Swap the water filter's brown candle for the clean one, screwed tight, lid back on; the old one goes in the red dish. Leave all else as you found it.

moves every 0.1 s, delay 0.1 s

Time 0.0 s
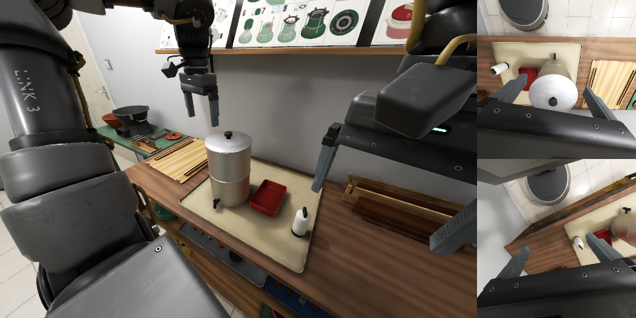C534 R539542284500600500428500569110e569472222 L472545371500600500428500569110e429479323 E544534

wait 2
L500500499500502500500
L500499499500504500500
L500499498500506500500
L500499497500509500500
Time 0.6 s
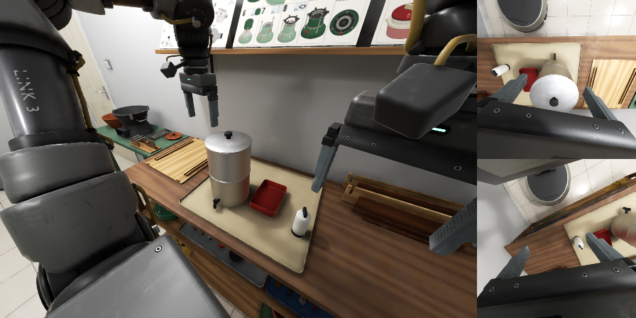C534 R539542284500600500428500569110e569472222 L472545371500600500433500574110e429479323 E544534

L499499497500512500500
L499499496500514500500
L499499495500517500500e496501499
L499499494500520500500
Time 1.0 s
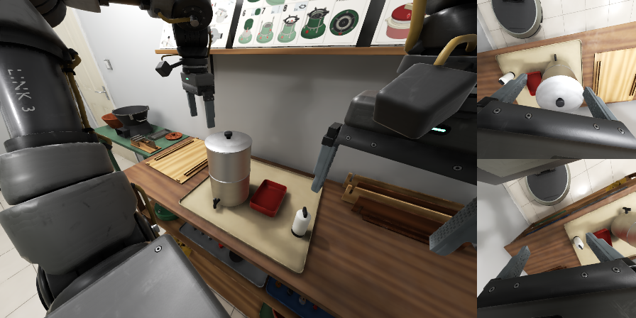C534 R539542284500600500428500569110e569472222 L471544369500600500448500585110e428479322 E544534

L499499494500522499500
L499498494500524499500
L498498493500526500500e495500497
L498498492500528500500e495500498
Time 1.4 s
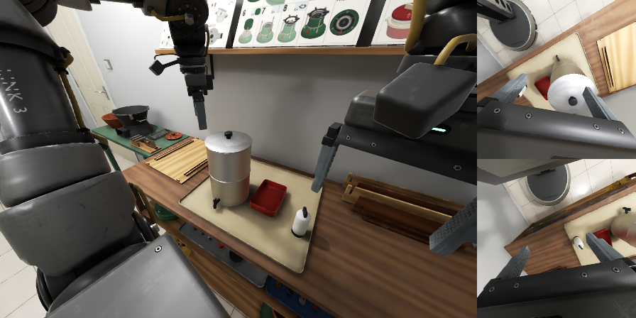C534 R539542284500600500428500569110e569472222 L471544367501600500480500598110e426478320 E544534

L498499492500530500500e495500496
L498499492500532500500e495500494
L498499491500534499500e494500494
L498498490500536499500e494499494
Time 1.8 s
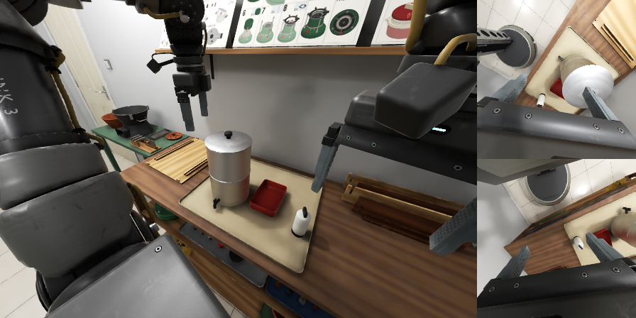C534 R539542284500600500428500569110e569472222 L470543363501600500532500595110e423478318 E544534

L497498489500537500500e494499494
L497498490501538500500e494499493
L497499490500539499500e493500493
L497499489500541499500e493500493
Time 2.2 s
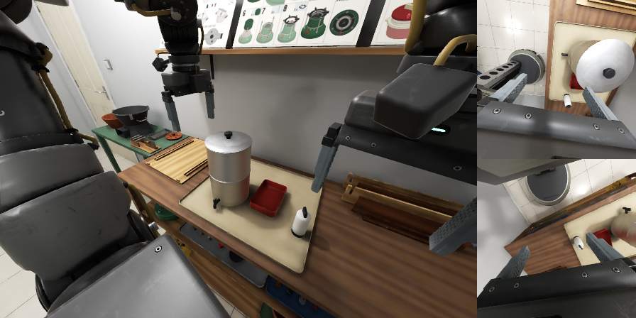C534 R539542284500600500428500569110e569472222 L469543359502600499573499568110e420478315 E544534

L497499489501542500500e493500493
L496499489501542500500e493500493
L496499489500542500500e492501493
L496500489500543499500e492501493
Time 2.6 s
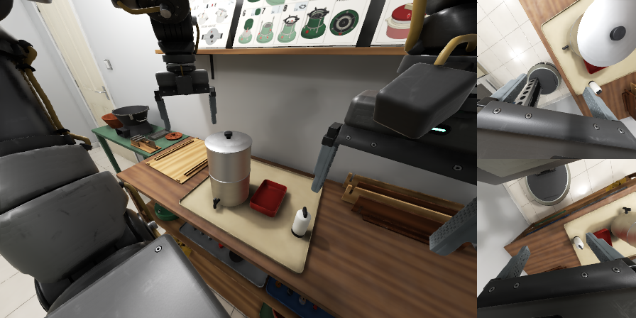C534 R539542284500600500428500569110e569472222 L467542354501600499599499514110e417478313 E544534

L497500489501543499500e492501492
L496500489501543500500e492501492
L496500488501543500500e493501493
L496500489500542500500e493501493
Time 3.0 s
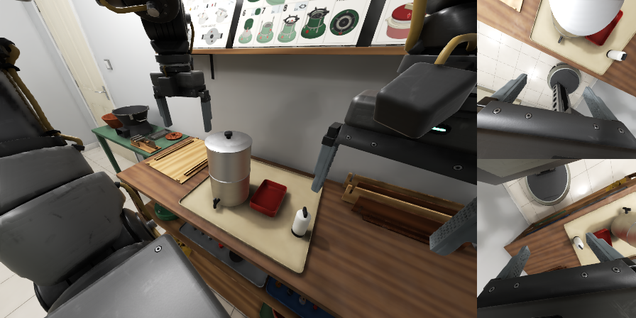C534 R539542284500600500428500569110e569472222 L465543350501600500589498454110e414479309 E544534

L496500490500542500500e493501493
L495501490501542500500e493501493
L495501490501540500500e492502493
L495501490500539500500e493502493
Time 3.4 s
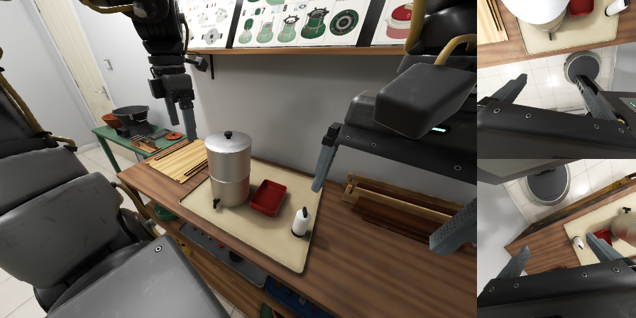C534 R539542284500600500428500569110e569472222 L463543346501600500547499412110e411479306 E544534

L496501490500538500500e494501494
L496501491500536500500e494501494
L496501491500535500500e494502494
L496501492500533500500e494502495
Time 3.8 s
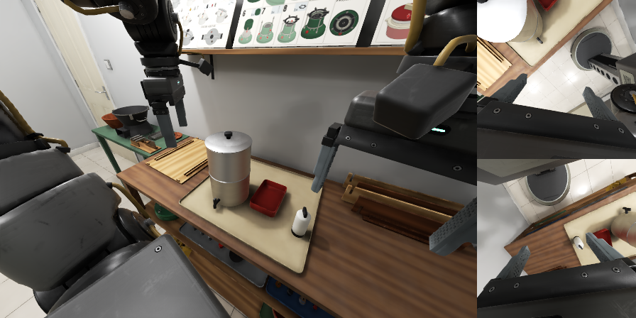C534 R539542284500600500428500569110e569472222 L461544341501600499489499401110e408480304 E544534

L496501492501531500500
L497501493501529500500
L497501493500527500500
L497501494500525500500
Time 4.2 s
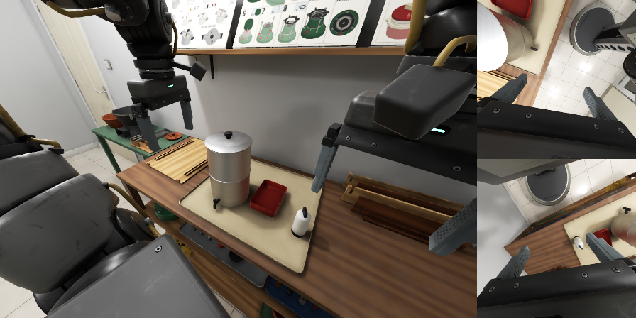C534 R539542284500600500428500569110e569472222 L460544338501600500450500413110e406481301 E544534

L497501494500523501500
L497501495500521501500
L498501496500518500500
L498501496500515500500
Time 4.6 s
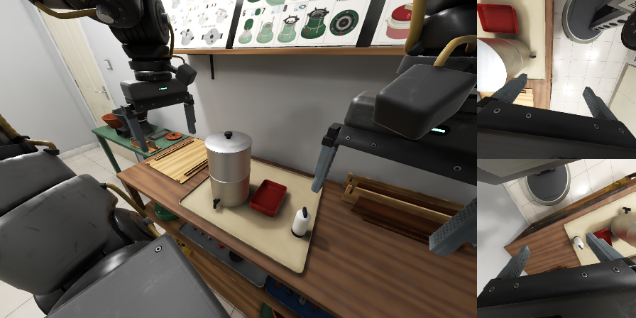C534 R539542284500600500428500569110e569472222 L459545337500600500429500429110e404481300 E544534

L498501497500513500500
L499500498500510500500
L500500498500508500500
L500500498500505500500
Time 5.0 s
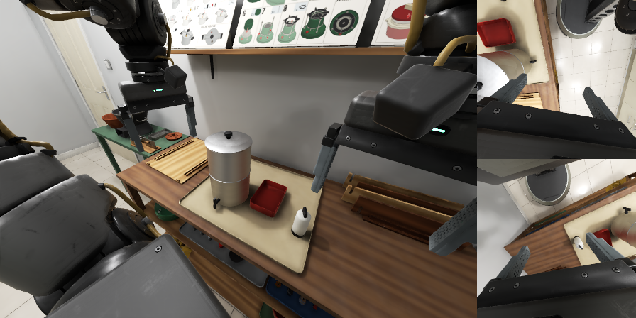C534 R539542284500600500428500569110e569472222 L459545336500600500419500441110e404481299 E544534

hold
hold
hold
R500498500 L500498500e500500503
R500494500e500494500 L500494500e500495503
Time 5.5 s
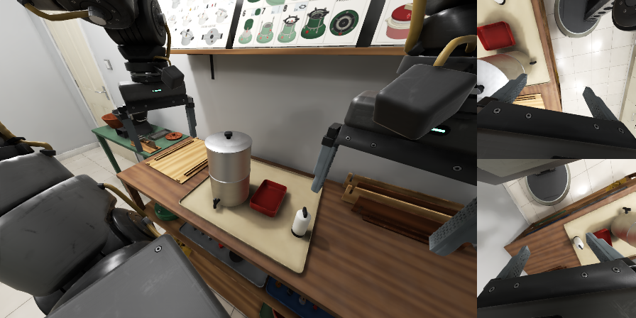C534 R539542284500600500428500569110e569472222 L458545335500600500418500443110e404482299 E544534

R500487499e500487500 L500487500e500487502
R500479499e500480499 L500480500e501480500
R500473499e497477498 L500473499e503476498
R500474500e497477498 L500473499e503476497
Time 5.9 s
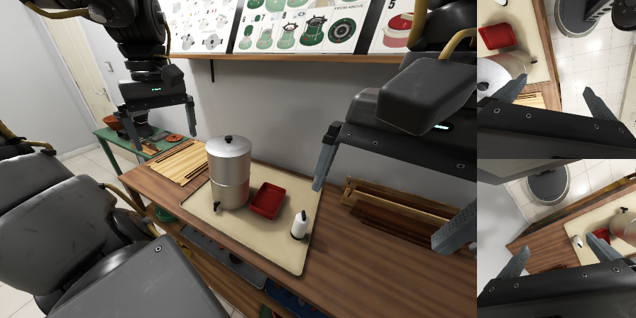C534 R539541284500600500428500569110e569471221 L458544335500600500418500443110e404481299 E544534

R500478500e499478499 L500477500e501478499
R500478500e500478500 L500478500e501478500
R500478500e500478500 L500479500e500478500
R500478500e500478500 L500478500e501478500
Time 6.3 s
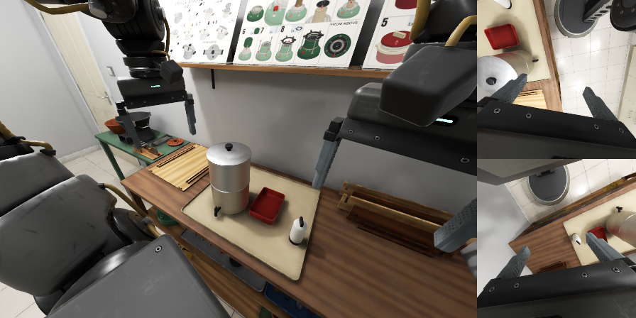C534 R538540284500600500428500569110e568471221 L458543335500600500418500443110e404481298 E544534

R500478499e500478500 L500478500e500478500
R500478499e501478500 L500478499e500478500
R500479500e501478500 L500479499e500478501
R501482500e503479502 L500482500e498480503
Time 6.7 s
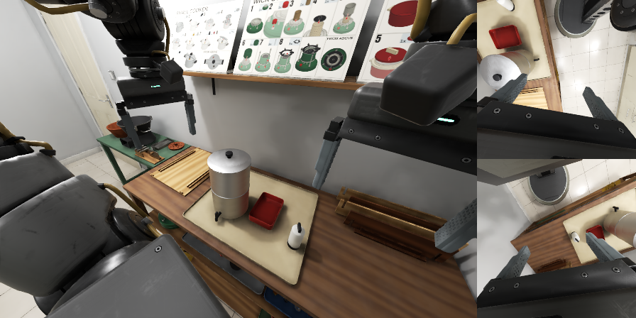C534 R538540284500600500428500569110e568471221 L458543335500600500418500443110e404481298 E544534

R501488500e504484503 L500488500e497485505
hold
hold
R500500500
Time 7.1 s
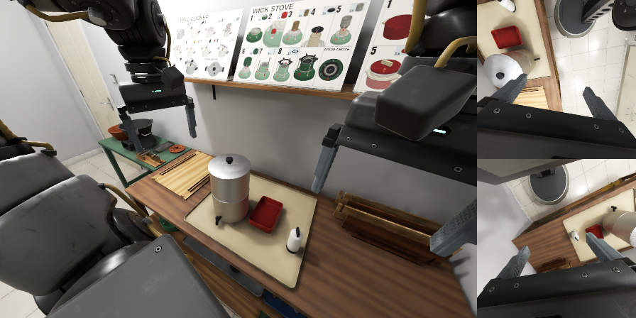C534 R539542284500600500428500569110e569472222 L458545335500600500418500443110e403482299 E544534

hold
hold
B500500501
B500500508
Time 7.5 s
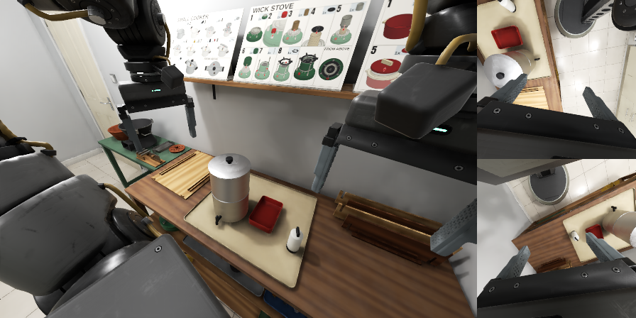C534 R539542284500600500428500569110e569472222 L458545335500600500418500443110e403482299 E544534

B501500520
B502500533
B502500544
R498500501 L498500501 B502500554
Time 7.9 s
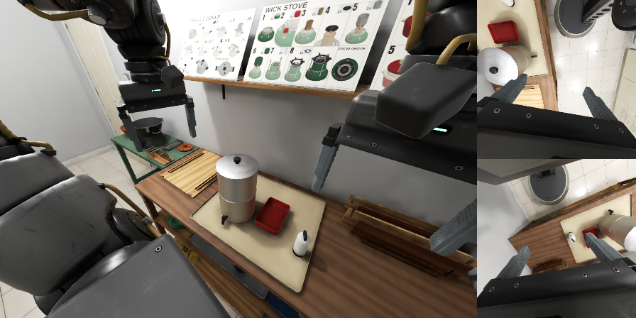C534 R539542284500600500428500569110e569472220 L458545335500600500418500443110e405482301 E544534

L498500500 B503500564
B504500570
B504500576
B504500579
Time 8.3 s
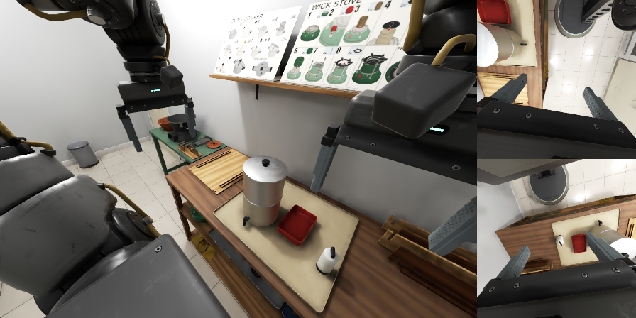C534 R538542284500600500428500569110e569472222 L458545335500600500418500443110e403482299 E544534

B504500579
B504500579
B503500575
B503500570
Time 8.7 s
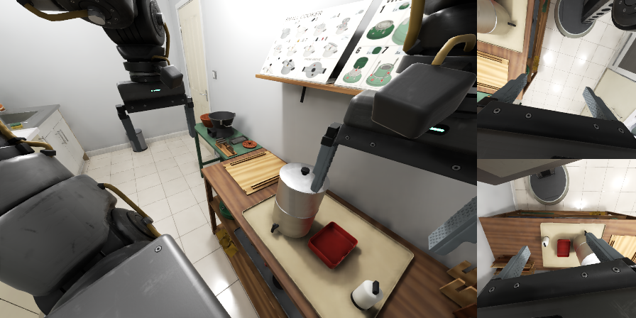C534 R538542284500600500428500569110e569472222 L458545335500600500418500443110e403482299 E544534

B503500562
B503500553
B502500542
B501500531
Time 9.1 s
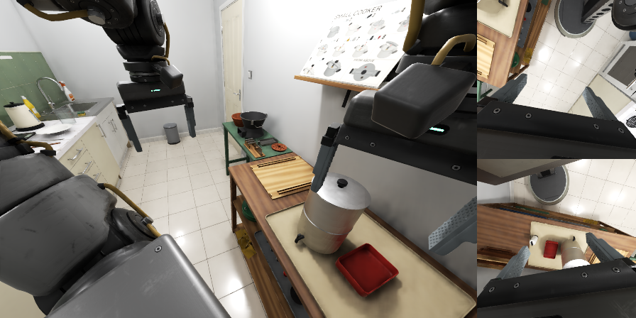C534 R538542284500600500428500569110e569472222 L458545335500600500418500443110e403482299 E544534

B501500518
R501499499 L501499499
L502499500
R502500499
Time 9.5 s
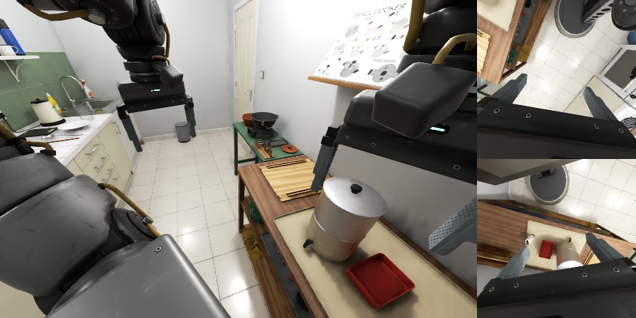C534 R539542284500600500428500569110e569472222 L458545335500600500418500443110e403482299 E544534

hold
hold
hold
hold
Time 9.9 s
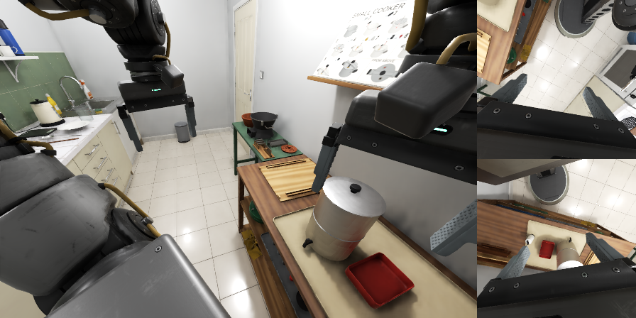C534 R539542284500600500428500569110e569472222 L458545336500600500418500443110e403482299 E544534

L500500500500500499500
L499500502500499498500
L498501504500497496500
L496501506500496494500
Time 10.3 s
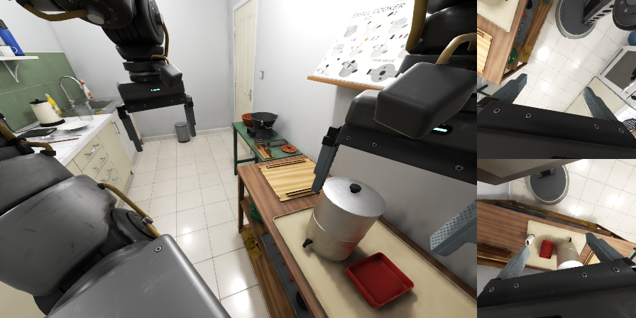C534 R539542284500600500428500569110e569472222 L458545336503600500419503441110e401483300 E544534

L495502507500495492500e481515501
L494503509500494490500e478519501
L495504511500493488500e474524503
L496505513499492486500e473528506
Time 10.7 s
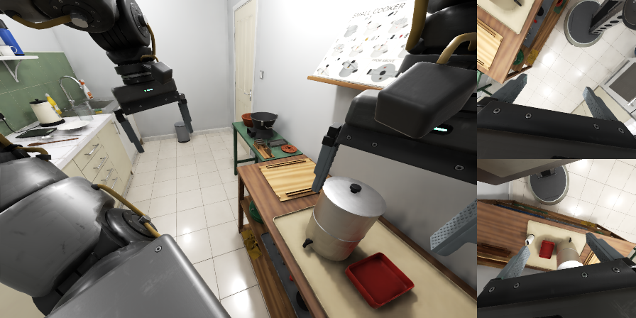C534 R539542284500600500428500569110e569472222 L456546341520598501427515434110e392491301 E544534

L497507515498492485500e471533508
L498509517498492484500e471538511
L500510518497491483500e472543514
L504510519496492482500e476546517
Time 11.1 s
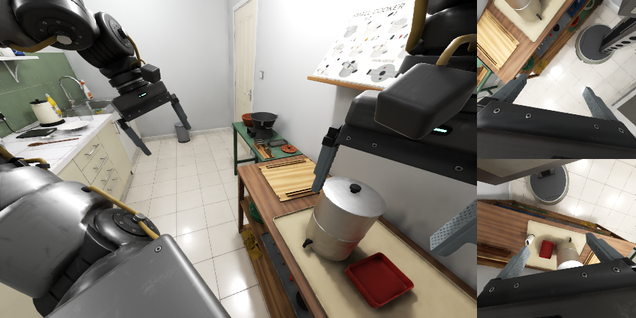C534 R539542284500600500428500569110e569472222 L455550347540592501439527426110e380507306 E544534

L508511520495493481500
L513512521494494482500
L520514522492495482500
L527517522490497483500e499553538
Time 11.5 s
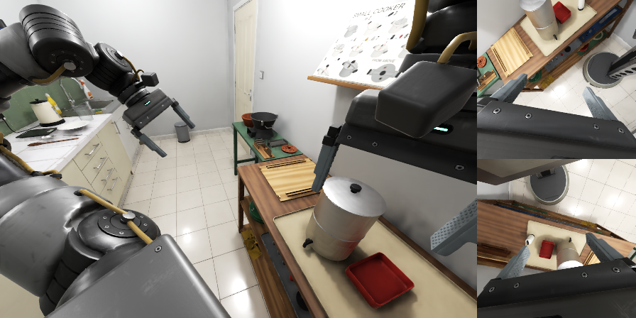C534 R539542284500600500428500569110e569472222 L462556357565575496456534417110e374528316 E544534

L535519521489499485500e507553544
L544522518488502487500e518549549
L551524514488505491500e528541552
L557525508489508494500e538534554
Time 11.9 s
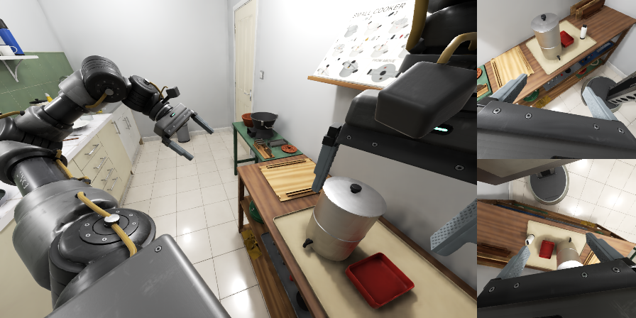C534 R539542284500600500428500569110e570472222 L480565364576562480457526413110e381548336 E544534

L561525502490510498500e545524552
L564524495492511502500e553515549
L564525490494512505500e557505545
L561522486497512507500e560496539
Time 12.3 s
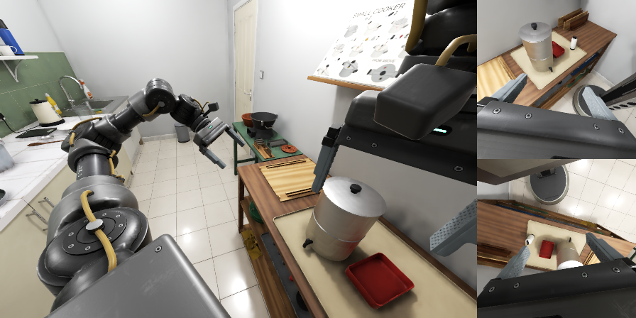C534 R539542284500600500428500569110e569472222 L503574362571560463444516419110e403555357 E544534

L556522484500512510500e561487534
L550524482503511512500e562480526
L543524483506510513500e558474519
L535524485508510514500e558470513
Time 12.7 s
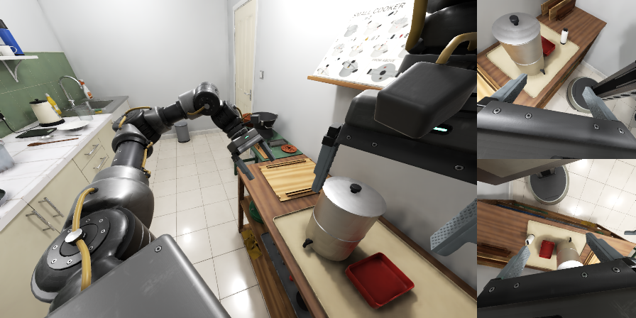C534 R539542284500600500428500569110e569472222 L525584355553572455430507429110e428547369 E544534

L528523489509509515500e557466507
L522521494511507515500e552467502
L516518499513505514500e547464496
L511514504514504514500e543464492
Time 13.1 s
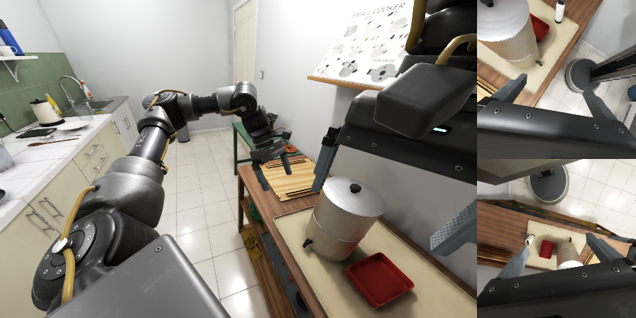C534 R539542284500600500428500569110e569472222 L534593352531587462421501439110e450534370 E544534

L507510508514504513500e539466489
L503507511514503512500e535468487
L501504514514502511500e530470486
L500501515514501509500e526472485
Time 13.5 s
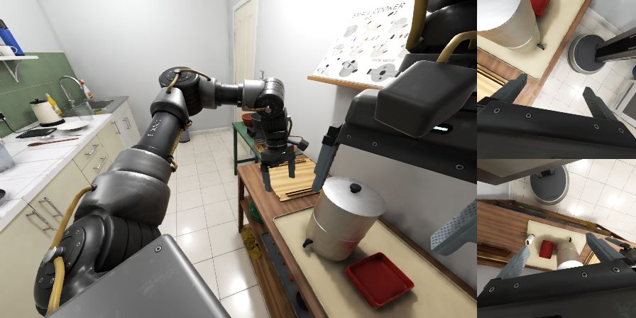C534 R539542284500600500428500569110e569472222 L536597357513597479419499442110e465520365 E544534

L498499515512500508500e521476485
L497497515511500507500e518479486
L497496513509500506500e515483487
L498496510507500504500e511487490
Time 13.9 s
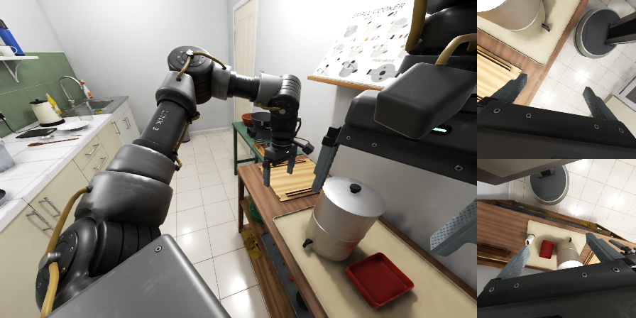C534 R539542284500600500428500569110e569472222 L536596363503600495418499442110e473511359 E544534

L498497507505500503500e508491493
L499497505503500502500e505494495
L499499502502500501500
L500500500
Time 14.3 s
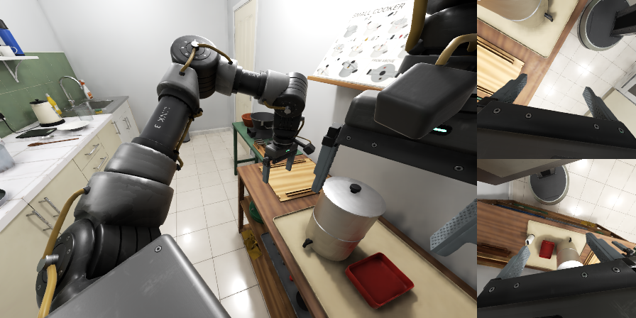C534 R539542284500600500428500569110e569472222 L535595365500600500418500442110e475508357 E544534

hold
hold
R500500500500520500460
R500500500500540500460
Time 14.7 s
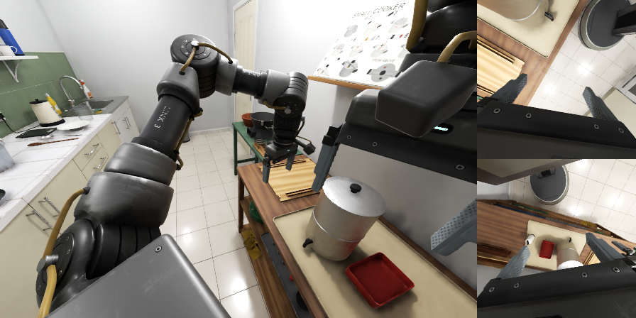C534 R539542284500600500435500576109e570472222 L535595365500600500418500442110e475508357 E544534

R500500500500550500460
R501500500500547500462
R502502502500531501500
R505504504501514501500
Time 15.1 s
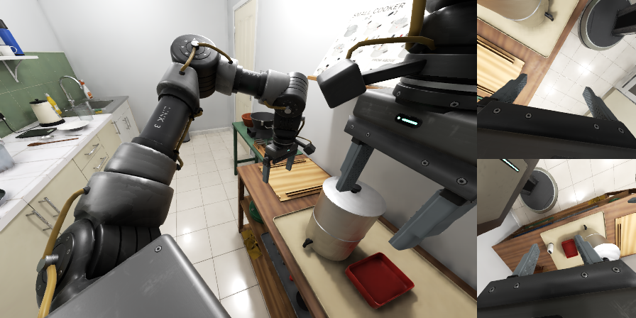C534 R539542284500600500491500600069e573474226 L535595365500600500418500442110e475508357 E544534

R511508509503506502500
R516511514505507503500
R523516520506509505500
R528520525507511507500
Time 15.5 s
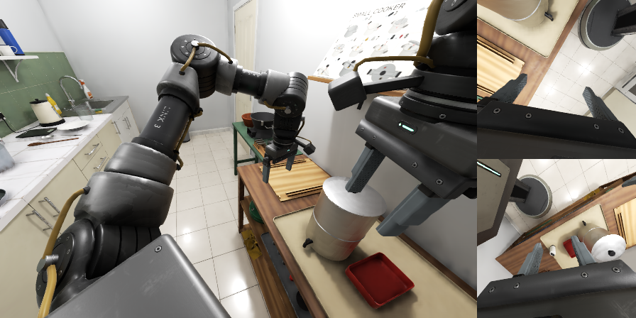C534 R545546290495600506502494600057e582478228 L535595365500600500418500442110e475508357 E544534

R532523529508514508500
R534524531508515509500
R535525531508515509500
R535525532508515510500
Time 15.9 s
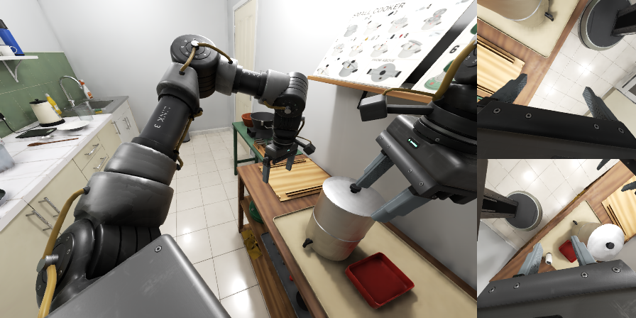C534 R559557302486597519524485596057e599490232 L535595365500600500418500442110e475508357 E544534

R535525532508515511500
R536525532507515511500
R536525532507515511500
R536524532506514512500
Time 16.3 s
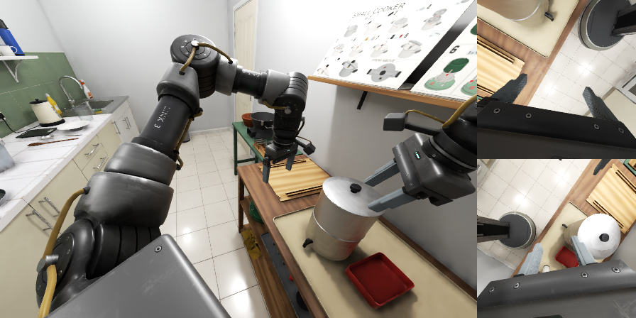C534 R575568317475591534550482585057e613504233 L535595365500600500418500442110e475508357 E544534

R535524532506514513500
R535524532506514513500
R536524532506513513500
R536523532505513514500
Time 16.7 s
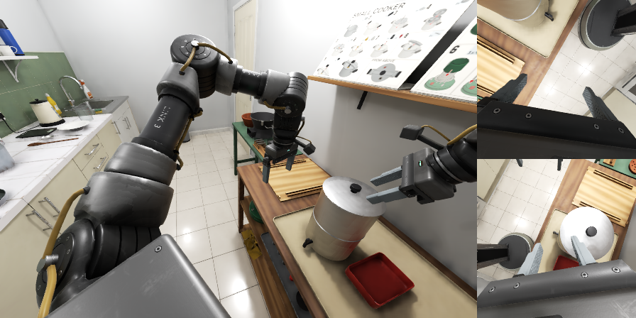C534 R589577329467583544566487574057e623520235 L535595365500600500418500442110e475508357 E544534

R533521530505512514500
R530519527505510513500
R525516522504508510500
R519513518503507508500
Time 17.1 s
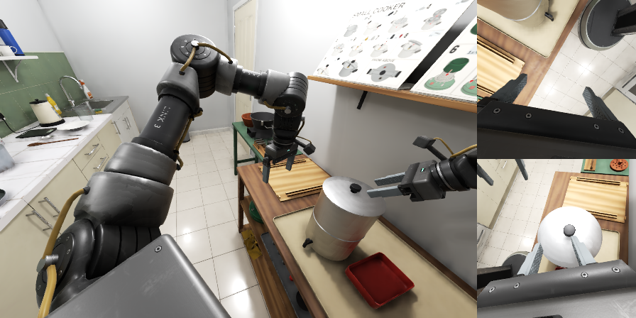C534 R601586340460574554578496563057e627534238 L535595365500600500418500442110e475508357 E544534

R512508512502504506500
R507504507501503503500
R504501503
R501500501
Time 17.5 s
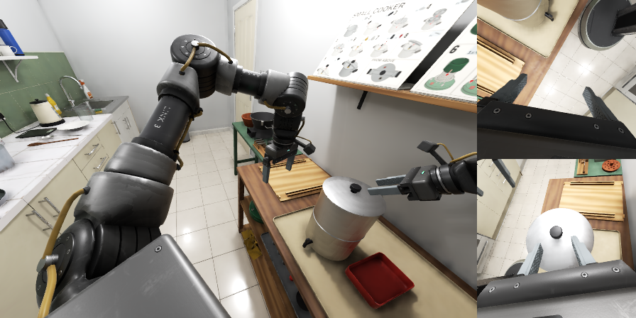C534 R605589343459571557581500559057e627538239 L535595365500600500418500442110e475508357 E544534

hold
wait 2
R496504505
R492509510
R487515515
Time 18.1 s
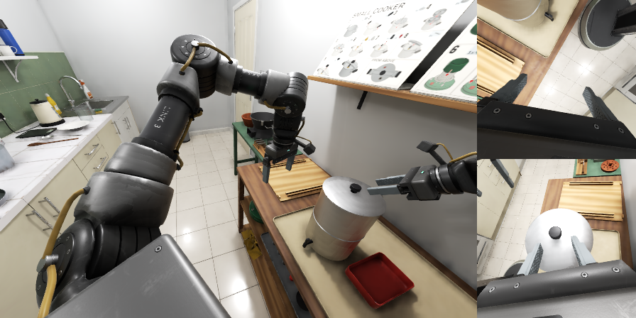C534 R604590345459571557581500559057e626539242 L535595365500600500418500442110e475508357 E544534

R485519518
R487519516500500501500
R491514512
R495509507
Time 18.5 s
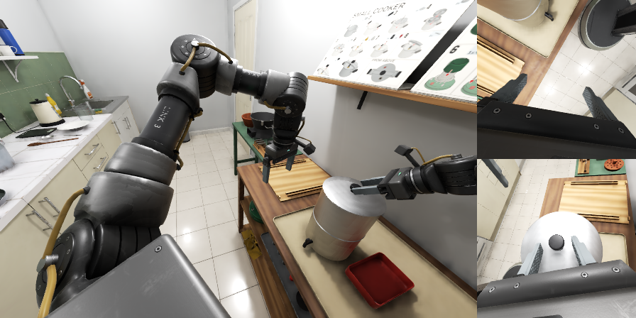C534 R599597351458571557581500559057e622544248 L535595365500600500418500442110e475508357 E544534

R497505504
hold
hold
R500500500500500500460
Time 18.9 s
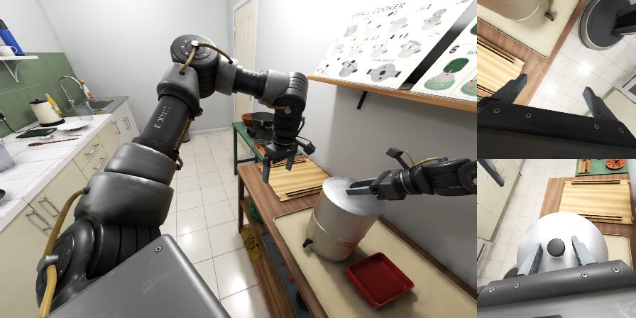C534 R598599353458571557581500559057e621545249 L535595365500600500418500442110e475508357 E544534

R500500500500500500460
R500500500500500500460
R500499500500500500462
hold
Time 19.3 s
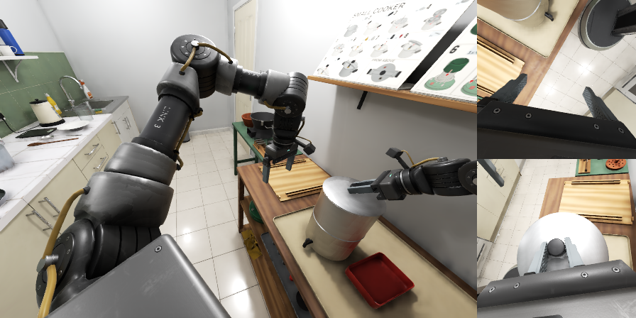C534 R598599353458571557581500559031e621545249 L535595365500600500418500442110e475508357 E544534

hold
L500500500500500500460
R499496499 L502500500500500500460
R499491499 L505500501500500500460
R500483498 L509499503
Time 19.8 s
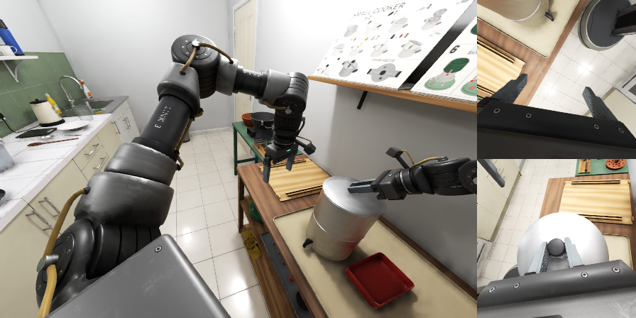C534 R598598353458571557581500559031e621544249 L536595366500600500418500442095e476509357 E544534

R502478496 L513499505500500500466
R504478487 L517499506
R507484475 L520500507
R511491461 L520499506
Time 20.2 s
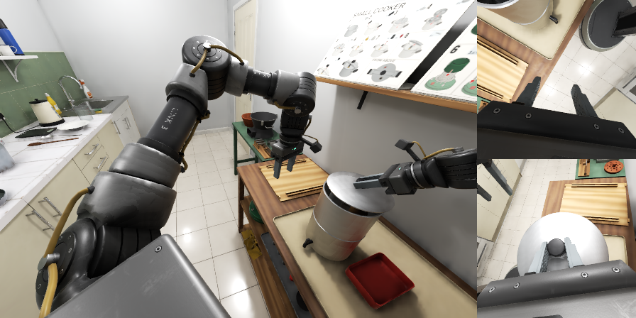C534 R600590348459571557581500559031e624539243 L543595368500600500418500442061e484509355 E544534

R514497451 L517499505
R515500446e528499449 L512499503
R515500444e525498446 L507499502
R514500445
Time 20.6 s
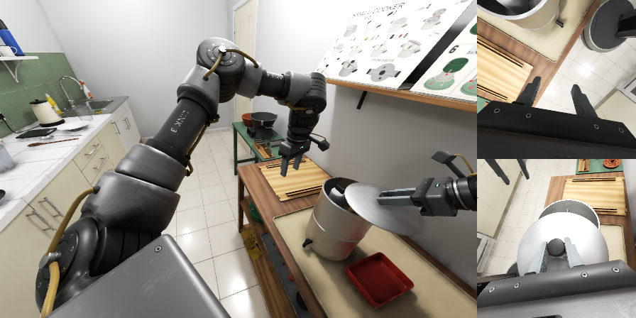C534 R605589327459571558581500559031e635538223 L548595370500600500418500442061e489510353 E544534

R514500445
R515501445500499500500
R516501445
R515501445
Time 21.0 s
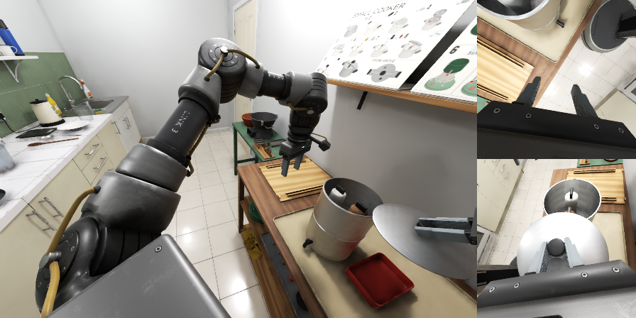C534 R612590304459571558581499559031e642540200 L548595370500600500418500442061e489510353 E544534

R515501444
R515501445
R515500445
R515500445e494504446
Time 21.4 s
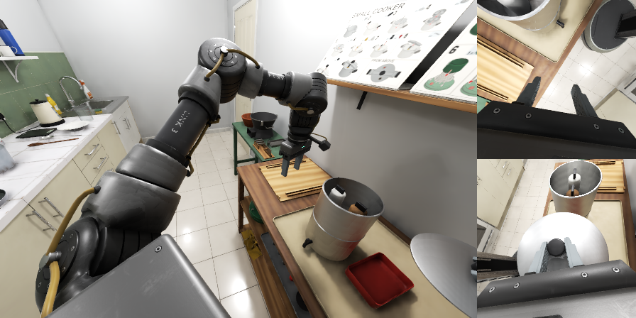C534 R618590281459570558581499559031e642543177 L548595370500600500418500442061e489510353 E544534

R515501446e491503449
R514500449
R513500454
R510501461
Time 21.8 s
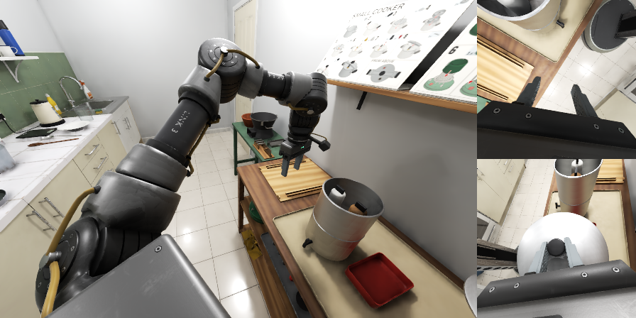C534 R624591260459570558581499559031e638545158 L548595370500600500418500442061e489511354 E544534

R508501470
R506500480
R504499488
R502499495
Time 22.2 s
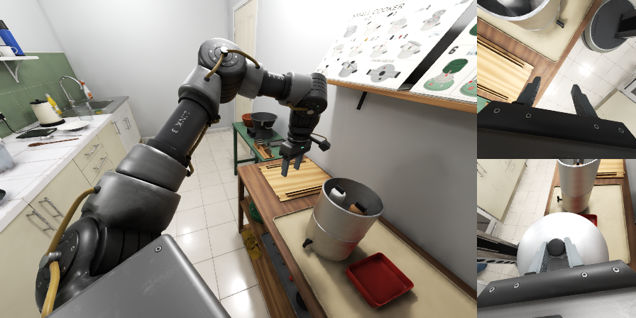C534 R626591251458570557581500559031e635547150 L548595370500600500418500442061e489511353 E544534

hold
R499500500
hold
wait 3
L499500500
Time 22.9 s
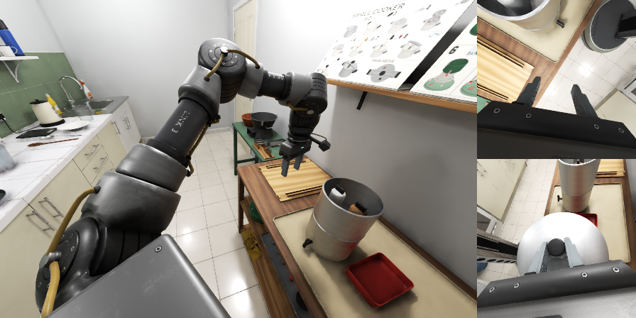C534 R626591250458571557581500559031e635547150 L548595370500600500418500442061e489511353 E544534

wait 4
B501500498
B501500495
B502500491
B503500488
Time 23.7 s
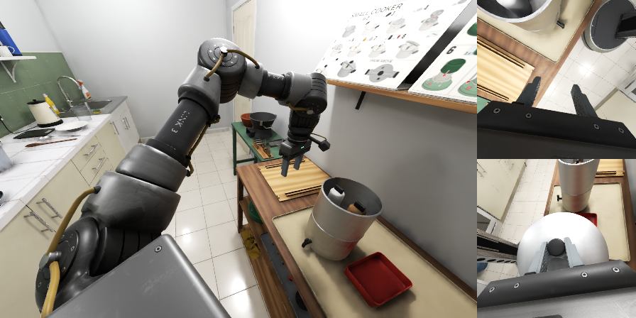C534 R626591250458571557581500559031e635547149 L548595370500600500418500442061e489511353 E544534

B503500486
B503500485
B504500484
B504500483
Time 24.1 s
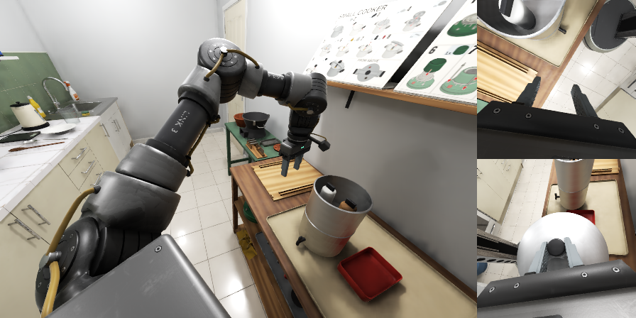C534 R626591250458571557581500559031e635547150 L548595370500600500418500442061e488511353 E544534

R500499500 B504500483
B504500484
B504500484
B503500485
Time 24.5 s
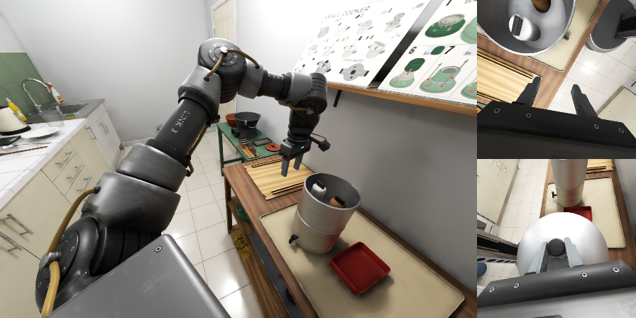C534 R626591250458571557581500559031e635547150 L548595370500600500418500442061e488511353 E544534

B502500488
B502500491
B502500493
B501500495
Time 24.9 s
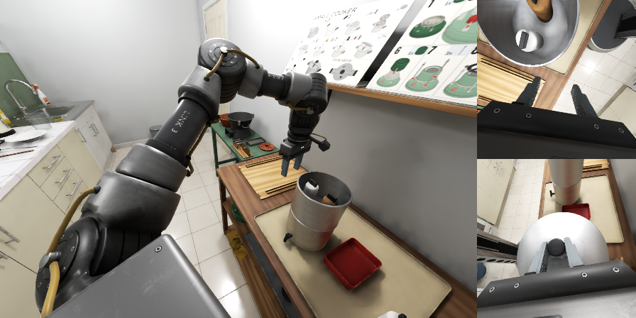C534 R626591250458571557581500559031e635547150 L548595370500600500418500442061e489511353 E544534

hold
hold
hold
hold
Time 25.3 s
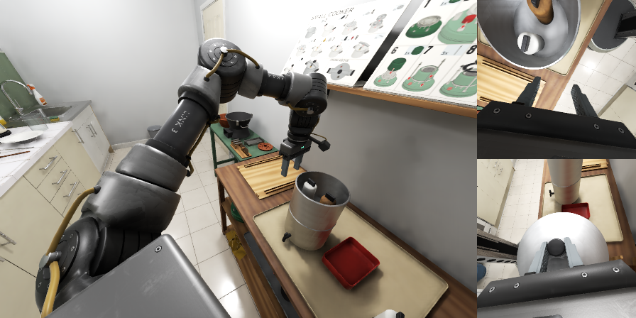C534 R626591250458571557581500559031e635547150 L548595370500600500418500442061e489511354 E544534

hold
hold
hold
hold
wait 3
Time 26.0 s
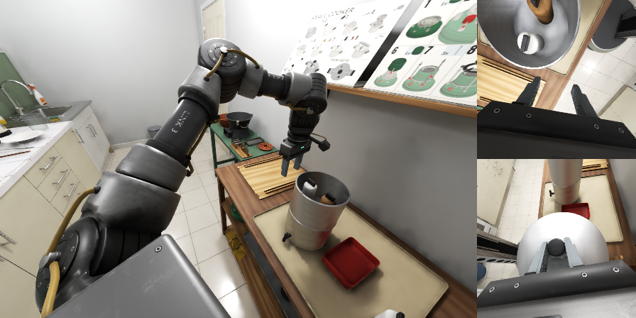C534 R626591250458571557581500559031e635547150 L548595370500600500418500442061e489511353 E544534

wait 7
R502499503
R504499507500501500500
R508499514500502500500
R512500520500503500500
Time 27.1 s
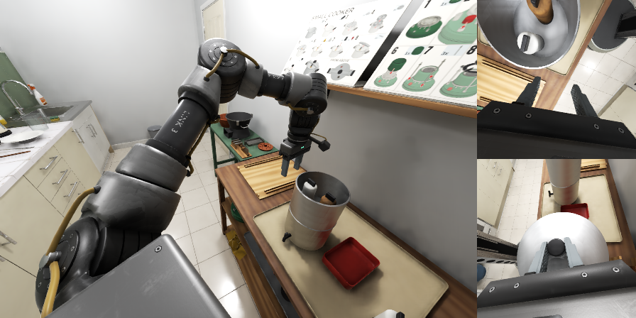C534 R628591253459571558581500558031e636546152 L548595370500600500418500442061e489511354 E544534

R518500528500504500500
R522499534500505499500
R525499540500505499500
R526499542500506500500
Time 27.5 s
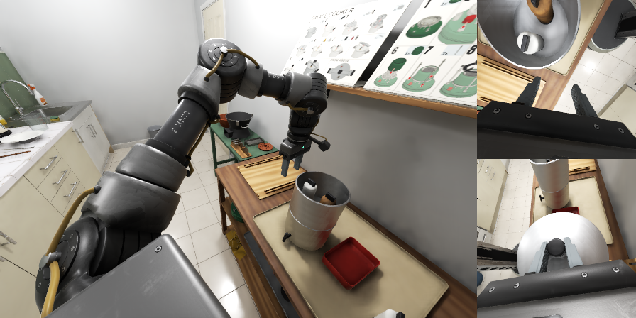C534 R637591267463571560585500553031e640544165 L548595370500600500418500442061e489511353 E544534

R525499542500506500500
R524499538501506499500e504493536
R520499531501505499500
R515499524501504500500
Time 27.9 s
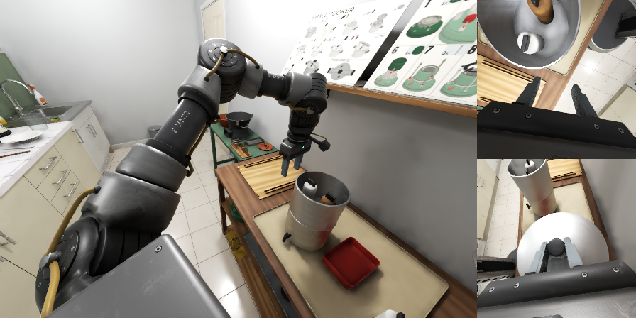C534 R647591282467571562588500547031e642542180 L548595370500600500418500442061e489510353 E544534

R510498516
R506499509500502500500
R503499504
hold
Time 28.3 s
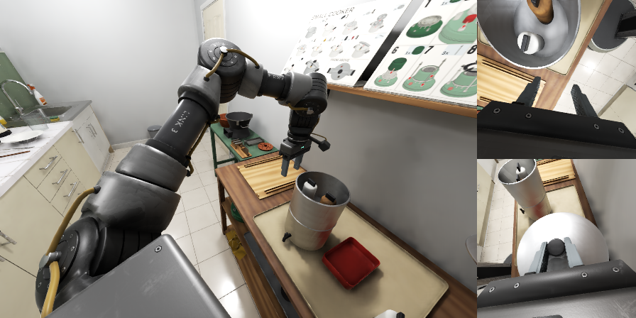C534 R650591287469571564590500544031e643542185 L548595370500600500418500442061e489510353 E544534

hold
hold
hold
B501500495
B504500481
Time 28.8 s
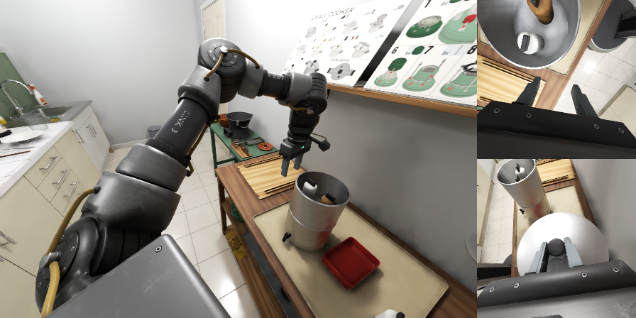C534 R650591287469571564590500544031e643542185 L548595370500600500418500442061e489510353 E544534

R501500499 B508500462
R503500497 L503500498 B510500449
B510499448
B508500458
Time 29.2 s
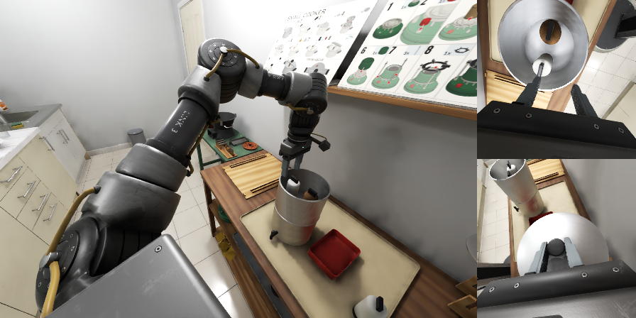C534 R650591287469571564590500544031e642542185 L548595370500600500418500442061e489511353 E544534

L498499500 B505500476
R495497502
R494497504 L493500503
L496500502
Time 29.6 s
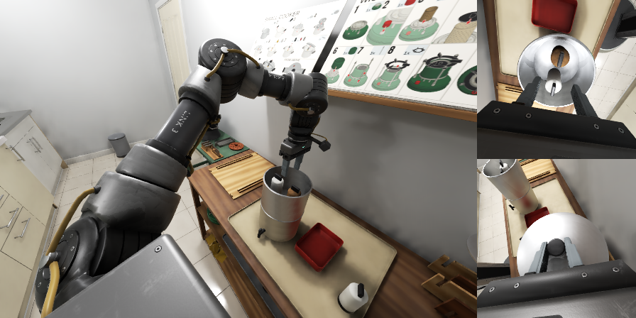C534 R650591287469571564590500544031e643542185 L548595370500600500418500442061e489511353 E544534

hold
hold
hold
hold
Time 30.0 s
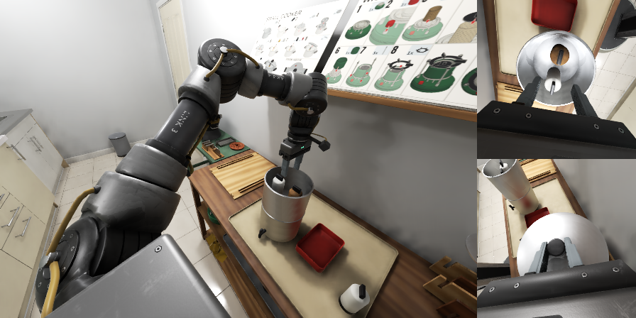C534 R650591287469571564590500544031e642542186 L548595370500600500418500442061e488511354 E544534

hold
hold
hold
E497500
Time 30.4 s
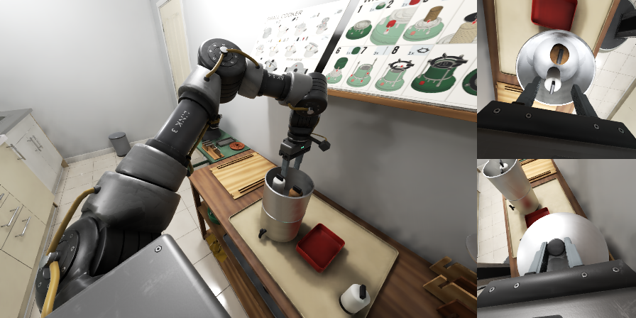C534 R650591287469571563590500544031e643542185 L548595370500600500418500442061e489510353 E544534

E479501
E448502
E415503
E392504
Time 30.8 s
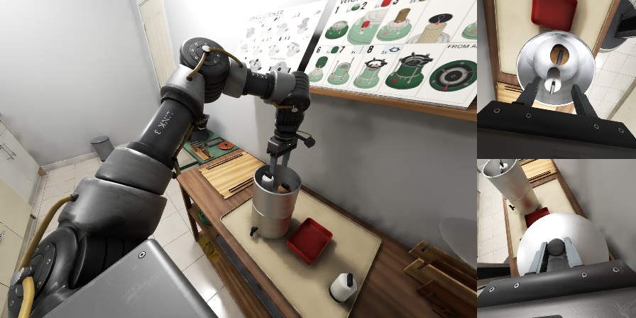C534 R638591312459571557581500558031e648541210 L524595377500600500429500429061e468510350 E534534

E389504
E407503
E440502
hold
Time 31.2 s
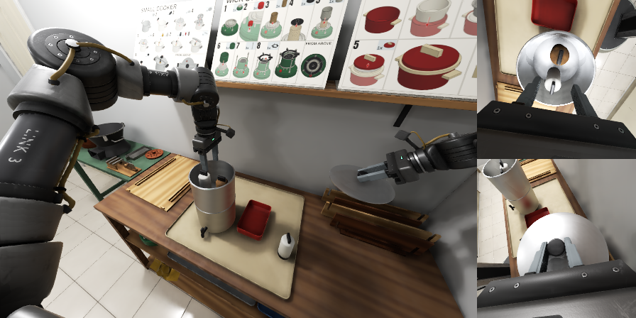C535 R594590361439571536551500586031e643541272 L463594374500600500464500407061e423510328 E510535

hold
hold
hold
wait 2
L504503498500500500474
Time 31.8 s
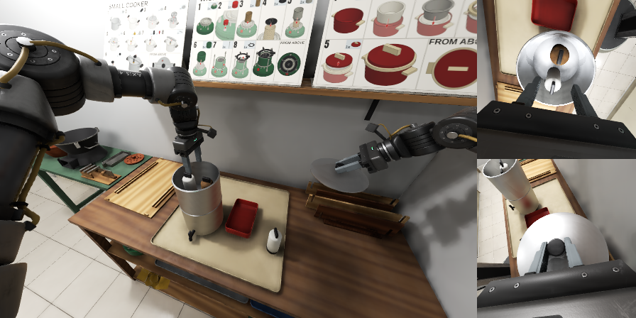C535 R588590365438571533547500588031e642541278 L457594373500600500467500405061e419510324 E508535

L509507497
L517514495
L523519493
L521523494500499500500
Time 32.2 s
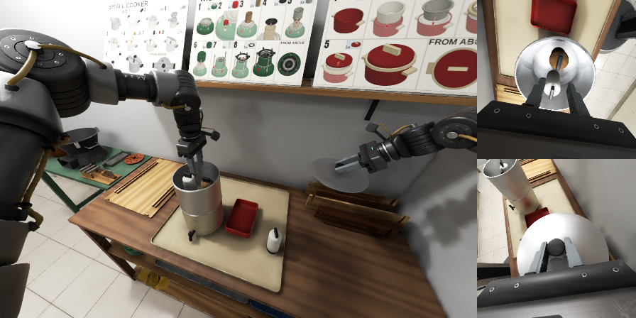C535 R588590365438571533547500588031e642541278 L462598371500600500467500405035e422513327 E508535

L515525495
L507521498
L502516499
L499511499
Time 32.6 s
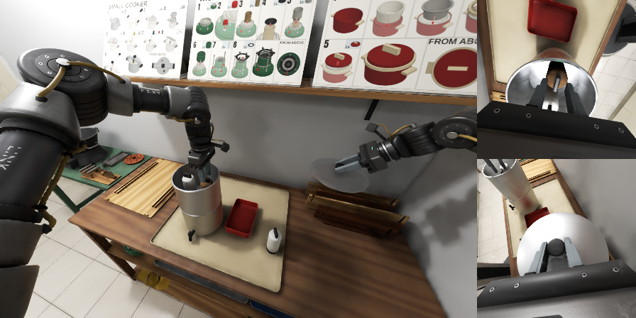C535 R588590365438571533547500588031e642541278 L468608370500600500468500405035e424518330 E508535

L499506499
L500502500
hold
L500500500500500500466
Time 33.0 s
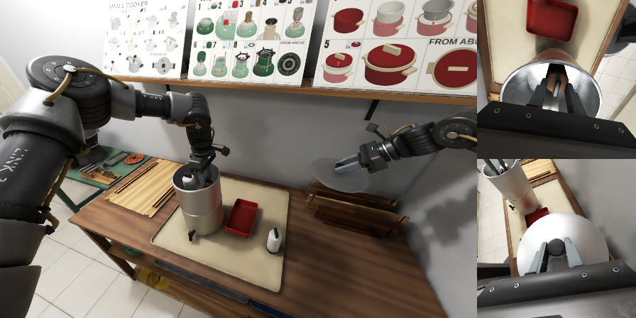C535 R588590365438571533547500588031e642541278 L467610370500600500468500405035e424519330 E508535

hold
hold
hold
hold
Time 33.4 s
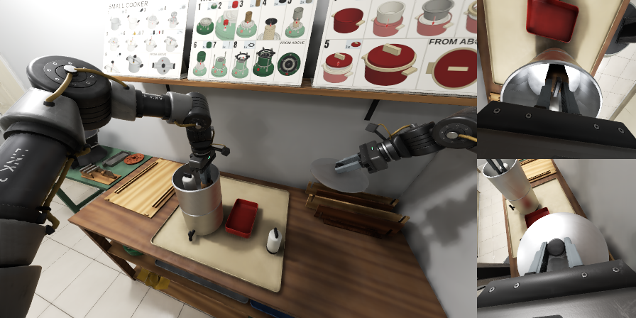C535 R588590365438571533547500588031e642541278 L467610370500600500468500405010e424519330 E508535

hold
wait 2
L500500500500480500500
L500500500500460500500
L500499500500447500500
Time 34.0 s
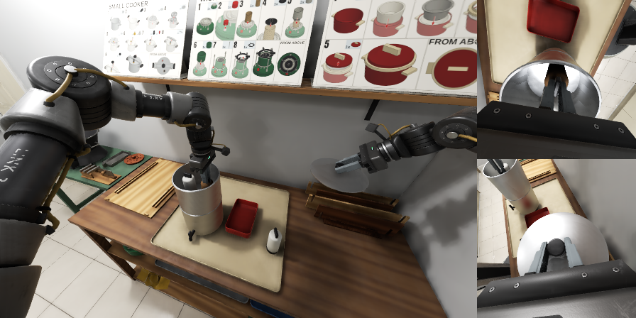C535 R588590365438571533547500588031e642541278 L468610370500600500485500401010e423521331 E508535

L500499500500442500500
L500499499500442500500e498504501
L500499499500442500500e499500500
L500499499500442500500e499501500
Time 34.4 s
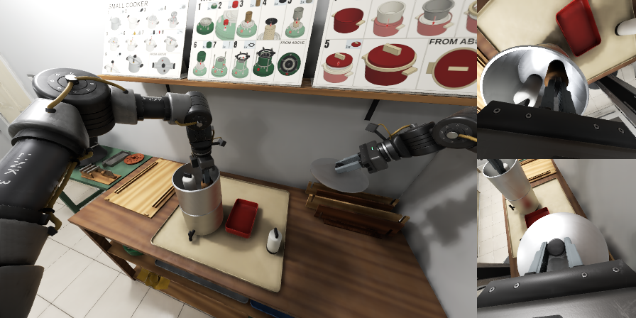C535 R588590365438571533547500588031e642541278 L468610370500600500562500421010e422523331 E508535

L500499500500442500500e500500500
L500499500500443500500e500500500
L500499500500443500500e501498500
L499499500500442500500e500500500
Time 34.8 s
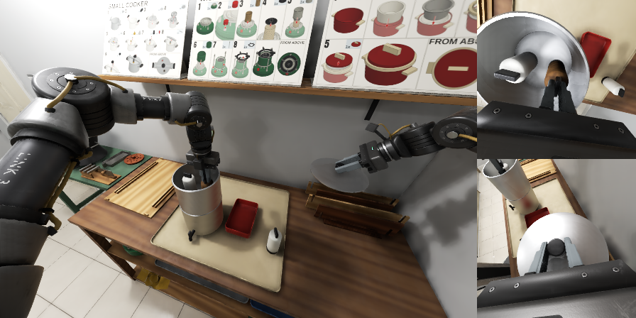C535 R588590365438571533547500588031e642541278 L468610370500600500600500493010e422524332 E508535

L499499499500442500500e501499500
L499499500500442500500e500500500
L500499500500443500500e501497499
L500499499500445500500
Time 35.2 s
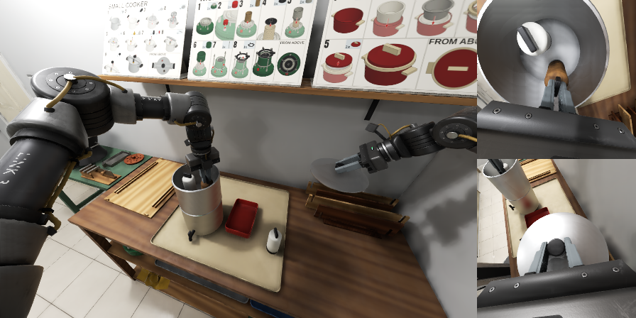C535 R588590365438571533547500588031e642541278 L467610370500600500572500569010e422523331 E508535

L500499499500452500535e501498499
L499500500500476500500
L499500499500503500500
L500499499500529500500
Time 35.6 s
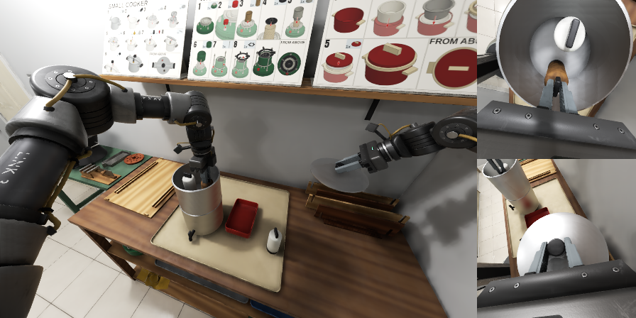C535 R588590365438571533547500588031e642541278 L467610370500600500530500595028e422522331 E508535

L500499500500548500500e506488496
L500500500500556500500
L500500499500558500500
L500500499500558500500e502497499
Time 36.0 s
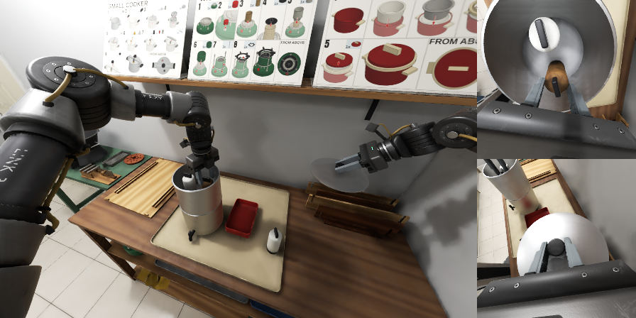C535 R588590365438571533547500588031e642541278 L468610370500600500582500557045e424518330 E508535

L499499500500558500500e499502501
L499500500500558500500
L499500500500558500500e499501500
L500499500500558500500
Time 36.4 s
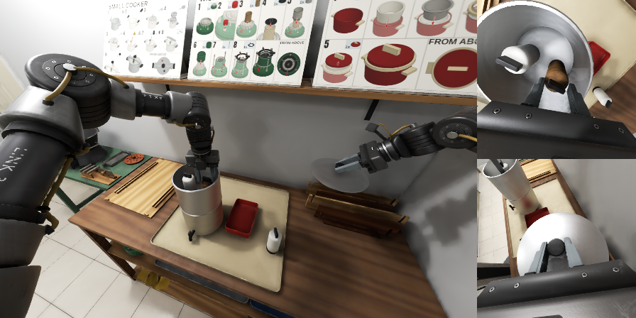C535 R588590365438571533547500588031e642541278 L467610370500600500597500476045e424518330 E508535

L500499500500558500500e499502501
L500499499500558500500
L499501499500558500500e498502501
L500500500500558500500
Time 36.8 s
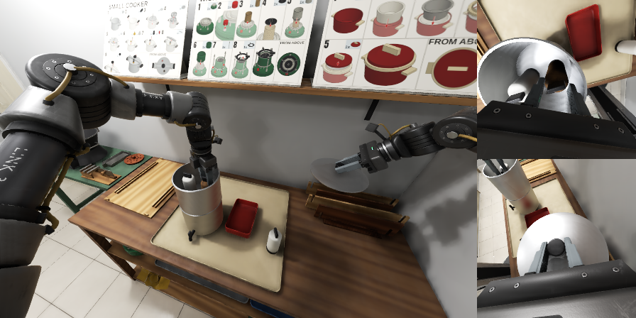C535 R588590365438571533547500588031e642541278 L467610370500600500538500408045e424518330 E508535

L500500500500555500460e499501500
L500499500500540500460
L499500499500521500460
L500499500500493500500
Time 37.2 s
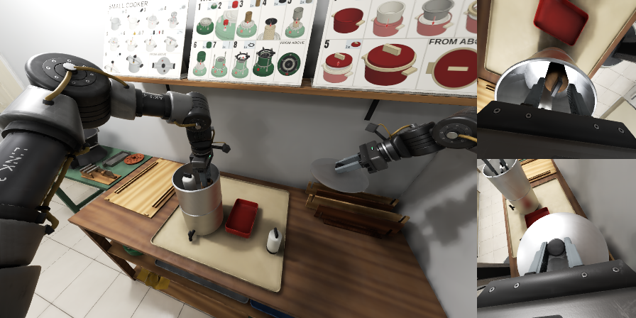C535 R588590365438571533547500588031e642541278 L467610370500600500483500402036e424518330 E508535

L500500500500469500471
L500500500500453500500
L500500500500446500500
L500500500500442500500
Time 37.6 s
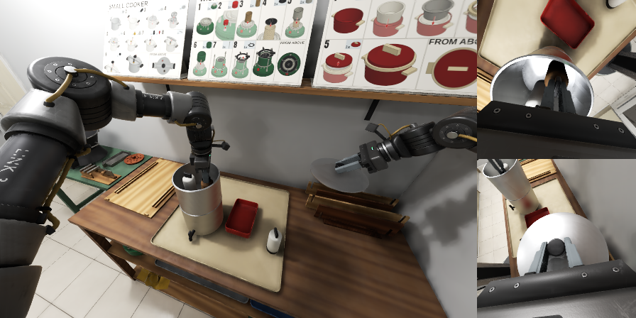C535 R588590365438571533547500588031e642541278 L468610370499600500539500408010e423522331 E508535

L500500500500442500500e496506502
L500500500500442500500e498502500
L500500500501442500500e499499499
L500500500501442500500e499500500
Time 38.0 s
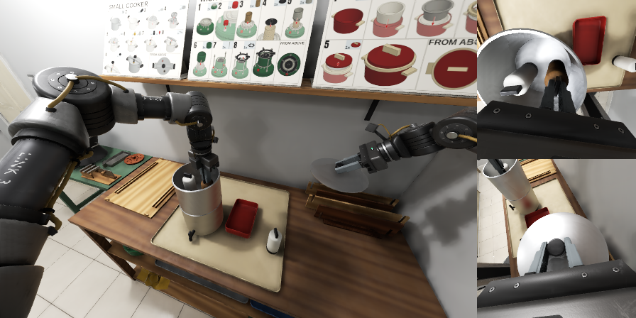C535 R588590365438571533547500588031e642541278 L468610370500600500590500457010e422523332 E508535

L500500500501442500500e499499500
L499500500501442500500e499500500
L499500500501442500500e500498499
L499500500501442500500e500500500
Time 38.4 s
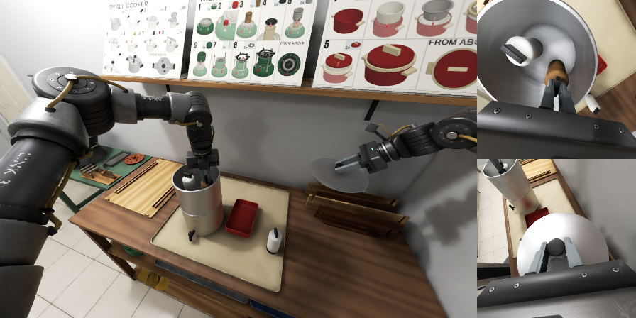C535 R588590365438571533547500588031e642541278 L468610370500600500592500538010e422523331 E508535

L499500500500443500500
L499500500500448500500e501500500
L499500500500456501500
L499500500500473501500
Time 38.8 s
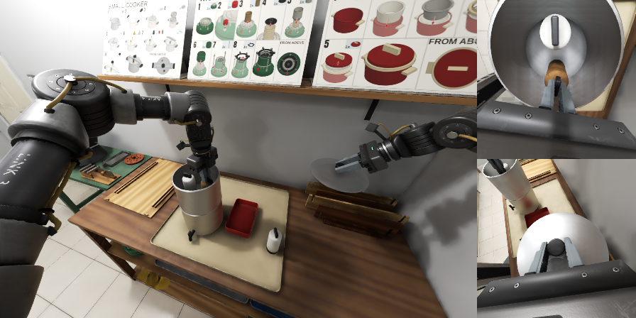C535 R588590365438571533547500588031e642541278 L468609370500600500538500592010e422523331 E508535

hold
hold
hold
L499500500500506501535
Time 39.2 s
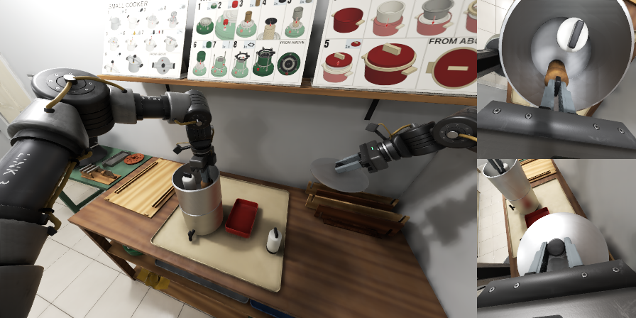C535 R588590365438571533547500588031e642541278 L468609370500600500523500597010e421524332 E508535

L499500500500515501500
L499500500500532501500
L500500499500548500500e505488496
L500500499500556500500
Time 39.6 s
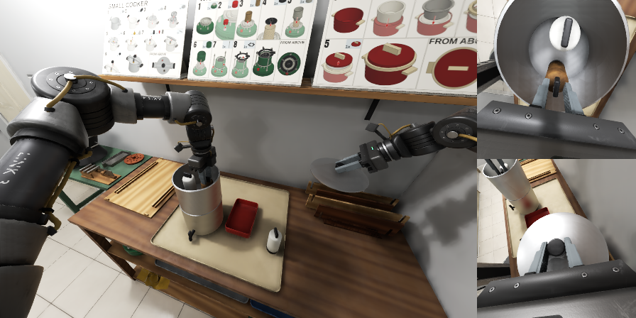C535 R588590365438571533547500588031e642541278 L468610370500600500553500585042e423521331 E508535

L500499499500558500500
L500499499500558500500
L500500500500558500500e501496498
L499500500500558500500e498502501
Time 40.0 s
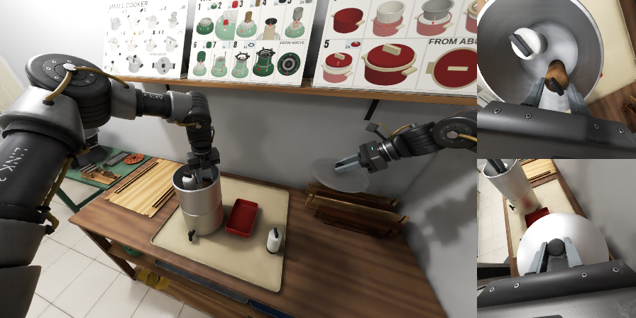C535 R588590365438571533547500588031e642541278 L468609370500600500600500507045e425518330 E508535

L499500500500558500500
L499499500500558500500e498500500
L500499499500558500500
L500500499500558499500e499501500
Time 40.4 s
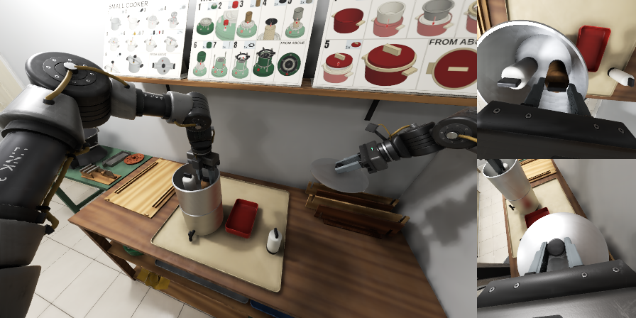C535 R588590365438571533547500588031e642541278 L467610370500600500579500439045e424518330 E508535

L500500500500558500500e499501500
L499500500500557500500e499503501
L500499500500555500460
L500500500500541500460e500500500
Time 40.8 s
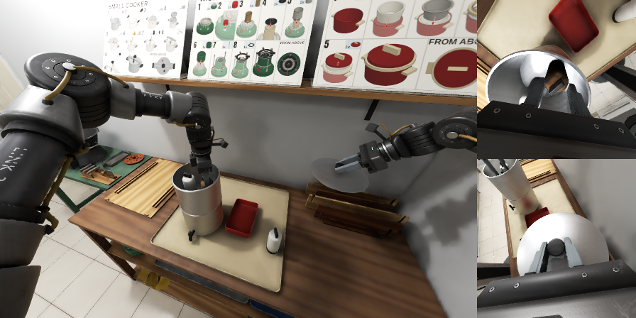C535 R588590365438571533547500588031e642541278 L467610370500600500508500400045e424518330 E508535

L500499500500522500460
L500500499500493500460e496508503
L500500500500468500500
L499500500500452500500e496508503
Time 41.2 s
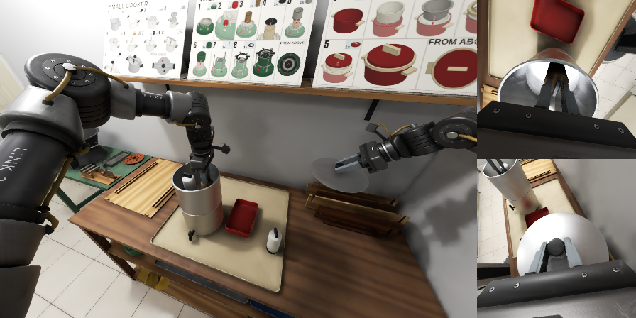C535 R588590365438571533547500588031e642541278 L468609370500600500493500400010e423520331 E508535

L499500499500445500500
L499500500500442500500
L499500500500442500500e497506502
L499500499500442500500e500500500
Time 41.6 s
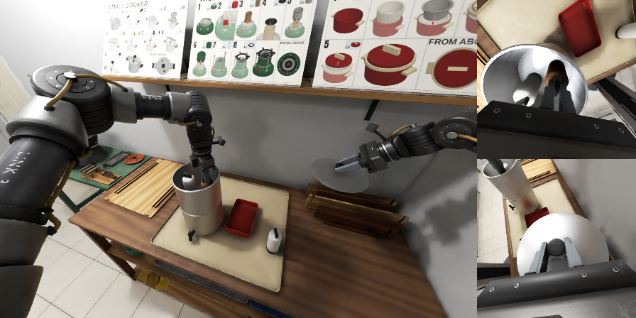C535 R588590365438571533547500588031e642541278 L467609370500600500565500424010e422524332 E508535

L499500499500442500500e500498499
L499500500500443500500e500498499
L499500500500442500500e500500500
L499500499500442500500e500500500
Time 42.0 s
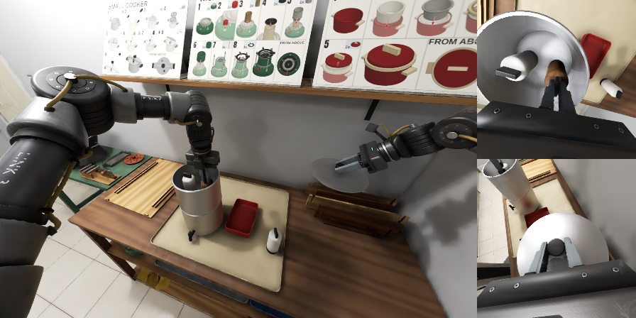C535 R588590365438571533547500588031e642541278 L467609370500600500600500508010e422523332 E508535

L499500499500442500500e500500500
L500500500500442500500e499501500
L500500500500443500500e500500500
L499500499500448500500
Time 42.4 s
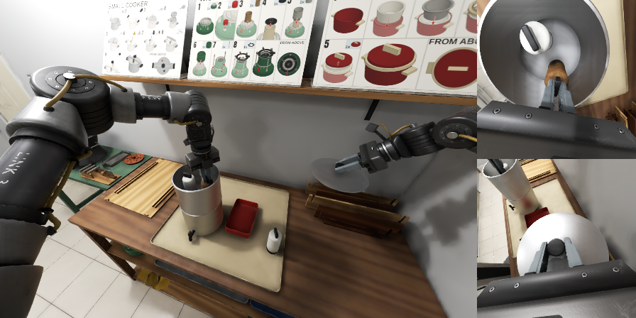C535 R588590365438571533547500588031e642541278 L467609370500600500569500573010e422523331 E508535

L499500500500457500535e501497499
L499500500500479500500
L500501499500504500500
L500500499500530500500
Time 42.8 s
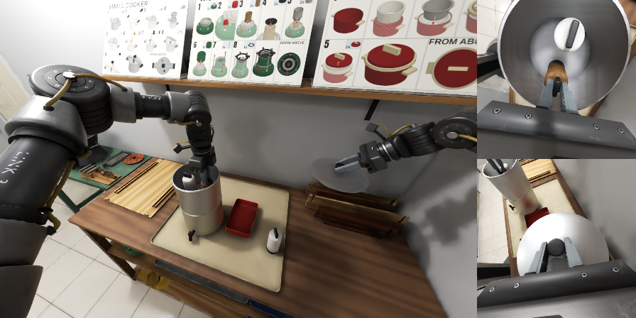C535 R588590365438571533547500588031e642541278 L467609370500600500529500596029e422522331 E508535

L500500500500548500500e506489496
L500499500500556500500
L500499499500558500500e503494498
L500499499501558500500
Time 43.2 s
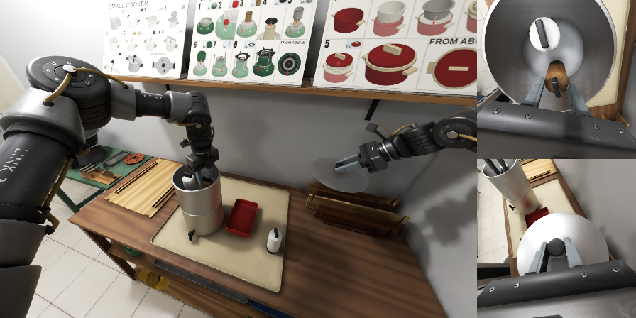C535 R588590365438571533547500588031e642541278 L468609370500600500582500557045e424518330 E508535

L499500500501559500500e499500500
L499500500500558500500
L500500500500558500500e500502501
L500499500500557500500
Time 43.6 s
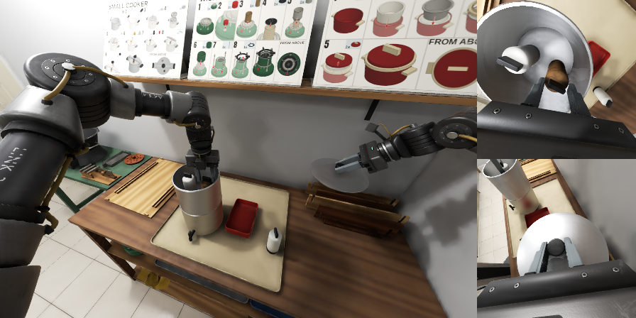C535 R588590365438571533547500588031e642541278 L467609370500600500597500476045e424518330 E508535

L500500500500557500500e499502501
L500499500500557500500
L499500499500558500500e499501500
L499500499500558500500
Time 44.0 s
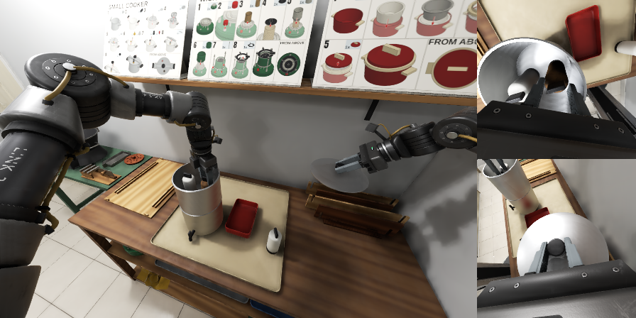C535 R588590365438571533547500588031e642541278 L468609370500600500548500412045e424518329 E508535

L499500499500555500460e499502501
L500499500500541500460
L500500500500524500460
L500500500500511500461
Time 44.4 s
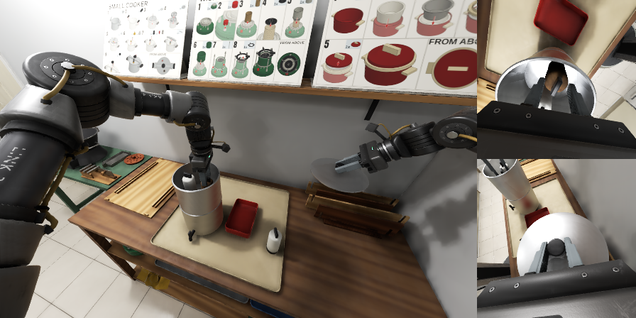C535 R588590365438571533547500588031e642541278 L467609370500600500482500402032e424518329 E508535

hold
hold
hold
hold
hold
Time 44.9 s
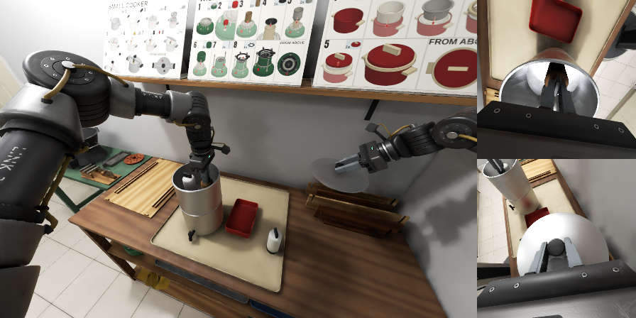C535 R588590365438571533547500588031e642541278 L467609370500600500476500403010e424518329 E508535

L500500500500482500500
L500500500500464500500
L500500500500451500500
L500500500500445500500
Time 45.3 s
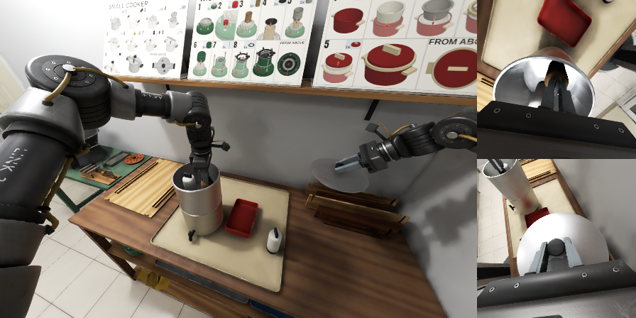C535 R588590365438571533547500588031e642541278 L468609370500600500519500402010e423520331 E508535

L500500500500443500500
L500500500500442500500e497506502
L500500500500442500500e499501500
L500500500500442500500e500498499
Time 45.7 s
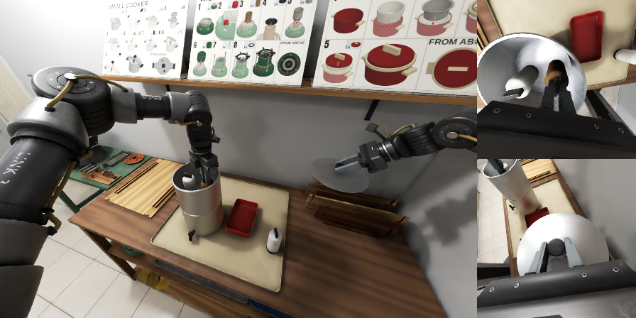C535 R588590365438571533547500588031e642541278 L468609370500600500586500448010e422523332 E508535

L500500500500442500500e499500500
L500500500500442500500e500500500
L499500500500442500500e499500500
L499500500500443500500e500499499
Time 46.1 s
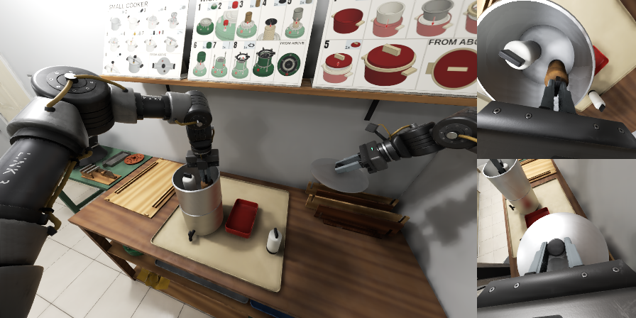C535 R588590365438571533547500588031e642541278 L468609370500600500596500529010e422523331 E508535

L499500500500442500500e500500500
L499500500500443500500
L499500500500448500500e500500500
L499500500500457500535
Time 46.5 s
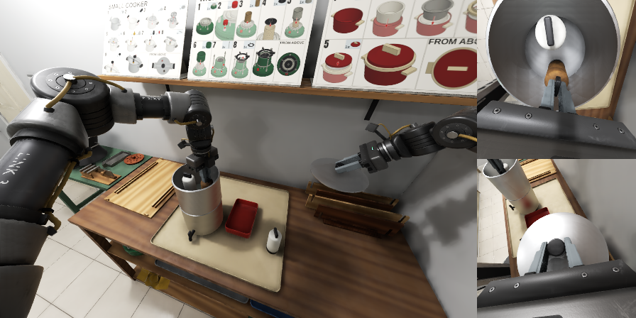C535 R588590365438571533547500588031e642541278 L468609370500600500545500589010e422523331 E508535

L499500500500479500500
L499500500500504500500
L499500500500530500500
L500499499500548500500e505488496
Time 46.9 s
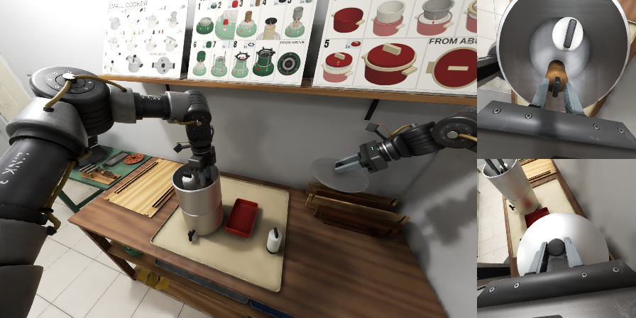C535 R588590365438571533547500588031e642541278 L467609370500600500544500590044e422523331 E508535

L500499499500557500500
L501499499501558500500
L500500499500558500500
L499500500500558500500e502496499
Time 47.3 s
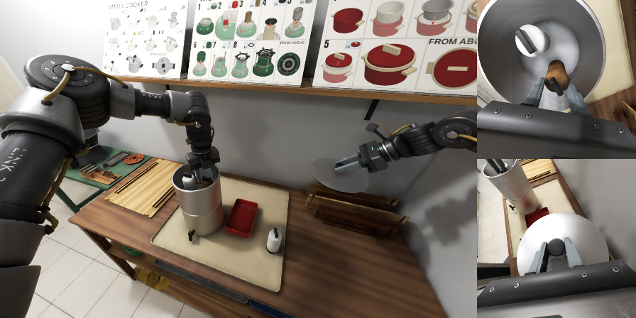C535 R588590365438571533547500588031e642541278 L467609370500600500596500528045e424518330 E508535

L499500500500558500500e499502501
L500500500500558500500
L500500500500558500500e500501500
L500499500500558500500
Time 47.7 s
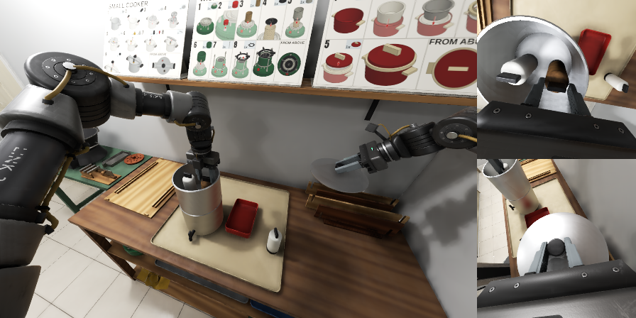C535 R588590365438571533547500588031e642541278 L468609370500600500585500447045e425518329 E508535

L499500499500558500500e498501500
L500499499500558500500
L499500499500557500500e498502501
L500499500500555500460
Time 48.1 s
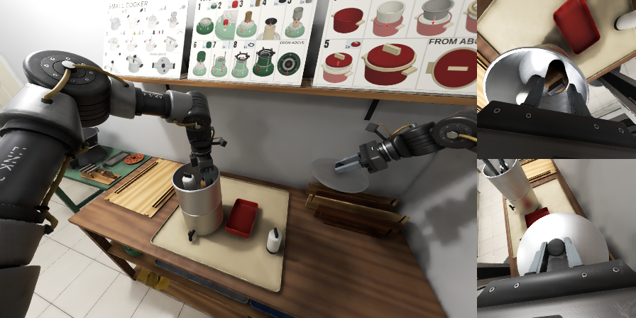C535 R588590365438571533547500588031e642541278 L468609370499600500518500402045e425518329 E508535

L500500500500541500460e499502501
L500499500500522500460
L499500500500493500467e495508503
L499500500500468500500
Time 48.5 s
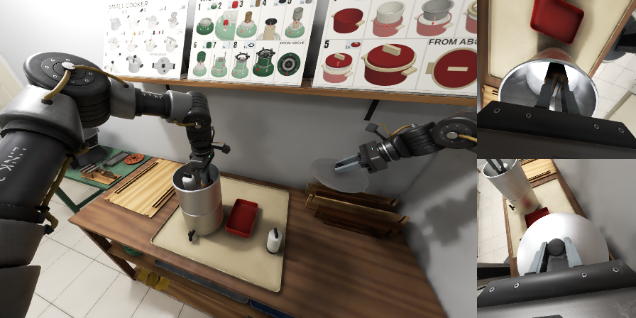C535 R588590365438571533547500588031e642541278 L467609370499600500486500401010e424519330 E508535

L500500500500452499500e496508503
L500500500500445499500
L500500500500443500500
L500500500500442500500e497506502
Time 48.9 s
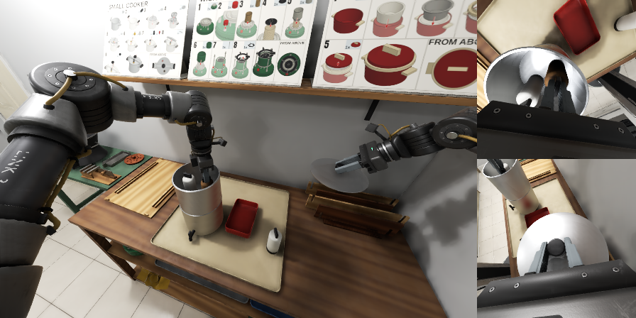C535 R588590365438571533547500588031e642541278 L467609370500600500565500424010e422523331 E508535

L500500500500442500500e499501500
L500500500500442500500e499499499
L500500500501442500500e500498499
L500500500501442500500e499499499
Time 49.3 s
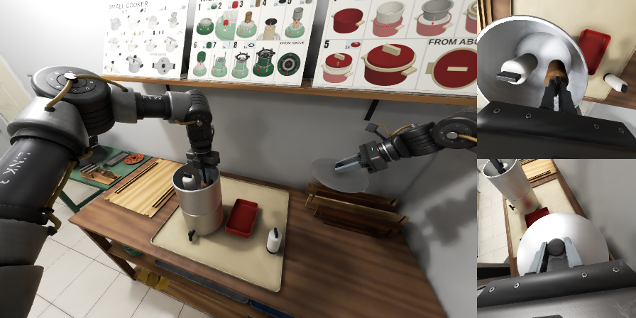C535 R588590365438571533547500588031e642541278 L468609370500600500599500487010e422523331 E508535

L499500500501442500500e501499500
L499500500501443500500e499500500
L499500500501442500500e500499500
L499500500500442500500e500500500
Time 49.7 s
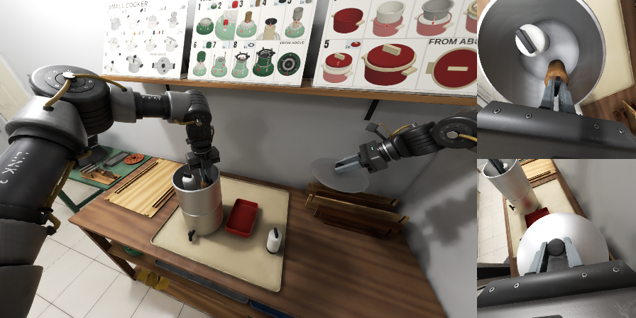C535 R588590365438571533547500588031e642541278 L467609370500600500576500565010e422523331 E508535

L499500500500448500500
L499500500500455501500e501499500
L499500500500473501500
L499500500500489501500
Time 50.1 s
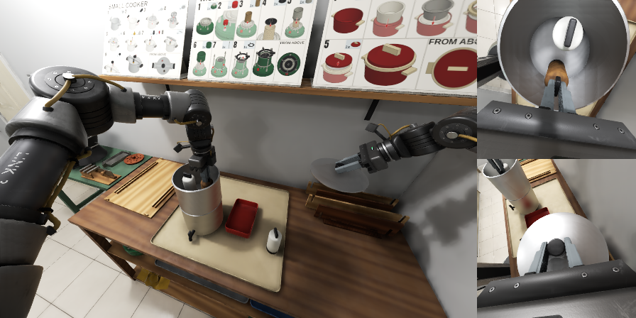C535 R588590365438571533547500588031e642541278 L468609370500600500525500597010e422523331 E508535

hold
hold
L499500500500506501535
L499500500500515501500
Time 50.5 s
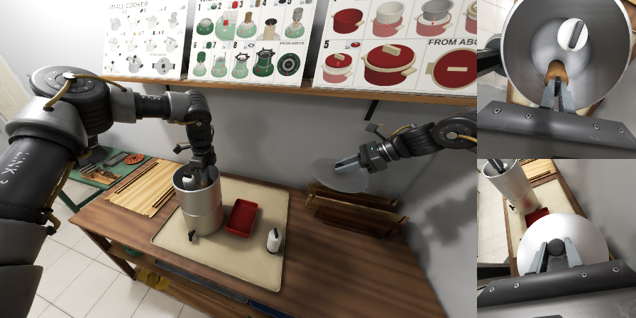C535 R588591365438571533547500588031e642541278 L468609370500600500526500597010e422523331 E508535

L499500500500533500500e505491497
L500500500500549500500
L500500499501556500500
L500499499501557500500e503495498
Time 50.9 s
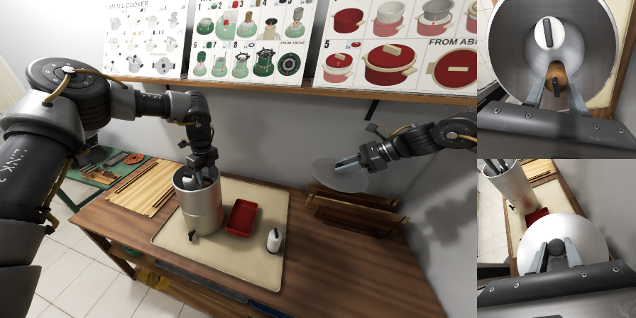C535 R588590365438571533547500588031e642541278 L468609370500600500576500565045e423519330 E508535

L500499499500558501500
L500500500500557500500e502500500
L500500500500558500500
L499500500500558500500e498502501
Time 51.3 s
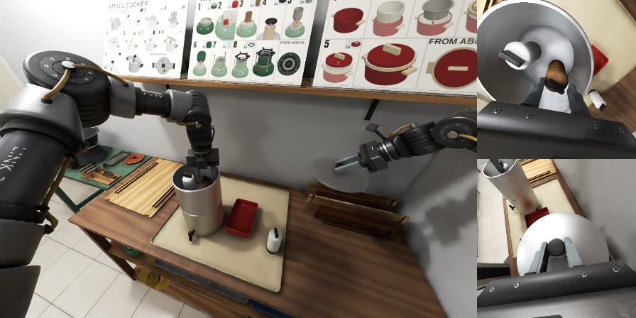C535 R588590365438571533547500588031e642541278 L468609370500600500599500486045e424518329 E508535

L499499500500558500500
L499500499500558500500e498502501
L500500499500558500500
L500500499500558500500e499501500
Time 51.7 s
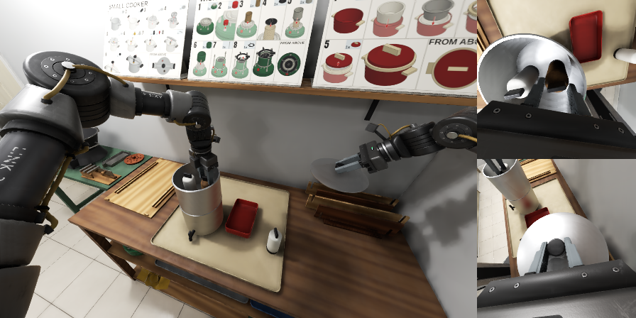C535 R588590365438571533547500588031e642541278 L467609370500600500557500418045e424518329 E508535

L500499500500558500500
L499500500500554500460e499502501
L500499500500541500460
L499500500500521500461
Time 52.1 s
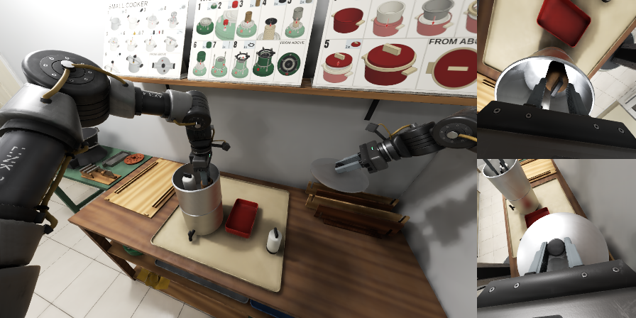C535 R588590365438571533547500588031e642541278 L468609370500600500482500402017e424518329 E508535

L500500500500491500500
L500500500500464500500
L500500500500449500500
L500500500500444500500
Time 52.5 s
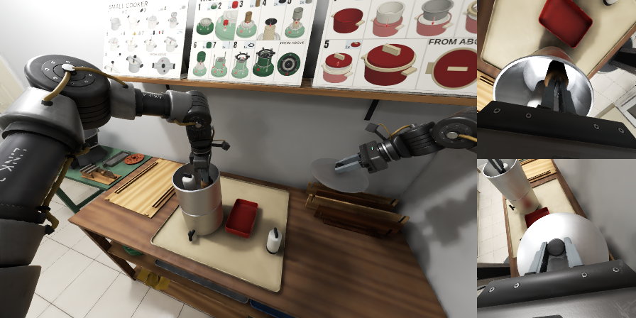C535 R588590365438571533547500588031e642541278 L468609370499600500532500405010e423520330 E508535

L500500500500441500500
L500500500500441500500e497504501
L500500500500443500500
L500500500500443500500e499498499
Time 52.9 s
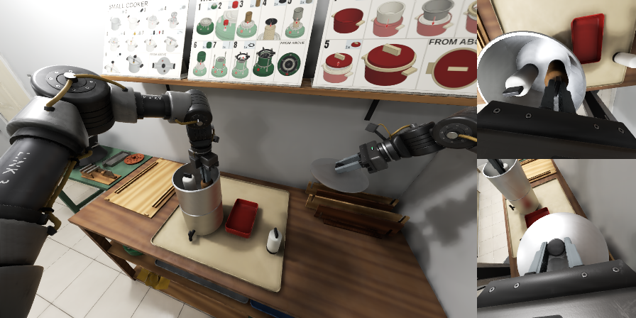C535 R588590365438571533547500588031e642541278 L468609370500600500588500452010e422523332 E508535

L499500500500442500500
L500500500501442500500e499499499
L499500500501442500500e499499499
L499500500501442500500e500498499
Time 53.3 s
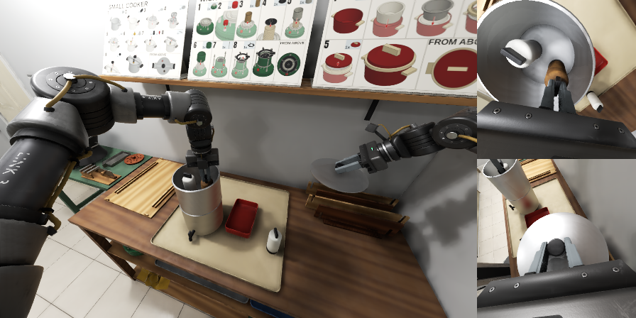C535 R588590365438571533547500588031e642541278 L468609370500600500595500533010e422523331 E508535

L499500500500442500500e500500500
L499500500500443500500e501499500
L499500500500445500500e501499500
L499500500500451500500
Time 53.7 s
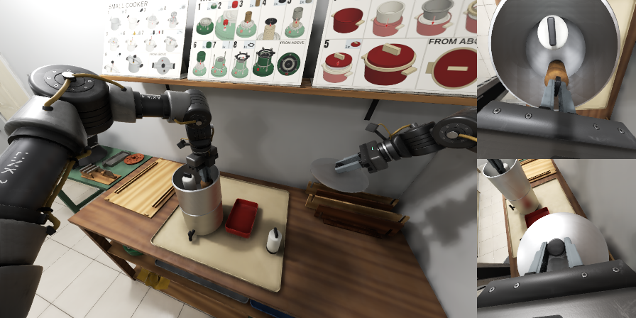C535 R588590365438571533547500588031e642541278 L467609370500600500532500595010e422522331 E508535

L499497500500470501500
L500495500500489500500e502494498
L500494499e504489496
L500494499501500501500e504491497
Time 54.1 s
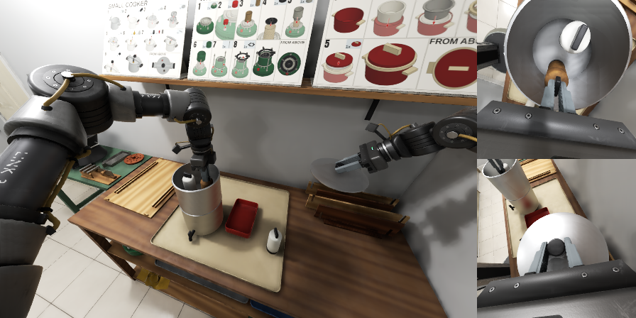C535 R588590365438571533547500588031e642541277 L468607370500600500515500599010e422521330 E508535

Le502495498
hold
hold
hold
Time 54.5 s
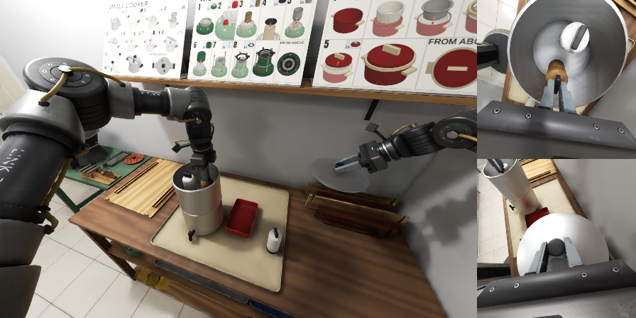C535 R588590365438571533547500588031e642541278 L468606370500600500515500599010e423520330 E508535

L499502500
L499504499
L499506499
L499508500
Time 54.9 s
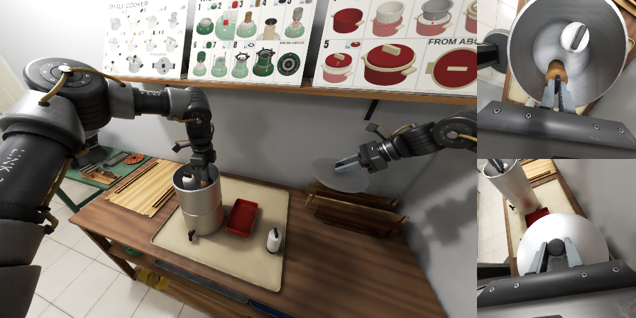C535 R588590365438571533547500588031e642541278 L467607370500600501515499599010e422520331 E508535

hold
hold
L499508500499481500500
L499508500499461499500
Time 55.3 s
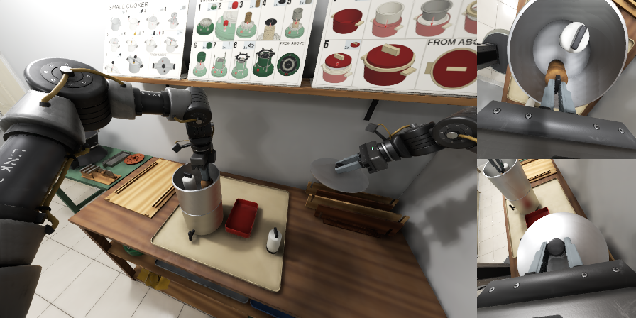C535 R588590365438571534547500588031e642541278 L467607370499600500506500600010e423521331 E508535

L499508500500448499500e497506502
L500508500500444499500e499504502
L500508500500442500500e500502501
L500508500500442499500e498505502
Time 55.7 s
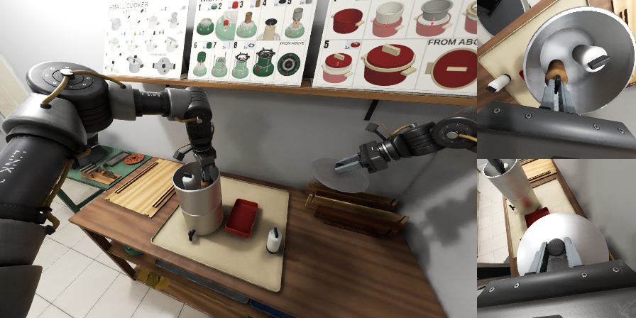C535 R588590365438571534547500588031e642541278 L468607370499600500427499568010e423521331 E508535

L499508500500445499500e497506502
L499508501500453499535e498504501
L499508501500476499500e499502501
L500508500500503500500
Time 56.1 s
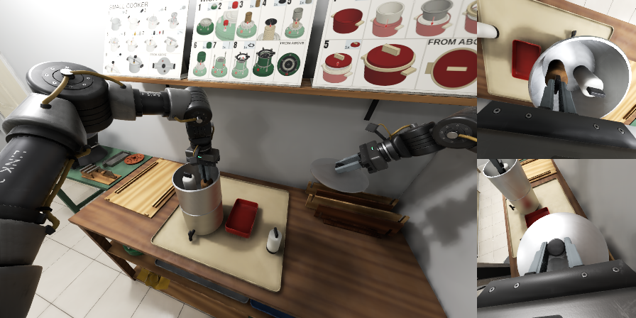C535 R588590365438571533547500588031e642541278 L467608370499600500403499524025e422522331 E508535

L500501500500529499500
L500499499500548499500
L500498499500556500500e505488495
L500499499500557500500
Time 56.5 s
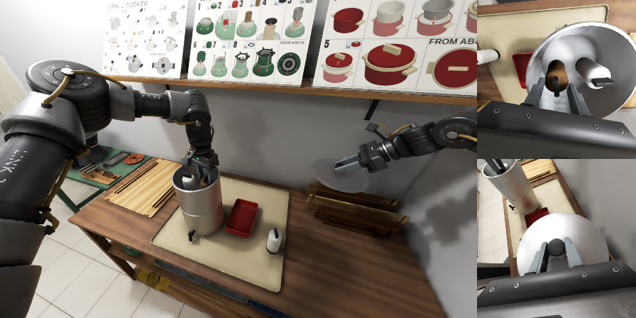C535 R588590365438571533547500588031e642541278 L468609370500600500432500574045e423519330 E508535

L500500500500558500500e502495498
L500500501500558500500e499501501
L499500500500558500500
L499500500500558500500e500500500
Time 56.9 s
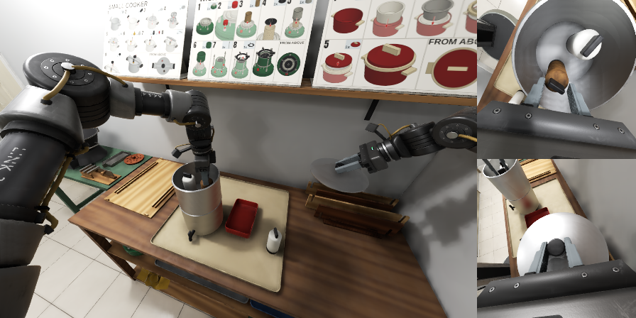C535 R588591365438571533547500588031e642541278 L467609370500600500509500600045e424518329 E508535

L500499499500559500500
L500499499500558500500e500501500
L500500499500558500500
L500501500500558500500e499501500
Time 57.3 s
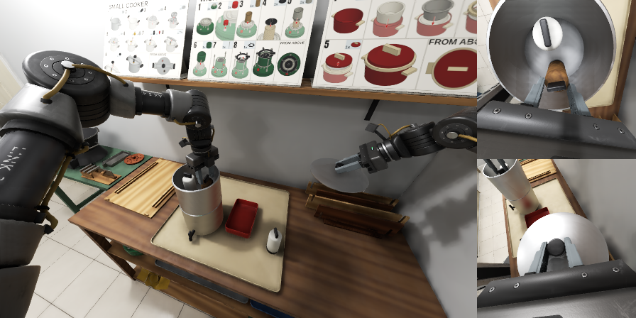C535 R588590365438571533547500588031e642541278 L467609370500600500586500551045e424518329 E508535

L500500500500558500500
L499500500500554500460e497503501
L500499499500541500460
L499500500500521500460
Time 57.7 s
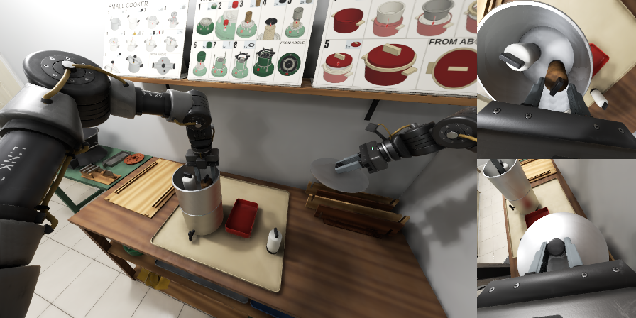C535 R588590365438571533547500588031e642541278 L467609370500600500600500490042e424518330 E508535

L500500500500492500460
L500500500500466500473
L500500500500450500500
L499500500501444500500
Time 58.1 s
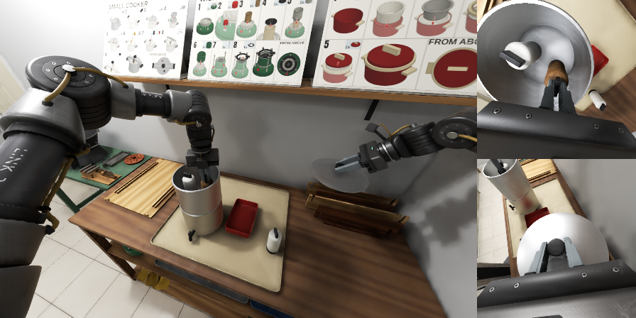C535 R588590365438571533547500588031e642541278 L468609370500600500597500526010e423521331 E508535

L499500500501442500500e495509503
L500500499500443500500e499501500
L500500500500446500500
L500499500500453500500e501498499
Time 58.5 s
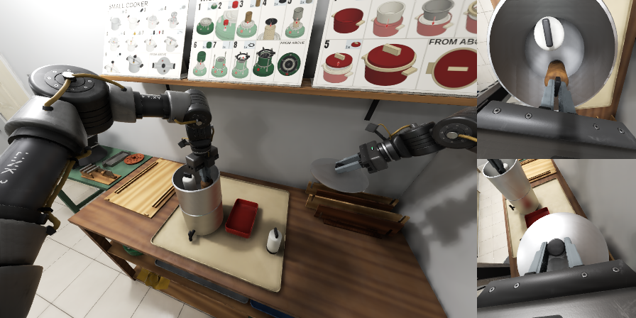C535 R588590365438571533547500588031e642541278 L468609370500600500547500588010e422523331 E508535

L500499500500471500500
L500499500500489500500
hold
hold
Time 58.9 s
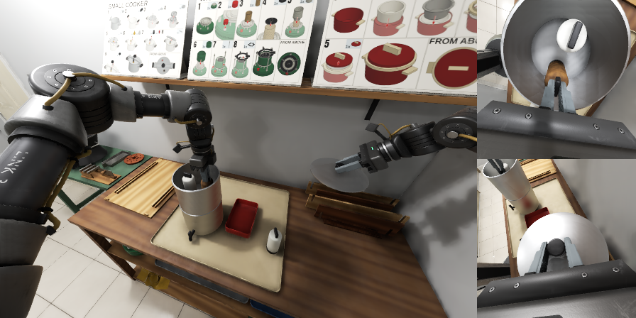C535 R588590365438571533547500588031e642541278 L468608370500600500524500597010e422522331 E508535

hold
hold
L500499499
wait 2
L500499499500495500500
L500498499500491500500
L500496499500493500500
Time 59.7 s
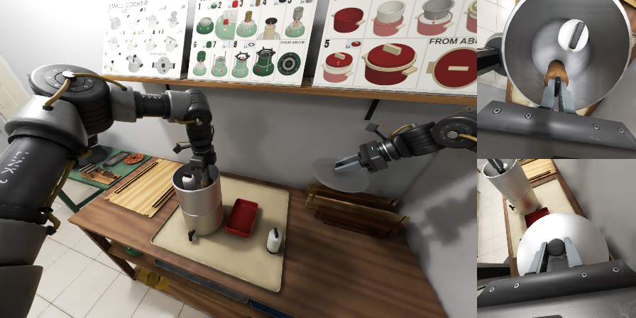C535 R588590365438571533547500588031e642541278 L468608370500600500517500599010e422522331 E508535

L500494500
L500494500
L500495499
hold
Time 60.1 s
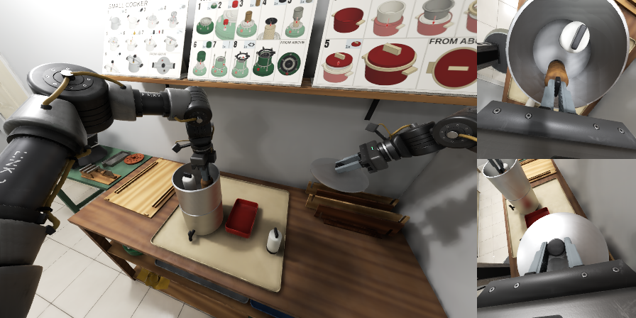C535 R588590365438571533547500588031e642541278 L468606370500600500515500599010e422522331 E508535

L499498499
hold
hold
L500495500500501500500
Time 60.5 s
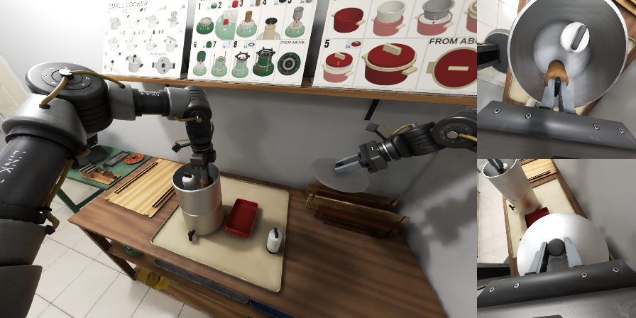C535 R588590365438571533547500588031e642541278 L468606370500600500515500599010e422521331 E508535

L500490500500503500500
L500481499501505500500e503485494
L500473499501508500500e504478491
L500462499500511500500e508468485
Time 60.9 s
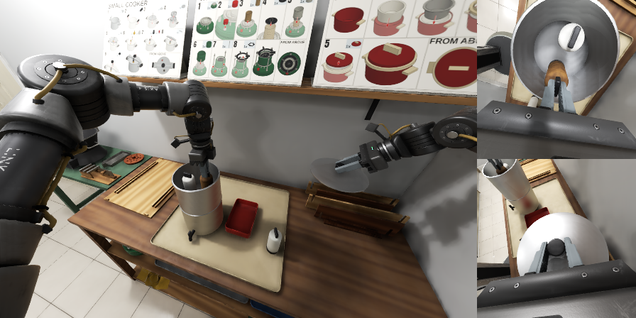C535 R588590365438571533547500588031e642541277 L468600370500600500522500598010e423516328 E508535

L500455499500514500500e511465482
L501450499500516500500e512467481
L502450499500516500500e514470481
L508455500500515500500
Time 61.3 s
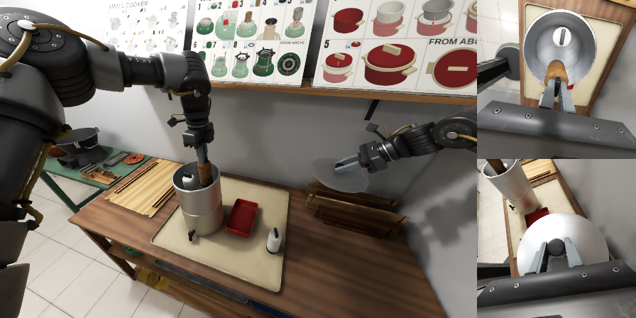C535 R588590365438571533547500588031e642541278 L468580370500600500543500590010e428503321 E508535

L516465499501513500500
L531476499501512500500
L543487499500513500500
L549503499500514501500
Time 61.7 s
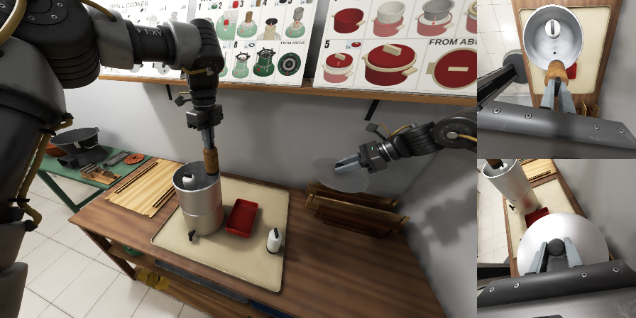C535 R588590365438571533547500588031e642541278 L480569369500600500559500581010e442498317 E508535

L549517499500515500500
L540531500500515500500
L528539501500514500500
L520547501500514499500
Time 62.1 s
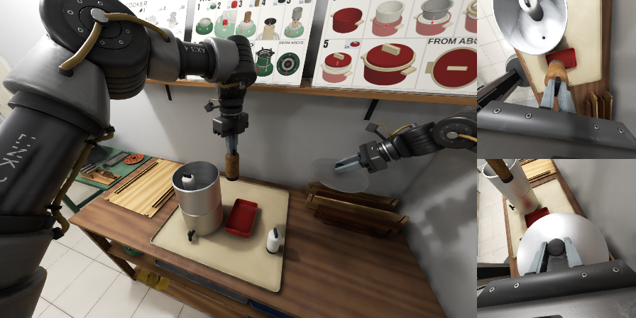C535 R588590365438571533547500588031e641541278 L496581369499600500575501566010e455505320 E508535

L517551501500515499500
L515555501500515499500
L513555500501515500500
L511556500501515500500
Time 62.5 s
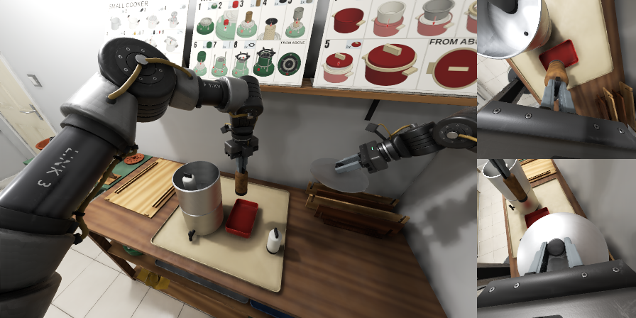C535 R588590365438571533547500588031e642541278 L503603370500600500587500548010e458517327 E508535

L508555501500515500500
L505552501500514500500
L503546501500513499500e503535511
L500539500500511500500e501534510
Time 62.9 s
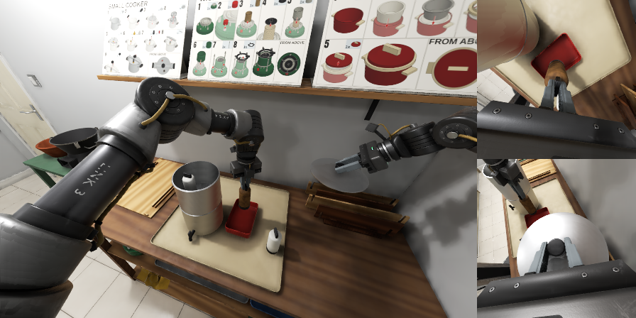C535 R588590365438571533547500588031e642541278 L507627370500600500596500527010e462531331 E508535

L499530500500508500500e499526507
L499520500500505500500e500514503
L499511500501503500500e499509502
L499504499500502500500e499504501
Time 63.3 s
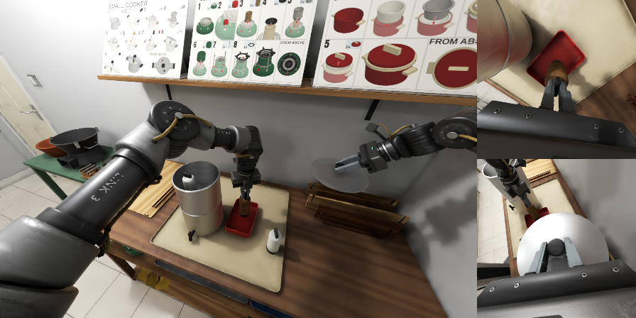C535 R588590365438571533547500588031e642541277 L506635371500600500598500521010e462540333 E508535

hold
L499499500
hold
hold
hold
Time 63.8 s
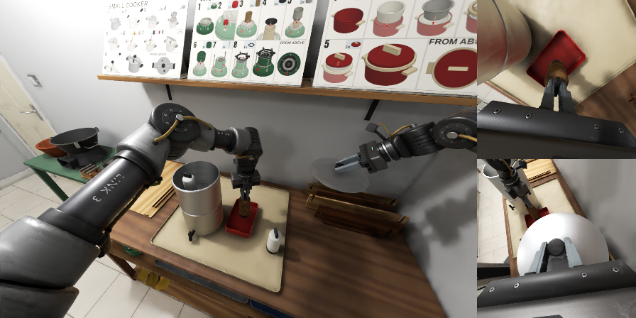C535 R588590365438571533547500588031e642541278 L506635371500600500598500520010e462540333 E508535

L500505500
L500512500
L499520499
L500524499
L500520499e499520503
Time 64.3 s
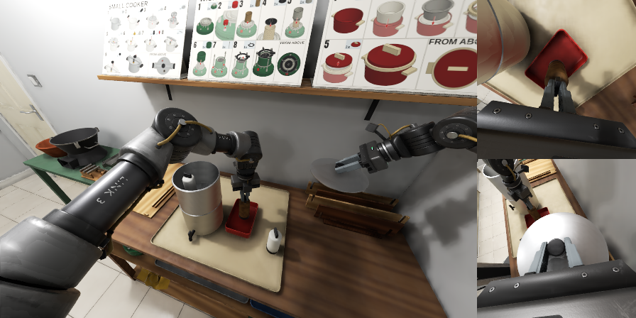C535 R588590365438571533547500588031e642541278 L506642371500600500598500520010e463546334 E508535

L500513500
L499507500
L500504499501500500524
hold
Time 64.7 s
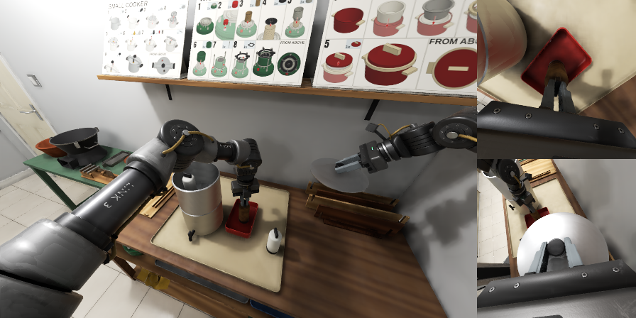C535 R588590365438571533547500588031e642541278 L506647371500600500598500520010e463550334 E508535

L500501499
hold
hold
hold
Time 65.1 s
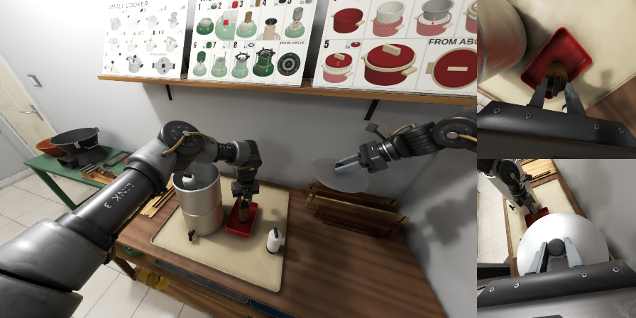C535 R588590365438571533547500588031e642541278 L506648371500600500598500520034e463550335 E508535

hold
L500495499500500500511
L500490499
L500484499
L502479496500501500500
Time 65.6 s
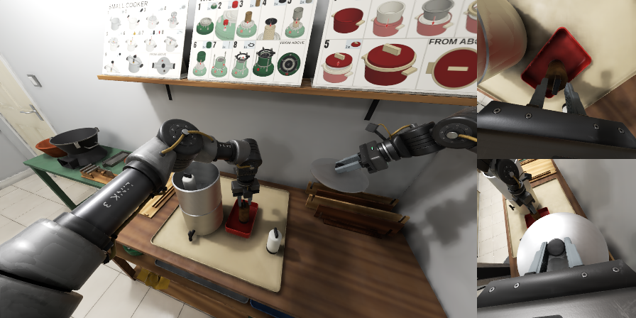C535 R588590365438571533547500588031e642541278 L506645370500600500598500520044e462548335 E508535

L509477489500502500500
L516478480500503500500
L525483471500504500500
L530489464499505500500
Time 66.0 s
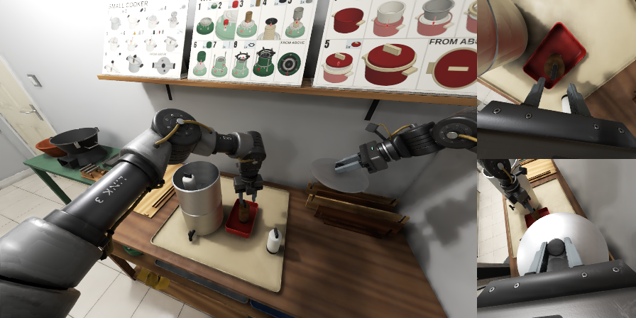C535 R588590365438571533547500588031e642541278 L511636365500600501599500517045e464541333 E508535

L534495460499505500500
L533499461500505500500
L532501463500505500500
L528502467500504500500
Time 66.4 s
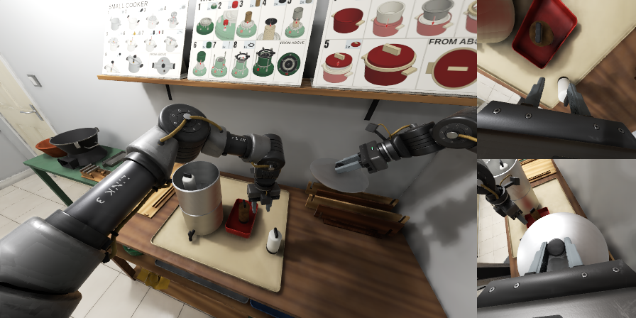C535 R588590365438571533547500588031e642541278 L525635349500600501600500509045e472540330 E508535

L523502471499503500500
L518501477500503500500
L512501485
L507501491
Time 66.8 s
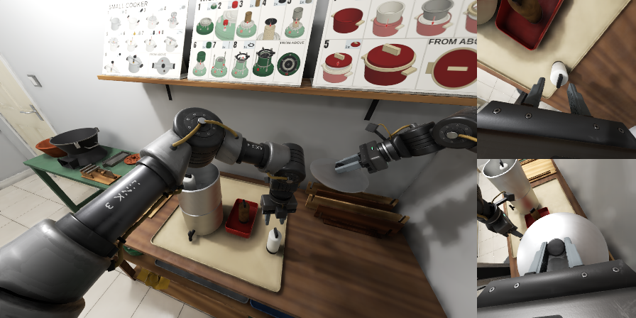C535 R588590365438571533547500588031e642541278 L534635338500600501600500505045e479541327 E508535

L503500496
hold
hold
hold
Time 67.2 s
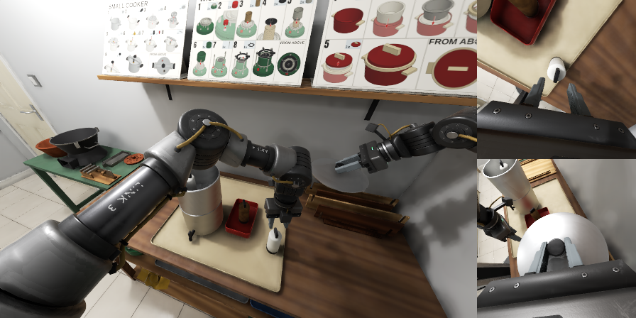C535 R588590365438571533547500588031e642541278 L535635336500600500600500505045e480541326 E508535

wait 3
L499500501
hold
hold
L500500499
hold
L500501499500500500489
L500506500
L499513500
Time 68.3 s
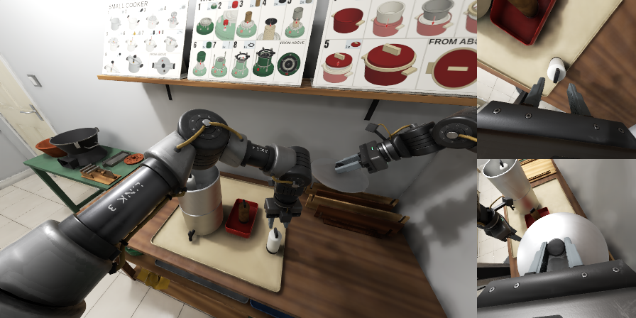C535 R588590365438571533547500588031e642541278 L535636337500600500600500505035e480542326 E508535

L499520500
L500524500
L500522500
L500516500
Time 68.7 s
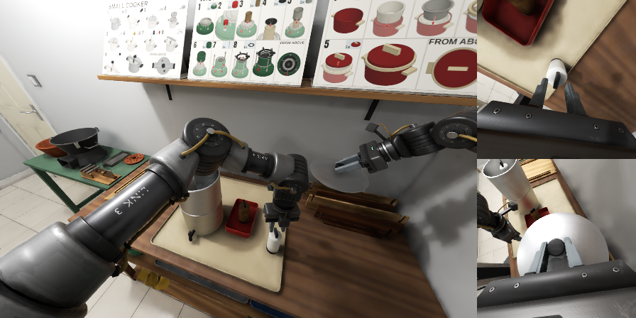C535 R588590365438571533547500588031e642541278 L535644336500600500600500505034e481548327 E508535

L499510500e501504500
L500506500
hold
L500501499
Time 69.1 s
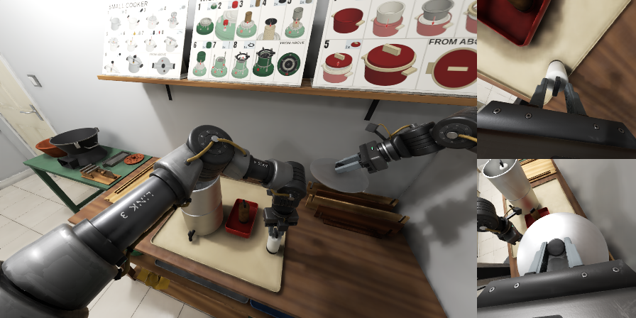C535 R588590365438571533547500588031e642541278 L535649337500600500600500505034e482550326 E508535

hold
L499500500500500500467
hold
hold
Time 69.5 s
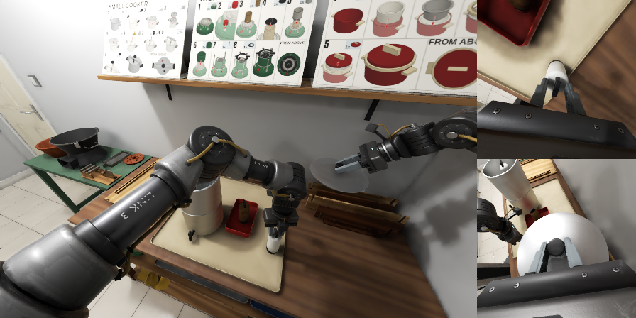C535 R588590365438571533547500588031e642541278 L535649337500600500600500505022e482550326 E508535

hold
hold
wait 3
L500496500
L500490499
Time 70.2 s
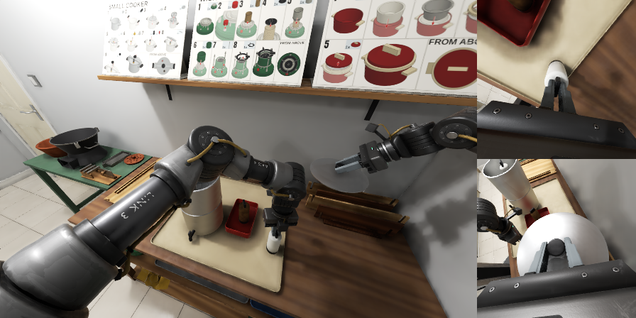C535 R588590365438571533547500588031e642541278 L535649337500600500600500505010e482550326 E508535

L500481499
L499474500
L496466502500496500500
L492461503500491500500
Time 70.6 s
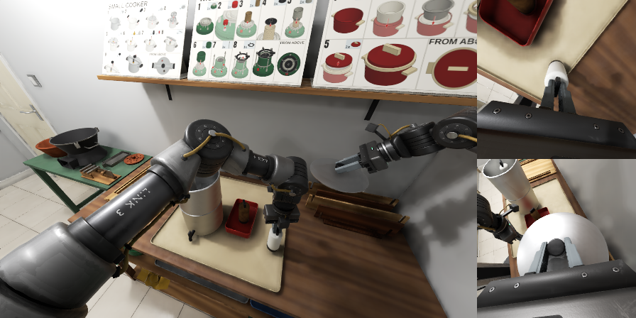C535 R588590365438571533547500588031e642541278 L535641337500600500600500505010e480543327 E508535

L487458505500486500500
L482456508500482500500
L479457510500481500500
L477459511499481500500e475468500
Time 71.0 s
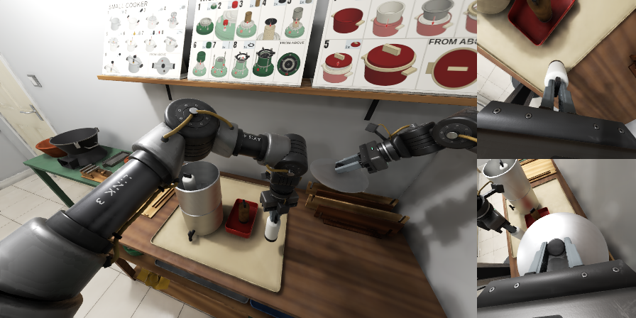C535 R588590365438571533547500588031e642541278 L528621340500600501595500530010e471532328 E508535

L475460512499481500500e476465497
L474460512500480500500e476464494
L474462512501480500500e476468493
L473462513500481500500e475473494
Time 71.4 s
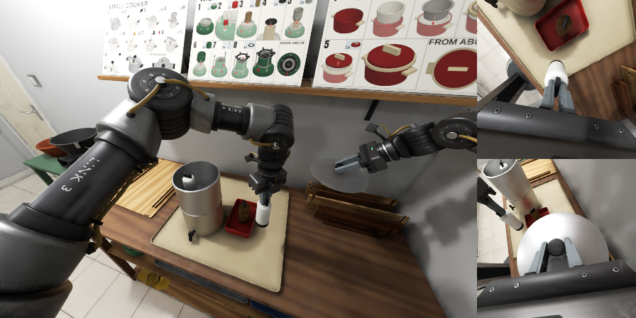C535 R588590365438571533547500588031e642541278 L518605345500600500583500556010e461518326 E508535

L472462513500481500500e476473492
L471462514500480500500e478472490
L471464514500480500500e479474489
L471464514500481500500e481474487
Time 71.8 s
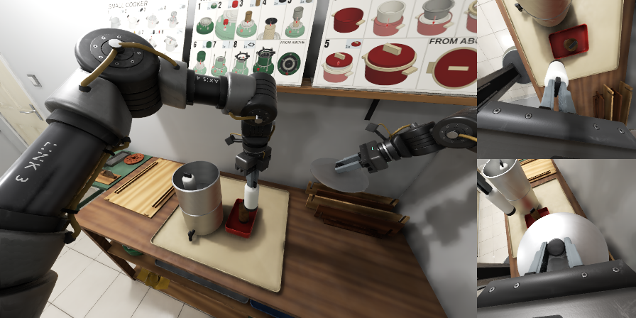C535 R588590365438571533547500588031e642541277 L507591350500600500567500575010e451507323 E508535

L469466514500481500500e482477487
L468466515500481500500e482481488
L467470516500481500500e484481488
L466473516501481500500e486482488
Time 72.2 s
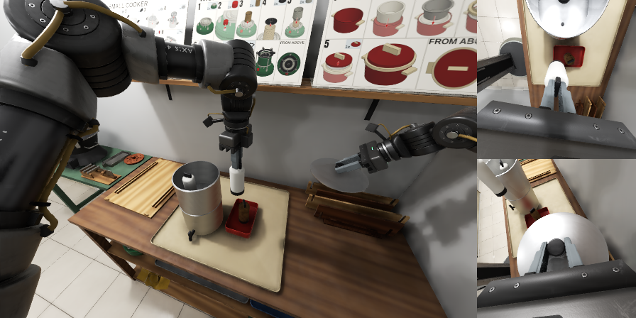C535 R588590365438571533547500588031e642541278 L495577357501600500544500590010e443498318 E508535

L467479516501483501500
L470486514500485501500
L472492513500487500500
L473497513500487500500
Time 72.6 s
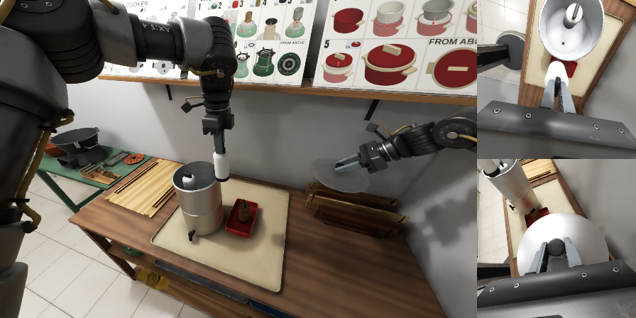C535 R588590365438571533547500588031e642541278 L480570364500600500519500598010e438496316 E508535

L473503512500487500500
L475509511500487500500
L478516509500487500500
L484523507500486500500
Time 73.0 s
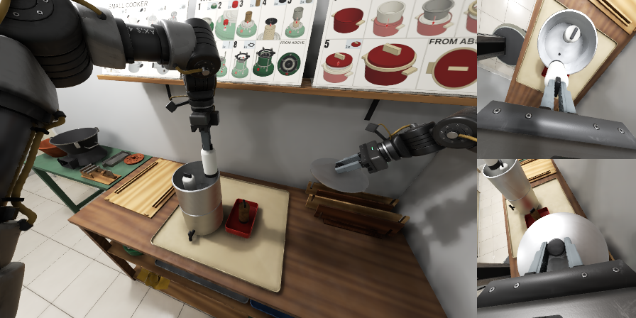C535 R588590365438571533547500588031e642541278 L471572368500600500502500600010e431499318 E508535

L491532504500484500500
L497539501500482500500
L500543500500482500500e489525515
L500542500500482500500e492524514
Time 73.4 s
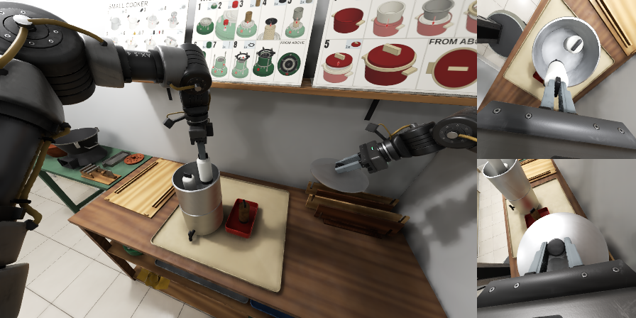C535 R588590365438571533547500588031e642541277 L468589370500600500475500597010e425509325 E508535

L500535499500486500500
L500528498500491500500
L499520499
L500514499
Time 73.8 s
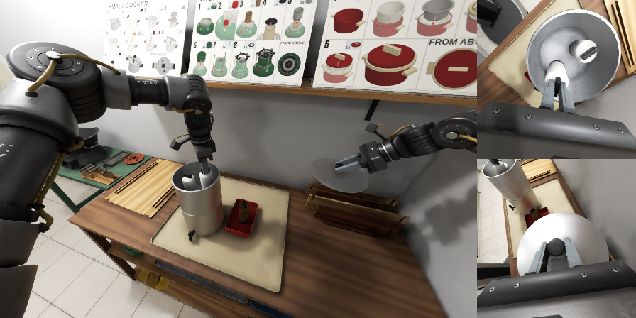C535 R588591365438571533547500588031e642541278 L468602370500600500461500592010e423517329 E508535

L500508499
L500505499
hold
hold
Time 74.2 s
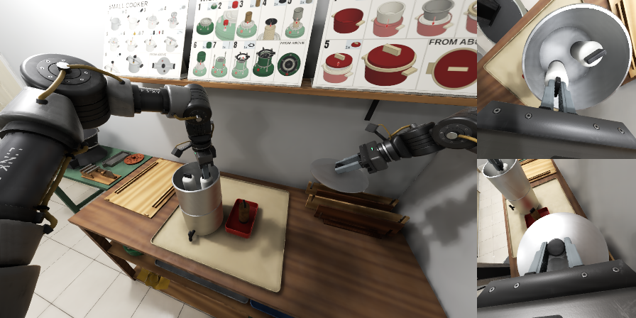C535 R588591365438571533547500588031e642541278 L467605370500600500461500592010e423519330 E508535

hold
L500500499
L500502498
L500505498
L500506499
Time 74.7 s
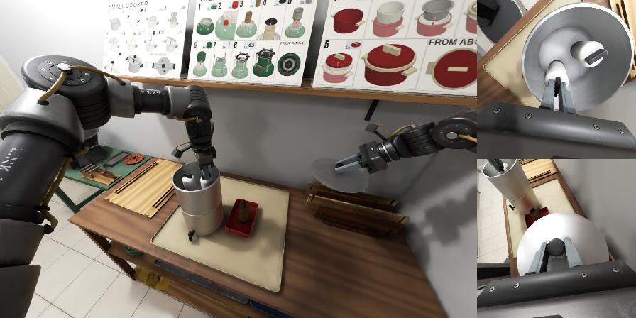C535 R588591365438571533547500588031e642541278 L468606370500600500461500592010e423520330 E508535

L499507499
L499506499
L500504499
L500502499
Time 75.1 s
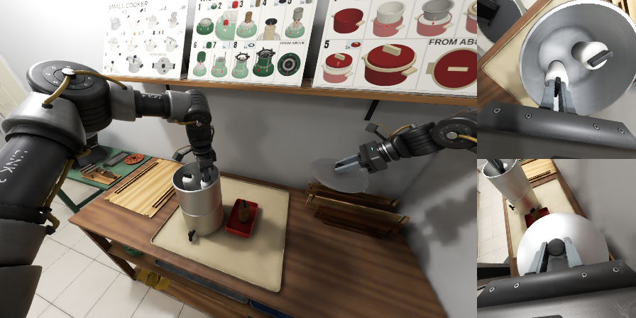C535 R588591365438571533547500588031e642541278 L467609370500600500461500592010e423521331 E508535

hold
hold
L500503499500519500500
L500503499500539500500e503493497
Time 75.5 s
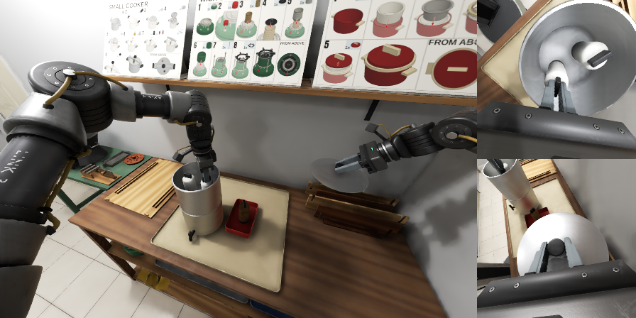C535 R588591365438571533547500588031e642541278 L467609370500600500478500598010e423521331 E508535

L500503499500552500500
L500503499500556500500e501498499
L500503499500559500500
L500503499500558500500e499501500
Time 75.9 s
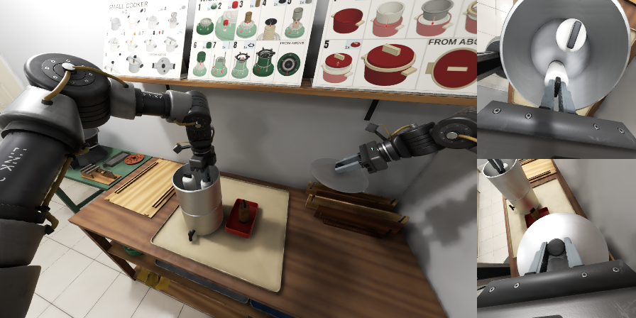C535 R588590365438571533547500588031e642541278 L467609370500600500545500589010e424518330 E508535

L500503499500558500500
L500503499500559500500e499502501
L500503499500559500500e498504502
L500503499500559500500
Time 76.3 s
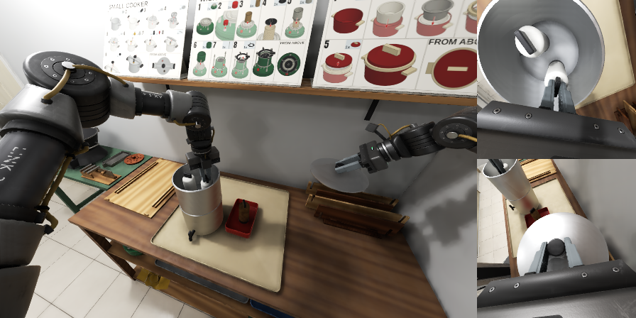C535 R588590365438571533547500588031e642541278 L468609370500600500599500517010e424518330 E508535

L500503499500559500500e499503501
L499503499500559500500
L499503499500559500500e499502501
L499503499500558500500
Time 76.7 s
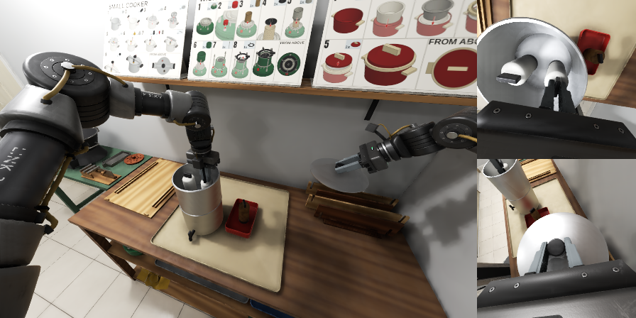C535 R588590365438571533547500588031e642541278 L467609370500600500584500446010e424518330 E508535

L499503499500555500500e500502501
L499503499500547500535e499504502
L499503499500524500500
L499503499500498500500
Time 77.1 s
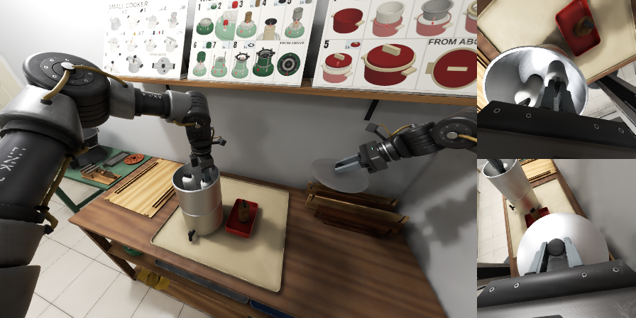C535 R588590365438571533547500588031e642541278 L468609370500600500538500408014e424518330 E508535

L499503499500471500500
L500501500500452500500
L500500500500443500500
L500499500500442500500
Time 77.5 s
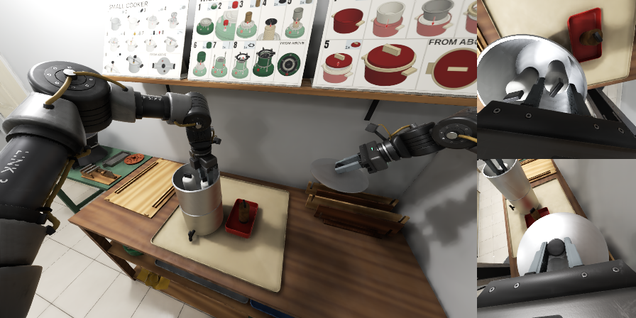C535 R588590365438571533547500588031e642541278 L468610370500600500588500453045e422522331 E508535

L499500499500442500500e499503501
L499500499500442500500
L500499499500442500500e502497499
L500500500500442500500
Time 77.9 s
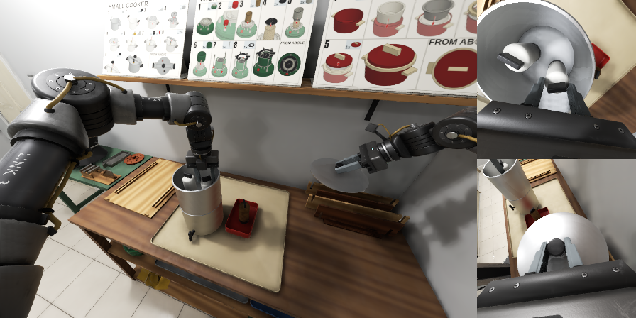C535 R588590365438571533547500588031e642541278 L467610370500600500594500534045e422524332 E508535

L500500500500442500500e502497499
L500500500500443500500
L500499500500443500500e501497499
L499500499500442500500
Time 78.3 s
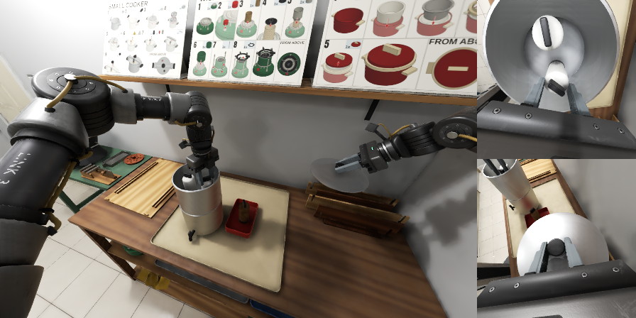C535 R588590365438571533547500588031e642541278 L467610370500600500538500592045e422524331 E508535

L500500499500442500500e500500500
L500500500500445500460e500500500
L500499500500459500460
L500500499500479500460
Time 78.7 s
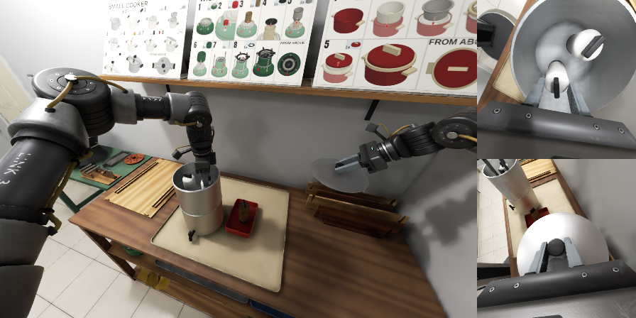C535 R588590365438571533547500588031e642541278 L468610370500600500475500597041e422524332 E508535

L500500499500507500460
L499500499500531500500
L499501500500548500500e504490496
L500501500500556500500
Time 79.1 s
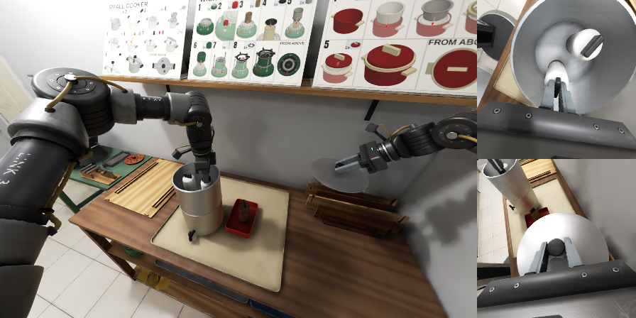C535 R588590365438571533547500588031e642541278 L468610370500600500519500598010e422522331 E508535

L499501500500558500500
L499501500500558500500
L499501500500558500500
L499501500500557500500e501499500
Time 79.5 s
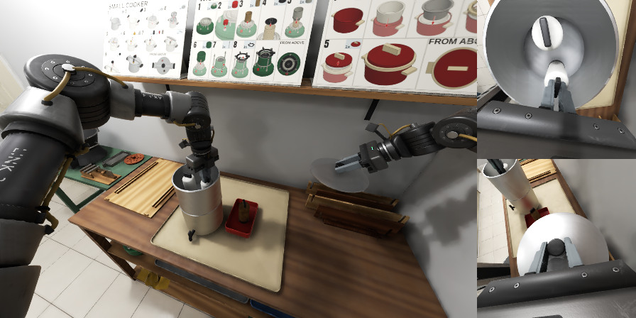C535 R588590365438571533547500588031e642541278 L467610370500600500586500552010e424518330 E508535

L499501500500558500500e500502501
L499501500500558500500e499502501
L499501500500558500500
L499501500500558500500e500501501
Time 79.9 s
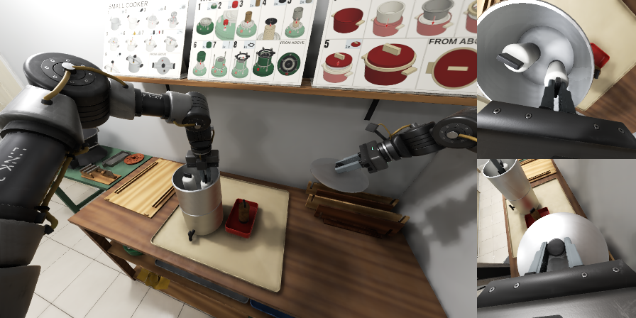C535 R588590365438571533547500588031e642541278 L468610370500600500598500481010e424518330 E508535

L499501500500558500500
L499501500500557500500e499504502
L499501500500552500500
L499501500500544500500
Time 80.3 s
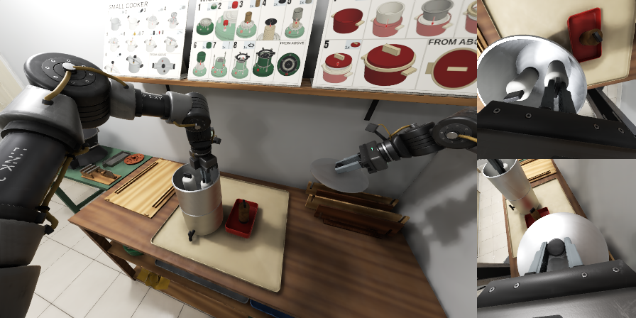C535 R588590365438571533547500588031e642541278 L468610370500600500555500416010e424519330 E508535

L499501500500527500500
L499501500500511500500
hold
hold
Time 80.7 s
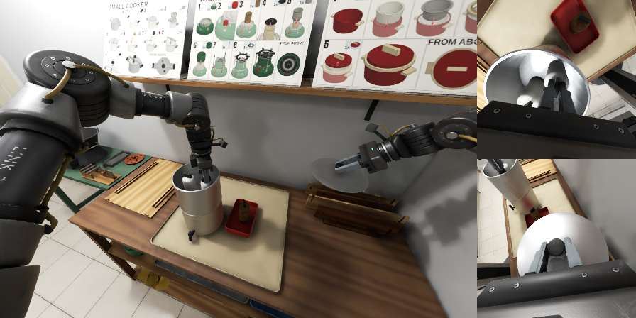C535 R588590365438571533547500588031e642541278 L467610370500600500533500405010e424517329 E508535

L499501500500493500535
L499501500500484500500
L499501500500467500500
L500501500500452500500
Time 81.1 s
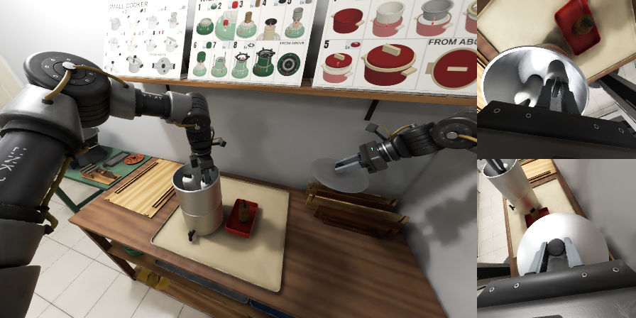C535 R588590365438571533547500588031e642541278 L467610370500600500554500416032e424519330 E508535

L500500500500444500500
L500500500500442500500
L500500500500442500500
L500500499500442500500e499503501
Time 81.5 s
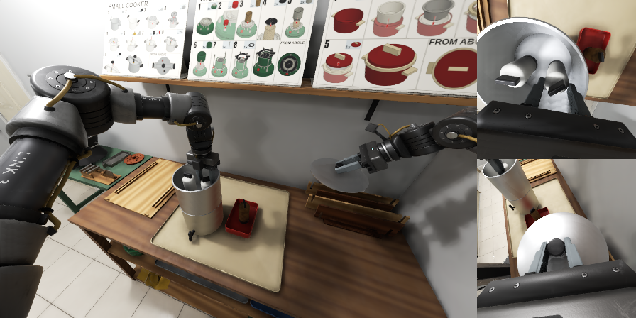C535 R588590365438571533547500588031e642541278 L468610370500600500598500482045e422524332 E508535

L500499500500443500500
L500499499500442500500e502497499
L500500499500442500500
L500500500500443500500e502497499
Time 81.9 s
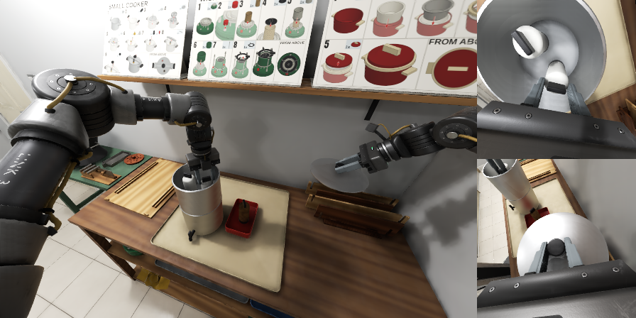C535 R588590365438571533547500588031e642541278 L468610370500600500579500561045e421524332 E508535

L499500500500442500500
L499499500500442500500e501497499
L499500499500442500500
L500500499500445500460e502496499
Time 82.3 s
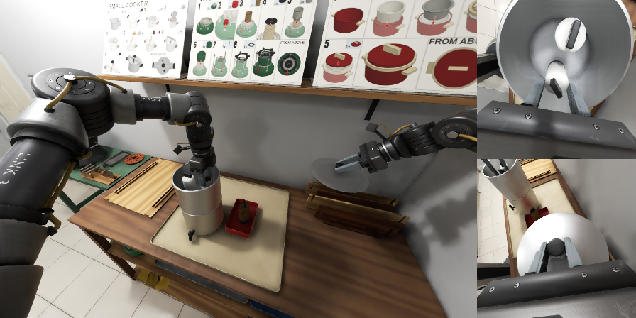C535 R588590365438571533547500588031e642541278 L467610370500600500508500600045e422524332 E508535

L500500500500459500460
L500499500500479500460
L500500499500507500460
L499500500500531500471
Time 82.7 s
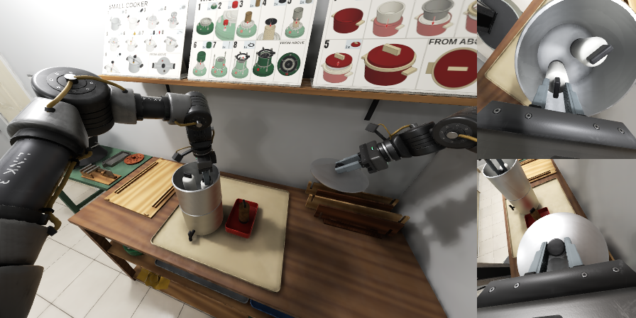C535 R588590365438571533547500588031e642541278 L467610370500600500476500597014e422523332 E508535

L499501500500548500500e506490497
L500501500500555500500
L500501500500558500500
L499501500500558500500e502496499
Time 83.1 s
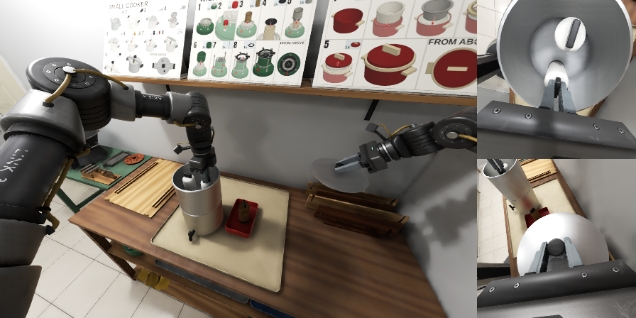C535 R588590365438571533547500588031e642541278 L468610370500600500548500588010e424519330 E508535

L499501500500558500500
L499501500500558500500e500501500
L499501500500558500500e499504501
L499501500500558500500
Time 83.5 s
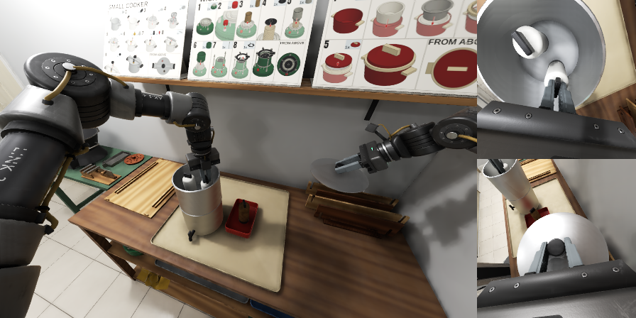C535 R588590365438571533547500588031e642541278 L467610370500600500597500523010e424519330 E508535

L499501500500558500500e500501501
L499501500500558500500
L499501500500558500500e500501501
L499501500500557500500e500501500
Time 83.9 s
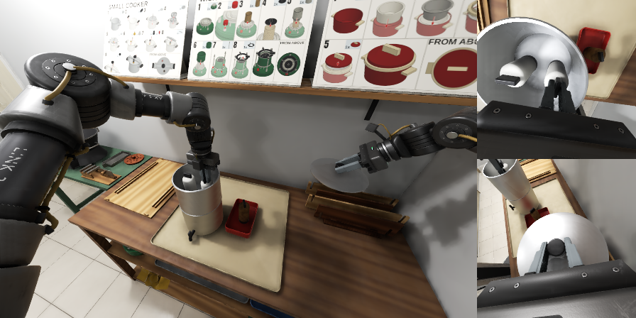C535 R588590365438571533547500588031e642541278 L467610370500600500576500435010e424518330 E508535

L499501500500553500500e499503501
L499501500500544500535
L499501500500521500500e499502501
L499501500500495500500
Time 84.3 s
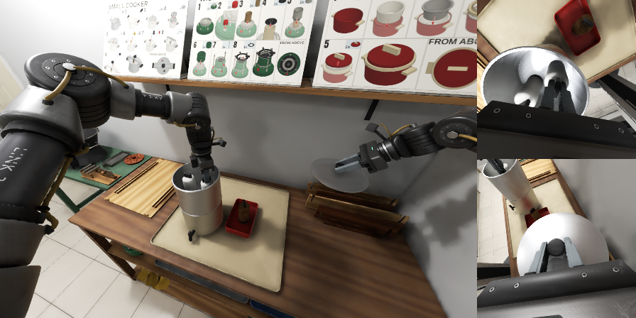C535 R588590365438571533547500588031e642541278 L467610370500600500537500407023e424519330 E508535

L500501499500470500500
L500500500500452500500
L500499500500444500500
L500499500500442500500
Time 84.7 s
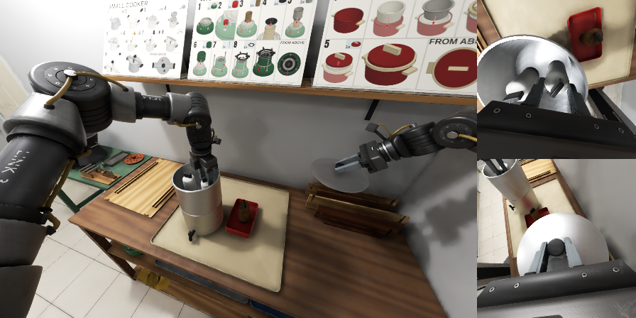C535 R588590365438571533547500588031e642541278 L468610370500600500583500444045e422523331 E508535

L500500499500442500500e499503501
L499500500500442500500
L500500499500443500500e501499500
L500500499500442500500e501499500
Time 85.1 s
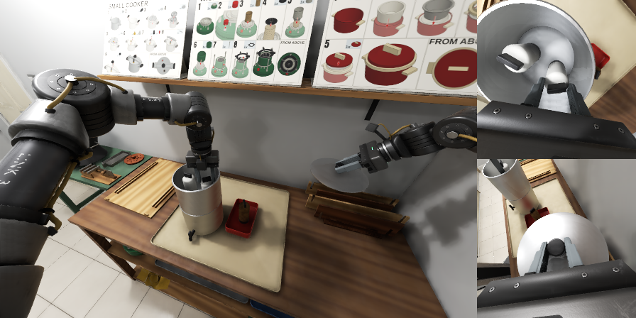C535 R588590365438571533547500588031e642541278 L467610370500600500597500523045e421524332 E508535

L500499499500442500500e502496499
L499500500500442500500
L500500500500442500500e501499500
L500500500500442500500
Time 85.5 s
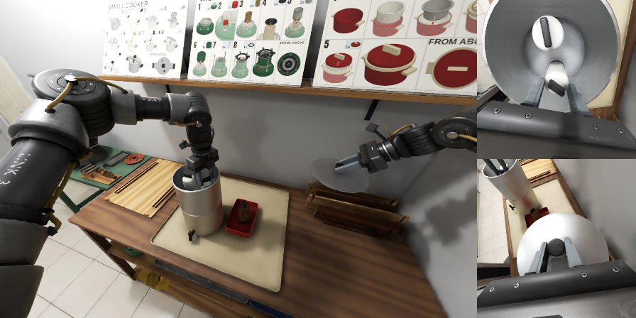C535 R588590365438571533547500588031e642541278 L467611370500600500547500588045e422524332 E508535

L500499500500442500500e501499500
L499500499500445500460e500499499
L500500499500460500460
L500500499500476500460
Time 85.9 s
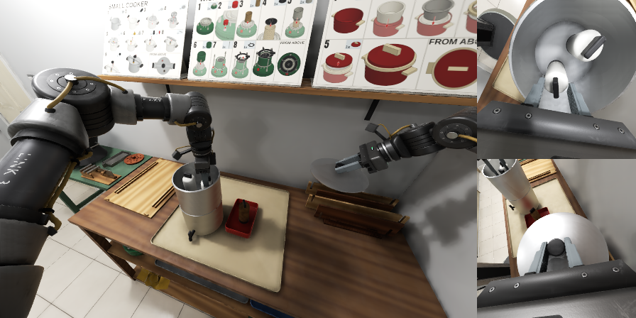C535 R588590365438571533547500588031e642541278 L467610370500600500472500596036e422524332 E508535

L500500500500489500500
L499500500500497500470
hold
hold
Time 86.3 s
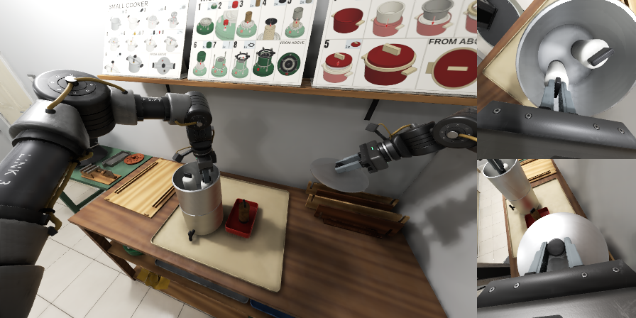C535 R588590365438571533547500588031e642541278 L467610370500600500467500594010e421524332 E508535

hold
hold
L499501500500518500500
L499501500500536500500
L499501500500550500500e505490497
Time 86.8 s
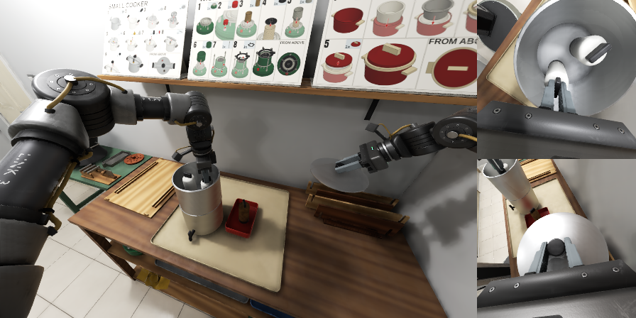C535 R588590365438571533547500588031e642541278 L467610370500600500490500600010e422524332 E508535

L499501500500555500500
L499501500500558500500
L499501500500558500500
L499501500500558500500
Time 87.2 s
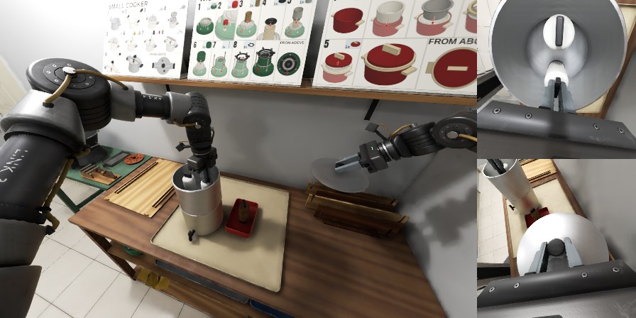C535 R588590365438571533547500588031e642541278 L467610370500600500565500576010e423519330 E508535

L499501500500558500500e501499500
L499501500500558500500
L499501500500558500500e499502501
L499501500500558500500
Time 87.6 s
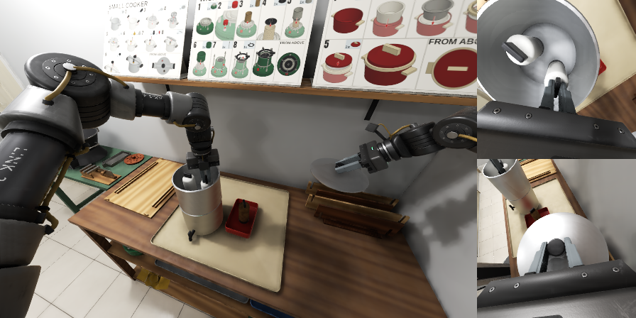C535 R588590365438571533547500588031e642541278 L468610370500600500600500502010e424519330 E508535

L499501500500557500500e499502501
L499501500500557500500
L499501500500557500500e499502501
L499501500500553500500
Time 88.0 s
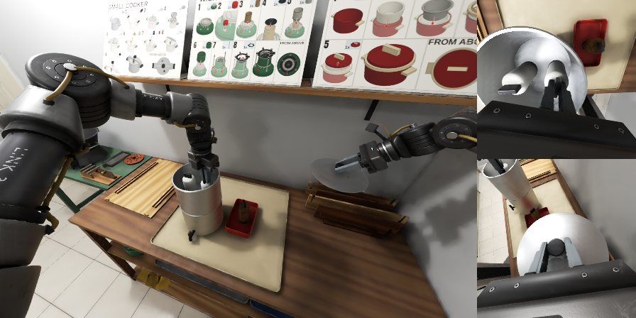C535 R588590365438571533547500588031e642541278 L468610370500600500569500428010e424519330 E508535

L499501500500543500535
L499501500500520500500
L499501500500496500500
L499501500500470500500
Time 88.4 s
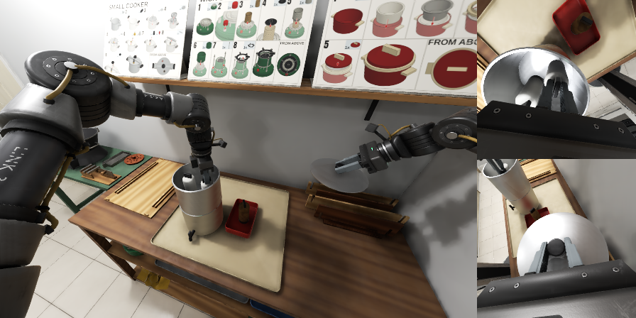C535 R588590365438571533547500588031e642541278 L467611370500600500542500409029e424518330 E508535

L499501500500452500500
L500500500500443500500
L500499500500442500500
L500499500500443500500
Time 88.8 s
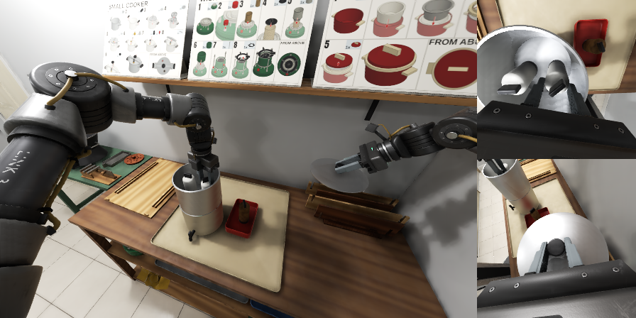C535 R588590365438571533547500588031e642541278 L467611370500600500593500462045e422523331 E508535

L500500499500443500500e499504501
L500500500500442501500
L500499500500442501500e501498499
L500500499500442500500
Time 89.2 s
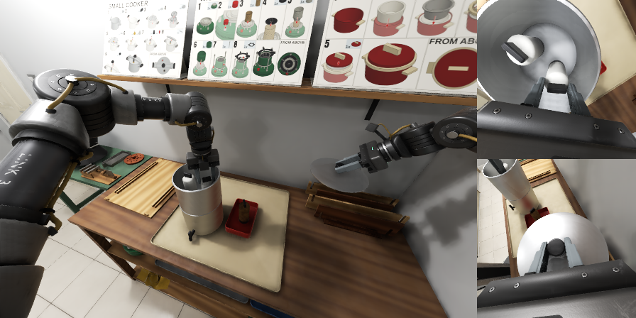C535 R588590365438571533547500588031e642541278 L467610370500600500590500543045e422524332 E508535

L500500499500442500500e500497499
L500500499500442500500
L500499500500442500500e502496499
L500500500500442500500
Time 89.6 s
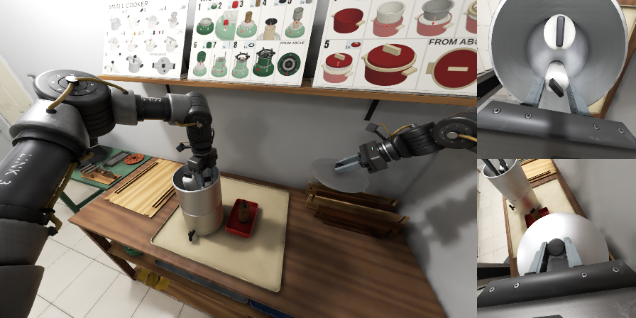C535 R588590365438571533547500588031e642541278 L468611370500600500528500596045e422524332 E508535

L500500500500445500460e501497499
L499500499500460500460
L500499499500479500460
L500500500500507500460
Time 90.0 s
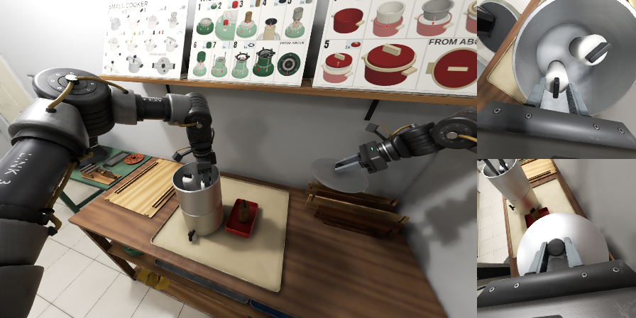C535 R588590365438571533547500588031e642541278 L468610370500600500471500596019e422524332 E508535

L499501500500531500500e503492497
L499501500500548500500
L500501500500555500500
L499501500500558500500
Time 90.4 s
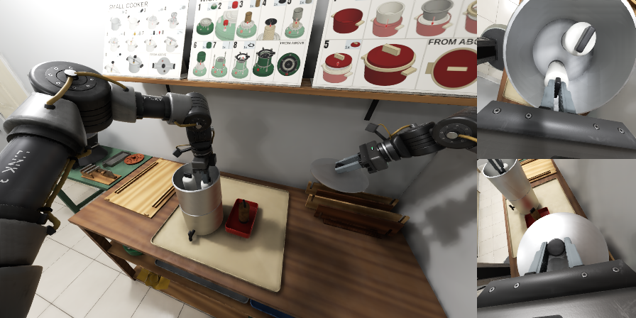C535 R588590365438571533547500588031e642541278 L467610370500600500528500596010e423520331 E508535

L499501500500559500500e502495498
L499501500500558500500
L499501500500558500500e500500500
L499501500500559500500e499503501
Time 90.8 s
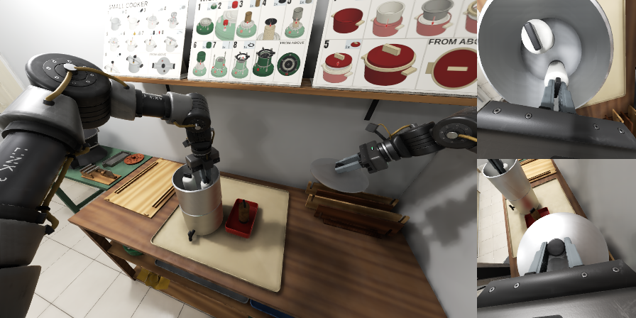C535 R588590365438571533547500588031e642541278 L467610370500600500594500533010e424519330 E508535

L499501500500558500500
L499501500500558500500e499502501
L499501500500558500500
L499501500500558500500e499502501
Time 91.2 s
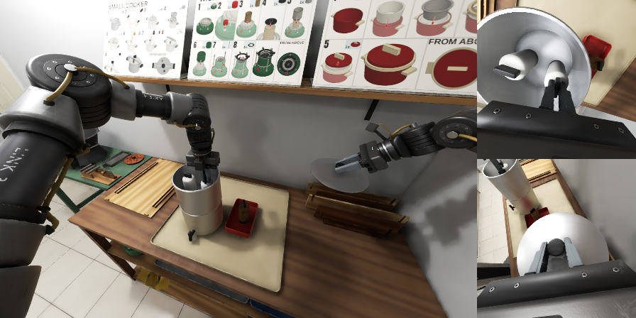C535 R588590365438571533547500588031e642541278 L468611370500600500592500462010e424519330 E508535

L499501499500557500500
L499501500500552500500e500501500
L499501500500545500500e499503501
L499501500500527500500
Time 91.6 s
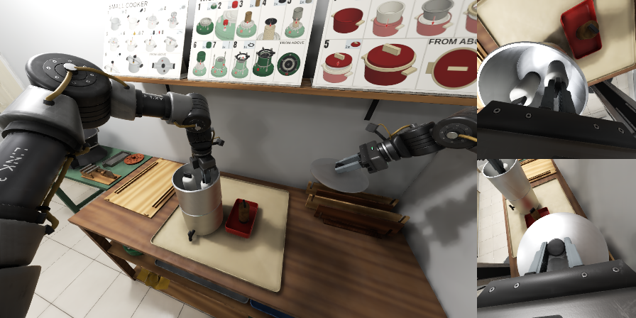C535 R588590365438571533547500588031e642541278 L468610370500600500542500409010e424519330 E508535

L499501500500510500500
hold
hold
L499501500500494500535
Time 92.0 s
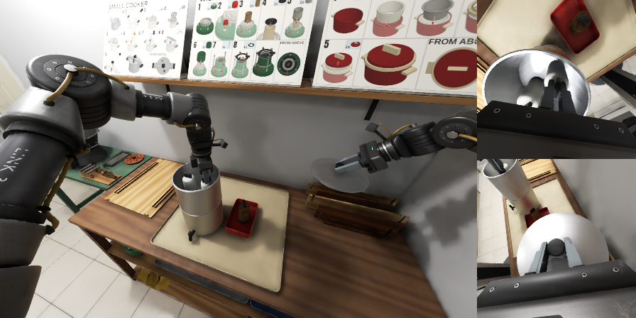C535 R588590365438571533547500588031e642541278 L468610370500600500534500406010e424519330 E508535

L499501500500485500500
L499501500500468500500
L500501499500452500500
L500500499500443500500
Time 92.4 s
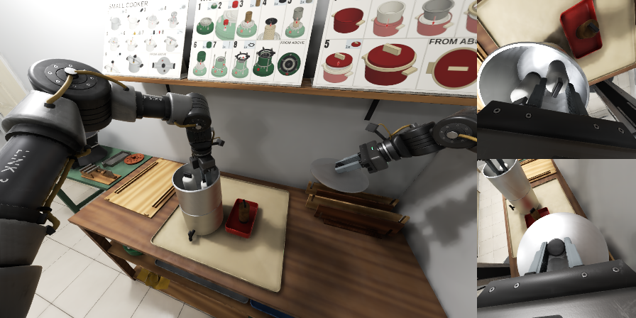C535 R588590365438571533547500588031e642541278 L468611370500600500576500435045e423522331 E508535

L500499499500441500500
L499500500500441500500e499503501
L499500500500443500500
L500499499500443500500e501497499
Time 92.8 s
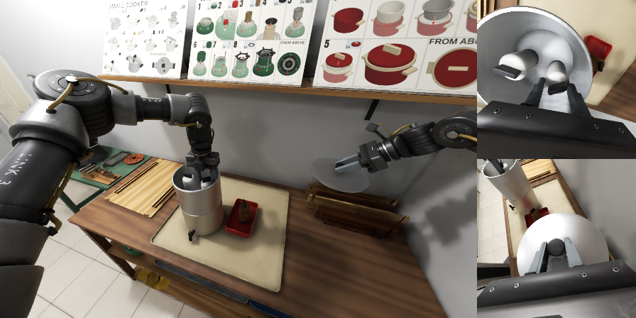C535 R588590365438571533547500588031e642541278 L467611370500600500600500503045e422524332 E508535

L500500499500443500500
L501499500500442500500e502497499
L500500500500442500500
L500499500500443500500e501497499
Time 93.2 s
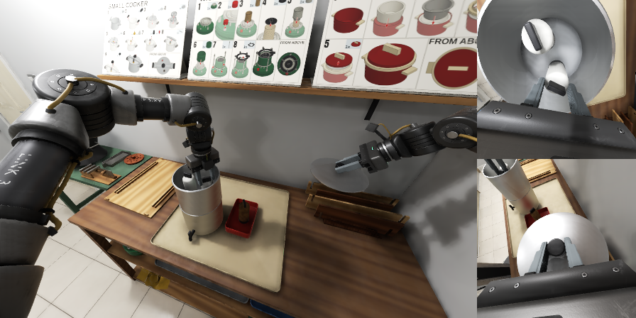C535 R588590365438571533547500588031e642541278 L468610370500600500565500576045e422524332 E508535

L499500500500442500500
L500500500500442500500e501499500
L499501499500445500460e500499500
L500500499500459500460
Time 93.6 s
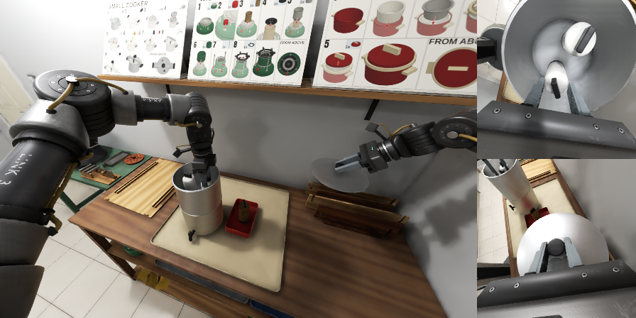C535 R588590365438571533547500588031e642541278 L467611370500600500481500598045e422524332 E508535

L500500499500479500460
L500500500500508500461
L500501500500534500500
L500502500500550500500e504491497
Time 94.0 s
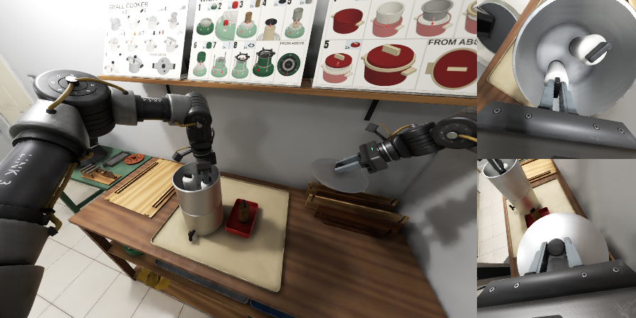C535 R588590365438571533547500588031e642541278 L468611370500600500492500600010e422524332 E508535

L499502500500556500500
L499502500500558500500
L499503500500559500500
L499503500500560500500e503496499
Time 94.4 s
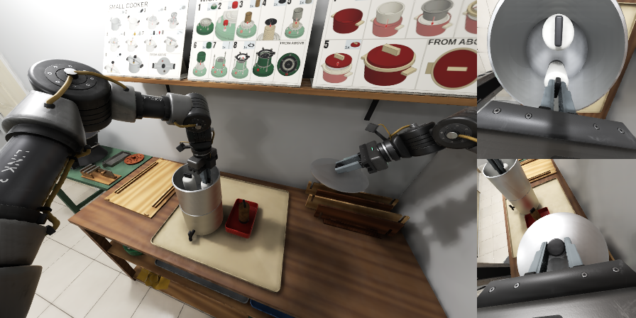C535 R588590365438571533547500588031e642541278 L467611370500600500567500574010e423520330 E508535

L499503500500559500500e501500500
L499503500500559500500e501500500
L499504500500559500500e500502501
L499504500500559500500e500502501
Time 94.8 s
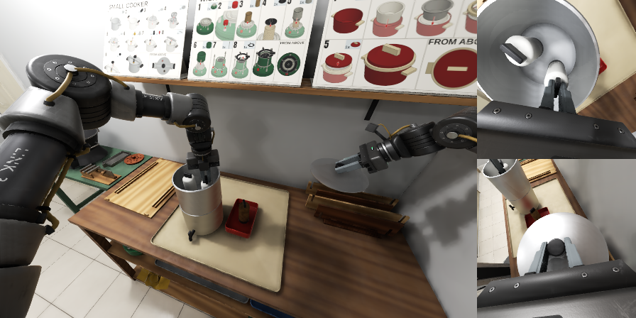C535 R588590365438571533547500588031e642541278 L468611370500600500599500489010e424519330 E508535

L499504500500558500500e499505502
L499504500500558500500e500502501
L499505500500558500500e499503501
L499505500500555500500e499501500
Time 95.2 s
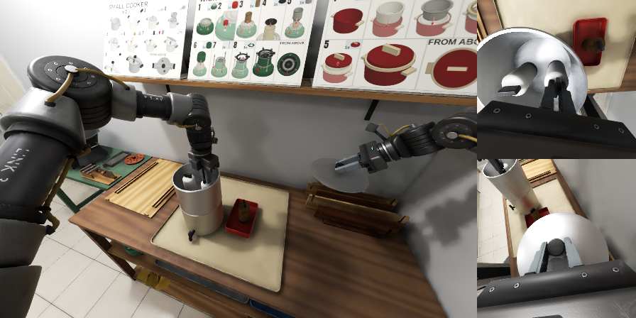C535 R588590365438571533547500588031e642541278 L468611370500600500568500426010e424519330 E508535

L499505500500549500500e500502501
L499505500500531500500e499502501
L499505500500513500500
hold
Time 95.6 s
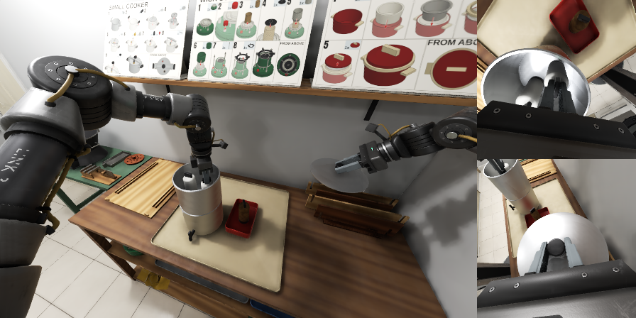C535 R588590365438571533547500588031e642541278 L468611370500600500530500405010e424519331 E508535

hold
L499505500500503500534
hold
hold
hold
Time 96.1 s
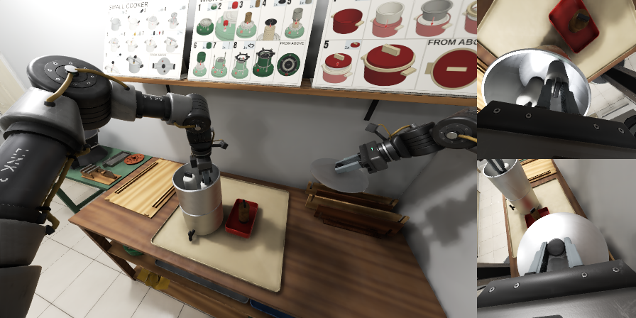C535 R588590365438571533547500588031e642541278 L467611370500600501529501404032e424519330 E508535

hold
hold
hold
hold
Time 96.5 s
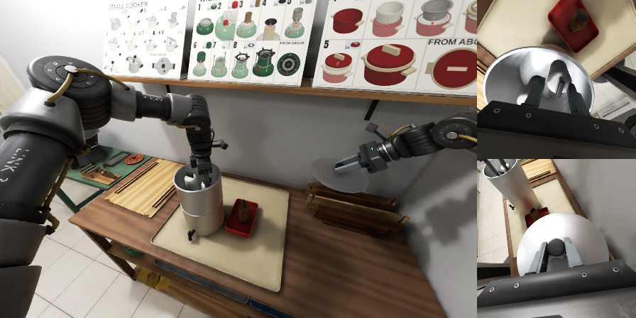C535 R588590365438571533547500588031e642541278 L468611370500600500528500404044e424519331 E508535

hold
R496500501 L499499500
R491499501 L499492500
R482499501 L500480500
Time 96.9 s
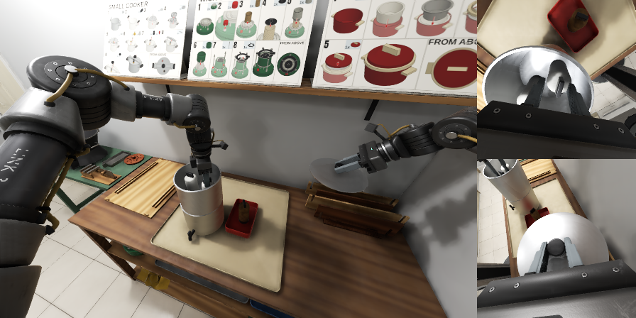C535 R587590365438571533547500588031e641541278 L467610369500600500527500404044e424519330 E508535

R474498501 L499470500
R465498501 L496465499
R457497502500499500500 L491466500
R450498503 L479477500
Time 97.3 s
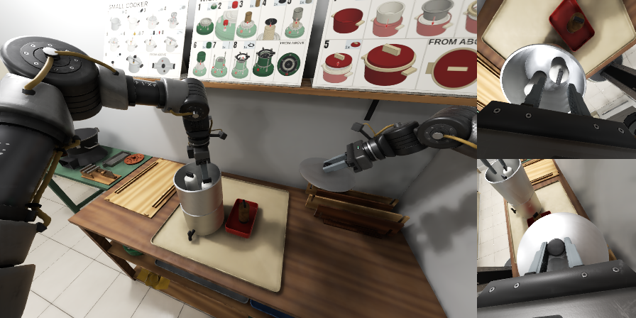C535 R573590366438571533547500588031e638542283 L466597370500600500527500404044e423511326 E508535

R445498503500499500500 L465489500
R443498504 L453496500
R442497504 L446497500
R443498503500499500500 L443498499
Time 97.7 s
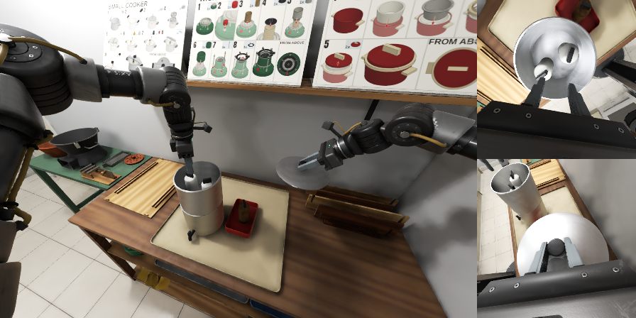C535 R550589368437571532546500589031e629541293 L448594370500600500527500404044e410509321 E508535

R445498502e471495524 L443498498
R445498502e468495524 L444497499
R445497503501499501500e465496524 L444498499
R445498503 L444498499
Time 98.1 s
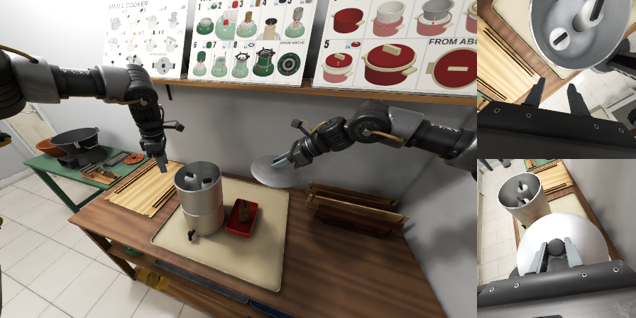C535 R527589369437571532545500589031e615540304 L425593369500600500527500404044e395510315 E508535

R445498503 L444498499
R444498503500499500500 L447498499e481500487
R444497503 L452498500
R445497503 L461498500
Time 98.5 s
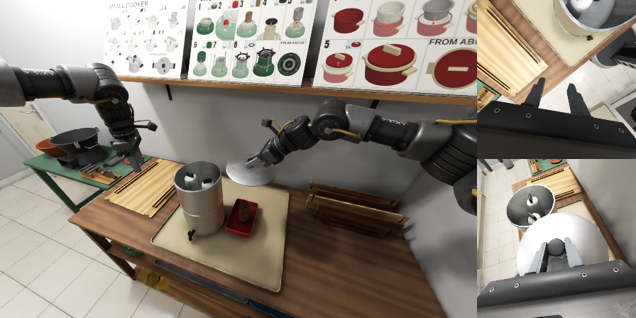C535 R503588371436571531544500590031e598539312 L403592369501600500527500404044e386510310 E508535

R445497503 L470499499e487508496
R446498503501499500500 L480499499e490508498
R445498504 L487499499
R446498503 L494500500
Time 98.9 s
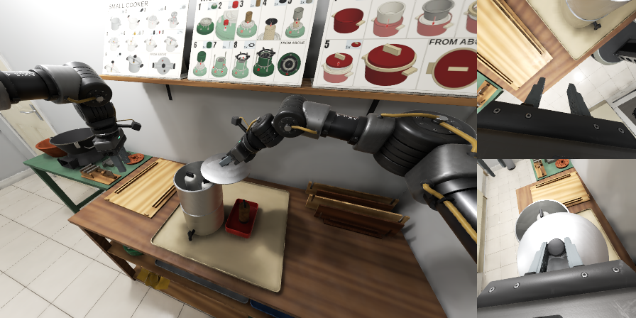C535 R480588373436571530543500590031e577538318 L393592369500600500527500404044e382513308 E508535

R447498503
R455501502500499501500
R464504502
R478509501
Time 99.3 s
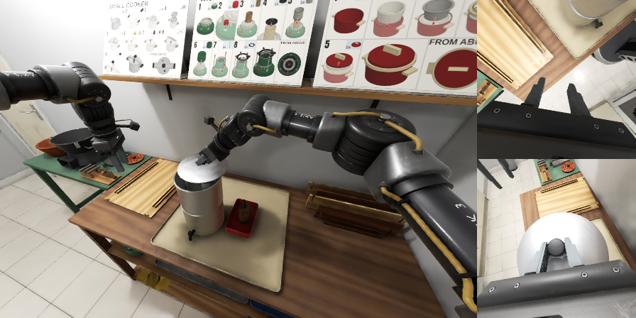C535 R459589374436571529542500591031e558539318 L393592369500600500527500404044e383513309 E508535

R490513501
R499512501
R501508500
R501503499
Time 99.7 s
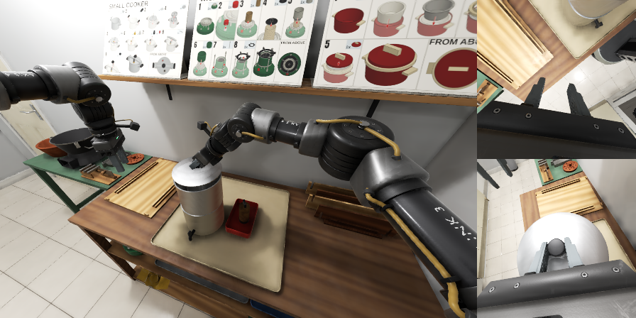C535 R458593374435570530542500591031e554542319 L393592369500600500527500404044e382513308 E508535

L500499499
hold
hold
hold
hold
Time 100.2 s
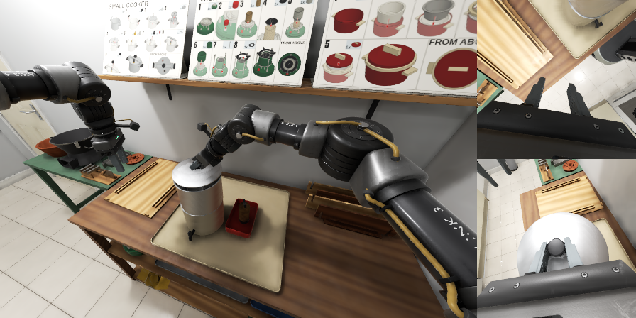C535 R458594374435570530542500591031e555542319 L393592369500600500527500404044e382513308 E508535

hold
L501500499
hold
R501499499 L501499500
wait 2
R500500498500500499500
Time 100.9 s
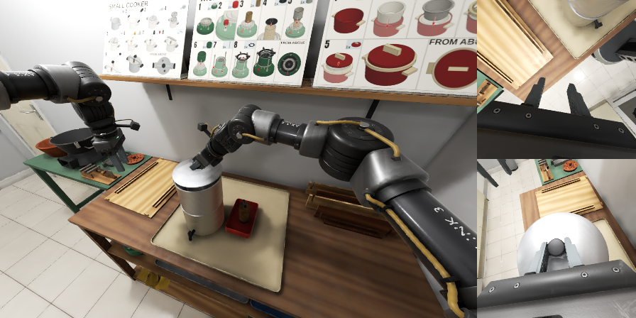C535 R458594374435570530542500591031e555542319 L393592369500600500527500404044e382512308 E508535

R500501497501500498500
R499503496501500498500
R500505497500500498500
R500508498
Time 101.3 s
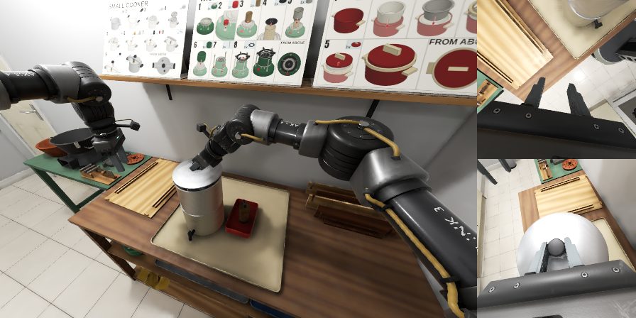C535 R458595373437572530542499591031e554542319 L393592369500600500527500404044e383512309 E508535

R501508499
R501506499
R501504500
R500504500
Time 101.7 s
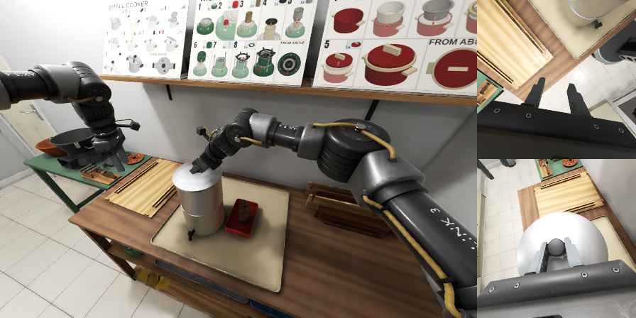C535 R458597373437572530542500591031e554543319 L393592369500600500527500404044e382512309 E508535

hold
hold
R500503500501500499500
L500500500
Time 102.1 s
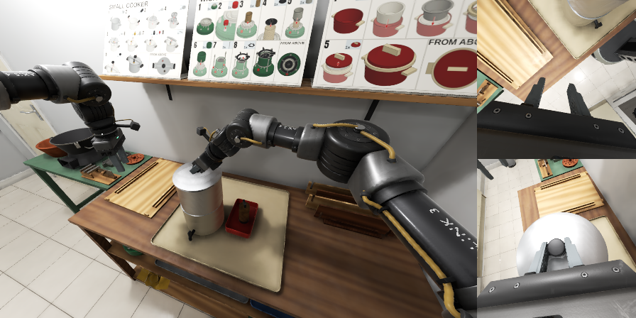C535 R457597373437572530542499591031e554543319 L393592369500600500527500404044e382513309 E508535

R500501499
R500500499
R500497499
R500493500
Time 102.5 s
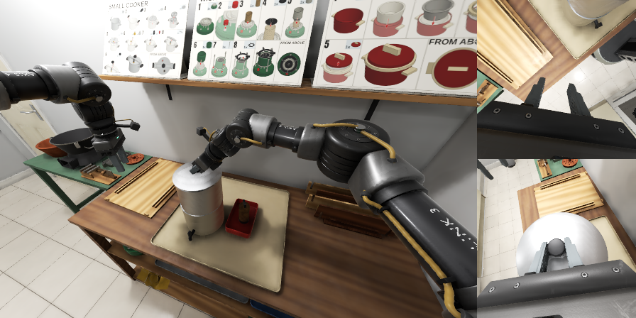C535 R458597373438572530542499591031e554543319 L393592369500600500527500404044e382513308 E508535

R500490500
R501491500
R501494499
R501496500
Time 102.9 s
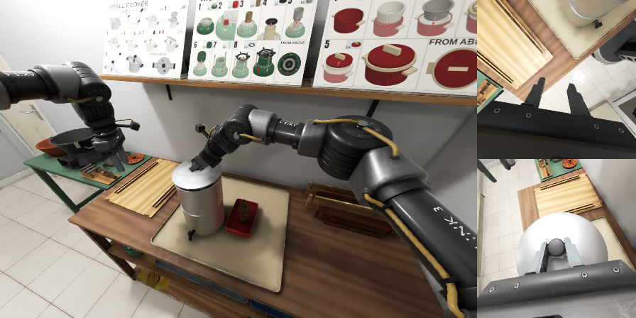C535 R458594373438572530542498591031e554541319 L393592369500600500527500404044e382513309 E508535

hold
hold
R500499499
hold
hold
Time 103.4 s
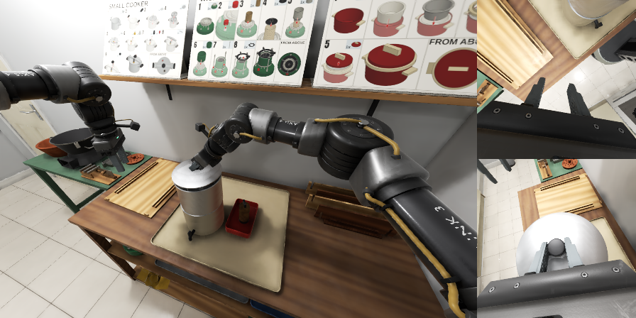C535 R458594373438572530542498591031e554541319 L393592369500600500527500404044e382513309 E508535

hold
R500500501
R500501502
R499505502
R500508501
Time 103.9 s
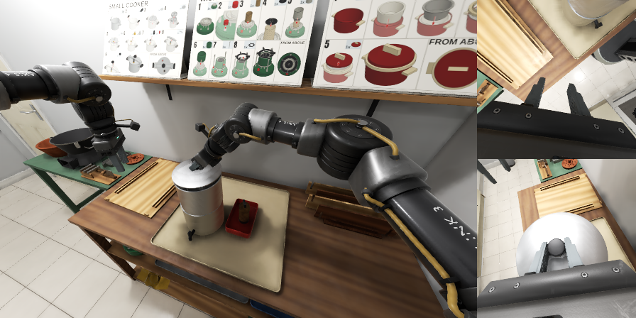C535 R457594373438572530542498591031e553541319 L393592369500600500527500404044e382513309 E508535

R500510500
R501508499
R501506499
R501504499
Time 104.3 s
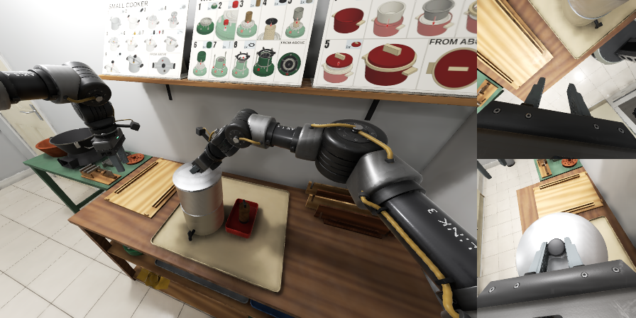C535 R457598374438572530542498591031e553544319 L393592369500600500527500404044e382512308 E508535

hold
hold
hold
R501500499500500500525
hold
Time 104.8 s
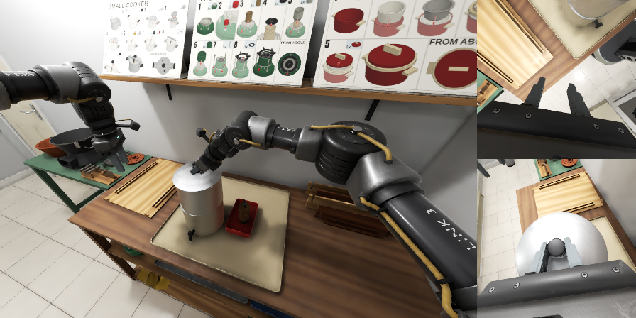C535 R457599374438572531542498591031e553544319 L393592369500600500527500404044e383513308 E508535

hold
hold
hold
hold
R502498499
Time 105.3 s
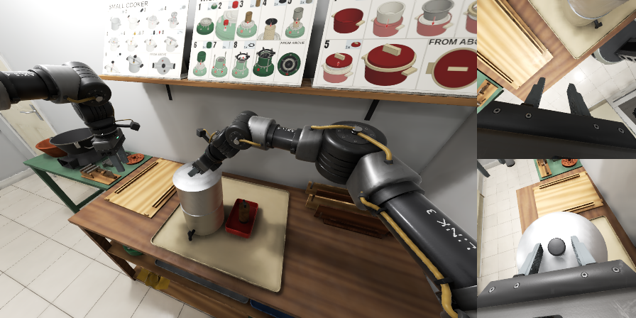C535 R457599374438572530542498591056e553544319 L393592369500600500527500404044e382513309 E508535

R505495497
R511488495
R517480491
R523474487
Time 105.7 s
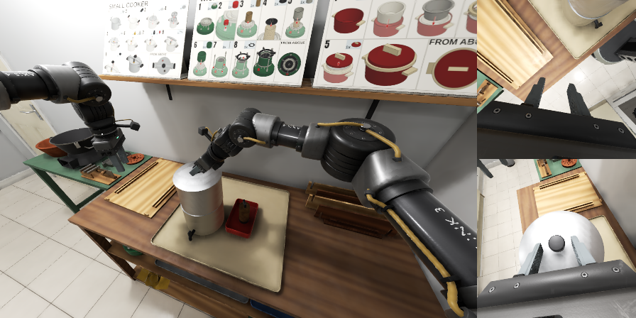C535 R463593371438572531542498591056e559541319 L393592369500600500527500404044e383513308 E508535

R529473481
R532475476
R533478473
R529482474
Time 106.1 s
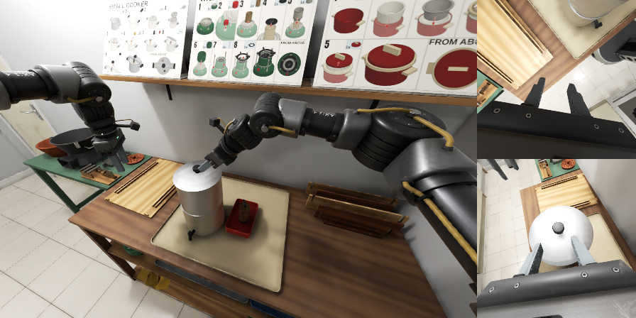C535 R474584363438572531542498590056e574534317 L393592369500600500527500404044e382513309 E508535

R524486478e528486492
R517490483
R511493489
R506497494
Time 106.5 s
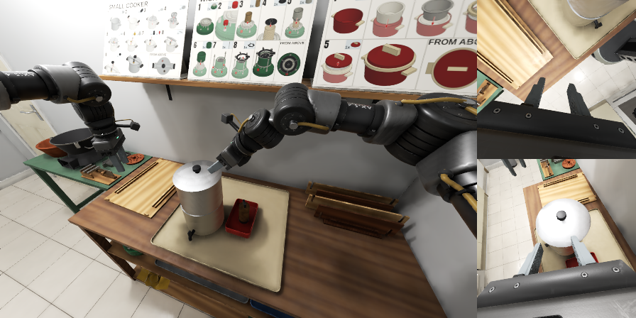C535 R482579355438572531542498591056e584530315 L393592369500600500527500404044e382513309 E508535

R503499498
hold
hold
hold
hold
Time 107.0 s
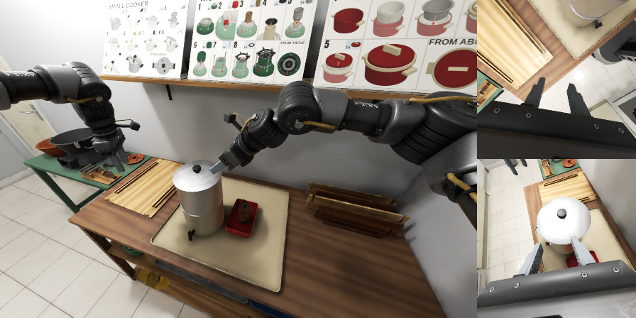C535 R482579355438572530542498591056e585530314 L393592369500600500527500404044e382513309 E508535

hold
R499500500
hold
hold
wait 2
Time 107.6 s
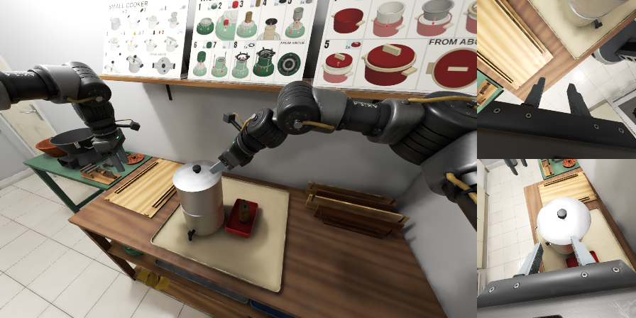C535 R482579355438572530542498591056e584530314 L393592369500600500527500404044e382513309 E508535

hold
hold
hold
hold
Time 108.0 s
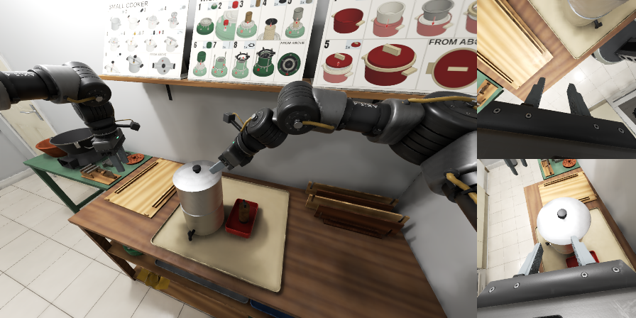C535 R482579355438572530542498591056e584530314 L393592369500600500527500404044e382513309 E508535

hold
hold
hold
hold
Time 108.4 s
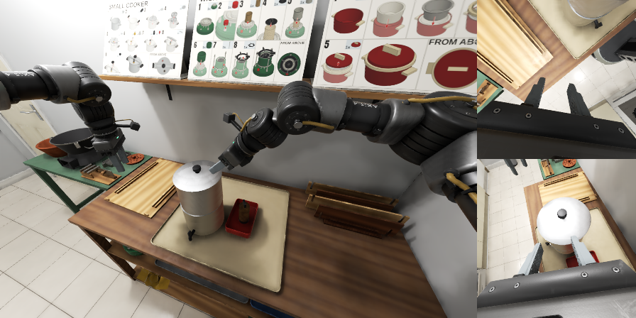C535 R482579355438572530542498591056e584530314 L393592369500600500527500404044e382513309 E508535

done
